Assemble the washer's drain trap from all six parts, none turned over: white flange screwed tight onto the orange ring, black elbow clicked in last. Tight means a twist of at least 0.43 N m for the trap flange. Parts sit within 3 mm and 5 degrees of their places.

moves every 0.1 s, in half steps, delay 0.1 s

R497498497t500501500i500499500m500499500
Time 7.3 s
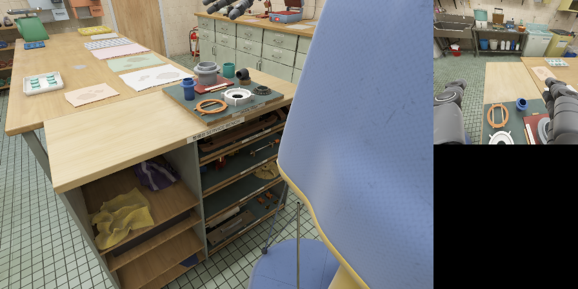C535 R502521454418546466459495591152t500408677i515590678m485590678e673436488

R500502508503502494500t500509500i500491500m500491500
R503508524506504486500t500512500i500488500m500488500
R502514538511506479500t500511499i500489499m500489499e497484484
R505524550514508474500t500508499i500490499m500490499e491488490
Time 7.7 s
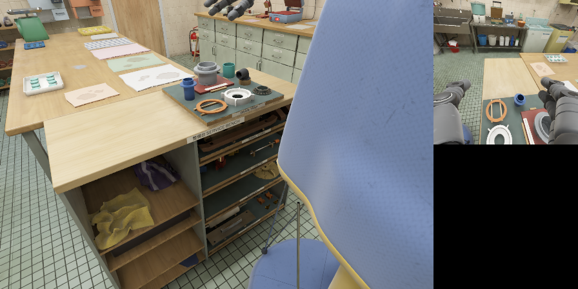C535 R503522458420552469461495592138t500419677i515579679m485579679e672434487

R504530555517510471500t500506500i500489500m500489500e477474480
R503530557518512470500t500506500i500488500m500488500e461454466
R503530557518514470500t500506500i500488500m500488500e453462472
R503532554518514470500t500507500i500488500m500488500e453476486
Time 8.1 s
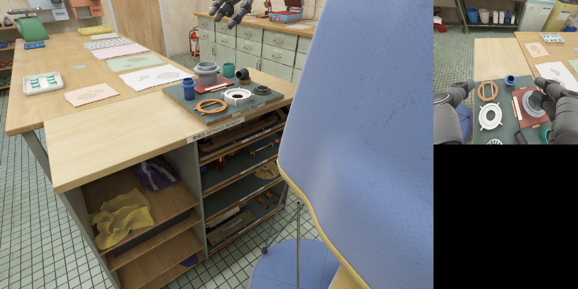C535 R504530471431570481466492594115t500428677i515565678m485565678e667428482

R504536555518512470500t500508500i500488500m500488500
R503534557521512470500t500509500i500488500m500488500
R503534554521514470500t500509500i500495500m500495500
R503534554523514471500t500509500i500495500m500495500e423478481
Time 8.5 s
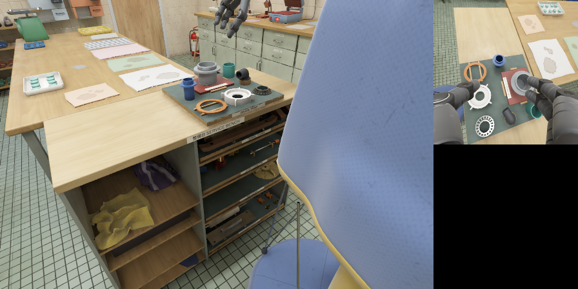C535 R506538484447585497473486595091t500437677i515551678m485551678e654422478

R504538555523514471500t500510500i500496500m500496500e420490492
R504540558521516473500t500510500
R503544562520516477500t500503500i500495500m500495500
R504548570518514481500t500514498i500487498m500487498
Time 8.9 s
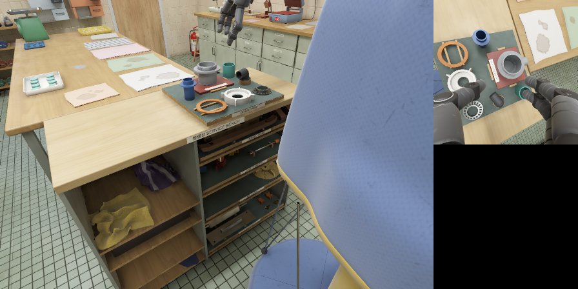C535 R507547498466593514480478595075t500449677i515547678m485547678e637418474

R508554577511514485500t500505500i500497500m500497500
R509556581501512489500t500500501i500504500m500504500e449530530
R508552577489510485500t500495501i500507501m500507501
R505544565483510481500t500497500
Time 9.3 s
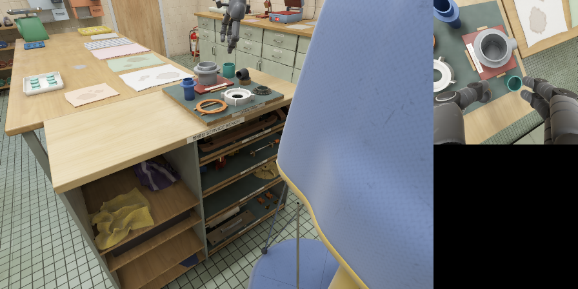C535 R509560516478596520486477596067t500454677i515544678m485544678e623421476

R502540552478508476500
R499536547478506476500
R500532535484506479500
R500530521489504485500
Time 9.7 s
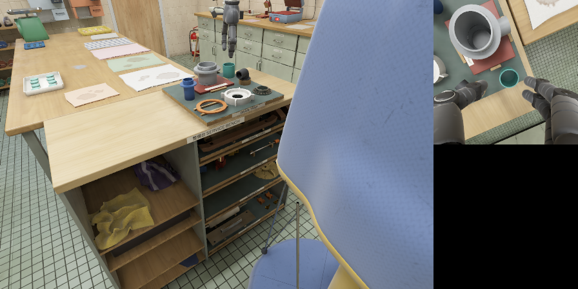C535 R510569528495600504489496599071t500452677i515546678m485546678e610430484

R501520510
R500508500500502497500
hold
R497498497500500500500
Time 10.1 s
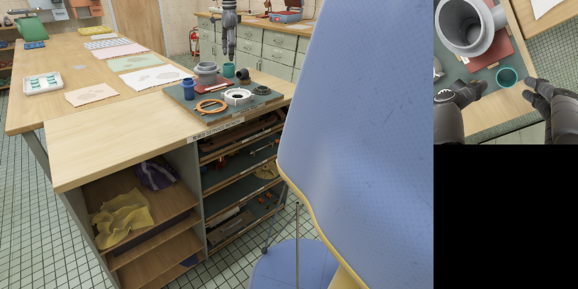C535 R511573530500600500491500600071t500452677i515546678m485546678e604434486

hold
hold
hold
R500496497
R499494496
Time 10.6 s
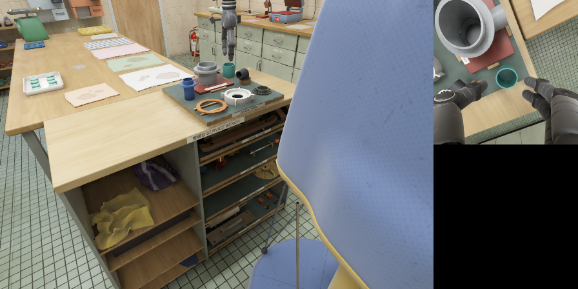C535 R511573530500600500490500600072t500452677i515546678m485546678e603434486

hold
hold
R497502497t500501500i500499500m500499500
R496522498t500505500i500495500m500495500
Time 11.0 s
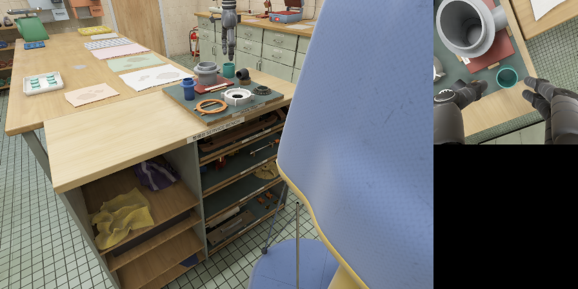C535 R511573530500600500490500600072t500452677i515546678m485546678e603434486

R497542500
R497546500t500505500i500495500m500495500
R499540499t500505500i500495500m500495500
R500526497t500505500i500495500m500495500
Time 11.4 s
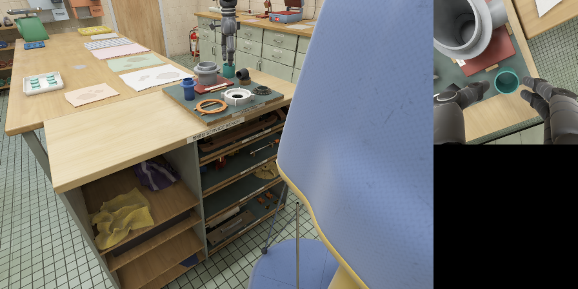C535 R510580530500600499490501600062t500457677i515541678m485541678e601438489

R500516497t500505500i500495500m500495500
R500506497t500505500i500495500m500495500
Rt500501500i500499500m500495500
Rt500504499i500497499m500497499
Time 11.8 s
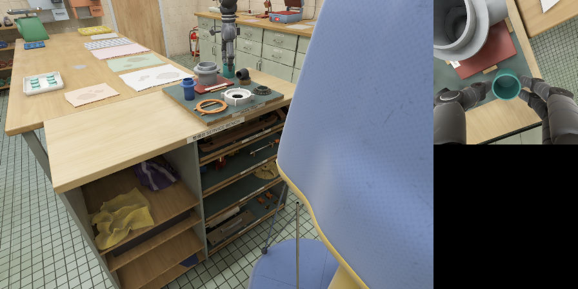C535 R510585530500600500490500600052t500462677i515537678m485536678e600441491

Rt500509498i500494499m500494499
Rt500513497i500491498m500492498
hold
R499496499t500513497i500490498m500490498
R497482497
R497466494t500512497
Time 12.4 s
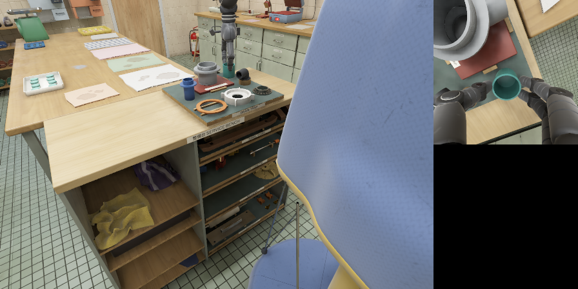C535 R510585530500600500490500600050t500463676i515536678m485536678e600440491

R493446490500498500500
R489432485
R476420476501498499500
R465416464
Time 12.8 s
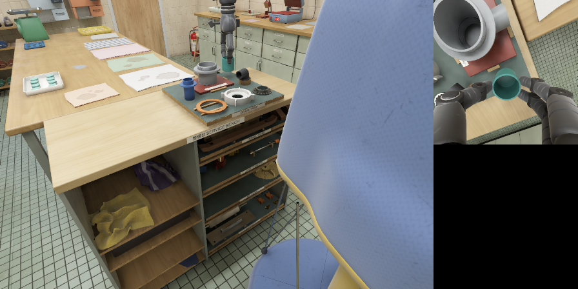C535 R509575529500600500489500599050t500463676i515536678m485536678e602435486

R453422451500498500500
R445436442500496500500
R439454436
R437472433500498500500
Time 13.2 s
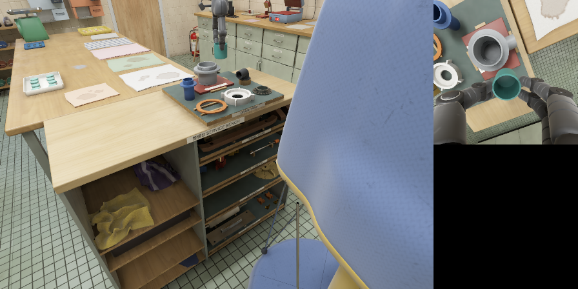C535 R500558519500600501487499599050t500463676i515536678m485536678e598428477

R443492441500498500500
R455508454
R472520469499498501500
R488522484
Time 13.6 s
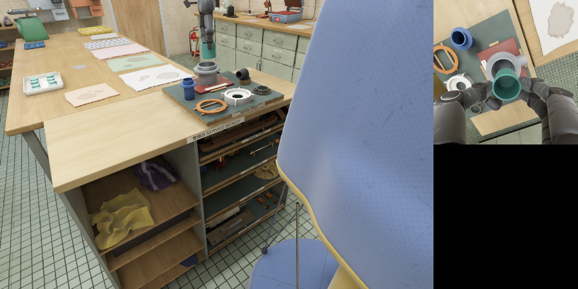C535 R488556507500600501486499599050t500463676i515536678m485536678e590427472

R496514493
R499504496500500500500
hold
hold
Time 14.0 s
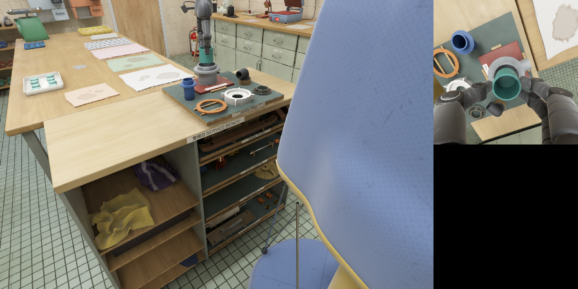C535 R486559505500600500485500599050t500463676i515536678m485536678e588429473

R500510500
R500526500
R500540500
R499544499
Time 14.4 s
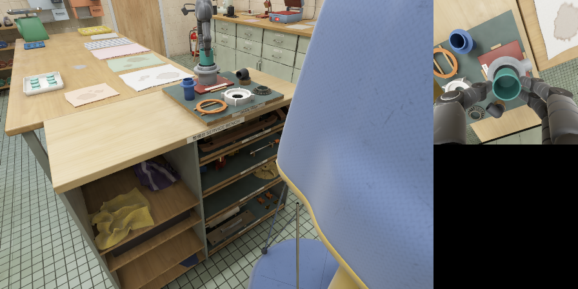C535 R486562505500600500485500599050t500463676i515536678m485536678e588431475

R500536497
R500522497
R500510497e493508504
R499506496e493506501
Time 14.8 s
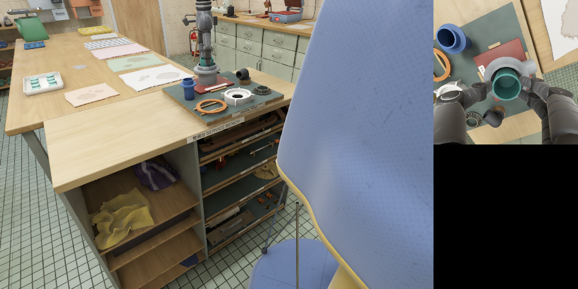C535 R486571505500600500485500599050t500463676i515536678m485536678e586434478

Re496506504
hold
hold
hold
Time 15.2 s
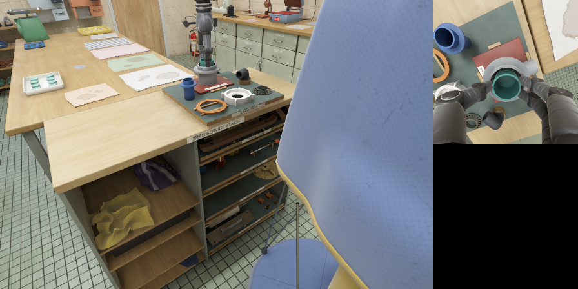C535 R486572505500600500485500599050t500463676i515536678m485536678e585435478

R500498497500498500500t500506499i500495499m500495499
Rt500501500i500499500m500499500
R499498499t500499500i500502500m500502500
R499496499t500498500i500503500m500503500
R500486492501500504500t500497500i500504500m500504500
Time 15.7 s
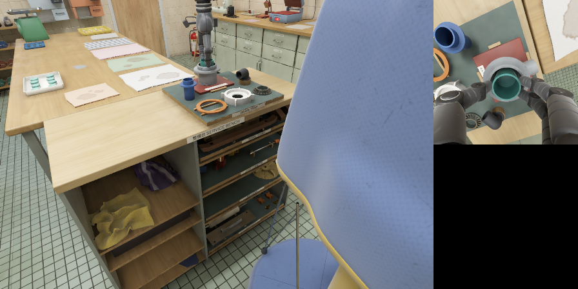C535 R486572505500600500485500599052t500462677i515537678m485537678e586435478

R501476483505502509500t500492500i500507500m500508500
R505472463509502516500t500485500i500515500m500515500
R509478441515502522500t500479500i500521500m500521500
R511490425517502528500t500475500i500525500m500525500
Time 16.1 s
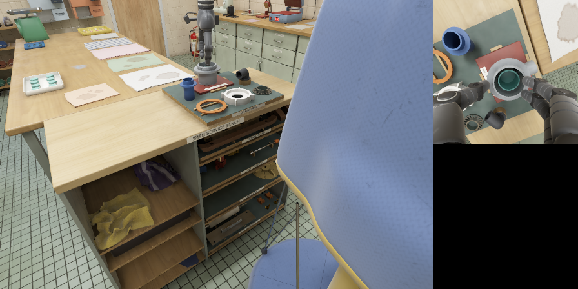C535 R486568501493600504486495599070t500453677i515545678m485546678e592431478

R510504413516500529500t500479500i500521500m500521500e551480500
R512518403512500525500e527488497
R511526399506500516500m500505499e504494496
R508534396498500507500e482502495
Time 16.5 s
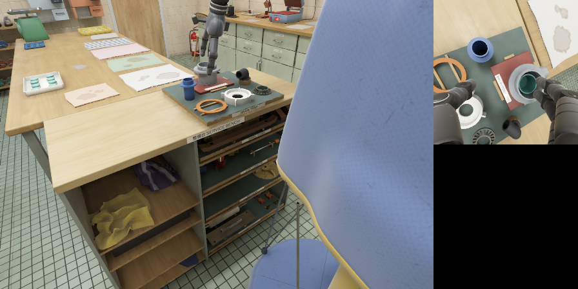C535 R488569483474595516489481598123t500427677i515572679m485572679e602426476

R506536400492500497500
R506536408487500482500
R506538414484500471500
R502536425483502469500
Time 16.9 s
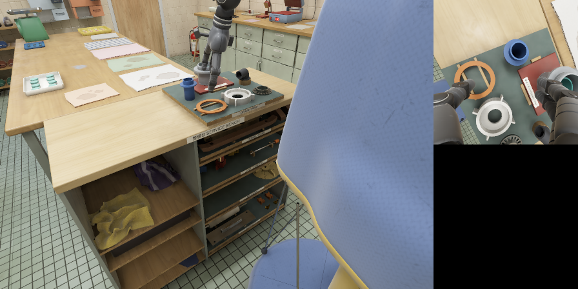C535 R490577462476596512489485598125t500425677i515573679m485573678e594426473

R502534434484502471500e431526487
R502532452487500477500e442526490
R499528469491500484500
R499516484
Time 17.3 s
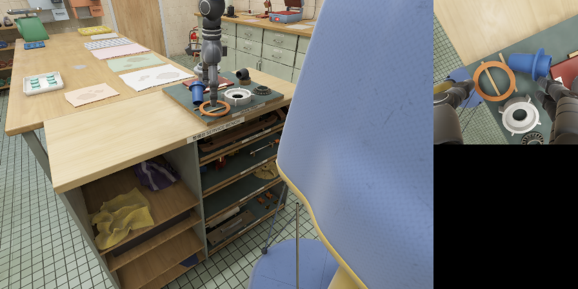C535 R492585447496600502488498599126t500425677i515574678m485573678e580431470

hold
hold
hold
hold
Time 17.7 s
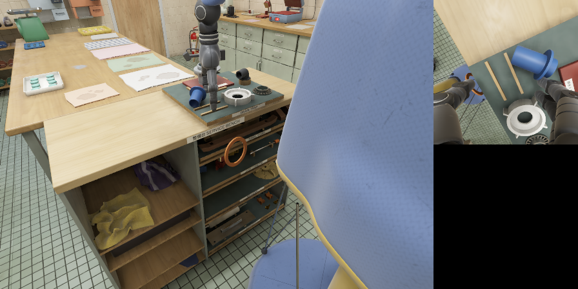C535 R492587446500600500488500599126t500425677i515574678m485573678e577433470

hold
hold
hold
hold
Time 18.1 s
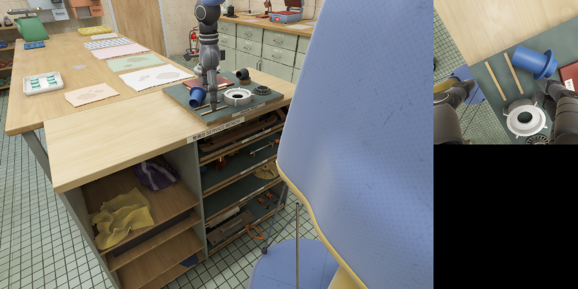C535 R492587446500600500488500599126t500425677i515574678m485573678e577433470

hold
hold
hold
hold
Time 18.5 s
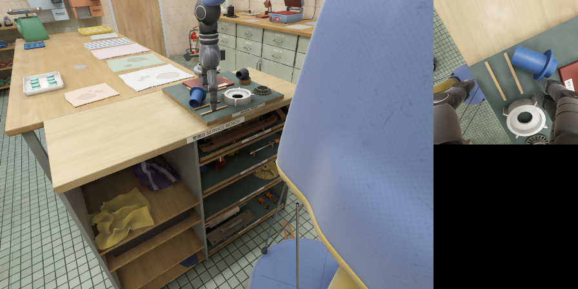C535 R492587446500600500488500599126t500425677i515574678m485573678e577433470

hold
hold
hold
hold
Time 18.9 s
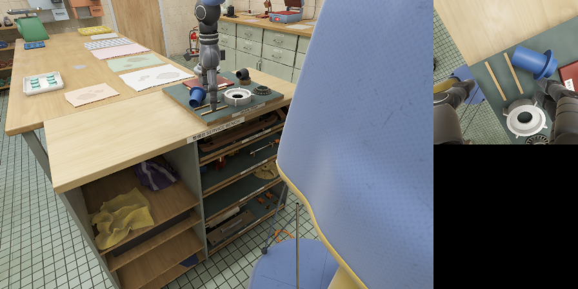C535 R492587446500600500488500599126t500425677i515574678m485573678e577433470

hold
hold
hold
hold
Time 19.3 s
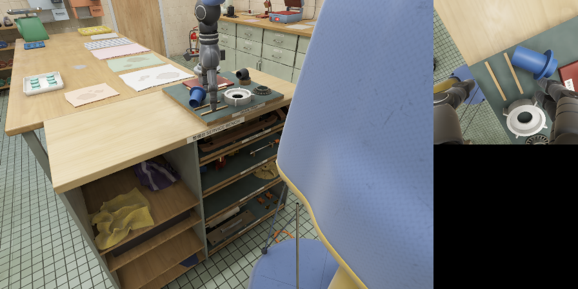C535 R492587446500600500488500599126t500425677i515574678m485573678e577433470

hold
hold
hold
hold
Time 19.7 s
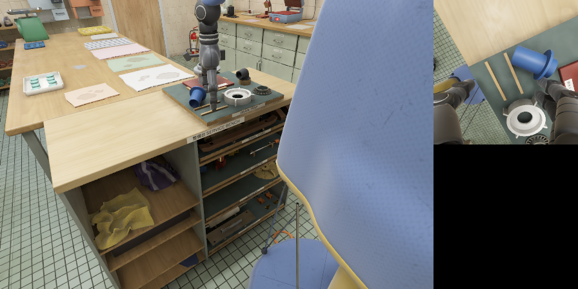C535 R492587446500600500488500599126t500425677i515574678m485573678e577433470

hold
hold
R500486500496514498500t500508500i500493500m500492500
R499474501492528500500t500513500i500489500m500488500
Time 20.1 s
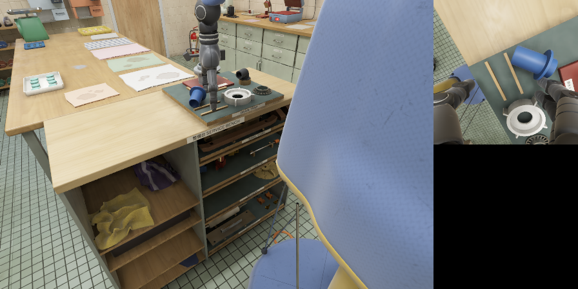C535 R492587446500600500488500599126t500425677i515574678m485573678e577433470

R499468501490534501500i500489499m500488500
R500470500489536499500i500489499m500488500
R499470501489536499500t500503500i500488500m500488500
R496470501489534499500t500504499i500487500m500488500
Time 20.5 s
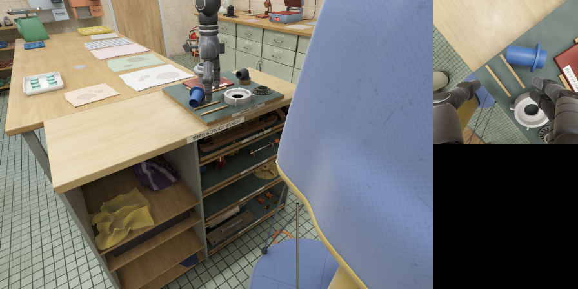C535 R491581446499600493513508599100t500438677i515561678m485559678e584435477

R496470501489534497500t500507499i500488500m500495500
R496472504489536497500t500508500i500495500m500495500
R494472503489534497500t500509500i500496500m500496500e524514527
R493470504487534495500t500500501i500499500m500499500
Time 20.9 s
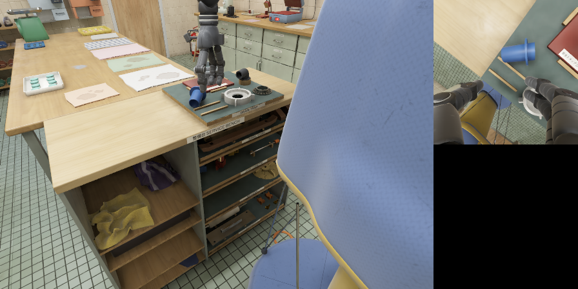C535 R491575447497599485539515591081t500444676i515547678m485549678e591438484

R493472507489534494500t500503500i500495500m500497500
R491474508489534494500t500504500i500499500m500498500
R488476508488534492500
R485480513488534492500t500501500i500499500m500498500
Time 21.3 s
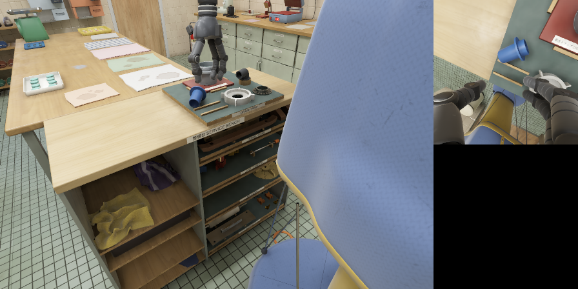C535 R489569449496597477562521576073t500449677i515545678m485546678e596441489

R482490516488534492500t500505500i500496500m500495500
R481496517489534491500t500502500i500501500m500501500
R481504517489532491500m500502500
R481512517489532491500
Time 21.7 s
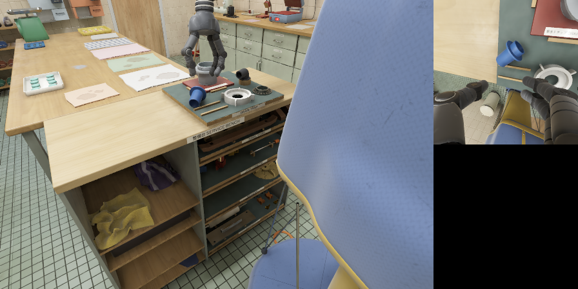C535 R486566453495595469581522555067t500454677i515543678m485543678e597448496

R484518515488532489500m500501500
R485518513488532489500
R487520512488532489500
R487522512488532487500e496548528
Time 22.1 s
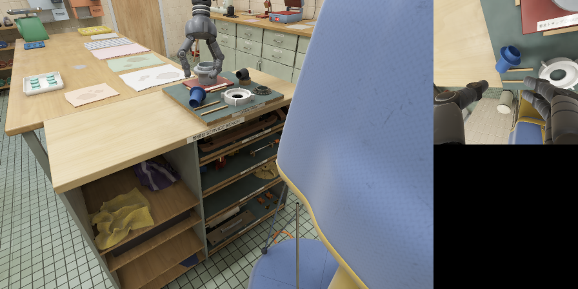C535 R482569456494592461593519531070t500453677i515545678m485545678e597458503

R487522512488532487500e496546525
R487522509488532487500
R488524508488532487500
R490526509488530487500
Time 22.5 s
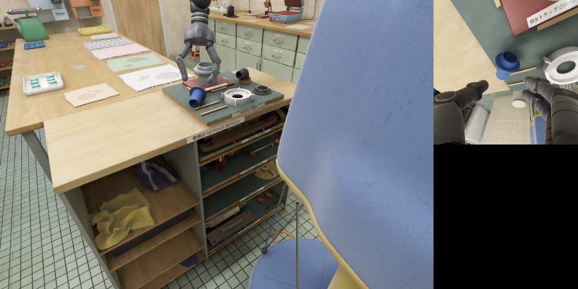C535 R480575459493589454599511505070t500453677i515545678m485545678e596468508

R493526507488526487500
R494526503491522487500
R497514500496512493500
R497504497
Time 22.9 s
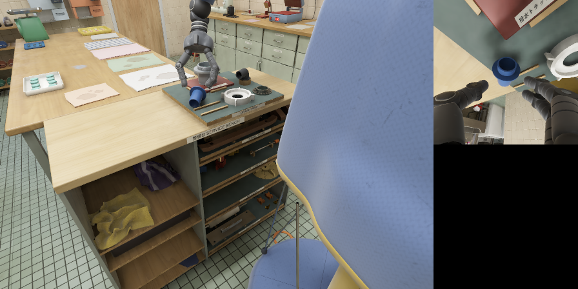C535 R478580461492585448599500484070t500453677i515545678m485545678e596479513

R499498496
R499498496500500500500
R499500496
R498512491501502501500
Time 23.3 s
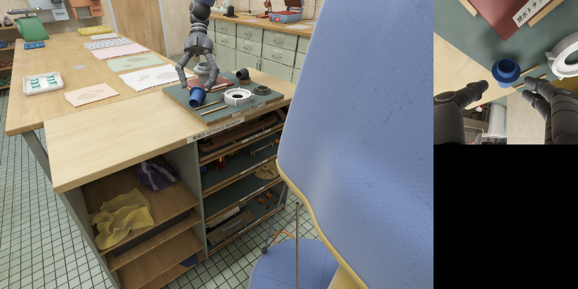C535 R478581461492585448599499483070t500453677i515545678m485545678e596480514

R497526484
R495534477
R494536476
R497522484
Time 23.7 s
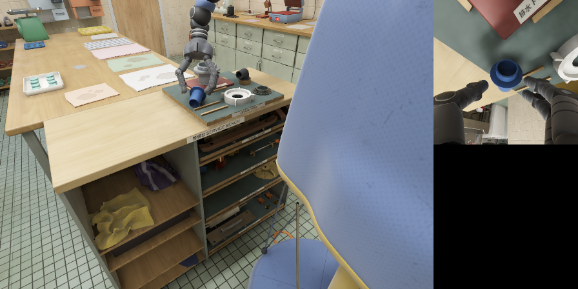C535 R477586458491585448598500482070t500453677i515545678m485545678e595484515

R499506493
hold
hold
R499506493t500504500i500496500m500496500
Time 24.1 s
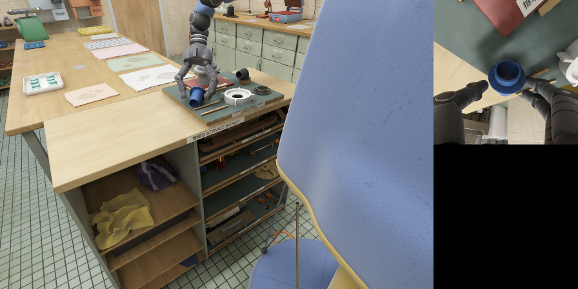C535 R477589457491585448598500482070t500453677i515545678m485545678e593486515

R498512489499502501500t500505500i500495500m500495500
R498512491t500505500m500495500
R497506494500500500500t500505500i500495500m500495500
Rt500505500i500495500m500495500
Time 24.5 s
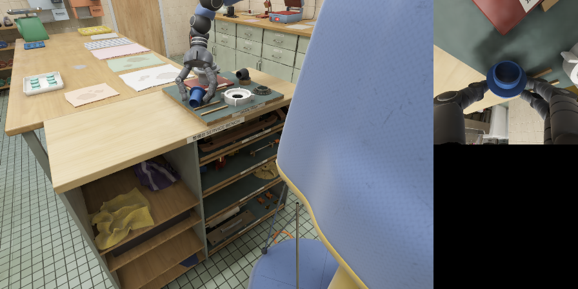C535 R476591456490584448598500481061t500458677i515541678m485541678e594488516

Rt500505500i500495500m500495500
Rt500505500i500495500m500495500
Rt500505500i500495500m500495500
Rt500506500i500495500m500495500
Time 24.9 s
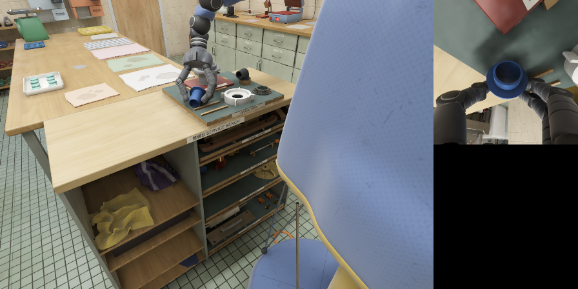C535 R476592455490585448598500482050t500464677i515536678m485536678e593488516

Rt500506500i500496500m500495500
Rt500505500i500496500m500495500
Rt500506500i500496500m500495500
Rt500501500i500496500m500500499
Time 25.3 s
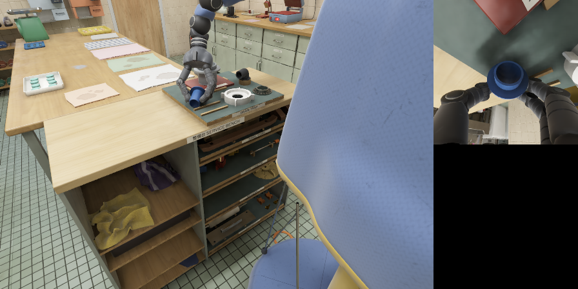C535 R476592455490585448598500482038t500470677i515531678m485530678e593488516

Rt500504498i500498499m500497499
Rt500509496i500495498m500493498
Rt500514495i500491497m500489497e500518506
Rt500514496i500490498e501538513
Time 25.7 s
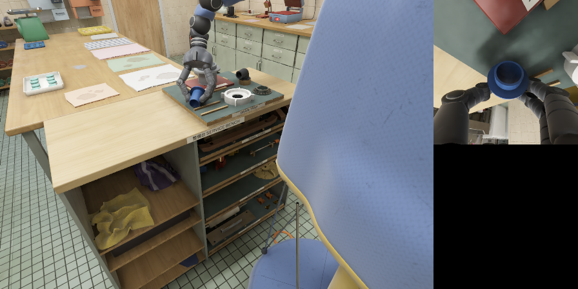C535 R476592455490585448598500482035t500472676i515530678m485529678e593488516

Re501550516
Re498550513
Rt500512496e497550511
Ri500489497e495550510
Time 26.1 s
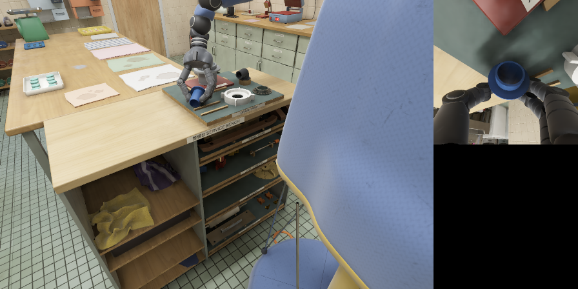C535 R476592455490584447598500481034t500473676i515530678m485529678e594497519

R499492499503498500500e498530507
R499482499507496502500
R496472501517494506500
R494470503525492510500
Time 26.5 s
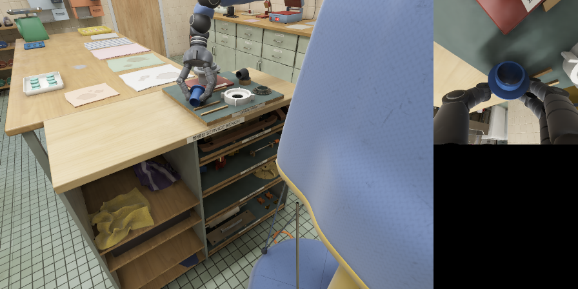C535 R476590456490585449598502483034t500473676i515530678m485529678e593502520

R494468505531490513500
R491470508533488513500
R491472508533488513500
R491472508532488511500
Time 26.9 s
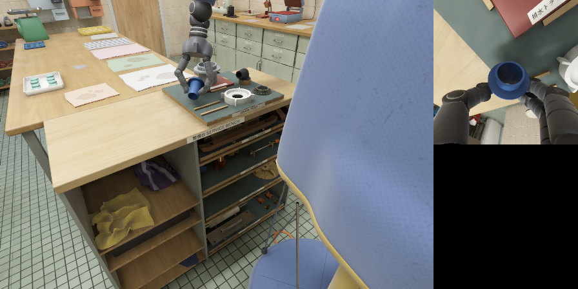C535 R475584458485593468599513492034t500473676i515530678m485529678e592489516

R492472510533488510500
R490472509535488509500
R490474509534488507500
R489476512534486507500
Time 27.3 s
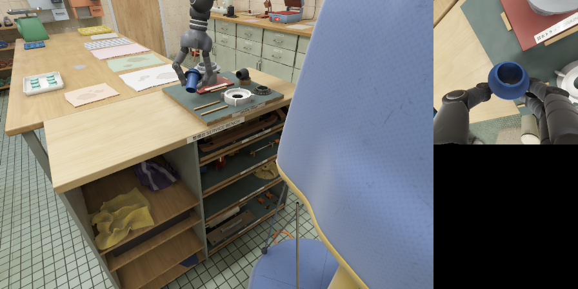C535 R473579461479597490597522505034t500473676i515530678m485529678e590475509

R488480514534486507500
R487484515535488506500
R487494515535488506500
R487506515537488505500
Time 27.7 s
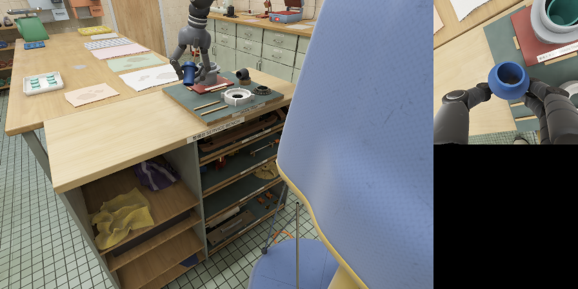C535 R470575465474596512595523521034t500473676i515530678m485529678e585464501

R489516512535490503500e458470457
R493522504535488503500
R496526501537488502500
R499530499537490502500
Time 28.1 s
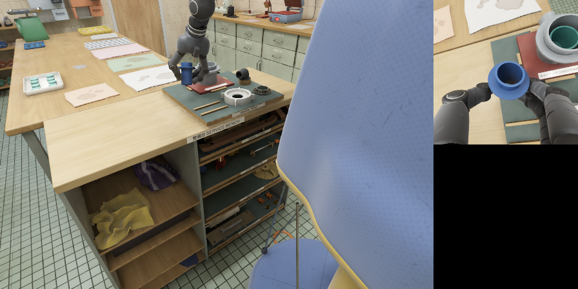C535 R468578468469589534592519535034t500473676i515530678m485529678e577457492

R499530496537490502500
R499530496535490500500
R500530494534492499500
R500528494528494499500
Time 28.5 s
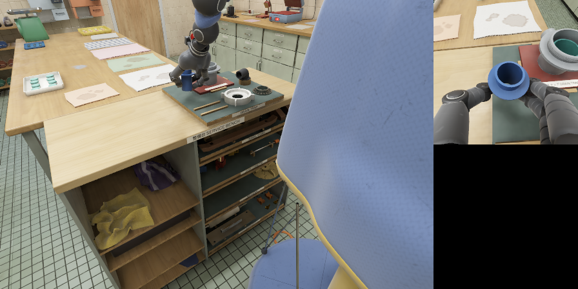C535 R467585469465577554588508546034t500473676i515529678m485529678e562455480

R500520497518496499500
R501508499508498500500
R503500497503500500500
hold
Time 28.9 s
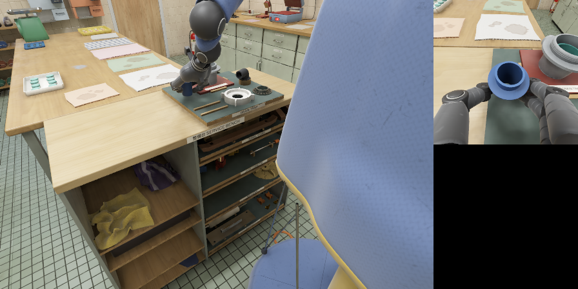C535 R467589469463569563587501550034t500473676i515529678m485529678e552456472

R500498497
hold
hold
R501500499
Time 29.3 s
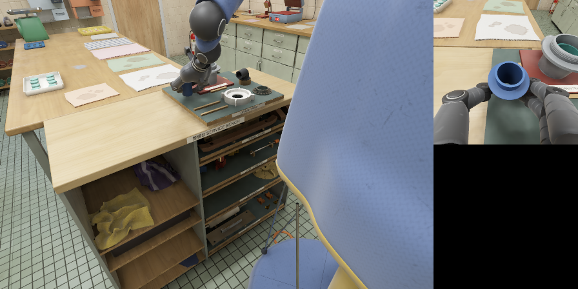C535 R467589469463569563587500550034t500473676i515529678m485529678e552456471

hold
hold
hold
R501504499497500497500
R499512499497500494500
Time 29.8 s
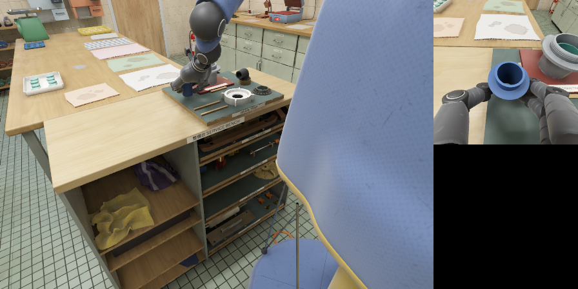C535 R467589469463569563587500550034t500473676i515529678m485529678e552456471

R497512500499500496500
R500510500
R501508499
R501506499
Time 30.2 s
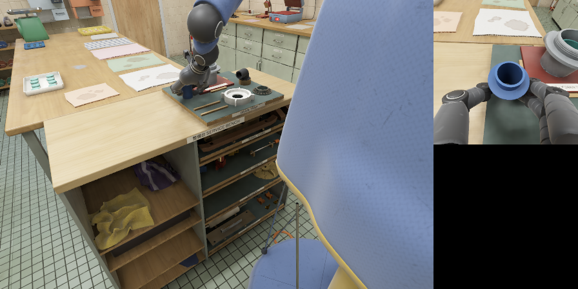C535 R467592469466571562587499550034t500473676i515529678m485529678e551458472

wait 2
R501500499t500509498i500492498m500492499
Rt500503499i500497499m500497499
R501500499500498500500t500499500i500501500m500501500
Rt500498500i500502500m500502500
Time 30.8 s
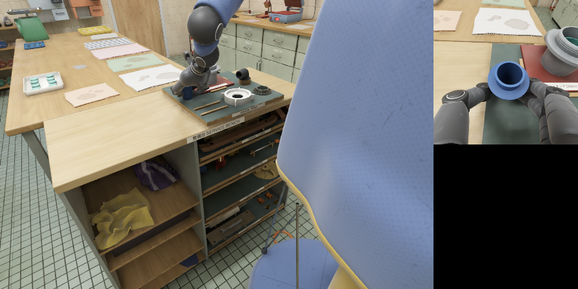C535 R467593469465570562587499550035t500472676i515530678m485529678e550459472

R503494494500500500500t500497500i500503500m500503500
R508486488500502500500t500496500i500504500m500505500
R512474478t500487500i500511500m500512500
R516464470t500483500i500514500m500515500e508472482
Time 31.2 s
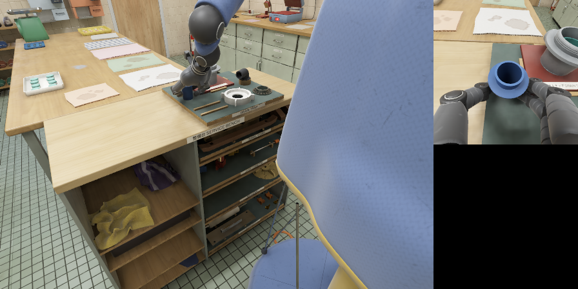C535 R468592468465571562587499550042t500468676i515533678m485533678e551458472

R519456461m500511500e510476491
R522454459e511486501
R514470474
hold
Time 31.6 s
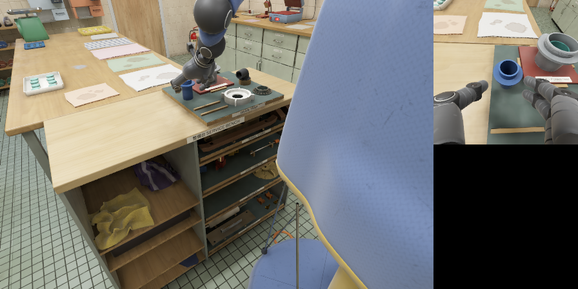C535 R472584460465571562587499550071t500452676i515546678m485546678e553453470

R499498499
hold
hold
B493500500
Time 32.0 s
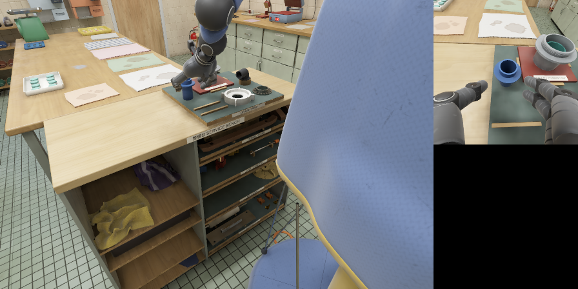C535 R472583460465571562587499550072t500452676i515547678m485547678e553452469

B482500500
B470500500
B459500500
B451500500
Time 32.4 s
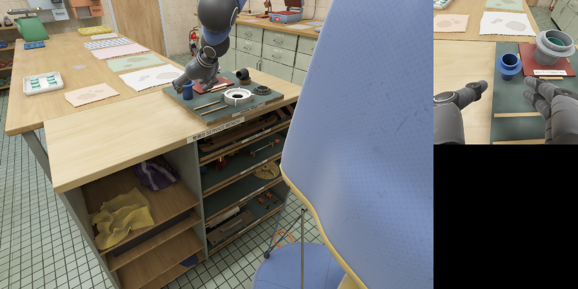C535 R475583453465571562587499550072t500452676i515547678m485547678e556452462

R501498499 B444500500
B439500501
B438500501
B439500500
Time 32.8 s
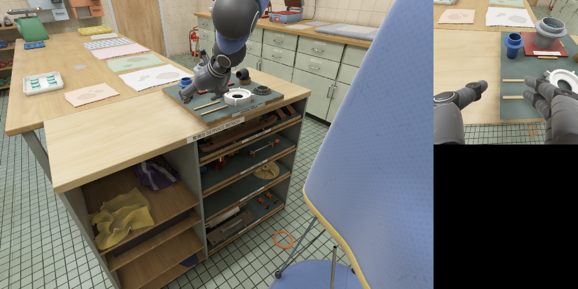C535 R484583430465571562587499550072t500452676i515547678m485547678e564452439

B442500500
B450500500
B458500500
B469500500
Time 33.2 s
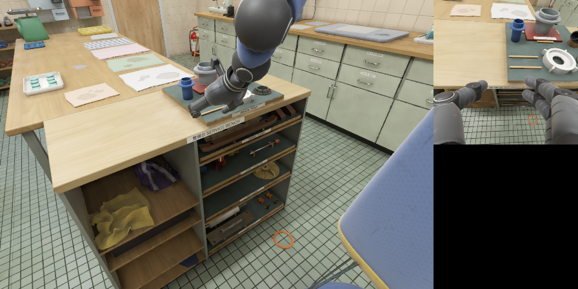C535 R493582406465570562587499550072t500452676i515547678m485547678e573452416

B482500500
hold
hold
hold
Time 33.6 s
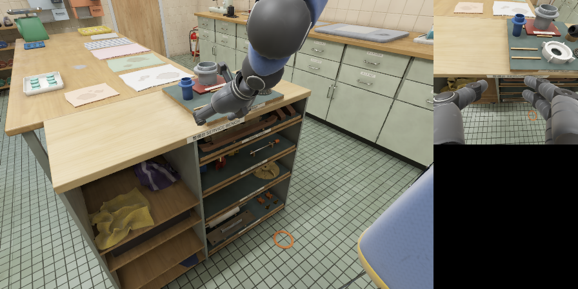C535 R496582398465570562587499550072t500452676i515547678m485547678e577453408

Rt500496501i500504501m500504501
Rt500484504i500516503m500516503
Rt500470503i500528503m500528503
Rt500466500i500530500m500530500
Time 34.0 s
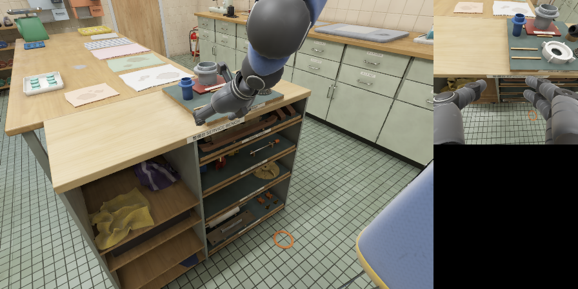C535 R496582398465571562587499550084t500446678i515553679m485552679e577452408

Rt500474497i500527497m500527497
Rt500486497i500517497m500517497
Rt500494498
hold
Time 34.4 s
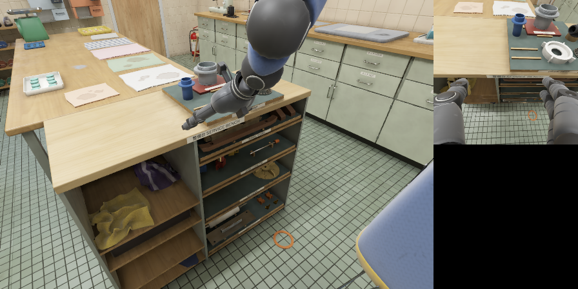C535 R496583398465571562587499550152t500410678i515588679m485588679e577452408

Rt500501500i500499500m500499500
R507512499499502501500t500510500i500490500m500490500
R515532502494506503500t500512500i500488500m500488500e500508508
R525554507487510504500t500510499i500490499m500490499e502516517
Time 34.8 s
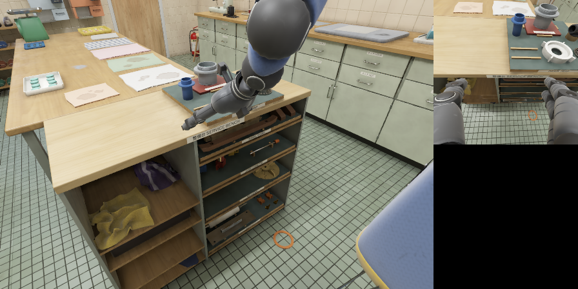C535 R497584398465571562587499549152t500412677i515587679m485586679e576453408

R535570509483514505500t500508499i500490499m500490499
R542582511481516506500t500506500i500489500m500489500
R546590512478516506500t500506500i500488500m500488500
R546594512478516506500t500507500i500488500m500488500
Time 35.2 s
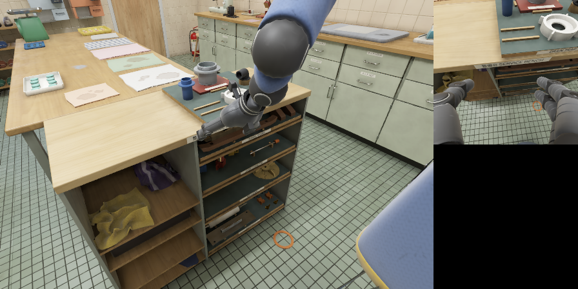C535 R504599400469576557591508540124t500425677i515571678m485571678e576460415

R546594512478518506500t500507500i500488500m500488500e519572566
R545592511478518506500t500508500i500488500m500488500e527572565
R545592511478516506500t500508500i500488500m500488500e533580570
R546592512478516506500t500509500i500488497m500488497e542586573
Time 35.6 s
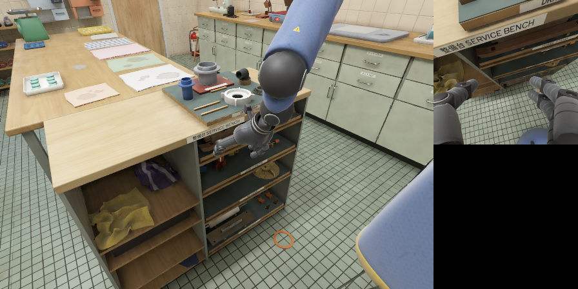C535 R514621403471583547595518525101t500433677i515556678m485556678e580476429

R546592512478518506500t500509500i500488491m500488491e548586570
R546594512478518506500t500510499i500487484m500487484e552588566
R546592512480518505500t500510500i500488486m500488486
R545590511481518503500t500511494i500489491m500489491
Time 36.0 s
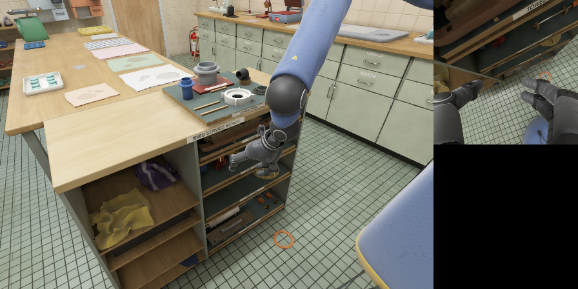C535 R524642406473589538596526509072t500445677i515539668m485539668e589494443

R545592513481518503500t500512488i500490497m500490497
R546592515483518505500t500512484i500494499m500494499e567590550
R546594515484518503500t500512488i500495500m500495500e566588543
R547594514484518501500t500509494e563588537
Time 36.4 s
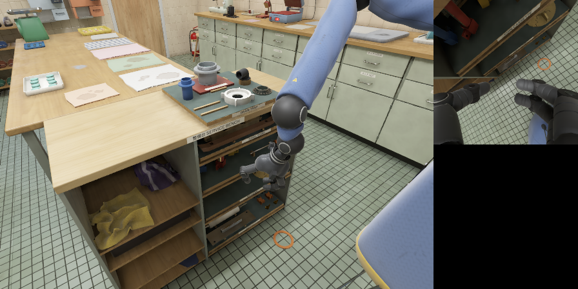C535 R534663409475592529595529491043t500461665i515526660m485526660e602514454

R546590515484518501500t500507498e568584536
R546590518486518502500t500505500e571580530
R547592516487520501500t500505500e564582520
R547590516489520499500e559580514
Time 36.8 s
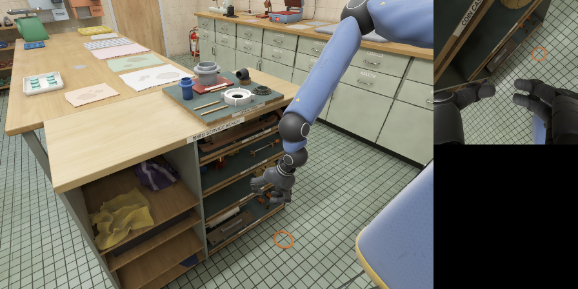C535 R544684413478595522593527474030t500471659i515524660m485524660e615532461

R546588518490520498500e560578513
R549594518489520497500e555578507
R546590518490520498500e561578504
R546590518492520497500e593610502
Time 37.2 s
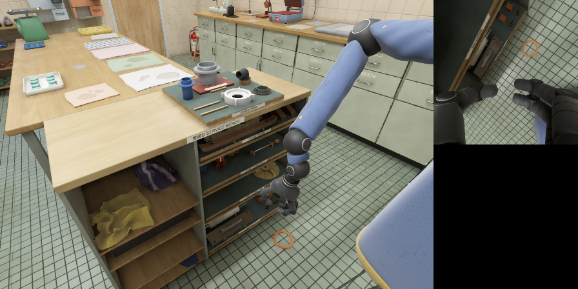C535 R555705417482597516588523458027t500474659i515524660m485524660e627549464

R547588519490520495500e598612495
R547590519493520495500e587606486
R546590521493520495500e570594479
R547590519493520495500e562584476
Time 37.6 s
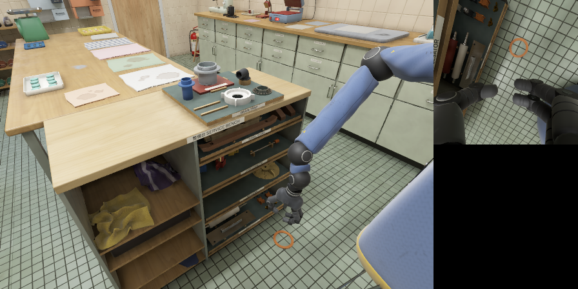C535 R565726421488599512581517443027t500474659i515524660m485524660e645572462

R546588521493520495500e565588471
R547590519493520495500e552580469
R550590519493520495500
R546588521493520495500
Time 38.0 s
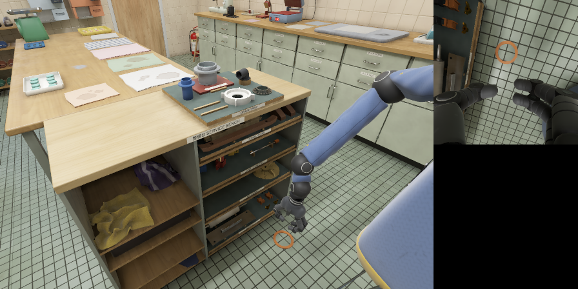C535 R576747426494600507571509430027t500474659i515524660m485524660e658591456

R544592519493520495500
R540594518495518494500
R532596514496514496500e492558464
R521590508499510499500e485554465
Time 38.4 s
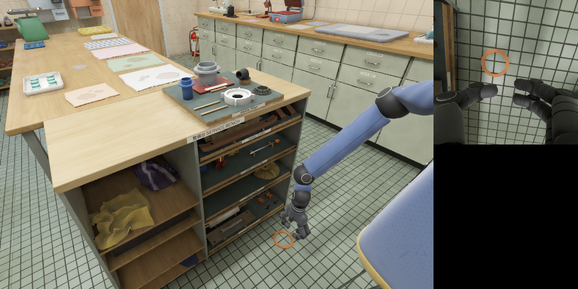C535 R586768430499600501560502420027t500474659i515524660m485524660e660603449

R513578505500506500500
R506562503
R501548499
R499526499
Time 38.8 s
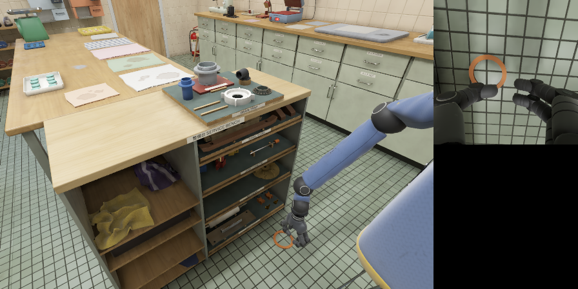C535 R589786432500600500556500417027t500474659i515524660m485524660e657614442

hold
R499498501
hold
R500498500
R501510504
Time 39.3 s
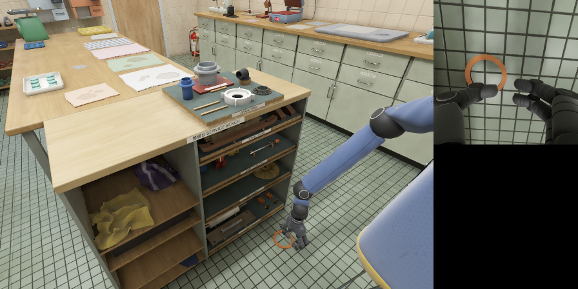C535 R589790432500600500556500417027t500474659i515524660m485524660e655617440

R501530510499500499500
R500542508
R500544503e492544461
R501534501e503540465
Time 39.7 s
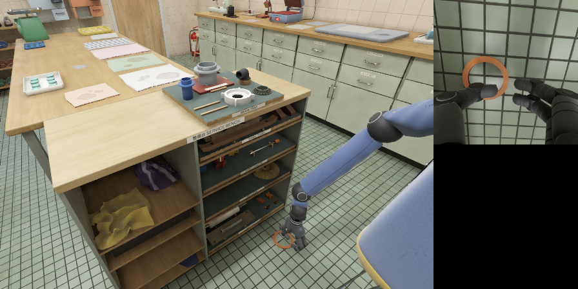C535 R589796433500600499556499417027t500474659i515524660m485524660e652621436

R501524499e497524476
R499512499
R501506499
R500502500
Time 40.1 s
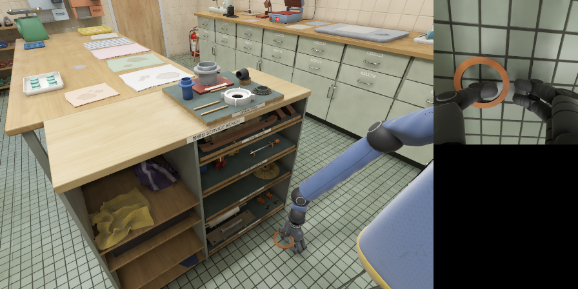C535 R589803433500600499556499417027t500474659i515524660m485524660e651627431

hold
hold
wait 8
R500498500
R500500500
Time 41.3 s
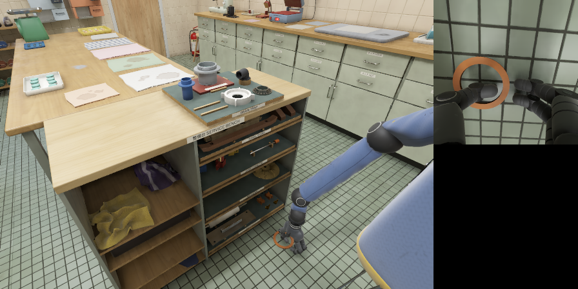C535 R589803434500600500556500417027t500474659i515524660m485524660e651627431

hold
hold
Ri500498500m500498500
Rt500504500i500495500m500495500
hold
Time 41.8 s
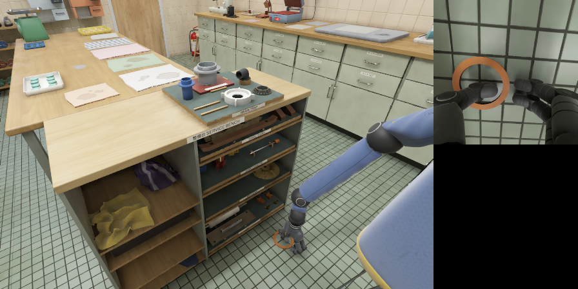C535 R589804433500600500556499417026t500475659i515523660m485523660e651627430

Rt500504500i500495500m500495500
Rt500503500i500495500m500495500
Rt500503500i500495500m500495500
Rt500504500i500495500m500495500
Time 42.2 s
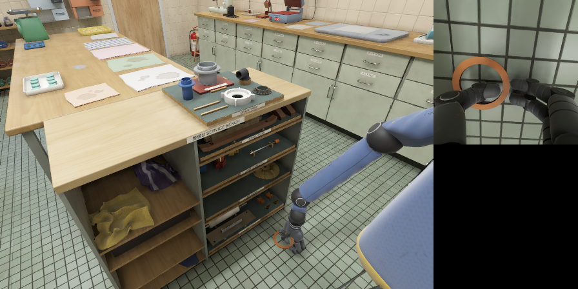C535 R589804434500600500556499417015t500479659i515517660m485516660e651627430

Rt500504500i500495500m500495500
Rt500504500i500495500m500495500
Rt500504500i500495500m500495500
Rt500505500i500495500m500495500
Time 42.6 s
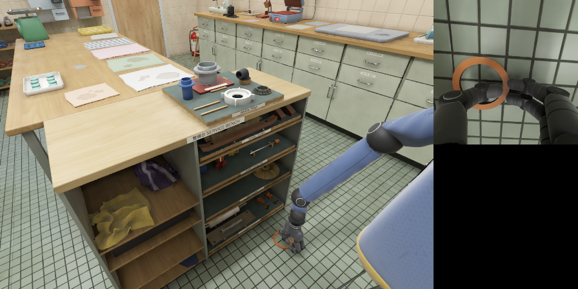C535 R589804434500600500556499417004t500484659i515511660m485510660e651627430

Rt500505500
Rt500505500
R500500500t500501499
Rt500502498i500498499m500498499
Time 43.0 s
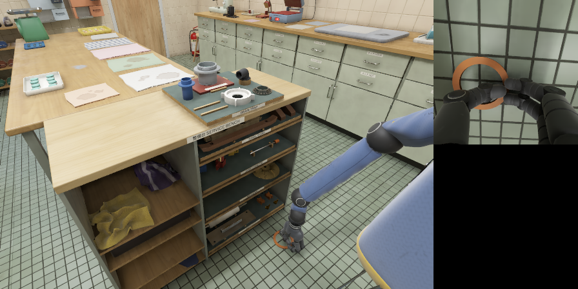C535 R589804434500600500556500417000t500490659i515507660m485506660e651627430

Rt500502498i500498499
R501498501i500498499m500498499
hold
hold
R501492499t500499500i500499500m500500499
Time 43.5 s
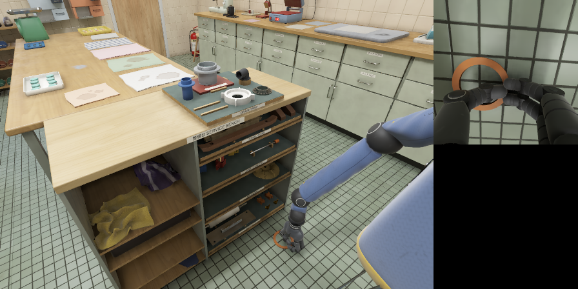C535 R589804434500600500556499417000t500491658i515505659m485505659e651627430

R500484497t500499500i500499500m500500499
R499480499t500501500i500500499m500499500
R499480499t500502499i500499499m500499500
R500480500
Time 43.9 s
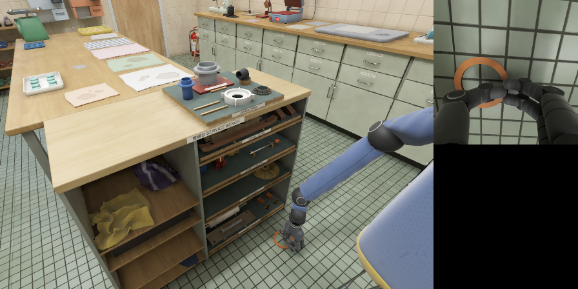C535 R589802433500600500556500417000t500490658i515505659m485505659e652626432

R501482499t500501500i500500501m500499500
R501488499t500500501i500500501m500499500
R500494500t500500501i500499500m500500499
Rt500500499i500500499m500500499
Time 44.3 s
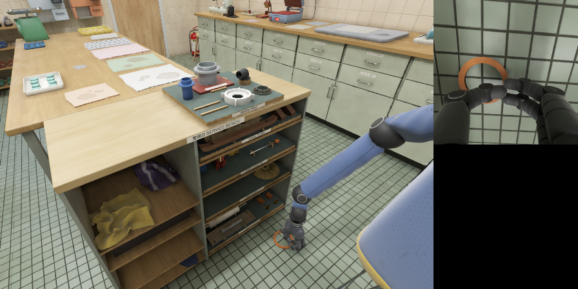C535 R590798433500600500556500417000t500491658i515506660m485505660e654624434

Rt500502499i500499499
Rt500502499m500499500
R500498500t500500499i500501500m500501500
R501500501t500492501i500509501m500509501
R501502501501502501500t500485501i500516501m500516501
R500504500t500485502i500516501m500516501
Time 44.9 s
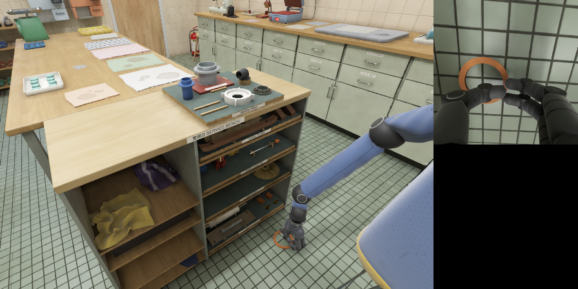C535 R590799434500600500556500417001t500487658i515510660m485510660e654624434

Rt500491500i500511500
R499504499m500505500
R500506500
R501506499
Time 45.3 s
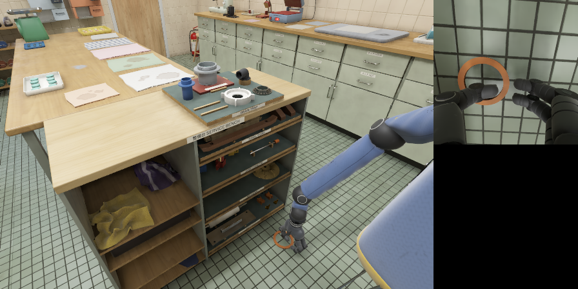C535 R589800434500600500556500417026t500475658i515524660m485523660e654625433

R501506501
R500508500
R499508499
R500506500
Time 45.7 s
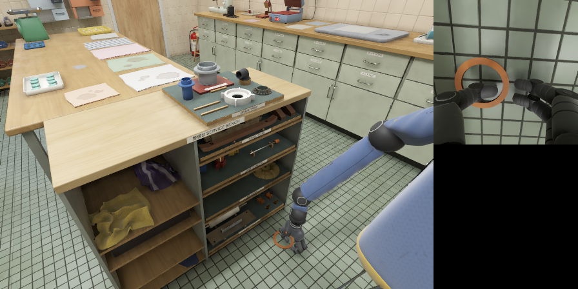C535 R590802433500600500556500417027t500474658i515524660m485524660e653626432

R500504500
hold
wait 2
R499498501
R499498501501498499500
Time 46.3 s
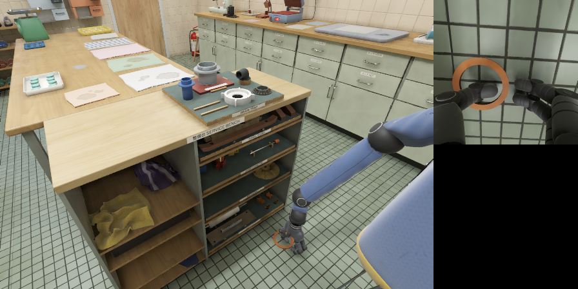C535 R590803433500600500556500417027t500474658i515524660m485524660e652627431

R500500500
R500502500
hold
R500500500
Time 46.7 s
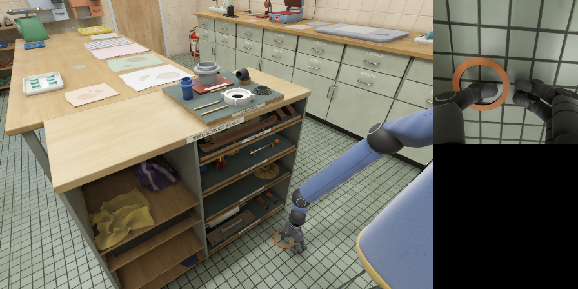C535 R589804434500600500556500417027t500474658i515524660m485524660e652628430

R500500500
R500502500
hold
R501500499
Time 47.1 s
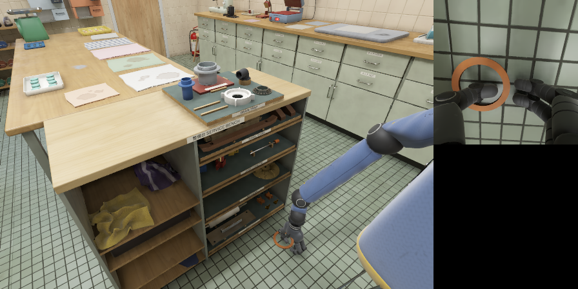C535 R589805434500600501556500417027t500474658i515524660m485524660e651628430

R501502499
R500502500
R500500500
R500498500
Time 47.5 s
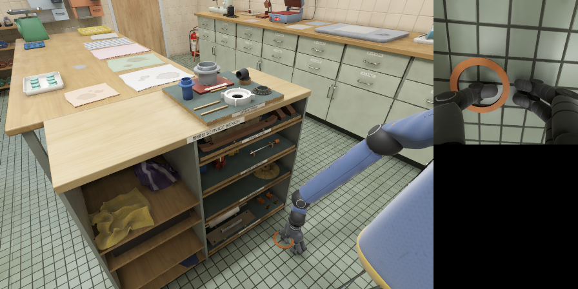C535 R589805434500600500556500417027t500474658i515524660m485524660e651629429

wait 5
Rt500506500i500495500m500495500
hold
Ri500495500m500495500
Rt500503500i500495500m500495500
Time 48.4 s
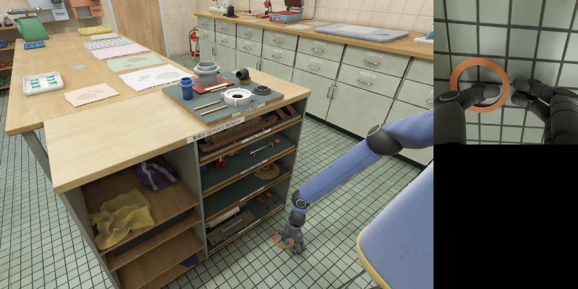C535 R589805434500600500556500417018t500480658i515520660m485520660e651629429

Ri500495500m500495500
Rt500503500i500495500m500495500
Rt500503500i500495500m500495500
Rt500504500i500495500m500495500
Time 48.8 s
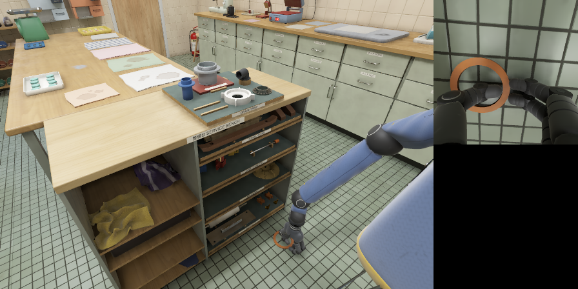C535 R589805434500600501556500417010t500482659i515514660m485515660e651629429

Rt500504500i500495500m500495500
Rt500499500i500499500m500495500
R500500500t500501499i500498499m500499499
Rt500503498i500497498m500499498
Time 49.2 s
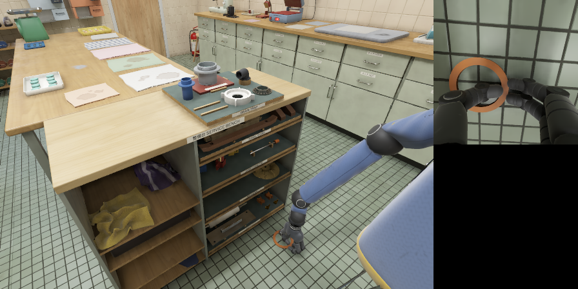C535 R589805434500600501556500417005t500483659i515512661m485511661e651628429

Ri500498498
R500498500t500504498i500497498m500498499
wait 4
R500492500
R500484500
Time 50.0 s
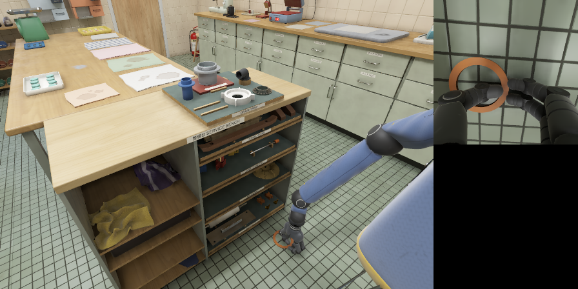C535 R589805434500600501556500417005t500484659i515512660m485512659e651629429

R500480500
R500480500
R497480500
R499480501499500499500
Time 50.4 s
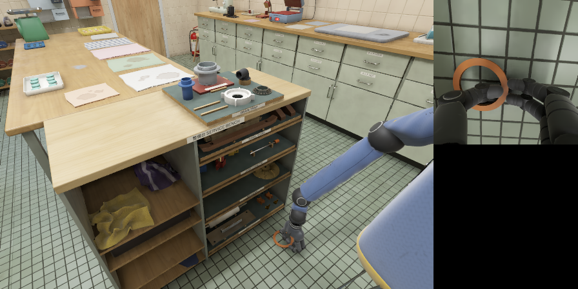C535 R590802434500600501556500417005t500484659i515512660m485512660e653626431

hold
hold
R501498499
hold
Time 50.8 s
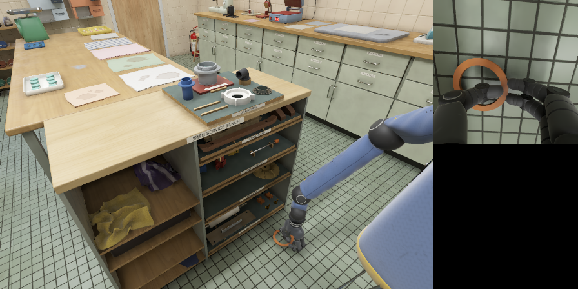C535 R589800434501600500556500417005t500484659i515512660m485512660e653625433

R500494500
R500484500
R500472500
R500456500
R499440499501500501500
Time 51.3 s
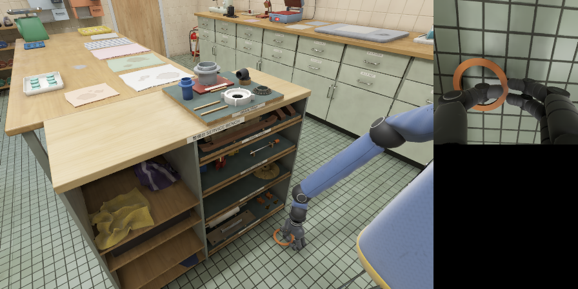C535 R590797434501600500556500417005t500484659i515512660m485512660e655623434

R496420498
R493406493500500503500
R488396492501500504500e533442543
R482396486503500503500
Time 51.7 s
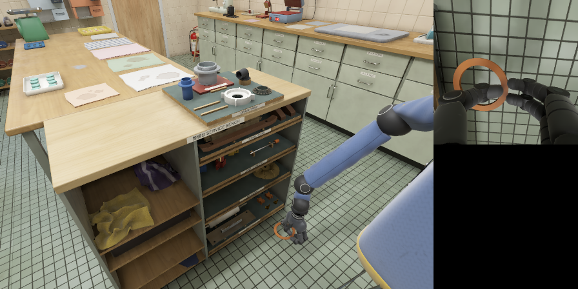C535 R589780433499600501556502417005t500484659i515512660m485512660e664614442

R478398482504500504500
R476398479504500504500
R471398477504500504500
R470402479507500505500e506458524
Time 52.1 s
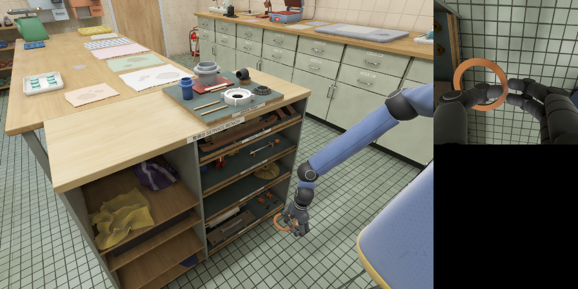C535 R584758429495600505556507417005t500484659i515512660m485512660e670602450

R471402477507500505500e502458523
R471400477505500506500e502460520
R470398476505500506500e499460520
R470400476507500505500e492462518
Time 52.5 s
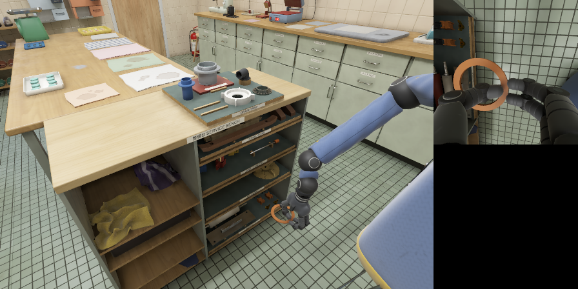C535 R578736425490599510555513418005t500484659i515512660m485511660e672593455

R470400479507500505500e486462518
R469400477504500504500e481460517
R470400479504500504500e475458517
R470400479506500503500e468456518
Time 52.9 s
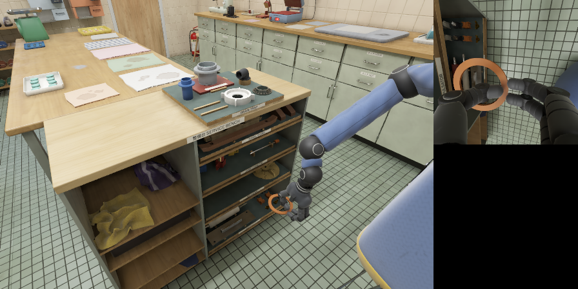C535 R571714420486598514555519419005t500484659i515512660m485511660e670584459

R469402477506500503500e462456518
R467400476503500503500e457450518
R467400479503500503500e452446516
R467400479504500502500e447444516
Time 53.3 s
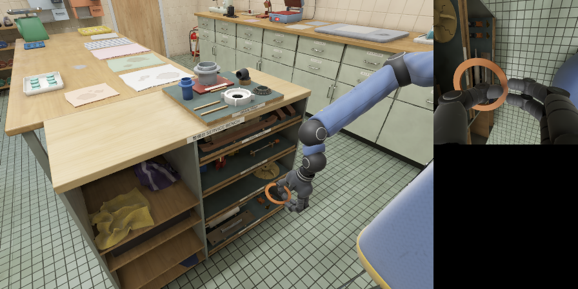C535 R565692415482597517554524419005t500484659i515512660m485511660e662573463

R467398479504500502500e443438514
R468400480e444434513
R467400479500500500500e446430509
R466398477501500501500e446430506
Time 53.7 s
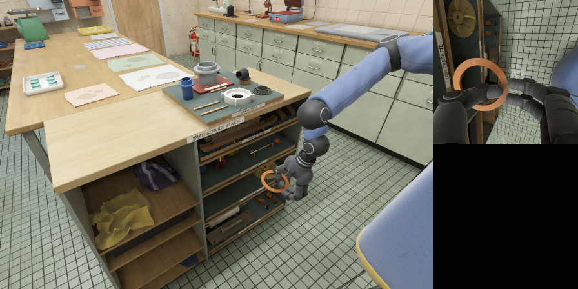C535 R559670411480596519553527420005t500484659i515512660m485511660e651560466

R467400479e449426506
R467402479500500500500e449422500
R466400480
R466400480499500499500
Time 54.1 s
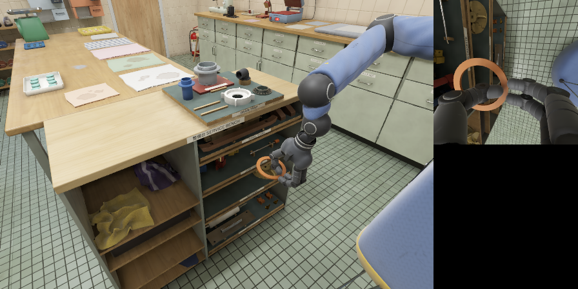C535 R552648407478596520553529420005t500484659i515512660m485511660e639543467

R464400478
R466400480497500500500
R467400479
R467400481e476416489
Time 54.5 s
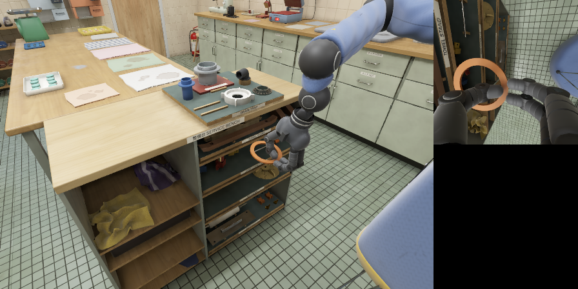C535 R544626403478596519553528420005t500484659i515512660m485511660e631526466

R466400480497500500500e481410485
R464400478e487416485
R465402483496500498500e490424483
R462402488e491426481
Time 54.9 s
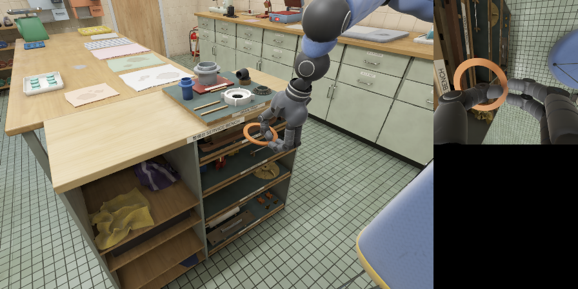C535 R537604398478596517553527420005t500484659i515512660m485511660e625506462

R455406501497500497500e495432483
R447416516496500496500e497438481
R439436540495500494500e503418473
R432456559496500493500e502394460
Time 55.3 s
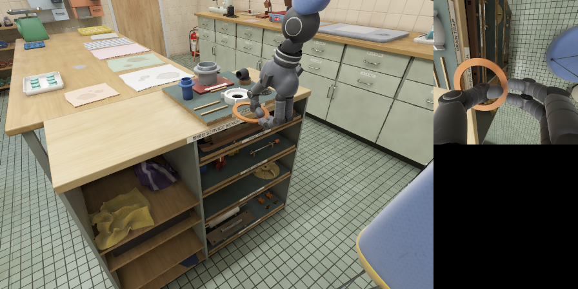C535 R528584399480597514554523419005t500484659i515512660m485511660e623490458

R434478573496500493500e495396453
R434492582496500493500e485414454
R438502586496500493500e475458469
R441508586496500493500e464498484
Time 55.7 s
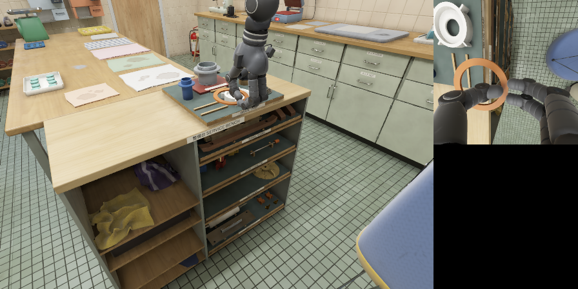C535 R513579414487599511555516418005t500484659i515512660m485511660e620468447

R447516581499500493500
R453524567499500493500
R467536544
R482544525501502499500
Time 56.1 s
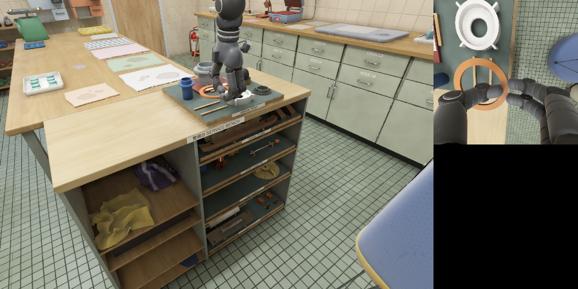C535 R502582432493600507556510418005t500484659i515512660m485511660e611469444

R494538508
R497530500
R500518497
hold
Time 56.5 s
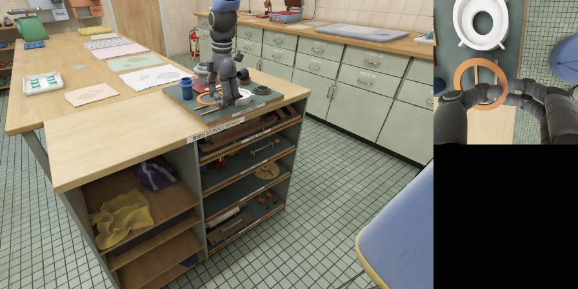C535 R499590436494600507556509418005t500484659i515512660m485511660e607475445

hold
hold
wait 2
R497498497
hold
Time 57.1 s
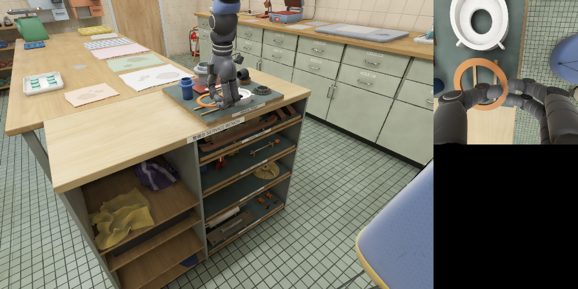C535 R499591435494600508556510418005t500484659i515512660m485511660e607475446

hold
hold
R496510498501500501500
R493520498503500503500
R496522498
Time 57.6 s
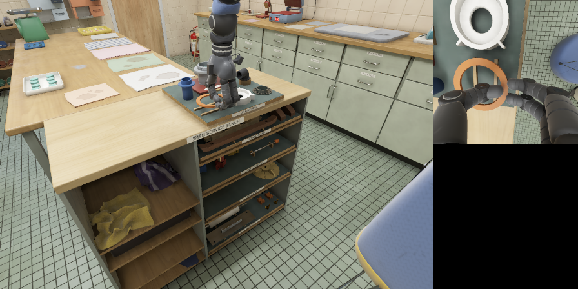C535 R499592436493599508556510418005t500484659i515512660m485511660e607476446

R499518499
R500512497
R500508497
hold
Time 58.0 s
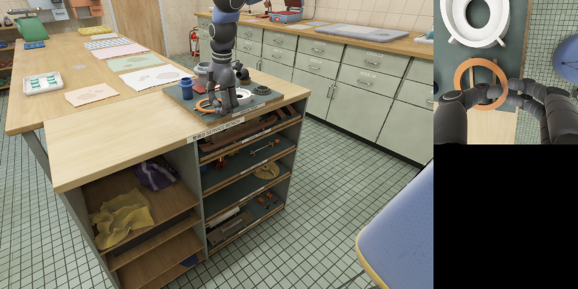C535 R498597436493599509556511418005t500484659i515512660m485511660e606479447

R499500499i500498500m500498500
hold
hold
R500498497
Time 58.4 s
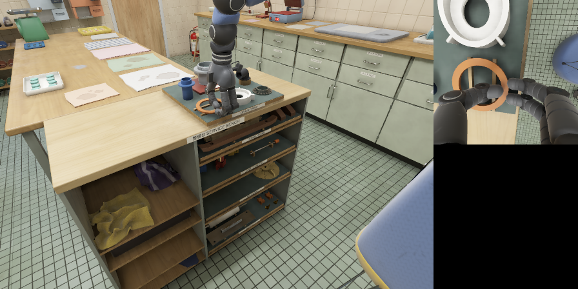C535 R498597436493599509556511418005t500484659i515512661m485512660e606479447

hold
Rt500503498
R499498499500498500500t500501500i500499500m500499500
R499500499t500499500i500501500m500501500
Rt500498500i500503500m500503500
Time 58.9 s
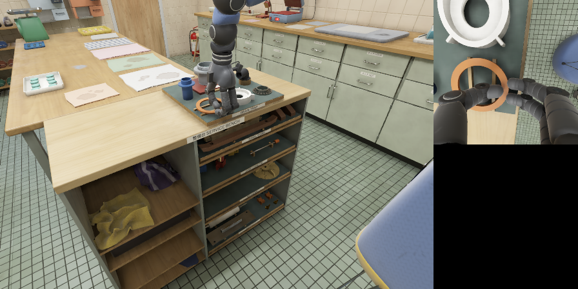C535 R498597436493599509556511418005t500484659i515512661m485511660e606479447

Rt500496500i500504500m500504500
R500496497t500493500i500508500m500508500
R500490497t500490500i500512500m500512500
R500480497t500493500
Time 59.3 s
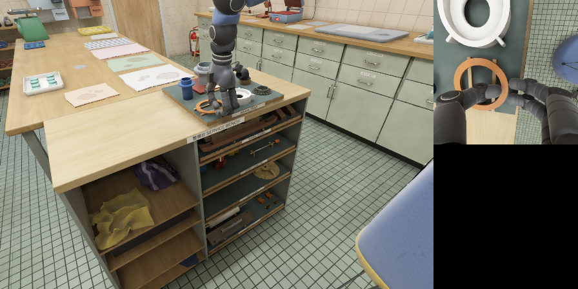C535 R498598436492599509556511418013t500480659i515516661m485516660e606480447

R499470499e503482494
R499454499500502500500e505474490
R497444497e506472489
R499446496
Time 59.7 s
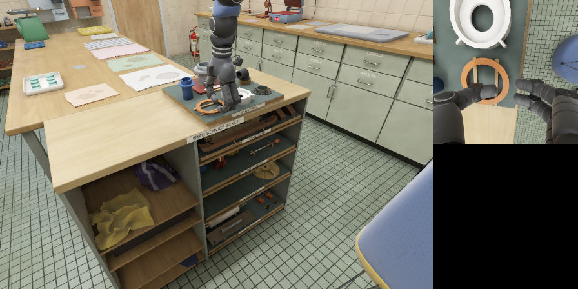C535 R498591436492599509556511418030t500473659i515526661m485525660e607475446

R499454499
R499474499
hold
hold
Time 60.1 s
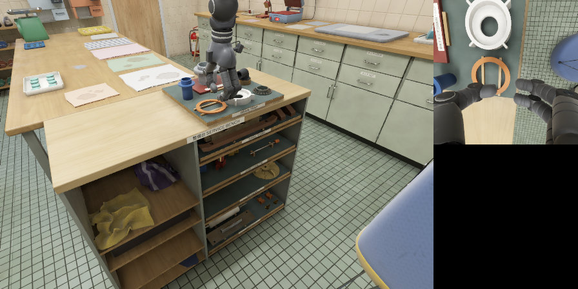C535 R498582436492599508556511418030t500473659i515526661m485526660e609470444

hold
R502498496
R503498494 B502500501
R505498493 B504500501
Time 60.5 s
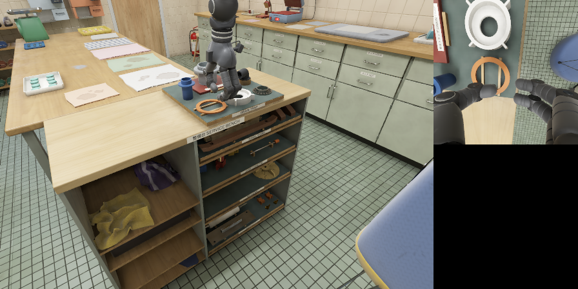C535 R498582435492599508556511418030t500473659i515526661m485526660e609470444

R506498495 B505500501
R509498492 B506501502
R511498488 B507501503
R512498486500502500500 B508501503
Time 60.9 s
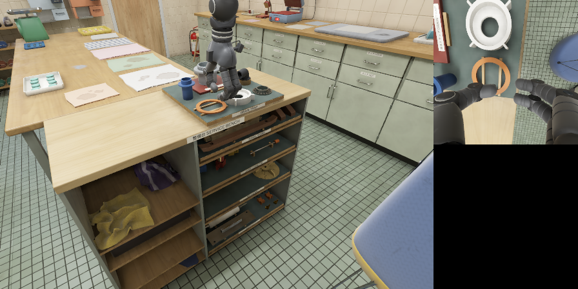C535 R498582436492599509556511418030t500473659i515526661m485526660e608470446

R515498487 B509501503
R516498485 B511501503
R516498482 B512501503
R516498482500502500500 B513501504
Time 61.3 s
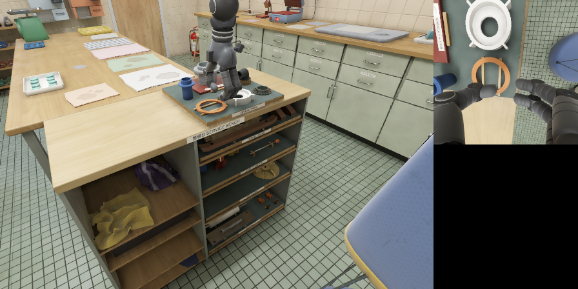C535 R498582436492599509556512418030t500473659i515526661m485526660e608470451

R518500481 B513501505
R521498481500502500500 B514501505
R522498480 B515501504
R522498480499502499500 B516501505
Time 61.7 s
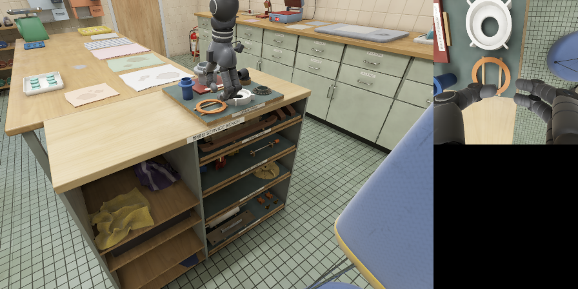C535 R498582436492599509556512418030t500473659i515526661m485526660e606469457

R522498477 B516502505
R522498477500502500500e510494502 B516502505
R525498477501504499500 B516501505
R525498477 B517501505
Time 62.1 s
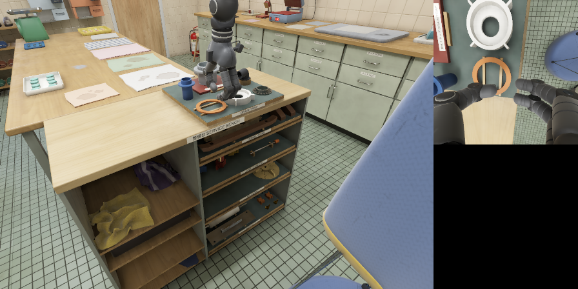C535 R498582436492599509556512418030t500473659i515526661m485526660e603468464

R524498478499502499500 B517502505
R524498478 B516502506
R521498478500502500500 B516501506
R522498477500502500500 B516501505
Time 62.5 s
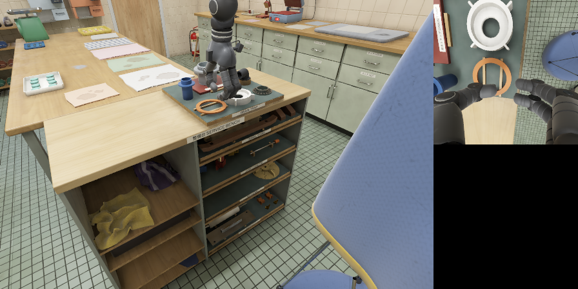C535 R498582436492599509556511418030t500473659i515526661m485526660e600467471

R522498480 B515501504
R522498480500502500500 B515501504
R521498481 B514501505
R519500483499502499500 B513501505
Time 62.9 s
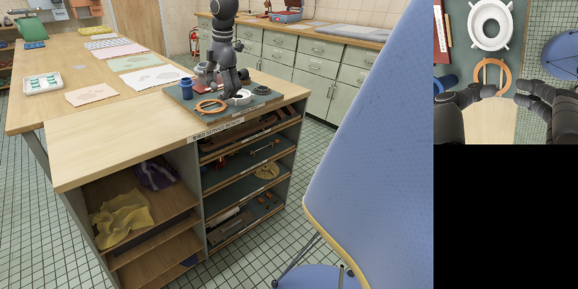C535 R498582437492599509556512418030t500473659i515526661m485526660e597467478

R518498481 B512501504
R515498484 B511501503
R513496485500502500500 B511501503
R512498486 B510501503
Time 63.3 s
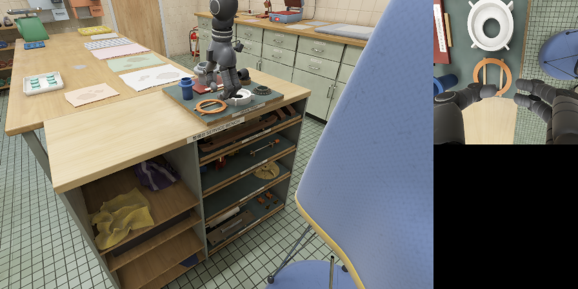C535 R498582437492599508556511418030t500473659i515526661m485526660e593467483

R511498488e504496499 B508501503
R509498489 B506501502
R509498489 B505501502
R506498492 B505500501
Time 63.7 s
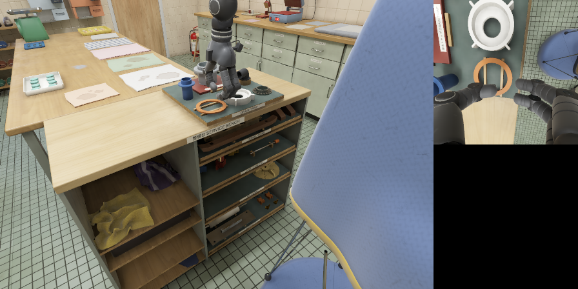C535 R498582437492599508556511418030t500473659i515526661m485526660e591466486

R503498494500502500500
B501500501
hold
hold
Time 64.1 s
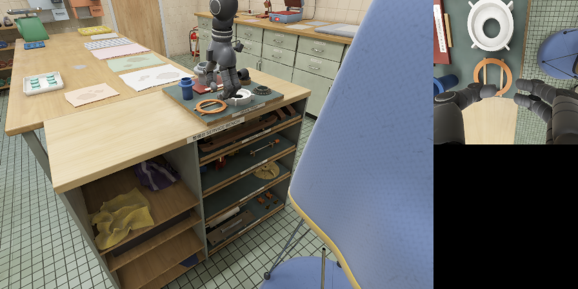C535 R498582437492599508555511418030t500473659i515526661m485526660e590466487

hold
hold
Rt500498502i500502502m500502502
Rt500486512i500516512m500516512
Rt500464520i500539519m500540519
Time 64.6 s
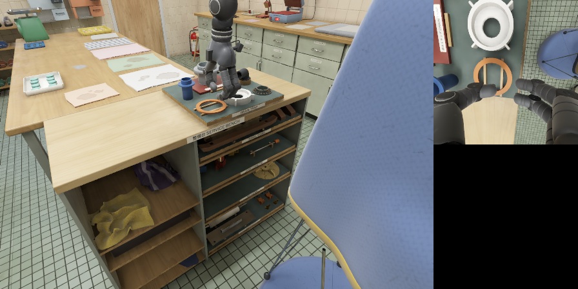C535 R498582437492599508555511418034t500471661i515527663m485527662e590466487

Rt500449516i500549515m500549515
Rt500454505i500541505m500541505
Rt500471497
Ri500514498m500514498
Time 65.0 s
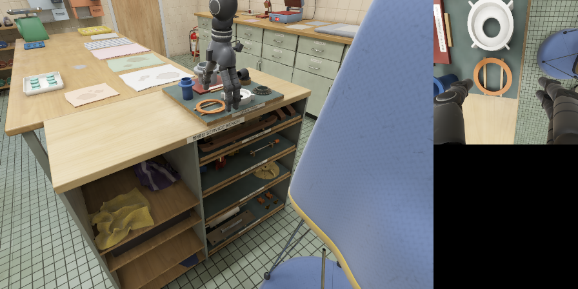C535 R498582437492599508555511418143t500415679i515581680m485581680e590466487

Ri500508498
Rm500504499
R499498499t500508500i500492500m500491500
R494498503499502499500t500512500i500488500m500488500e500490494
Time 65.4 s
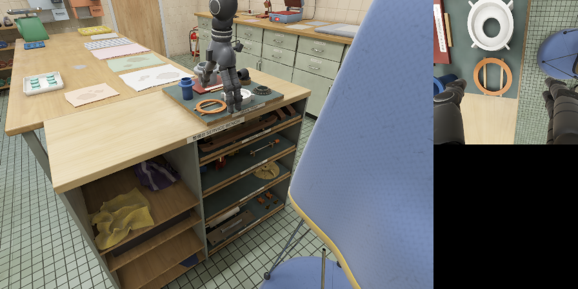C535 R498582437492599508555511418152t500408677i515590678m485590678e590466487

R491500508497504497500t500512499i500489499m500490499e502480490
R488500511497506497500t500509499i500492499m500492499e499484490
R487504512496508496500t500505502i500496501m500495501e496496496
R484506515494508497500t500497500i500498500m500498500e493508501
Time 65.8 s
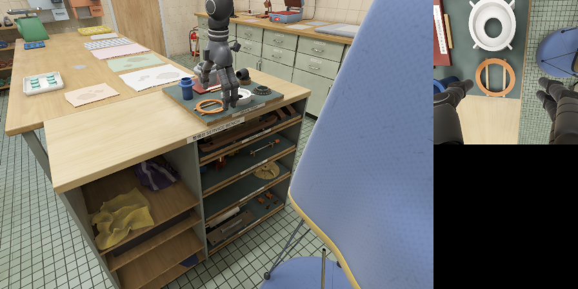C535 R496582439494600506553508415129t500424676i515575678m485575678e590462485

R484510518493508495500t500499500m500499500
R482512519495510494500t500502499i500499499
R484514518496510496500t500514502i500490501m500490501
R485516513497508497500t500502500i500500499m500500499
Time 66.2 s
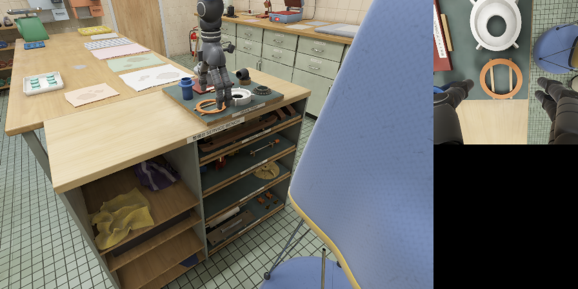C535 R492585444499600502547502412126t500424677i515573678m485573679e587465485

R491512508497504497500i500502499m500502499
R496504504499502499500i500505499
R499498499i500502500
Rm500501500
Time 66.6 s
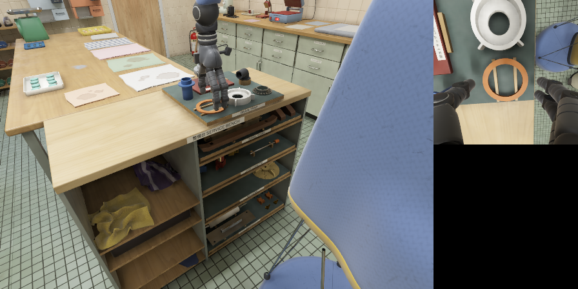C535 R491587446500600500544500410125t500425677i515573678m485573678e586468486

hold
R500506497t500506499i500494500m500494500
R499522499m500494500
R499532499501500501500t500504500i500494500m500494500
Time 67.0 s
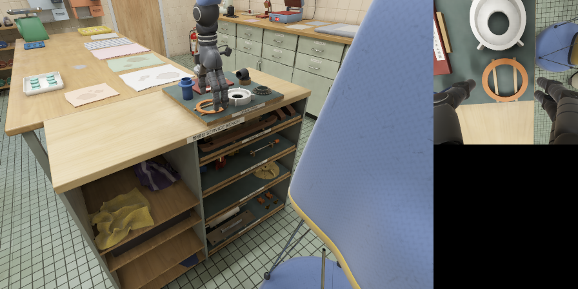C535 R491589446500600500544500410119t500429677i515570678m485570678e586468486

R497530497t500501500i500494500m500494500
R499522496t500501500i500494500m500494500
R500514497t500502500i500494500m500494500
R500508497t500504500i500494500m500494500
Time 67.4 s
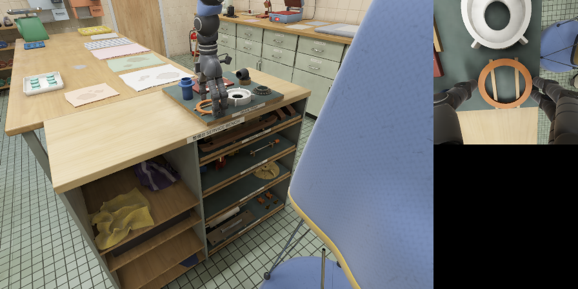C535 R491595446500600500544500410109t500432676i515563678m485563678e584472488

Rt500504500i500494500m500494500
Rt500499500i500499500m500493500
Ri500499501m500493501
Rt500503501i500498501m500498501
Rt500509501i500494501m500496501
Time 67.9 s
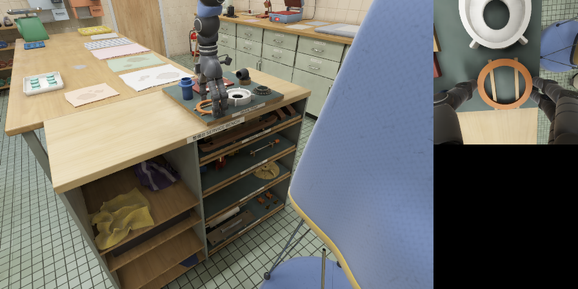C535 R491595445500600499544500410107t500431676i515562677m485561677e584473488

Rt500514501i500490501m500492501
R500494500503498500500t500515500i500487500m500488500
R500478500503496500500t500513500e505482493
R498458504501492501500e512468489
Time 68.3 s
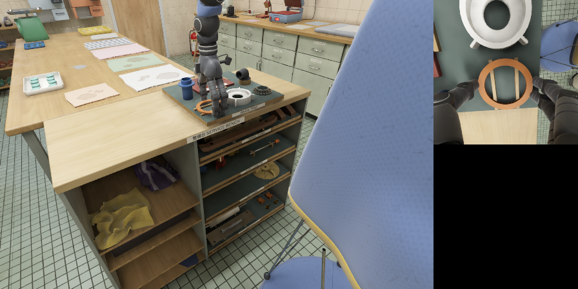C535 R491595446500600500545500410104t500435677i515561678m485560678e584473488

R498440513501484501500
R496430531500476500500t500514500
R495426551501472499500
R493432566501470499500
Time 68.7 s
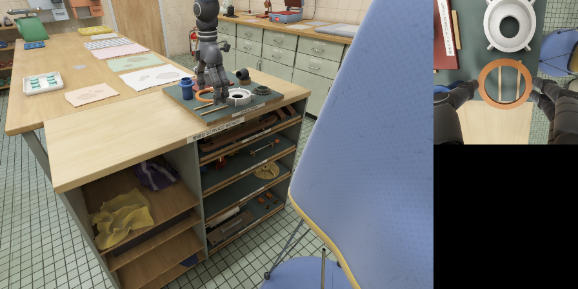C535 R491583450499600500555500417103t500434677i515561678m485560678e588464486

R493440576501468499500
R493452585501468499500e519470488
R490460590500468500500e513476488
R491472592500468500500e506484492
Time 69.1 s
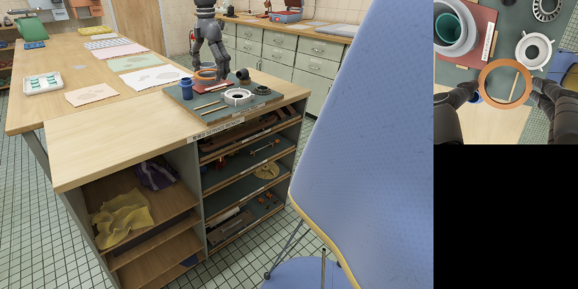C535 R489570467500600500574501432103t500434677i515561678m485560678e594456483

R493480596501468499500
R493488596503468500500
R491496594503468500500
R492502583503472500500
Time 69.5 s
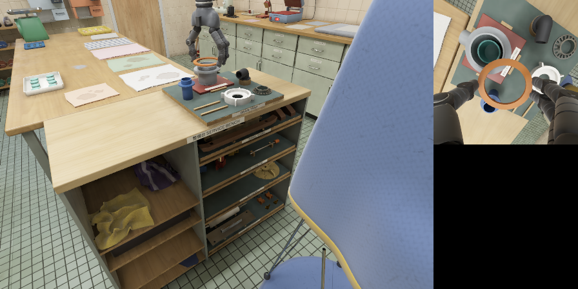C535 R487566488500600500588500453103t500434677i515561678m485560678e595453481

R493510566503478500500
R494516546503484500500
R496522525503488500500
R498518510
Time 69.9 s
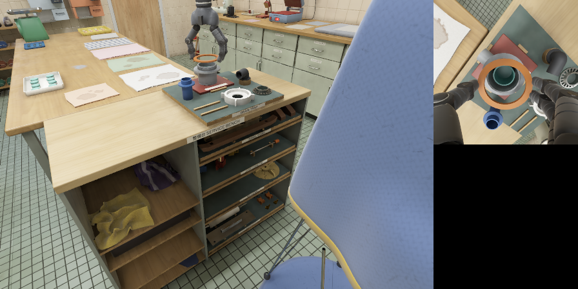C535 R486568504500600500595500469103t500434677i515561678m485560678e592455481

hold
hold
hold
R500498497
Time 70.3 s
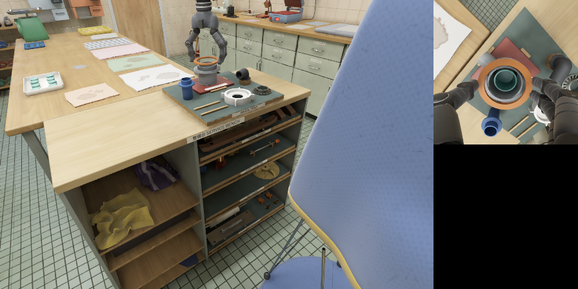C535 R486571506500600501596500472103t500434677i515561678m485560678e591456482

R500500497
R499504496500498500500
R497510494
R497514494
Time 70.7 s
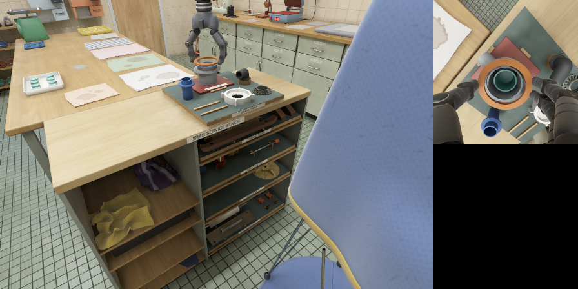C535 R486572506500600501596501472103t500434677i515561678m485560678e592457482

R499514496
R500514497e491510502
R500514497
R500510497
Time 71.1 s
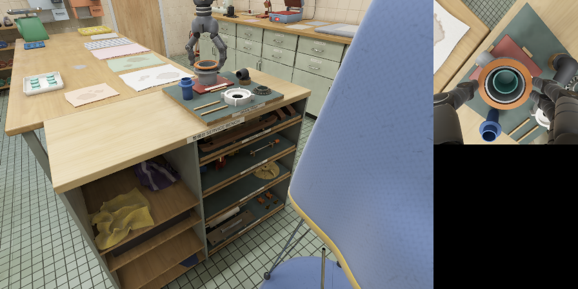C535 R486575505500600501596500473103t500434677i515561678m485560678e591458483

R499504499
hold
R499500496
hold
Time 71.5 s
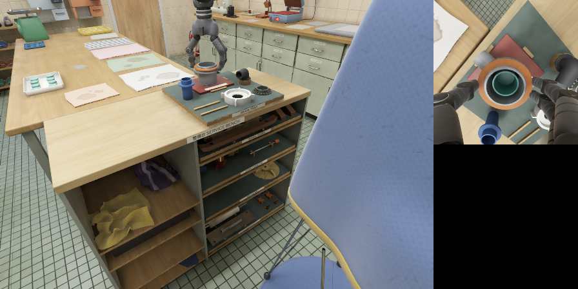C535 R486577505500600501596501473103t500434677i515561678m485560678e591459483

R500498497
Rt500510500i500491500m500492500
Rt500503500i500497500m500497500
Rt500499500i500501500m500501500
R500498497500498500500t500498500i500502500m500502500
R499496499t500497500i500504500m500504500
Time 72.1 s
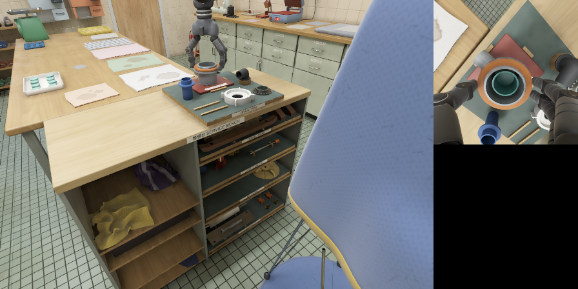C535 R486577505500600501596501473106t500432676i515562678m485561678e591459484

R499484499500502500500t500496500i500504500m500504500
R499472496t500496500i500507500m500508500
R505464487504496504500t500498500
R512462481508488509500
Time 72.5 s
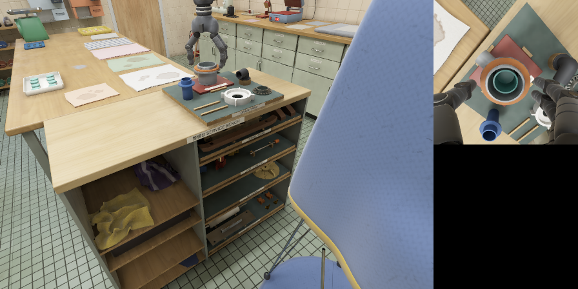C535 R486574505499600501596501473117t500428676i515568678m485567678e591458483

R523472471514480512500t500501500i500501500
R527484462518476516500
R529492458519476518500
R532498458518476516500e569484508
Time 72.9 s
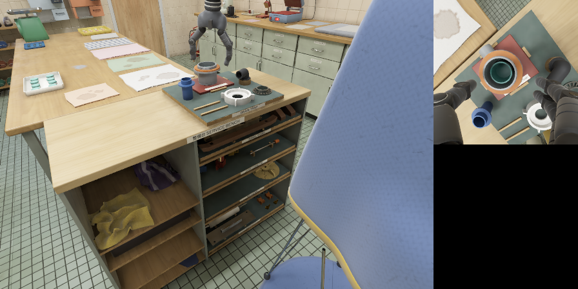C535 R491569499488599512598514489118t500429676i515570678m485570678e604452483

R531502453518474514500
R532502452519474512500
R536506448515472505500
R540510442510468499500
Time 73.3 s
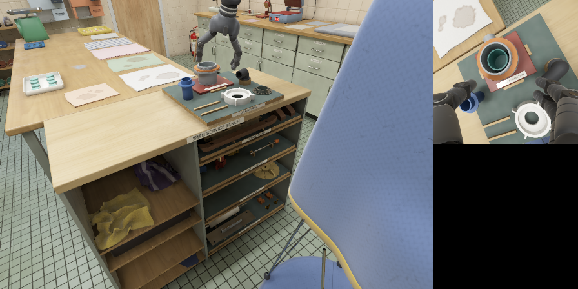C535 R498570489475594522597523511118t500429676i515570678m485570678e618448484

R538514444506468492500e521490497
R538516447503468489500e509488492
R532514452498470483500
R529514458492474480500
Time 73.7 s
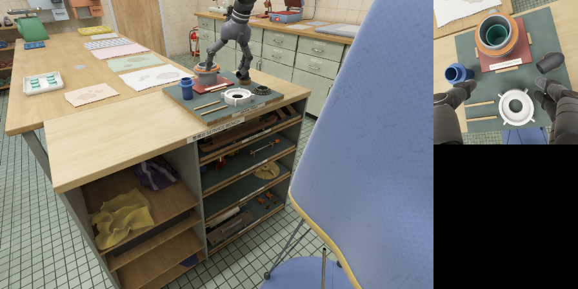C535 R507573477475595520592517535118t500429676i515570678m485570678e623444482

R526516460490476477500
R525518462488476475500
R522520464486476475500
R520524468485476478500
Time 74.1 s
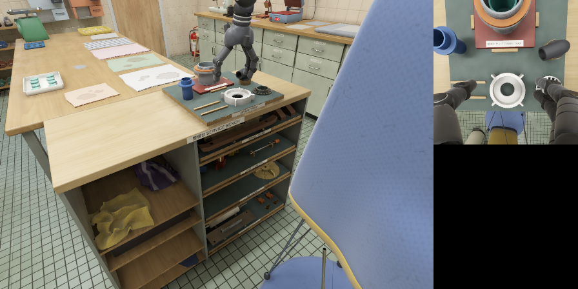C535 R513577469488599510585505552118t500429676i515570678m485570678e619443481

R514528477487480482500
R509526483489486485500e470512503
R505516490495492491500
hold
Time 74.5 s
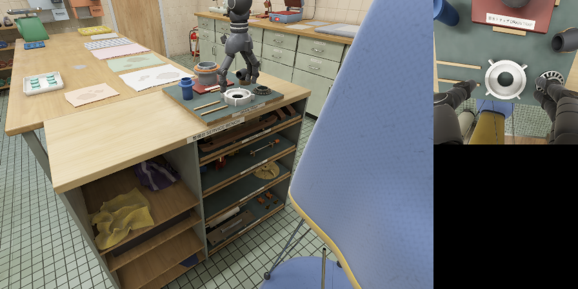C535 R516583464500600500578500563118t500429676i515570678m485570678e613446481

hold
hold
R499518499t500505500i500495500m500495500
R499536499m500494500
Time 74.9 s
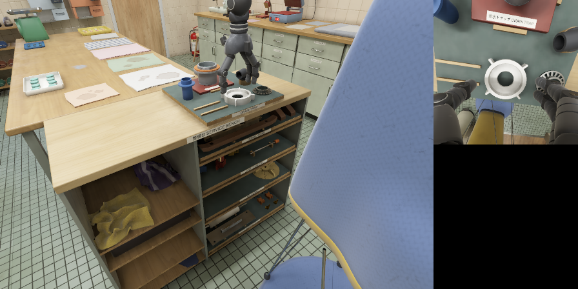C535 R516584464500600500577500563118t500429676i515569678m485570678e612446481

R499540499t500505500i500494500m500494500
R499530499i500494500m500494500
R500520497i500494500m500494500
R500512497t500502500i500494500m500494500
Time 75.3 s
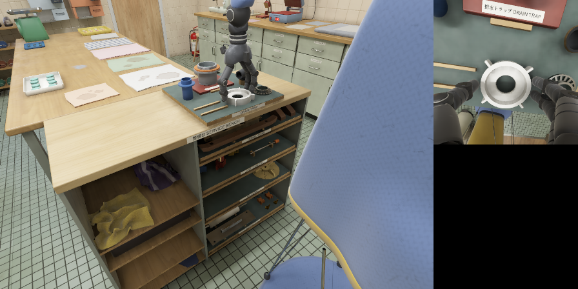C535 R516592464500600500577500563105t500435676i515562678m485562678e609451484

Rt500503500i500494500m500494500
Rt500504500i500494500m500494500
Rt500500501i500500501m500494500
Rt500507501i500495501
Rt500516500i500489500m500490500
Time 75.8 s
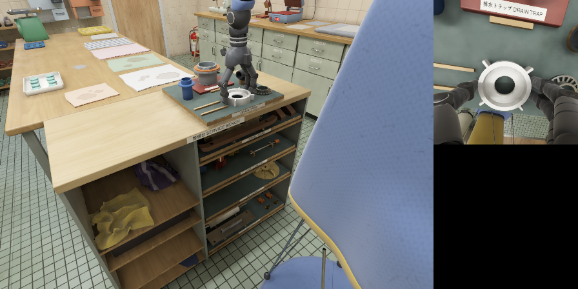C535 R516594464500600500577500563099t500435677i515557678m485556678e608452485

Rt500523499i500483499m500485500
R500496497m500484500
R499484499t500523499i500482499m500482499
R497468500
R493448507500496500500e515472484
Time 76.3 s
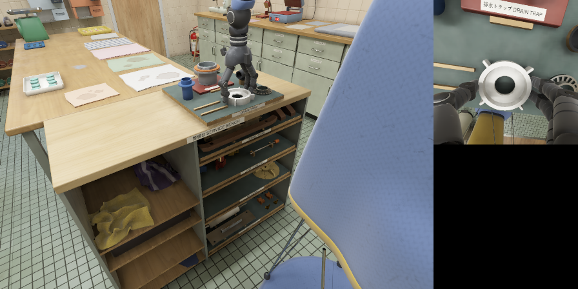C535 R516593464500600500577500563095t500438677i515556678m485555678e609451484

R485432516500494500500e515466478
R474426531500494500500e510468478
R462426548500494500500e498472477
R453434561500492500500e483480478
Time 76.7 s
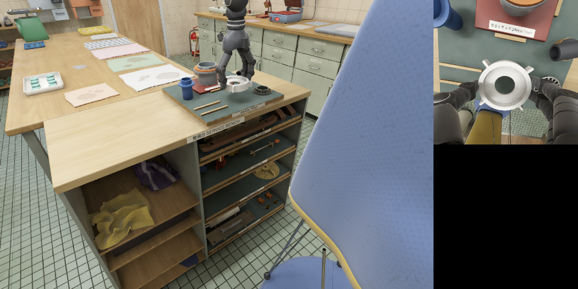C535 R513579468500600500575500566095t500438677i515556678m485555678e612444480

R447446567500492500500e470488482
R444460572501494499500
R441470575501494499500
R440482576501492501500
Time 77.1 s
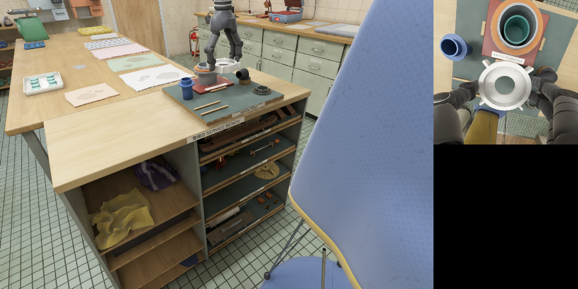C535 R502568484500600499571501570095t500438677i515556678m485555678e606440475

R443490574501492501500
R450498564503494500500
R459502550503496500500
R473508533
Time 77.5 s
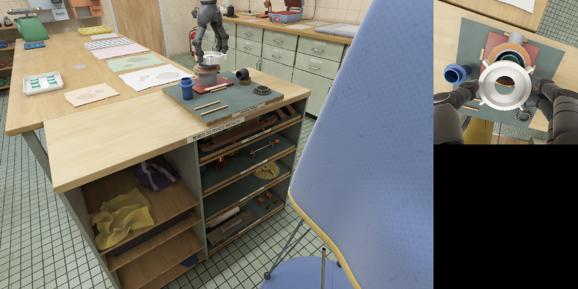C535 R490565500500600499567501574095t500438677i515556678m485555678e594444474

R485514519503498500500
R494510508
hold
R499496496501500501500
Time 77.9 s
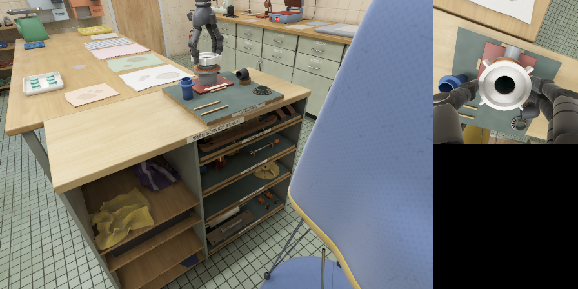C535 R486568506500600499566500575095t500438677i515556678m485555678e589447474

hold
R499498496
R500504497
R500508497
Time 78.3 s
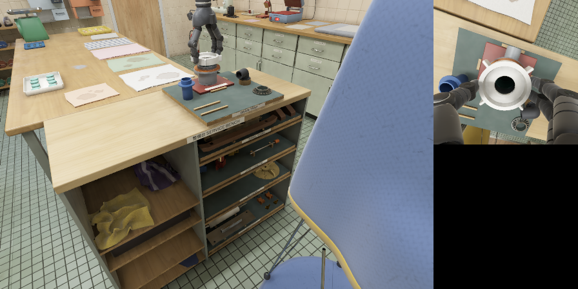C535 R486568506500600500566500575095t500438677i515556678m485555678e589447474

R500508497
R500508497
R500506497
R499504496
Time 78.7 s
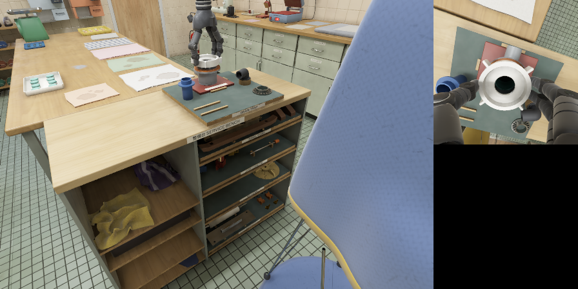C535 R486570506500600500566500575095t500438677i515556678m485555678e589448475

hold
hold
R499500496500542500500
R500500494500586500500e506532527
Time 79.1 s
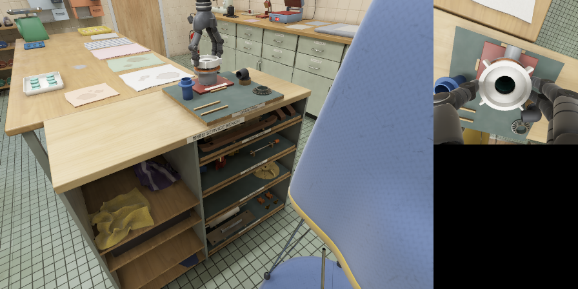C535 R486571506500600500569500572095t500438677i515556678m485555678e589448475

R500500494500600500500
R500500494501602501500
R499500493501602501500
R499500493500602500500
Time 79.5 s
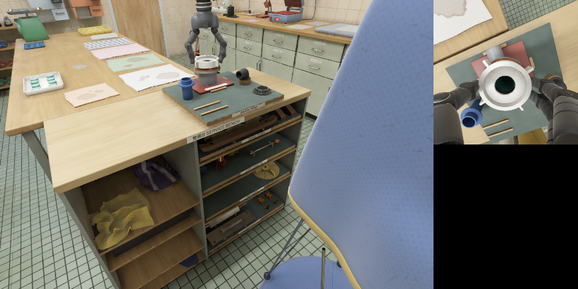C535 R486571506500600500600500505095t500438677i515556678m485555678e591455481

R497500494500602500500e500540524
R499500493501600501500
R499500493501600501500
R497500494501598501500
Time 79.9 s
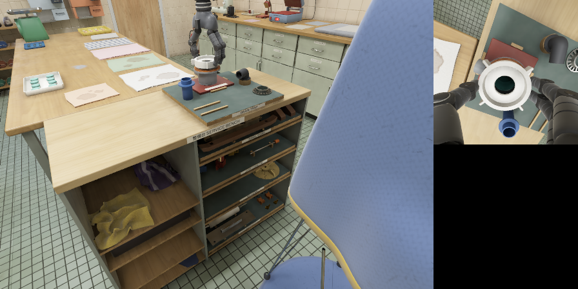C535 R486571505500600500575500434095t500438677i515555678m485555678e592462486

R497500494501598501500e498534518
R497500494501596501500
R497500494501596501500
R497500494501596501500
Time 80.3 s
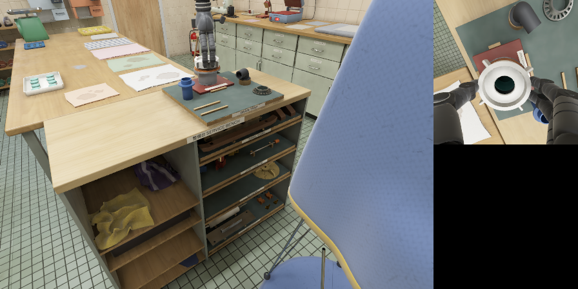C535 R486571505500600499510499401094t500438677i515555678m485554678e593469490

R499500496503594500500e494526511
R499500496501588499500
R499500496501584499500e493502498
R499500496503584500500e495494494
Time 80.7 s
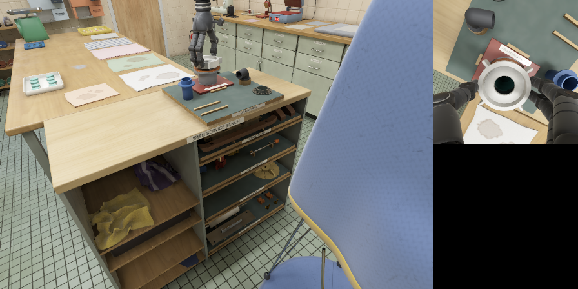C535 R485571505500600499443499418094t500438677i515555678m485554678e593475493

R499500496503584500500
R499500496501586499500e493514504
R499500496501584499500e490496495
R500500494501584499500e493500498
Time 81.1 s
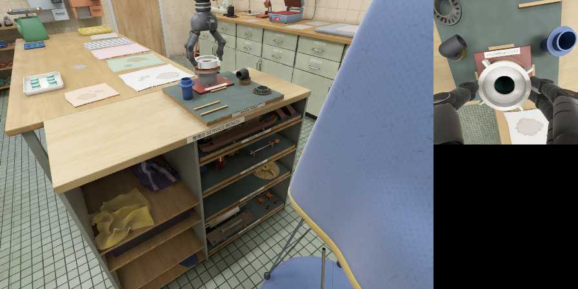C535 R485571506499600499405499468094t500437677i515555678m485554678e593475493

R500500494501584499500e494512503
R500500494500586500500e492500497
R500500494500590500500e492500497
R500500494500596500500
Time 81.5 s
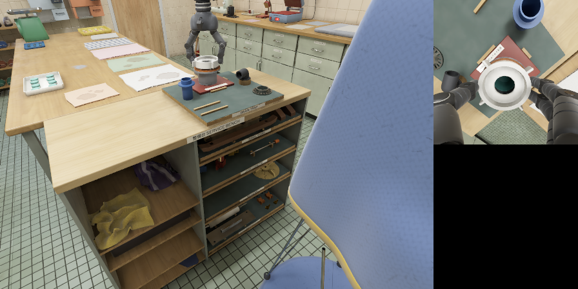C535 R485571506499600500405499533095t500438677i515555678m485555678e593474493

R500500494500594500500
R500500494499590499500e493520507
R499500493499560499500
R499500493500524500500
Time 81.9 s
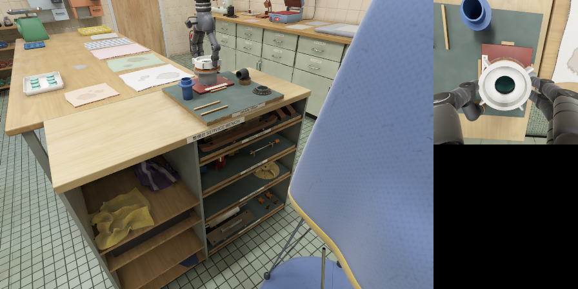C535 R485572506499600500446500584095t500438677i515556678m485555678e593477494

hold
hold
R500498497500500500500
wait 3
R500496497
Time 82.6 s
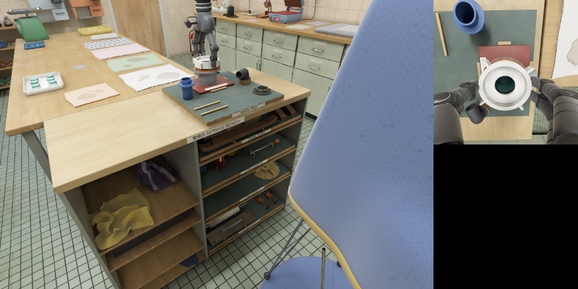C535 R486571506499600500451500587095t500438677i515556678m485555678e594477494

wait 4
R499500496t500513500i500490500m500490500e492498497
R497500494499498499500t500501500i500499500m500499500e489490491
Rt500499500i500501500m500501500e488486489
R499500496500496500500t500497500i500502500m500502500
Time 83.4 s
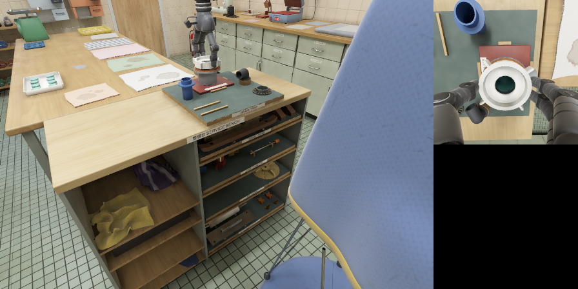C535 R486572506499600500450500587096t500438677i515557678m485556678e593476493

R499500496500492500500t500496500i500503500m500503500
R499500496500486500500t500494500i500507500m500508500
R499498496500476500500t500487500i500515500m500518500
R500496497500462500500t500485500i500520500m500521500
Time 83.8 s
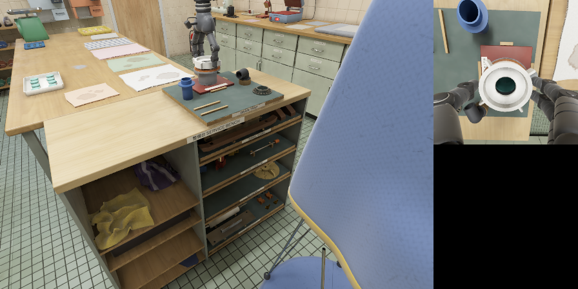C535 R485572506499600500445500584105t500433677i515561678m485561678e593474493

R499496499500438500500t500488500m500514500
R497498497500418500500t500493500
R499498496500410497500t500498500
R499498496500406497500e491478484
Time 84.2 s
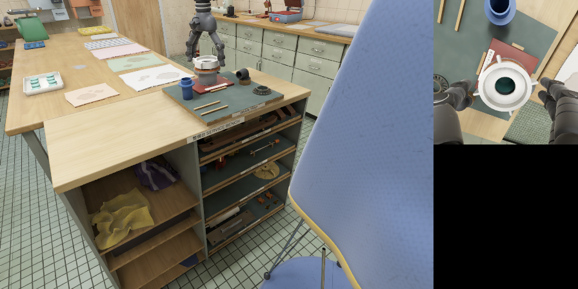C535 R485572506499600500414500551141t500418677i515581679m485581678e593472492

R499496496500404500500
R500496497500402500500e497474484
R501498499500400500500
R500498497500400500500e491472481
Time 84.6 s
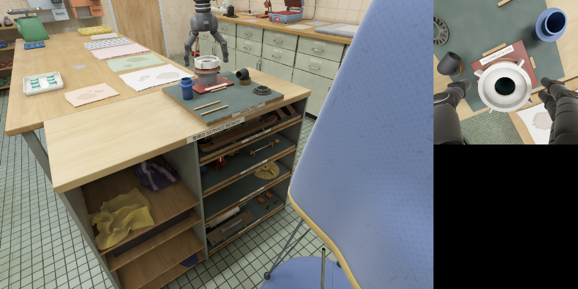C535 R485572505500600500402500479141t500417677i515581679m485581678e592465488

R500496497500402500500
R499496496500402500500
R499498496500402500500e490472477
R500498497499400499500
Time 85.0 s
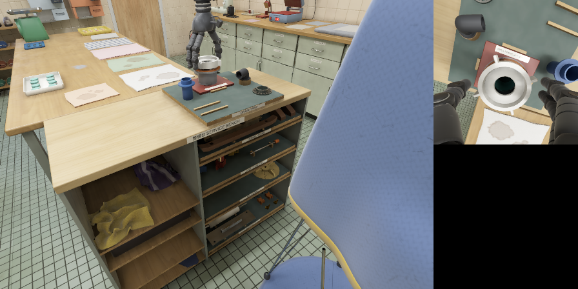C535 R485572505500600500444500417141t500417677i515581678m485581678e591459484

R501496499500400500500
R501496499500398500500e489468473
R501496499500396500500
R500496497500396500500
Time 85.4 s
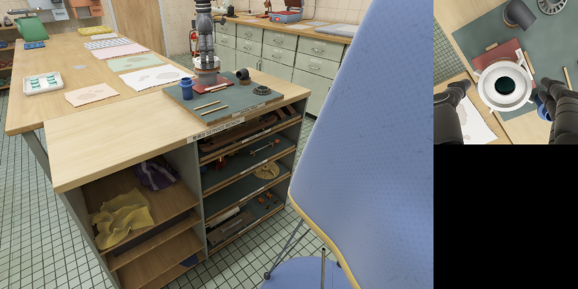C535 R486572505500600499519499402141t500417677i515581678m485581678e589450477

R501498499500396500500e485470465
R501498499500396500500
R500496497500396500500
R499496499500396500500
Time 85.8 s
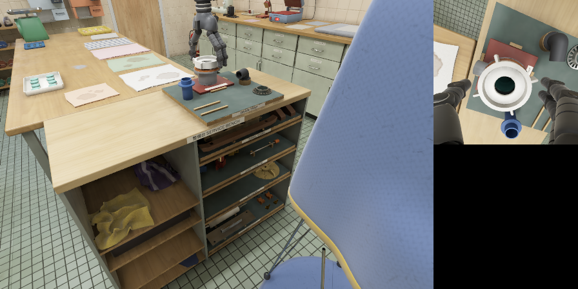C535 R486572505500600499584499446141t500417677i515581678m485581678e586443469

R499498499500396500500e478474464
R500496500500394500500
R501496499500416500500
R499496499499460501500
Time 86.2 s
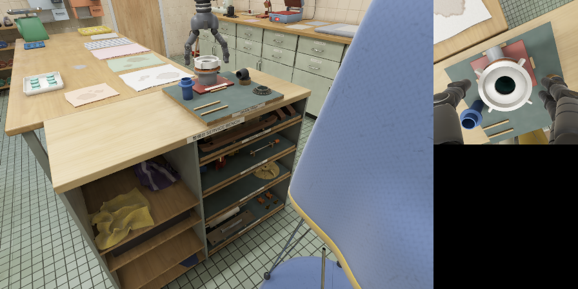C535 R486572505501600500597500524141t500417677i515581678m485581678e581436460

hold
R500498500501500501500
hold
hold
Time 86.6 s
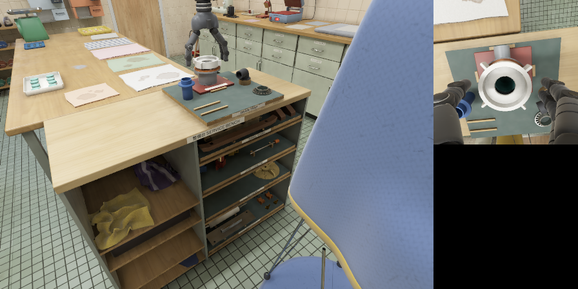C535 R486572506500600500591500541141t500417677i515581678m485581678e581435458

hold
R500498497500502500500t500505500i500498500m500497500
Rt500513500i500489500m500489500
Rm500488500e498512510
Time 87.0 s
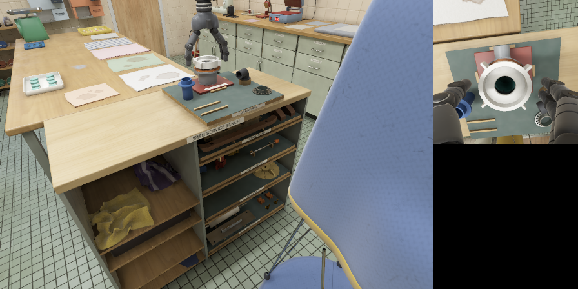C535 R486572506500600500591500541139t500419677i515581679m485580678e581435458

Rt500508500i500490500m500489500
Rt500504500i500489500m500488500
Rt500504500i500489500m500488500
Rt500505500i500489500m500488500
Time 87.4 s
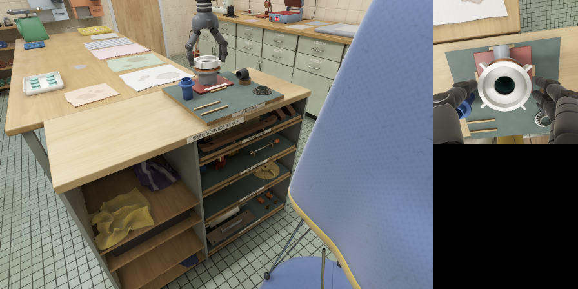C535 R486572506500600500591501540112t500431677i515567679m485565678e581435459

R497498497500502500500t500507500i500490500m500495500
R499498499500510500500t500508500i500496500m500495500
R500498497500520500500t500499500i500500499m500499500
R499498496500536500500t500504501i500495500m500493500
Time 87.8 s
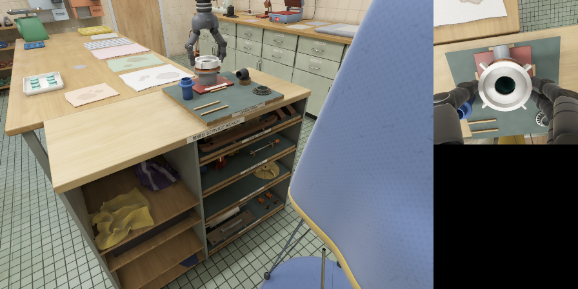C535 R486572506500600500593501538098t500436677i515557678m485557678e582436459

R499498496500554500500t500513500i500488499m500487499
R499498496500576500500t500519499i500484499m500483499
R499498496500594500500m500483499
R497498494500602500500t500522499i500481499m500479499
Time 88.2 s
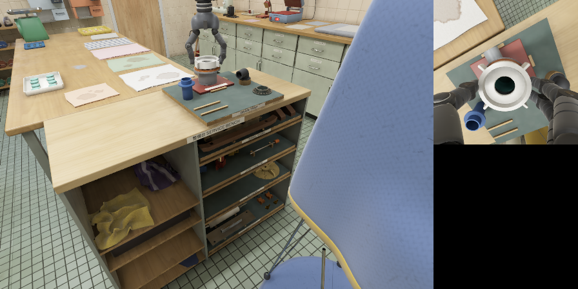C535 R486572506499600500600501497095t500438677i515555678m485556678e585439465

R497498494500604500500e507536537
R497498494501602499500
R496498496501602499500
R496498496500602500500
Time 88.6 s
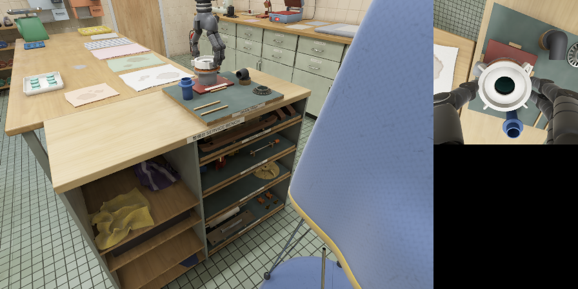C535 R486572505500600500569500428094t500438677i515555678m485555678e588446473

R496498496501602501500e507542534
R497498497501602501500
R497498497500602500500e501540528
R496498498500602500500
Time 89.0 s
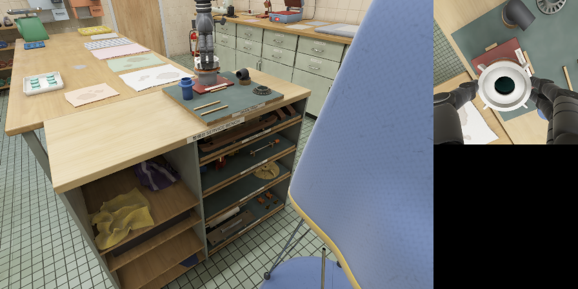C535 R486572505500600499498499400094t500438677i515554678m485555678e591454480

R496498498503602500500
R497498497503600500500e499536523
R499498499501596499500
R499498499501596499500
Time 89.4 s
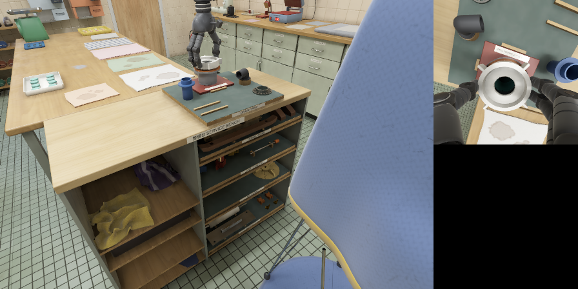C535 R485572505499600500428499431094t500438677i515554678m485555678e592462486

R499498499501598499500e496534517
R499498499501598499500
R500498497501596499500
R500498497500596500500e496530514
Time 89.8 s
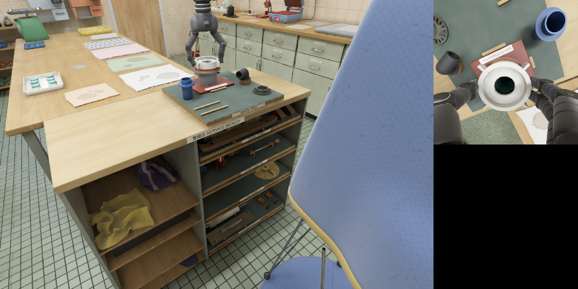C535 R485572506499600500400499498094t500438677i515554678m485555678e592469490

R500498497501596499500
R502498496501596499500
R502498496500596500500e497528511
R502498496500576500500
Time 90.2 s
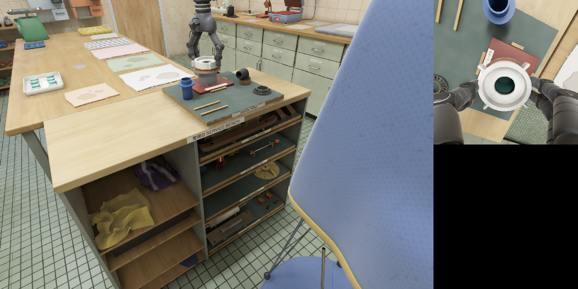C535 R485572506500600500425500566094t500438677i515554678m485555678e593475493

R500498494500534500500
R500498494500508500500
hold
hold
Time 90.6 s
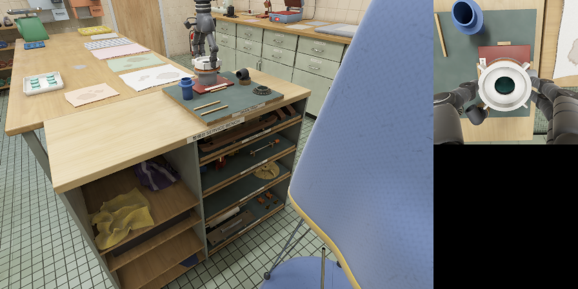C535 R485572506499600500452500588095t500438677i515555678m485556678e593477494

R500498497500500500500
hold
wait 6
R499498496500498500500t500516500i500487499m500486499e494496497
R500498494501496499500t500505500i500496500m500496500e492488491
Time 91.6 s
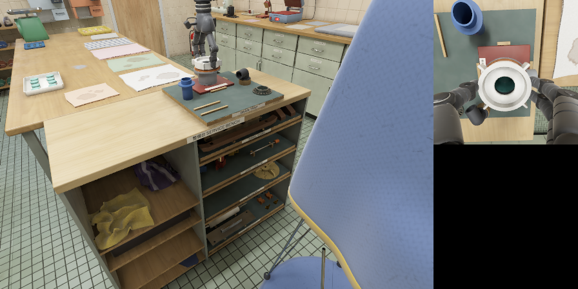C535 R485572506499600500452500588095t500438677i515555678m485555678e593478494

R500498494501496499500t500499500i500501500m500501500e492486491
R499498496500496500500t500497500i500502500m500502500e493488493
R499498496500492500500t500496500i500502500m500502500e496500498
R499498496500486500500t500496500i500504500m500504500e496512504
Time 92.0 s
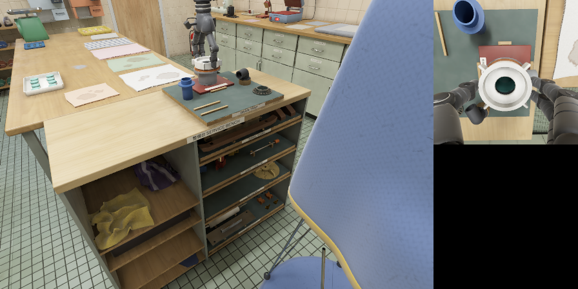C535 R485572506500600500450500587099t500436677i515557678m485558678e593474492

R499498499500474500500t500489500i500515500m500514500
R499498499500460500500t500483500i500522500m500521500
R499496496500438500500t500487500
R499496496500420500500t500493499e495480488
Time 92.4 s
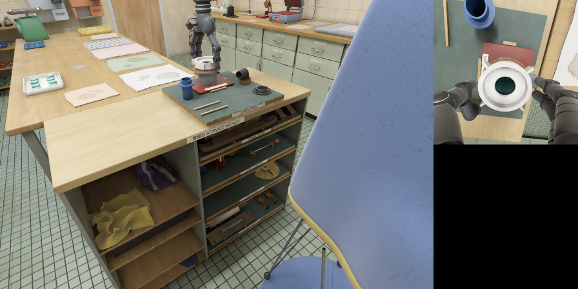C535 R485573506500600500434500575125t500424677i515572679m485572679e593474493

R500498497499408499500t500498500
R499498496499404499500
R497498497500404500500e494476484
R499498496500404500500
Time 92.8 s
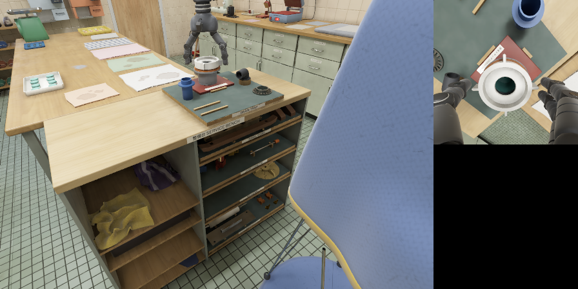C535 R485573506500600499401500517141t500417677i515581678m485580678e592469490

R500496497500404500500
R500496497500402500500e494472481
R501496499500402500500
R502496496500402500500e490470477
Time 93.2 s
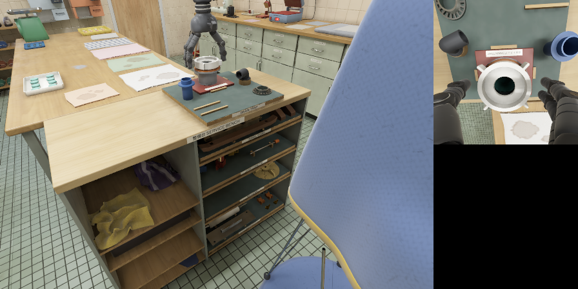C535 R485573505500600500417500445141t500417677i515581678m485581678e591462485

R500498497500398500500
R499496496500398500500
R500496497500400500500e487468474
R501498499500400500500
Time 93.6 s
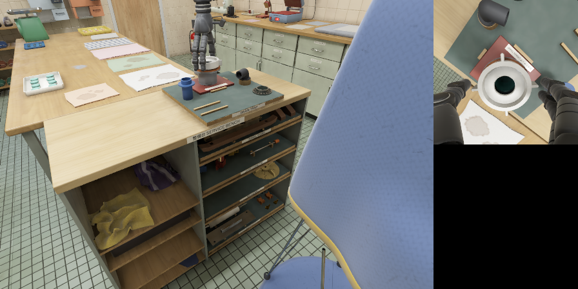C535 R485572505500600500479499402141t500417677i515581678m485581678e590454480

R500496497500398500500
R501498499500396500500e483470467
R501496499500396500500
R500496497500394500500
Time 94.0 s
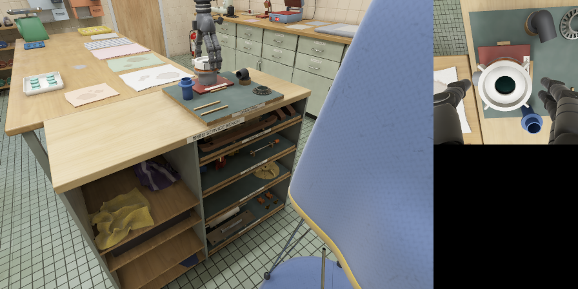C535 R486573505500600499555499417141t500417677i515581678m485581678e587446473

R500496500500394500500
R500496500500394500500e478472461
R500496500500394500500
R499496499500394500500
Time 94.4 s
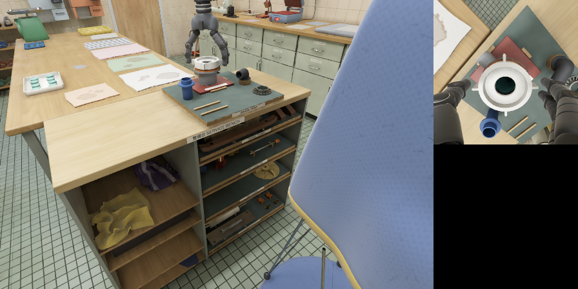C535 R486573506500600500599500485141t500417677i515581678m485581678e583439464

R499498499500404500500
R500498497499446501500
R500496497500484503500
hold
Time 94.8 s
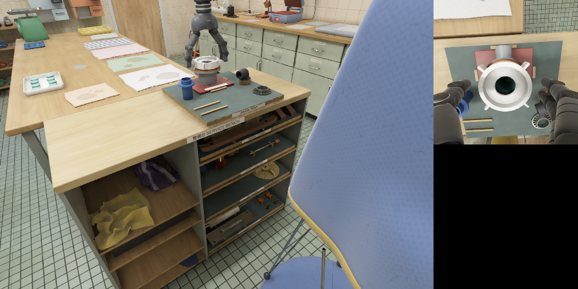C535 R486573505500600499588500548141t500417677i515581678m485581678e579434456

hold
Rt500506500i500495500m500496500
R497498497501502499500t500513500i500488500m500489500
Ri500488500m500489500
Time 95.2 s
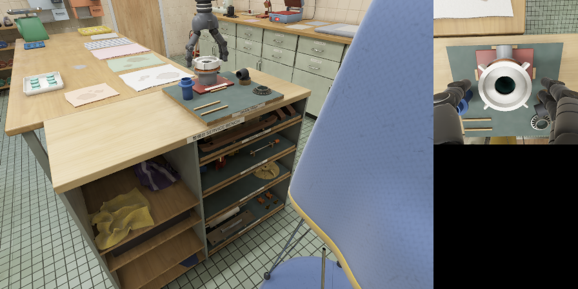C535 R486572506499600500588501548138t500419677i515579678m485580678e580434457

Rt500507500i500489500m500489500
Rt500504500i500488500m500489500
Rt500504500i500488500m500489500
R500498497t500506500i500489500m500489500
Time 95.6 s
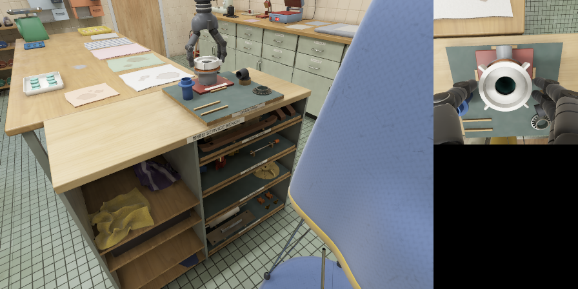C535 R486572506500600500588500548111t500431677i515564678m485565678e579434456

R500498497500502500500t500508500i500495500m500496500
R500498497500510500500t500509500i500501500m500501500
R499498496500520500500t500498500i500499500m500499500
R499498496500536500500t500504500i500493500m500492500
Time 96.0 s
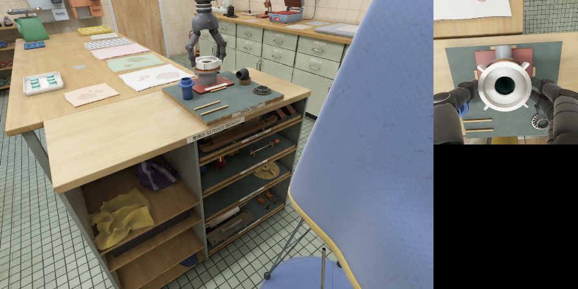C535 R486573506500600500589500545098t500437677i515557678m485558678e580434457

R499498499500554500500t500512500i500486499m500486499
R500498497500578500500t500520499i500482499m500483499
R497498494500596500500m500485499
R496498496500602500500t500523499i500480499m500482499
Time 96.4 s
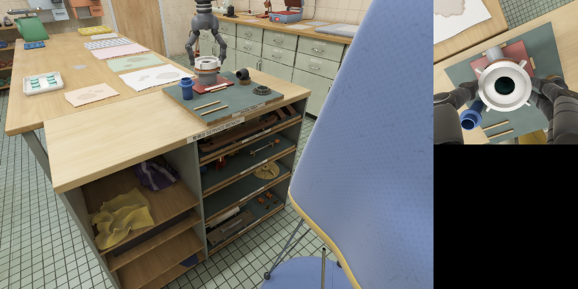C535 R486573506500600500600500505095t500438677i515555678m485556678e583438462

R496498496500604500500t500522499
R496498496501604501500
R496498496501604501500e510540537
R496498496500606500500
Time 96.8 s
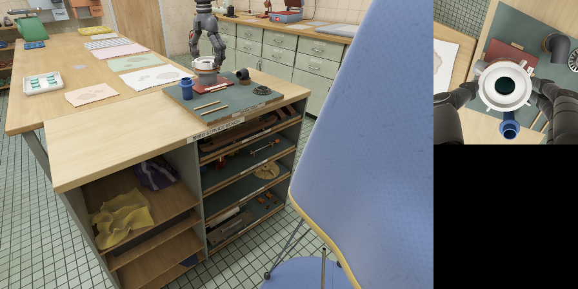C535 R486573505500600500574500433095t500438677i515556678m485556678e587445472

R496498496500604500500
R496498496501604501500e505540533
R494498497503604500500
R496498498503602500500
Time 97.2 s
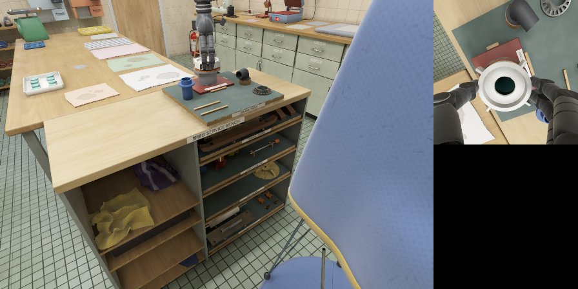C535 R486573505500600499503499400095t500438677i515555678m485555678e590453479

R496498498501600501500
R496498498501600501500e500536524
R496498498501600499500
R497498497501598499500
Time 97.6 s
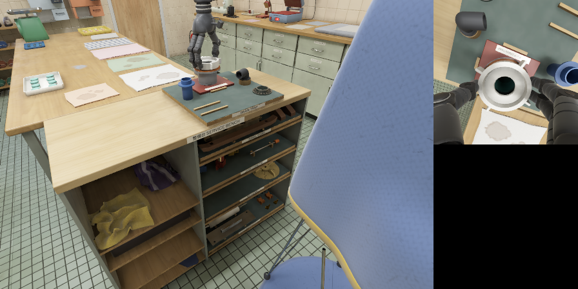C535 R485573505499600499432499427095t500438677i515555678m485555678e592461485

R499498499501600499500e498536518
R499498499501600499500
R499498499501598499500
R500498497501598499500e496530514
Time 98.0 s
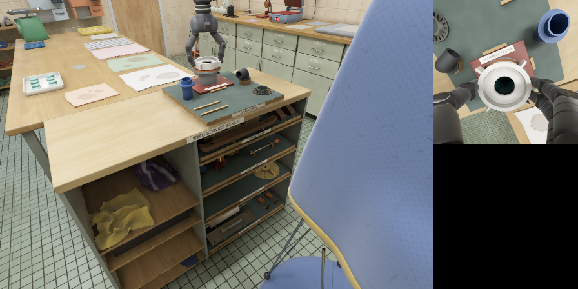C535 R485573506499600499400499494094t500438677i515555678m485555678e592468490

R500498497501598499500
R500498497501598499500
R500498497500596500500e495530513
R502498496500580500500
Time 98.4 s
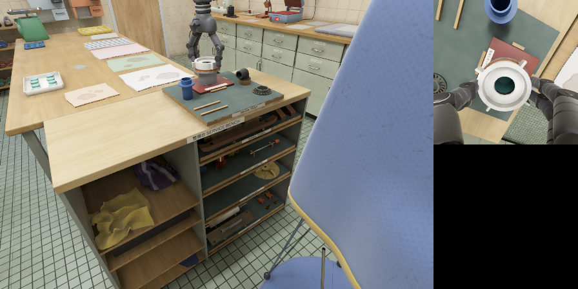C535 R485573506499600500423500564095t500438677i515555678m485555678e593475493

R502498496500542500500
hold
hold
R500498497500500500500
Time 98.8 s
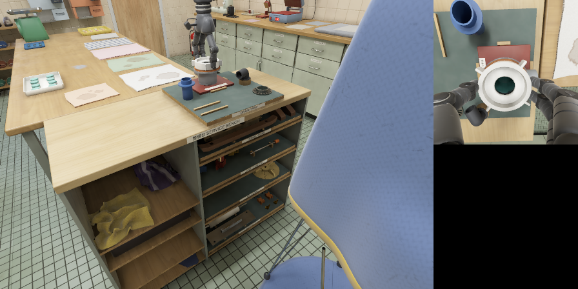C535 R485573506499600500452500588095t500438677i515555678m485555678e593478495

hold
hold
hold
R500498497500500500500
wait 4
R499498496501498499500t500512500i500489500m500490500e493496495
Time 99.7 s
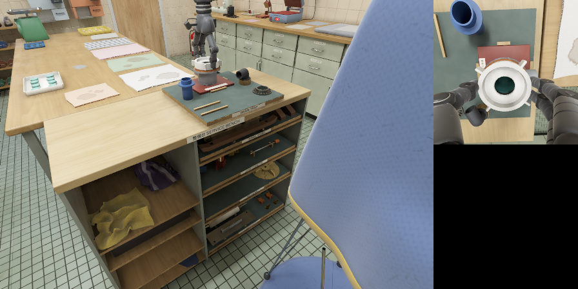C535 R485573506499600500452500588095t500438677i515555678m485555678e594478495

R499498496500496497500t500501500i500499500m500499500e491486490
Rt500499500i500501500m500501500e491484490
R499498496500496500500t500497500i500502500m500502500
R499498496500492500500t500497500i500503500m500503500
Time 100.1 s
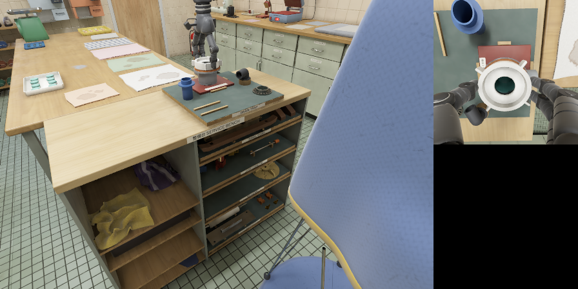C535 R485573506500600500451500587098t500437677i515557678m485557678e593475493

R500498497500486500500t500494500i500508500m500508500
R499496496500474500500t500487500i500516500m500518500
R499496496500460500500t500483500i500521500m500522500
R500498497500440500500t500488500m500515500
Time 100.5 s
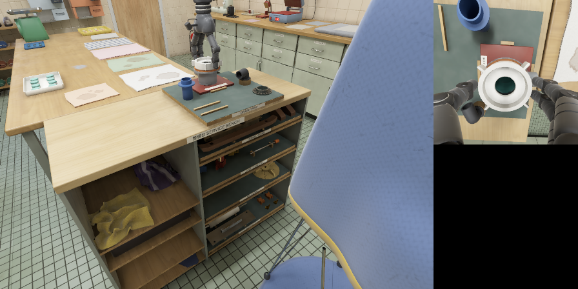C535 R485573506500600500441500581115t500429677i515566678m485567679e593474493

R499498499500420500500m500506499
R497498497499408499500
R499496496500406497500e490476483
R500496497500404500500
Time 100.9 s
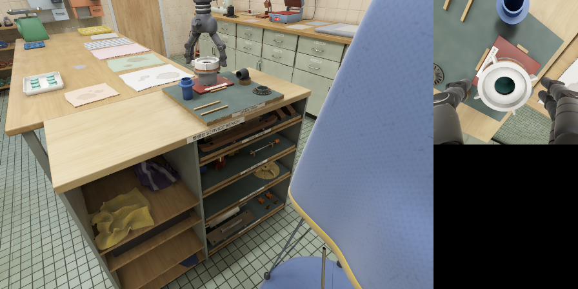C535 R485573506500600499407500535141t500417677i515581678m485581678e592471491

R500496494500402500500e495472483
R500498497500400500500
R499498496500400500500e491470478
R500498497500402500500
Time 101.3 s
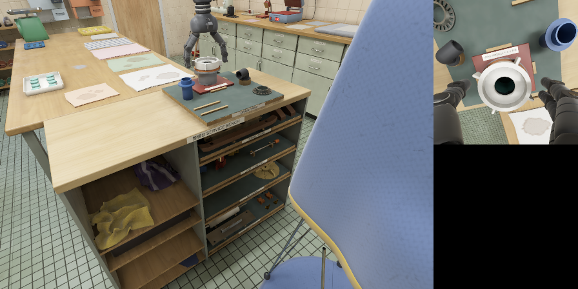C535 R485573505500600500408500461142t500417677i515581678m485581678e591463487

R500496497500400500500
R500496497500400500500e490470477
R500498497500402500500
R500496497500402500500
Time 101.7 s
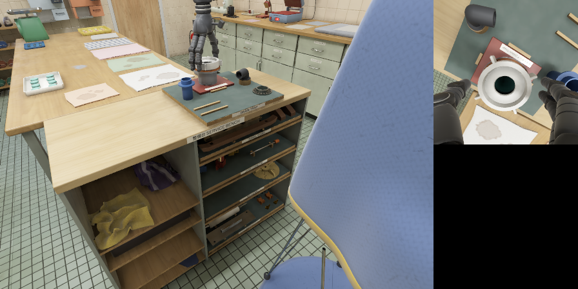C535 R485573505500600500461500408142t500417677i515581678m485581678e590456481

R501498499500402500500e486470470
R500496497500400500500
R500496497500400500500
R501496499500402500500
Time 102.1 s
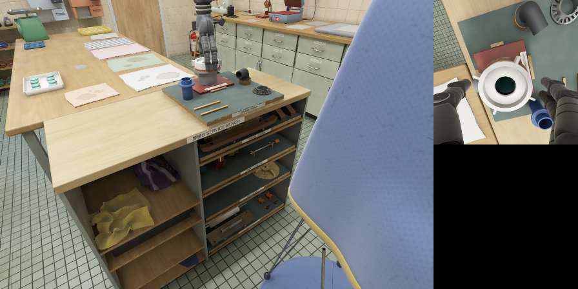C535 R486573505500600500536500407142t500417677i515581678m485581678e588448474

R500496500500400500500e482470465
R501496499500402500500
R499496499500400500500
R500498500500400500500
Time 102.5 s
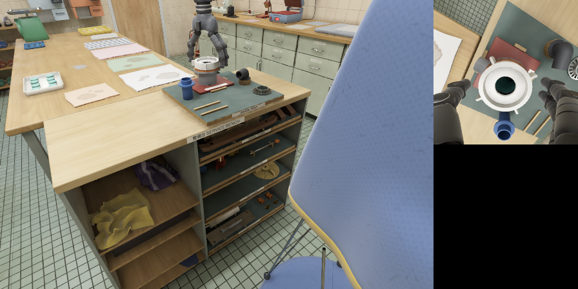C535 R486573505500600500591500458142t500417677i515581678m485581678e584441466

R500498500500402500500e476478462
R500498497500406500500
R499496499500410500500
R500496500500438500500e492500494
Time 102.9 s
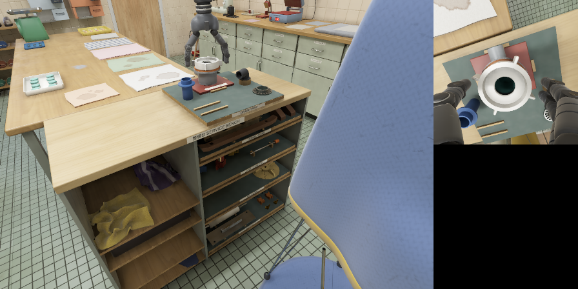C535 R486573506500600500595500532142t500417677i515581678m485581678e579435457

R499496499499474501500
hold
hold
hold
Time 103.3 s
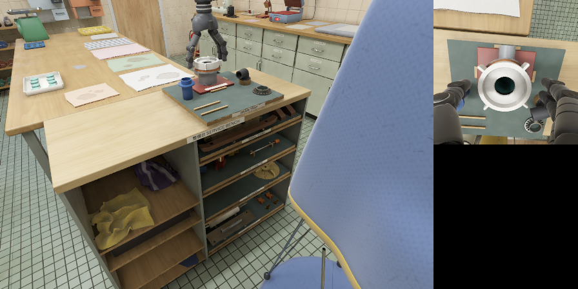C535 R486573506500600499582501558142t500417677i515581678m485581678e579434456

hold
R500498497503502500500t500507500i500495500m500493500
Rt500513500i500489500m500487500e501510513
R500498497500502500500i500489500m500488500
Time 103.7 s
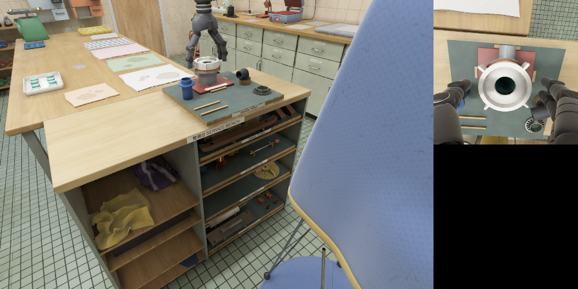C535 R486573506500600500582500557138t500419677i515580678m485579678e579434456

Rt500507499i500489499m500488500
Rt500504500i500489500m500487501
Rt500504500i500488500m500487500
Rt500506500i500488500m500490500
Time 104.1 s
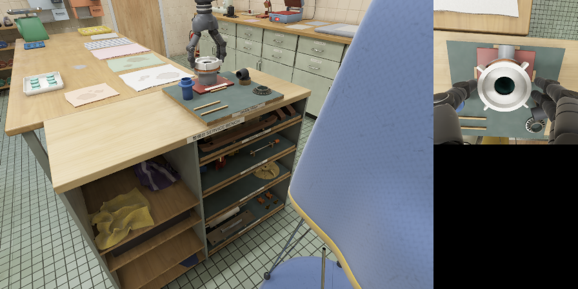C535 R486573506500600500583500556110t500431677i515565678m485563678e580435458

Rt500508500i500495500m500501500
R497496497500508500500t500509500i500495500m500501500e502516517
R497496497500520500500t500501500i500497500m500497500e510524532
R500498497500538500500t500506501i500489500m500487500
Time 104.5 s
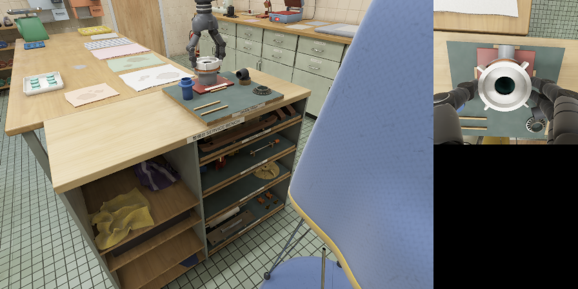C535 R486573506500600500584501554098t500438677i515557678m485559678e581436459

R502498496500554500500t500515500i500484499m500482499
R500498494501574499500t500519500i500483499m500482499
R497500494501594499500t500522499i500481498m500480498
R496498493500600500500t500522499m500480498
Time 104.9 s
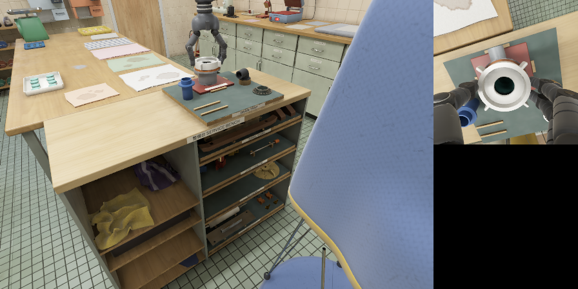C535 R486573506499600500599501516095t500437677i515554678m485556678e584440466

R497500494500600500500
R495500494500600500500
R495498494500600500500e501538531
R495498494500600500500
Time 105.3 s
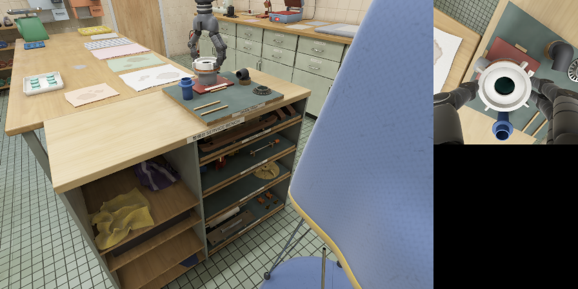C535 R486573506499600500582500443094t500438677i515554678m485556678e589448475

R493500495500602500500
R494500497500602500500
R494498497500600500500e499538525
R493500498500602500500
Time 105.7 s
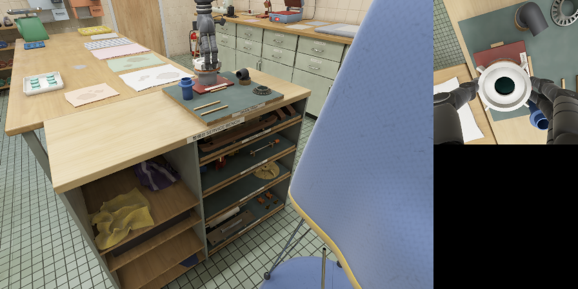C535 R486573505499600500519500402094t500438677i515554678m485556678e591456481

R493500498501602499500
R494500500500600500500e498536521
R494500500501600501500
R497500500503602500500
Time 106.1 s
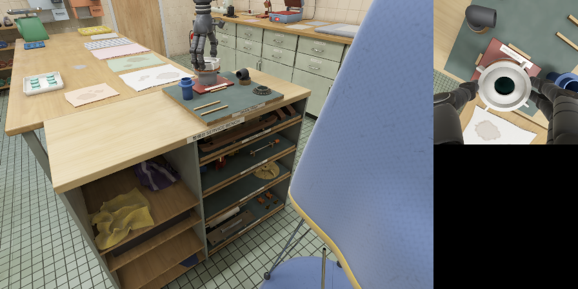C535 R486573505500600499445499416094t500438677i515554678m485555678e592463486

R497500500500600500500
R499500501500600500500e496534517
R499500501501598499500
R500500500501596499500
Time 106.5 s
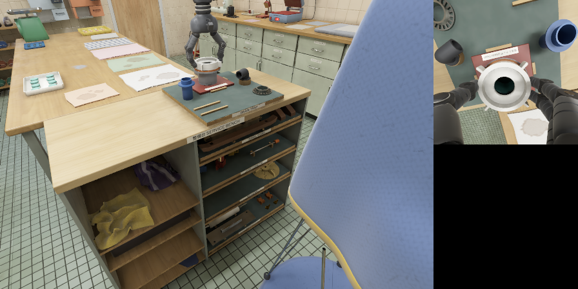C535 R485573505500600499402499478094t500438677i515554678m485555678e592470491

R500498500501594501500e499530514
R500500500500568500500e496506501
R501498499501540499500e493486490
R501498499501524499500e495476486
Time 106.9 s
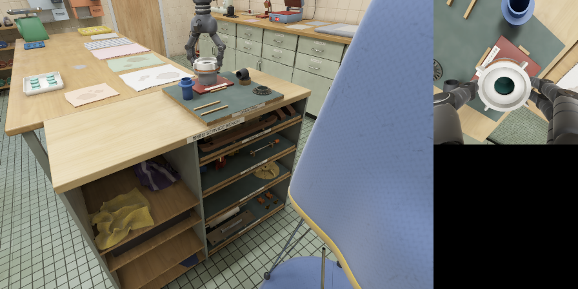C535 R485573506500600499409500542094t500438677i515554678m485555678e592474493

R501498499500520500500e494474484
R501498499500520500500e494474484
R501498499500522500500e494474484
R501498499501522499500e494476484
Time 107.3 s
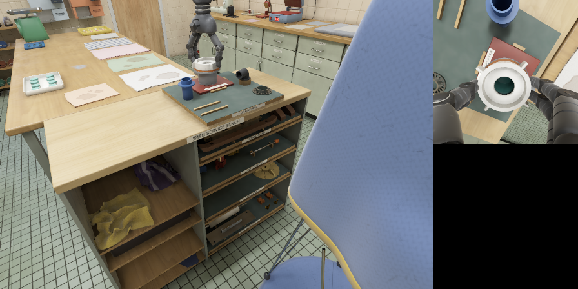C535 R485573506500600499418500557094t500438677i515554678m485555678e592468489

R503498497501520499500
R503498497500520500500
R501498499500522500500e498508504
R503498497501518499500
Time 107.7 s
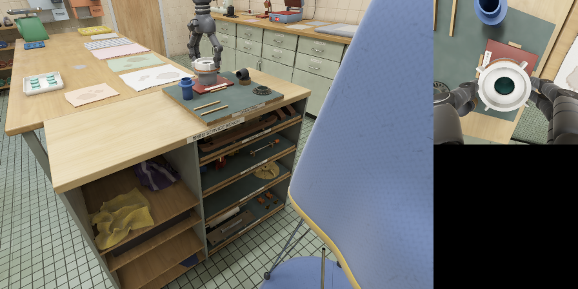C535 R485573506500600499426500568094t500438677i515554678m485555678e592465488

R502498496501514499500
R500498497500512500500
R503498497500510500500
R500498497500500500500
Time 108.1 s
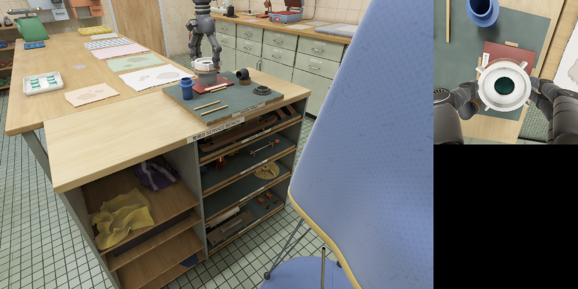C535 R485573506500600499433500574094t500438677i515554678m485555678e591465488

hold
hold
hold
hold
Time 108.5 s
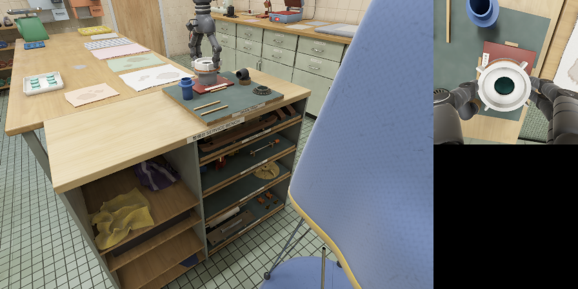C535 R485573506500600499433500574094t500438677i515554678m485555678e592465488

Rt500519499i500484499m500483499
R500498497500498500500t500508500i500493500m500493500
Rt500499500i500501500m500501500
R500496497t500498500i500502500m500502500
R500490497t500497500i500503500m500503500e490492492
R499480496501502499500t500497500i500503500m500503500e491480484
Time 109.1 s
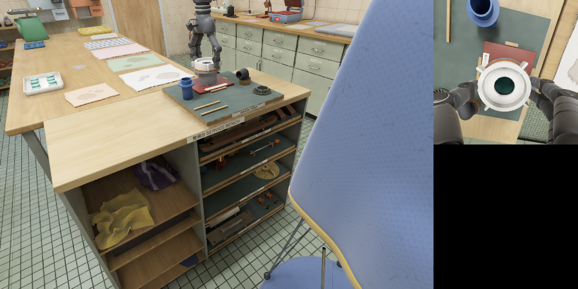C535 R485573506500600499432500574099t500435676i515556678m485557678e592465488

R499468496t500493500i500511500m500509500e491468478
R497462497500500500500t500497500i500510500e495472480
R499474499t500499500i500506500e496488490
Rt500502500i500502500
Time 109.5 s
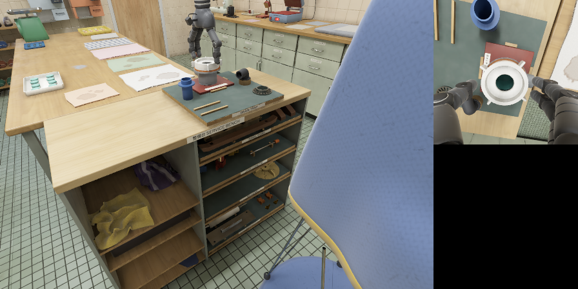C535 R485568506500600500433500574112t500430677i515565678m485565678e591459484

hold
hold
R492484480508500509500t500506500i500496500m500496500
R486470461516498521500t500513500i500488500m500488500
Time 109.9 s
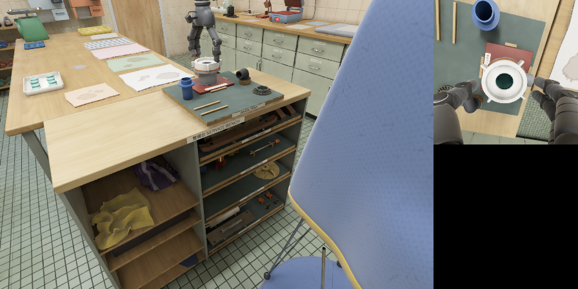C535 R485567506500600499433500574112t500432676i515566678m485566678e591458483

R483470448521498527500i500488500m500488500
R475482439521498527500i500488500m500488500
R464492425515498522500t500504500i500488500m500488500e515496502
R457500414508496515500t500504500i500488500m500488500e486496494
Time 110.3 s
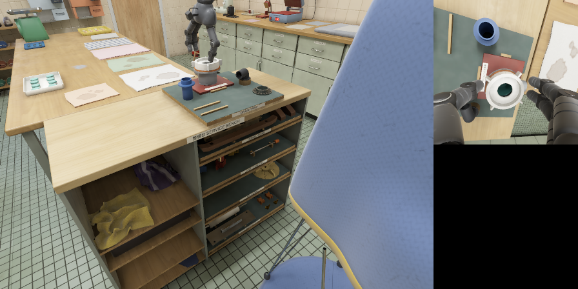C535 R481562496483598514434478572088t500444677i515554678m485554678e602455485

R457506414497496500500t500506500i500488500m500488500e450502483
R460512420488496484500t500511500i500495500m500495500e421508475
R464518433481498474500t500512500i500495500m500495500e405514467
R469522445480498472500t500502500e404518466
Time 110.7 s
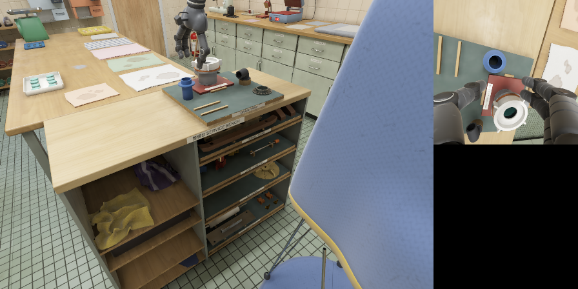C535 R472564478482598513432478570067t500451677i515541678m485541678e592454481

R479526465485498478500t500506499i500491499m500491499e425522474
R490526480489500485500t500502500i500498500m500499500e446522485
R496516490495500491500t500511499i500494499m500494499
Rt500501500i500503500m500503500
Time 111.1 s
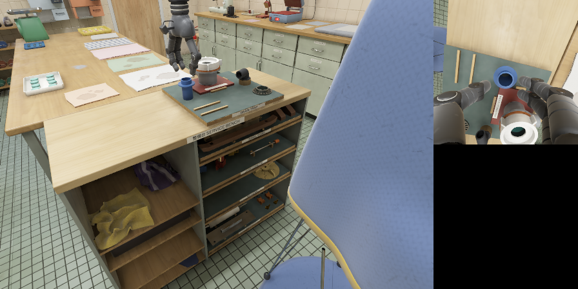C535 R467570470499600501430499571054t500459676i515535678m485535678e576458475

R500498497500500500500
hold
R500500497t500504501i500496501m500496501
R501514499t500504500i500496500m500496500
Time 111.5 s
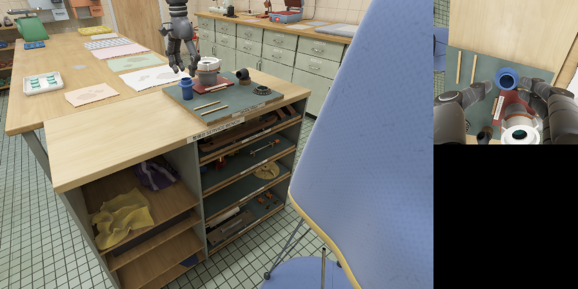C535 R467570470500600500429500571054t500461676i515537678m485537678e574458475

R500528500t500505500i500495500m500495500
R500532500t500505500i500495500m500495500
R499526499500500500500i500495500
R500518497t500505500i500495500m500495500
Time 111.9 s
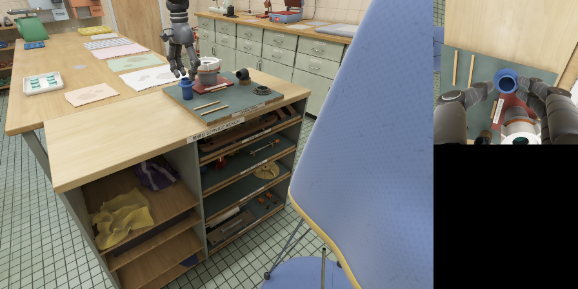C535 R467576470500600500429500571043t500466676i515532678m485532678e573461476

R500510497t500505500i500495500m500495500
R500504497t500505500i500495500m500495500
Rt500501500i500499500m500499500
Rt500504499i500496499m500497499
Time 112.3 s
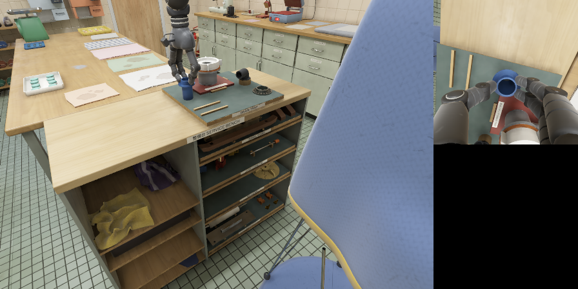C535 R467579470500600500429500571034t500471677i515527678m485528678e573463478

Rt500508497i500494498m500494498
Rt500509497i500493498m500493498
Rt500510497i500492498m500492498
R499496499
R499480499
R500462500e503480489
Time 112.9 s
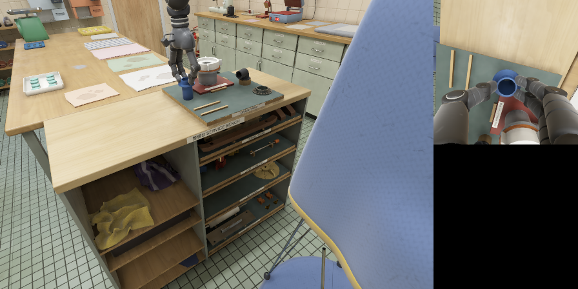C535 R467579470500600500429500571033t500472676i515527678m485527678e573463478

R504438504500498500500e509466483
R508420512e516460482
R514410525500496500500e521456481
R521408538e526456481
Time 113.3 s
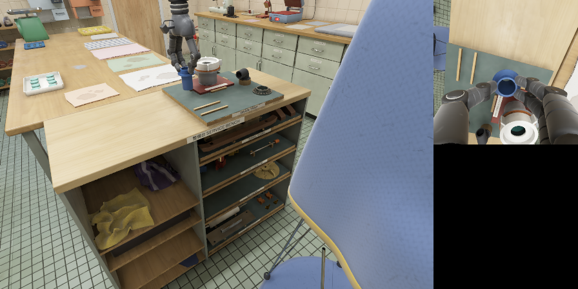C535 R468566472500600500429500570033t500472676i515527678m485527678e576456474

R530414557500496500500e529462487
R538432571e532456482
R544458584500496497500e529460482
R547476587e527478494
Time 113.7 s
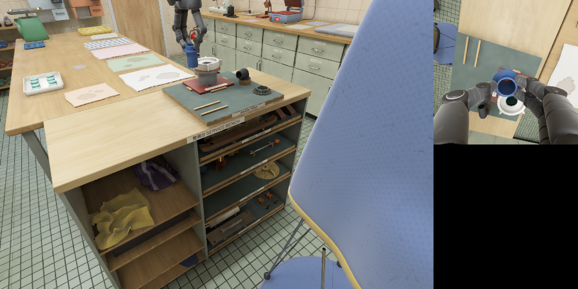C535 R475549484499600500427500568033t500472676i515527678m485527678e585445471

R542496578501498499500e525500513
R535510563e519510518
R522518539500498500500e510514517
R512518522
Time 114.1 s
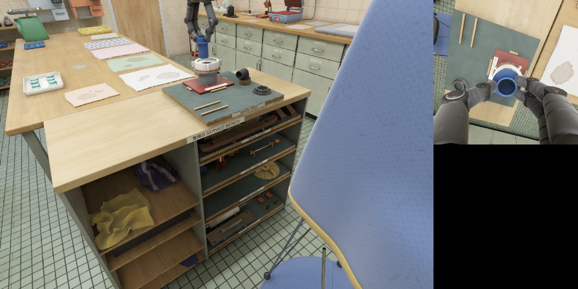C535 R484548502500600499425500566033t500472676i515527678m485527678e591443472

R505510506
R501502499
R499498496503500500500
hold
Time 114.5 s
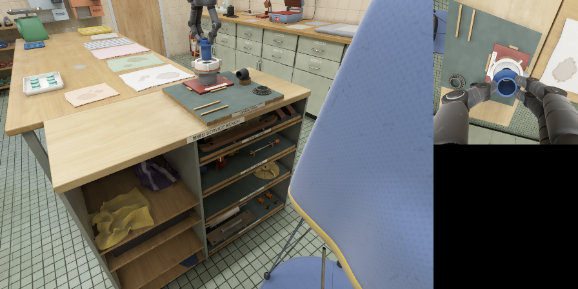C535 R486551505500600499425500566033t500472676i515527678m485527678e592444474

hold
R500510500
R500520500501500499500
R499520499
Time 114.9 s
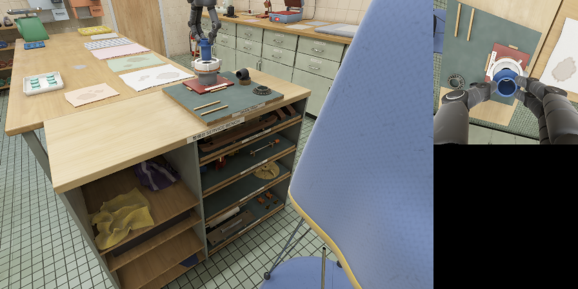C535 R486552505500600500425500566033t500472676i515527678m485527678e592445474

R497512497
R500512497
R500518497
R500534497
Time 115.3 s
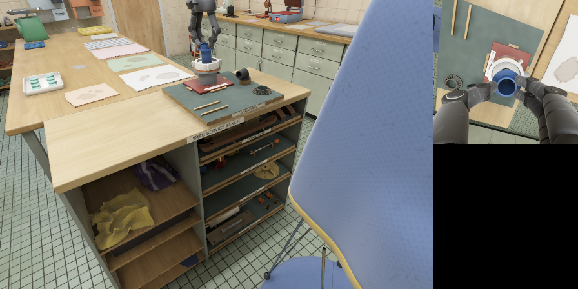C535 R486556506500600501425500566033t500472676i515527678m485527678e591447476

R500548497e495528518
R499548499e494526517
R500538497e495524515
R500526497
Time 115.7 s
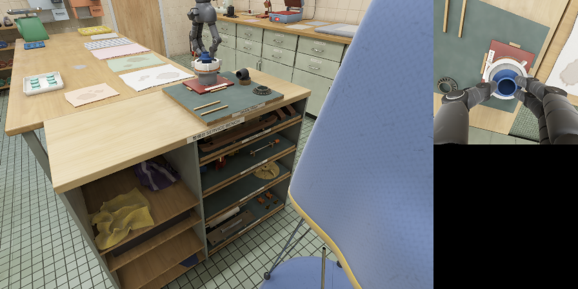C535 R486565506500600500425500566033t500472676i515527678m485527678e591451479

R500516497501500501500
hold
hold
hold
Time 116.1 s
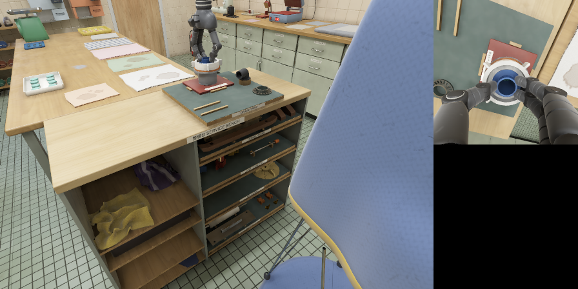C535 R486569505500600501425499566032t500472676i515527678m485527678e591454481

R499500499500498500500t500507498i500494498m500494498
Rt500502500i500498500m500498500
R500500497t500499500i500501500m500501500
Rt500498500i500502500m500502500
R500492497t500497500i500503500m500503500
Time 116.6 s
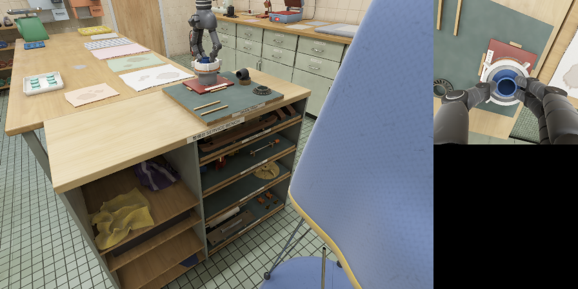C535 R486570506500600501424499565034t500471677i515527678m485528678e591454481

R500484497t500497500i500503500m500503500
R499474499i500503500
R497472497
R499480496m500501500
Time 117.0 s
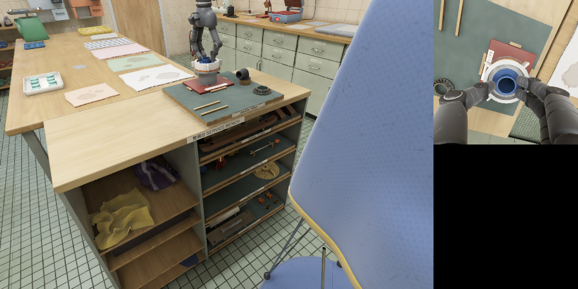C535 R486567506500600501424499565041t500467677i515531678m485531678e592453480

Ri500501500
hold
hold
R517490490507502505500t500491500i500508500m500508500
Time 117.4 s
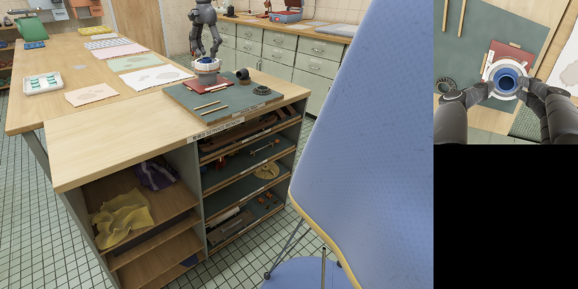C535 R486565506500600501424499565042t500467677i515532678m485532678e592452479

R541482479515502513500t500488500i500512500m500512500e580480517
R564488472519500521500i500510500e616480524
R577500465522498524500e630492528
R581514461522498524500e629502526
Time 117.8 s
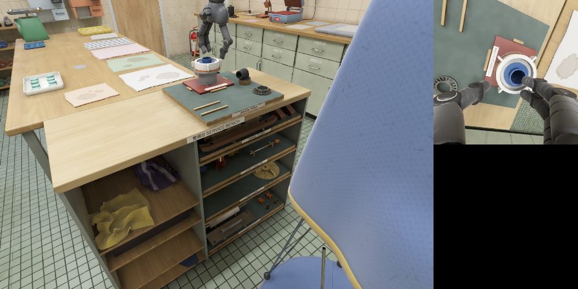C535 R496563501489599513426483565064t500456677i515542678m485542678e608447482

R580520460519500521500e616506521
R583524460511500512500e596508516
R585530460e576510512
R584532462495500494500e558512510
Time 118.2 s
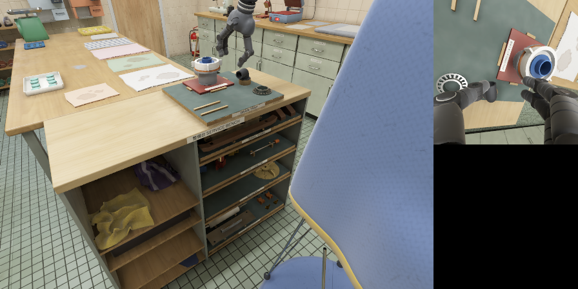C535 R515568493476594524429466561065t500455677i515543678m485543678e633447486

R584534464489502488500e546514509
R578536467483500481500e528516510
R571538471477500475500e514518512
R556536476476500476500e501520513
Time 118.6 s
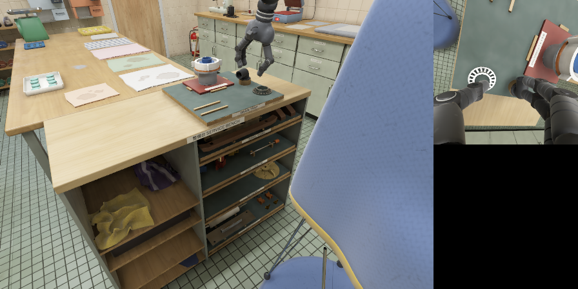C535 R533577486485598516426478564066t500455677i515543678m485543678e644449487

R548536481477500478500
R533534486484502482500
R517530490489502488500
R506514495495500494500
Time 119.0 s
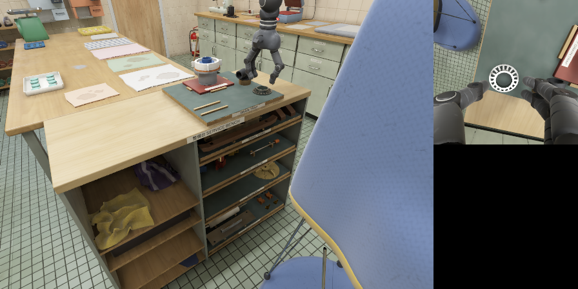C535 R543585482498600502425498566066t500455677i515543678m485543678e643454490

hold
hold
R501514499499500499500t500504500i500496500m500496500
R501530499499498499500t500505500i500495500m500495500
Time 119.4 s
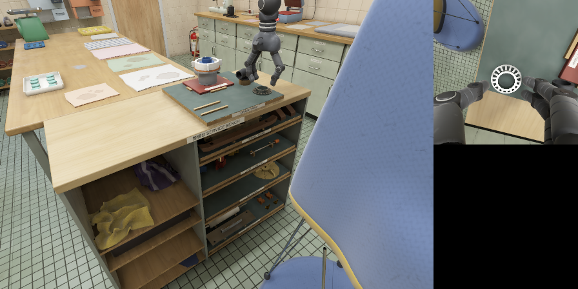C535 R543586482500600500425500566065t500455677i515543678m485543678e642455491

R500532500t500505500i500495500m500495500e491518511
R499524499t500505500i500495500m500495500
R499516496t500505500i500495500m500495500
R499508496t500505500i500495500m500495500
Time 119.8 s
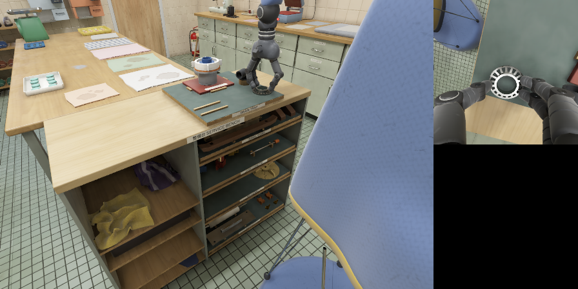C535 R543593482501600499424501565053t500462677i515537678m485537678e640458493

R500504497t500505500i500495500m500495500
Rt500505500i500495500m500495500
Rt500500499m500495500
Rt500499500i500495500m500499500
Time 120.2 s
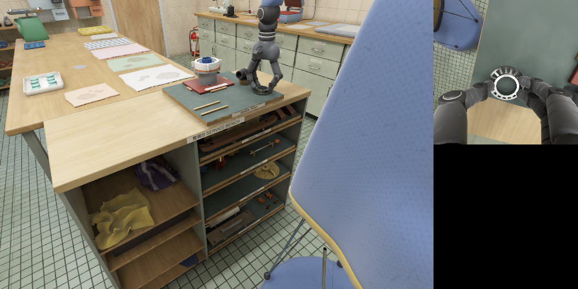C535 R543594482500600500424500565045t500466677i515533678m485533678e640459493

Rt500502500i500500501
Rt500508499i500498500m500497500
R500500497t500512497i500495499m500494499
R499486499t500514496i500492498m500491498
R494466500
R486446502i500491498m500490498e499472484
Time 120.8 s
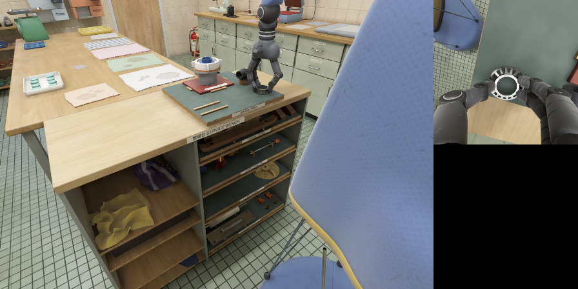C535 R543592482500600500424500565042t500468676i515533678m485533678e640459493

R476434506500498500500e491466478
R458426514e480466478
R442426520499496499500e461470478
R429432526e446474479
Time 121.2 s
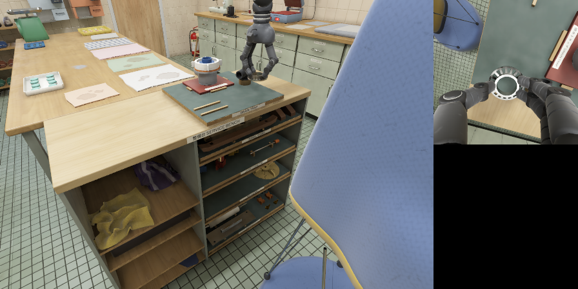C535 R536578485500600499424500564042t500468676i515532678m485532678e639451488

R419442530501496499500e436480483
R415452531e429486484
R413460533501498501500e423492484
R411468532501496501500e419498485
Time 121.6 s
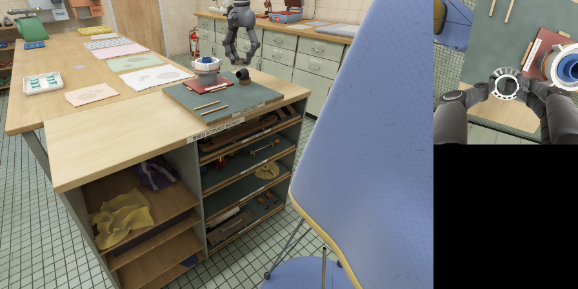C535 R519566492501600499422501562042t500468676i515532678m485532678e625446484

R409472534e413502484
R408480535503498500500e409508483
R411486532503496500500e410514482
R424492526501496501500e421516485
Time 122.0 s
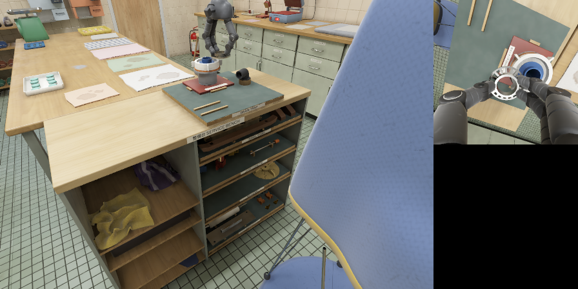C535 R499561500501600499420502560042t500468676i515532678m485532678e606445479

R441496521
R460504515
R474512507
hold
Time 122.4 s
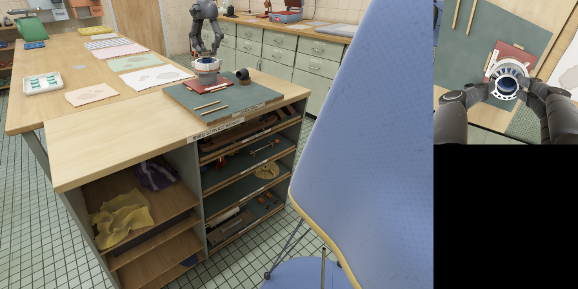C535 R487562505501600499420502559042t500468676i515532678m485532678e592448477

hold
hold
hold
R499502499
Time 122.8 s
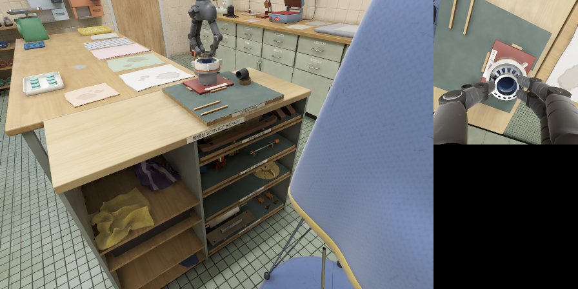C535 R486562505501600499420501559042t500468676i515532678m485532678e591449477

R500506497
R500508497
R500510497
R500514497
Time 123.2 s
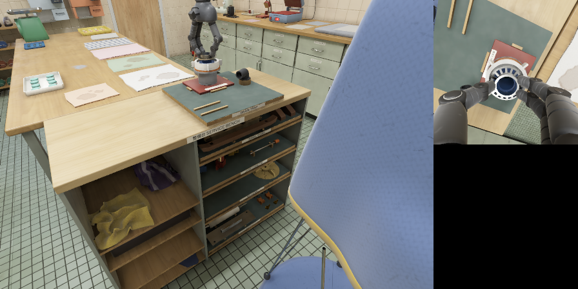C535 R486564505500600499420501559042t500468676i515532678m485532678e591450478

R500514497
R500512497
R500508497
R499504496
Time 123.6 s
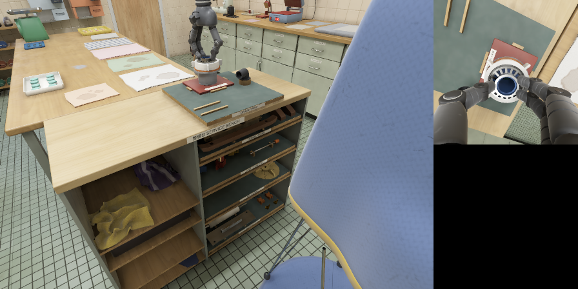C535 R486567506501600499420501559042t500468676i515532678m485532678e591452479

R499502496
hold
hold
R499498499500498500500t500508498i500493498m500492498
Rt500503499i500498499m500497499
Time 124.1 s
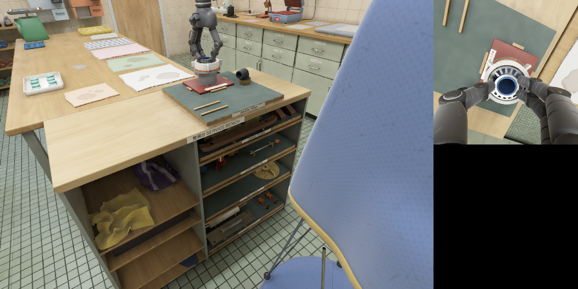C535 R486568505500600499420501559042t500468676i515532678m485532678e591453479

R500498497t500499500i500501500m500501500
R500496497t500498500i500502500m500502500
R500484497t500497500i500503500m500504500
R503474497503500500500t500497500i500504500e503486492
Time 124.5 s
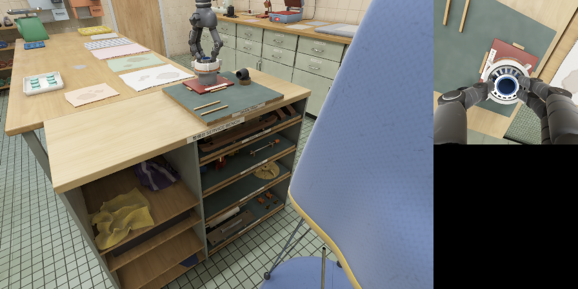C535 R486568505500600499419501559045t500466676i515534678m485534678e591453479

R522474494511500509500t500497500i500502500e547480504
R542482489517500519500e595482522
R560488489522500524500
R564494488523500525500t500499500
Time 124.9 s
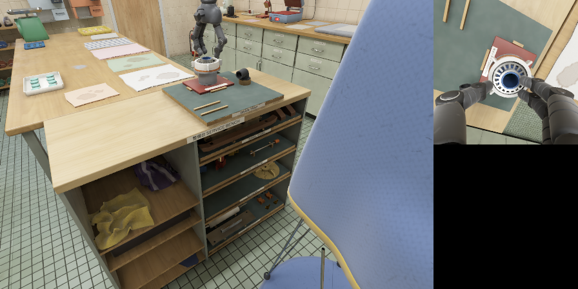C535 R491564505494600507419491559052t500462676i515537678m485537678e602448480

R573502485520498522500
R582506483515498516500e612500517
R593512483510500508500e601500511
R594516485506500503500e592508509
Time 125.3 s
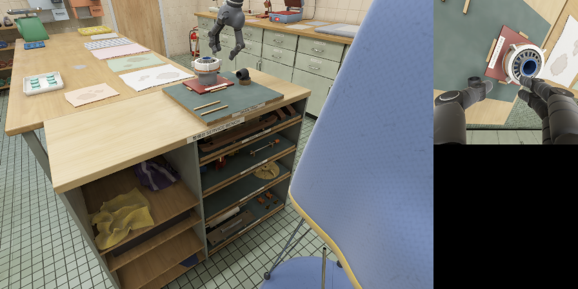C535 R507564503478595522422469555052t500462676i515537678m485537678e629446484

R586522487e582516510
R568526489501500501500e566518510
R544528492
R522526494
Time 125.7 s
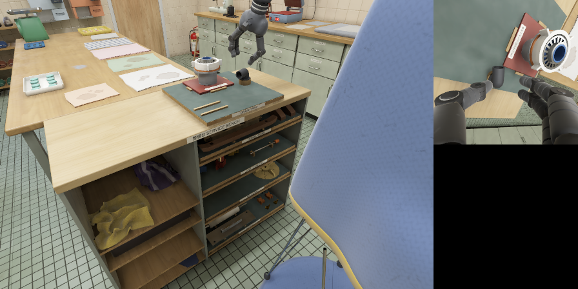C535 R526569500475593525423465554052t500462676i515537678m485537678e647448486

R507518496
R500504497
hold
hold
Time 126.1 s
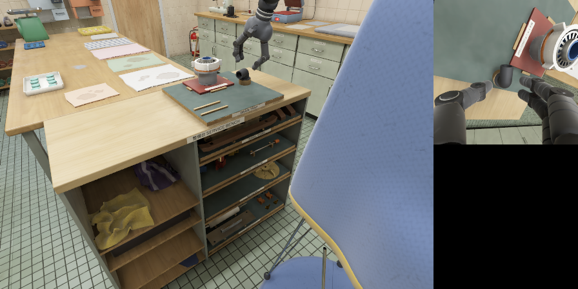C535 R528574500475593525423465554053t500462676i515537678m485537678e649450487

R493518501t500504500i500496500m500496500
R487540506m500495500
R485544508501498501500t500505500i500496500m500495500e481526517
R488534505t500505500i500496500m500495500
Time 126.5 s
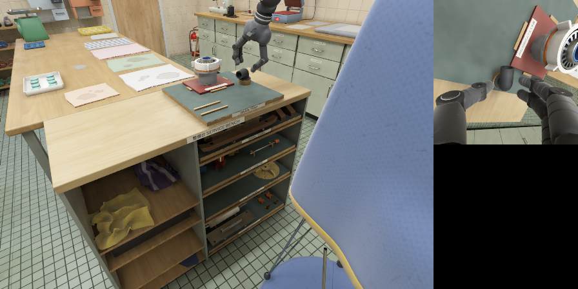C535 R527578501475594525423465554047t500464676i515534678m485534678e646453489

R493522504t500504500i500496500m500495500
R496514501t500504500i500496500m500495500
Rt500504500i500496500m500495500
Rt500504500i500496500m500495500
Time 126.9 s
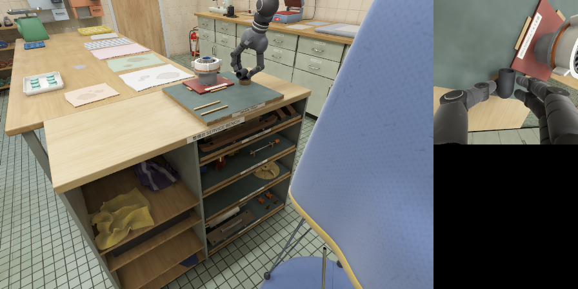C535 R525584502474593525423464553036t500470676i515529678m485528678e644456491

Rt500504500i500496500m500499500
Rt500499500i500496500m500501500
Rt500505499m500495499
Rt500517494i500489496m500486496
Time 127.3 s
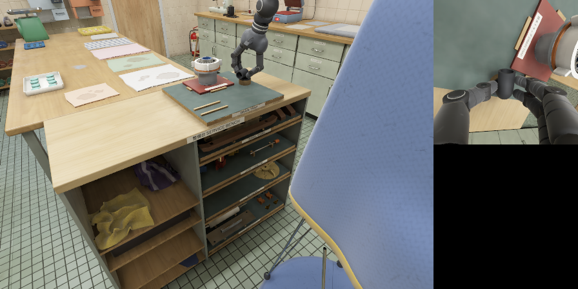C535 R525584502474593525423464553031t500472677i515526678m485526678e644456491

R499496499t500527489i500481493m500478493
R499484499t500529487i500478492m500477491
R499468499t500529487i500478492m500476491
R497450497
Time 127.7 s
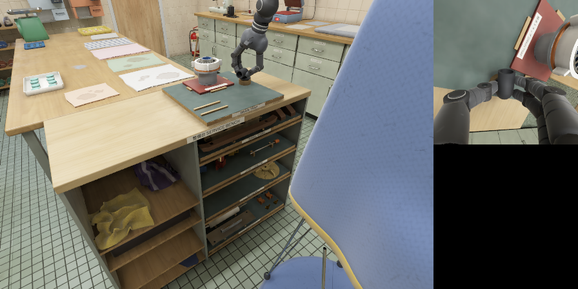C535 R525583502474593525423464553027t500475676i515524677m485524678e644456491

R490438495e504470480
R476422497e491460473
R460416498e480464475
R443420497e463468477
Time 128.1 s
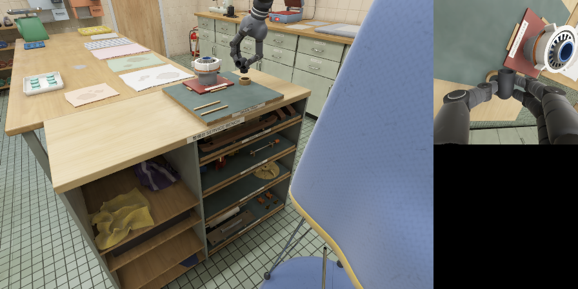C535 R523571502474593526423464553026t500475676i515524677m485524678e645449487

R432430497
R419444498
R414458497e423488486
R410472496e416492485
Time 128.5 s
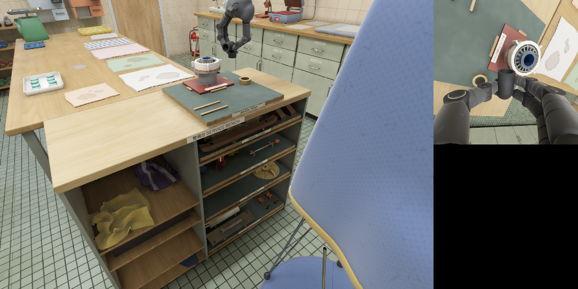C535 R508555502474593525423465553026t500475676i515524677m485524678e634442482

R411480494e418500488
R424490496e430508494
R441498497e443510497
R461506495
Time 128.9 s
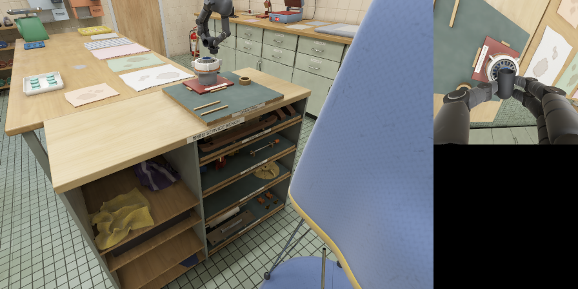C535 R490551502475594525423465553026t500475676i515524677m485524678e616441478

R478512496
R490508498
hold
R499496496
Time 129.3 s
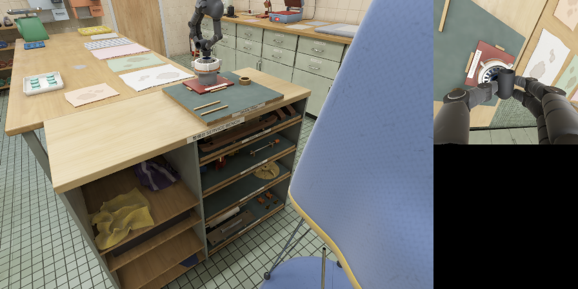C535 R484554502475593525423465553026t500475676i515524677m485524678e611443479

hold
hold
hold
R500500497
R499504496496502498500
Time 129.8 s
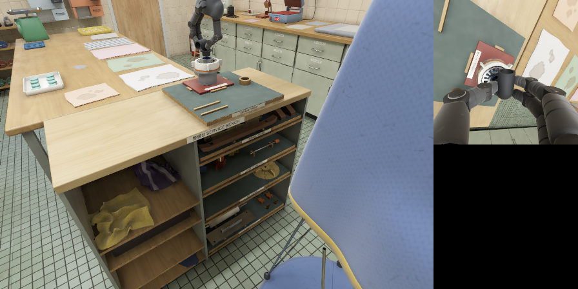C535 R484554502474593525423464553026t500475676i515524677m485524678e611442479

R499508496494502500500
R499508496497500500500
R500508497
R500508497
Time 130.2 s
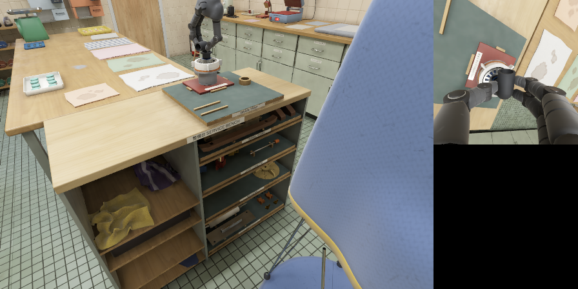C535 R484556502475594523423466555026t500475676i515524677m485524678e610444480

R500508497
R499508496
R499508496
R500508497
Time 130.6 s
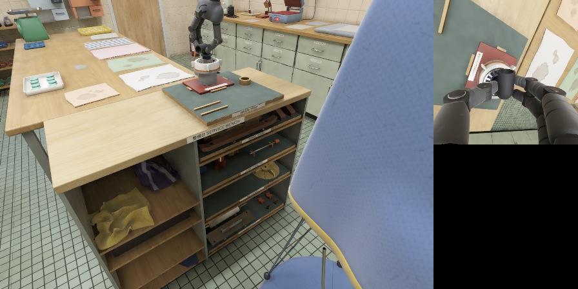C535 R484558501475594523423466554026t500475676i515524677m485524678e610445481

R500508497
R500508497
R500508497
R500510497
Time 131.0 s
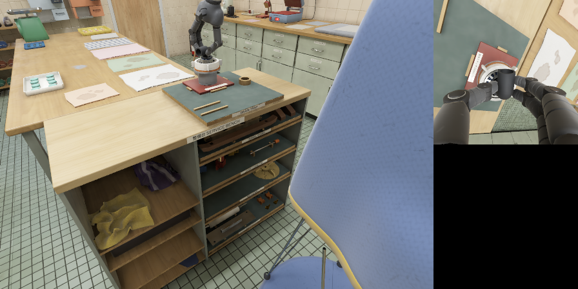C535 R484560501475594523423466554026t500475676i515524677m485524678e610447482

R499512499e494508505
R499516499e494510505
R499520499e494514508
R500524500e495516510
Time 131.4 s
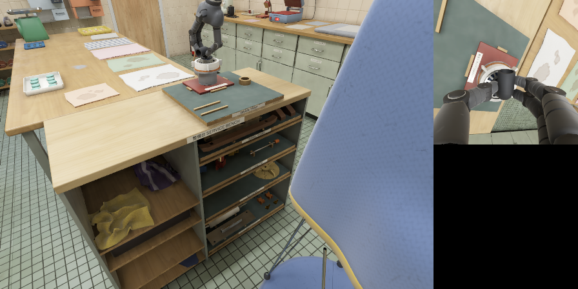C535 R484561501474594524423465554026t500475675i515524677m485524677e609447482

R500528500e494518511
R499498499500500500500e500504503
R497498500499500499500
hold
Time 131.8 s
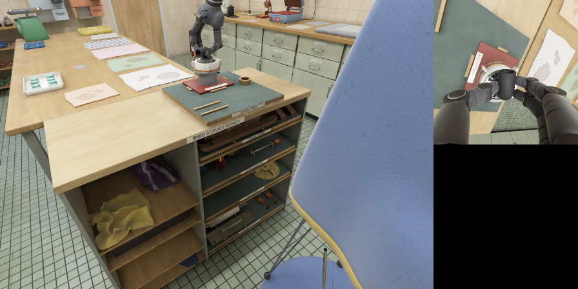C535 R484561501474593524423465554026t500476675i515525677m485525678e610447482

R500500497
R500500497
hold
R500498497500500500500
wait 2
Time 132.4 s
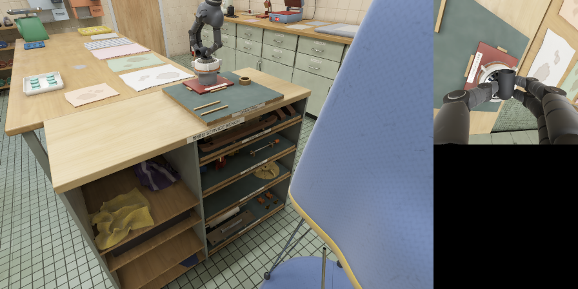C535 R484561501474594524423465554026t500476675i515525677m485525678e610447482

hold
R500498497500500500500
hold
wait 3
R499500499499500499500t500516494i500488496m500486496
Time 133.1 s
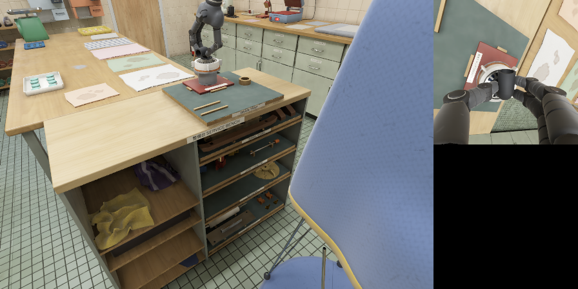C535 R484561501474593524424465554026t500476675i515525677m485525678e610447482

R499500499497498497500t500502500i500499500m500499500
Rt500499500i500501500m500501500
R501500499t500498500i500502500m500502500
R504486496t500497500i500503500m500503500
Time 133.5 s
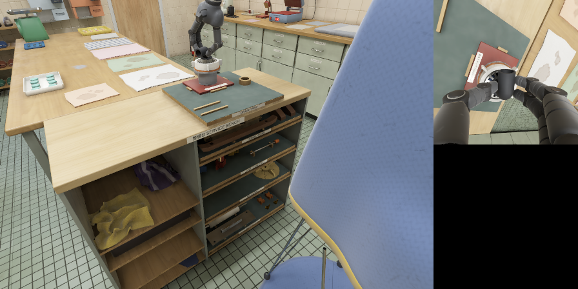C535 R484561501475594523423466554030t500474676i515527678m485526678e610447482

R509468489500502500500t500493500i500507500m500507500
R514448482t500484500i500515500m500516500
R522436477t500483500i500516500m500516500e526468481
R533428468e538462476
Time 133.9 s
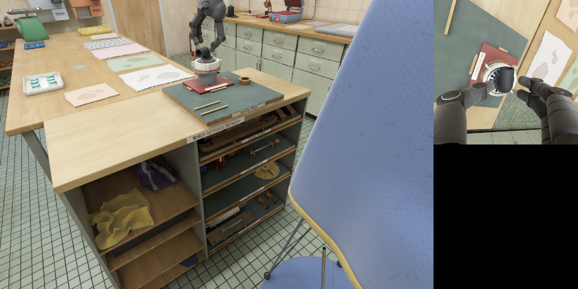C535 R487553499474594523423466554053t500462676i515537678m485538678e613444480

R542424460e549462477
R544430462t500498501e548466478
R541440465499500499500e543472479
R530454470e532480485
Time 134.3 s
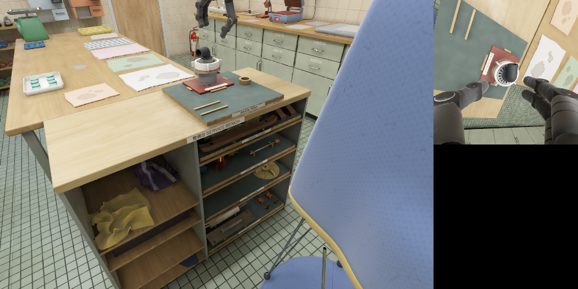C535 R496538492474594523423465554069t500453676i515545678m485545678e623435474

R521464478
R511480488
R503492494
hold
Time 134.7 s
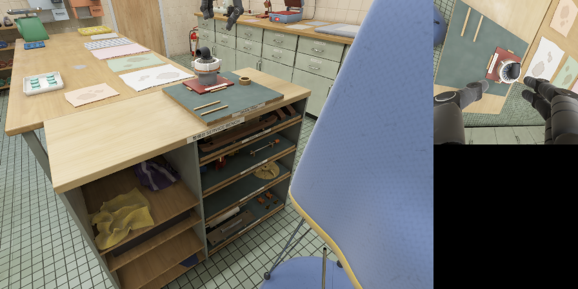C535 R500532488474594523423466554069t500453677i515545678m485545678e629431471

hold
hold
hold
hold
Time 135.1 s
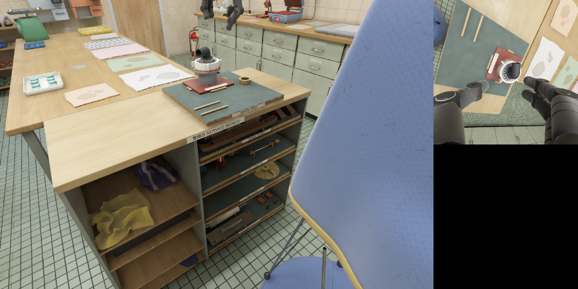C535 R500532488475594523423466554069t500453677i515545678m485545678e629431471

hold
hold
hold
hold
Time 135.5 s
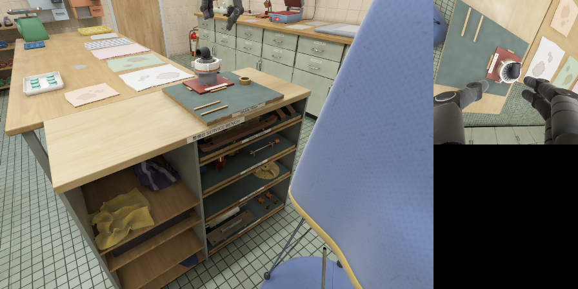C535 R500532488475594523423466554069t500453677i515545678m485545678e629431471

done
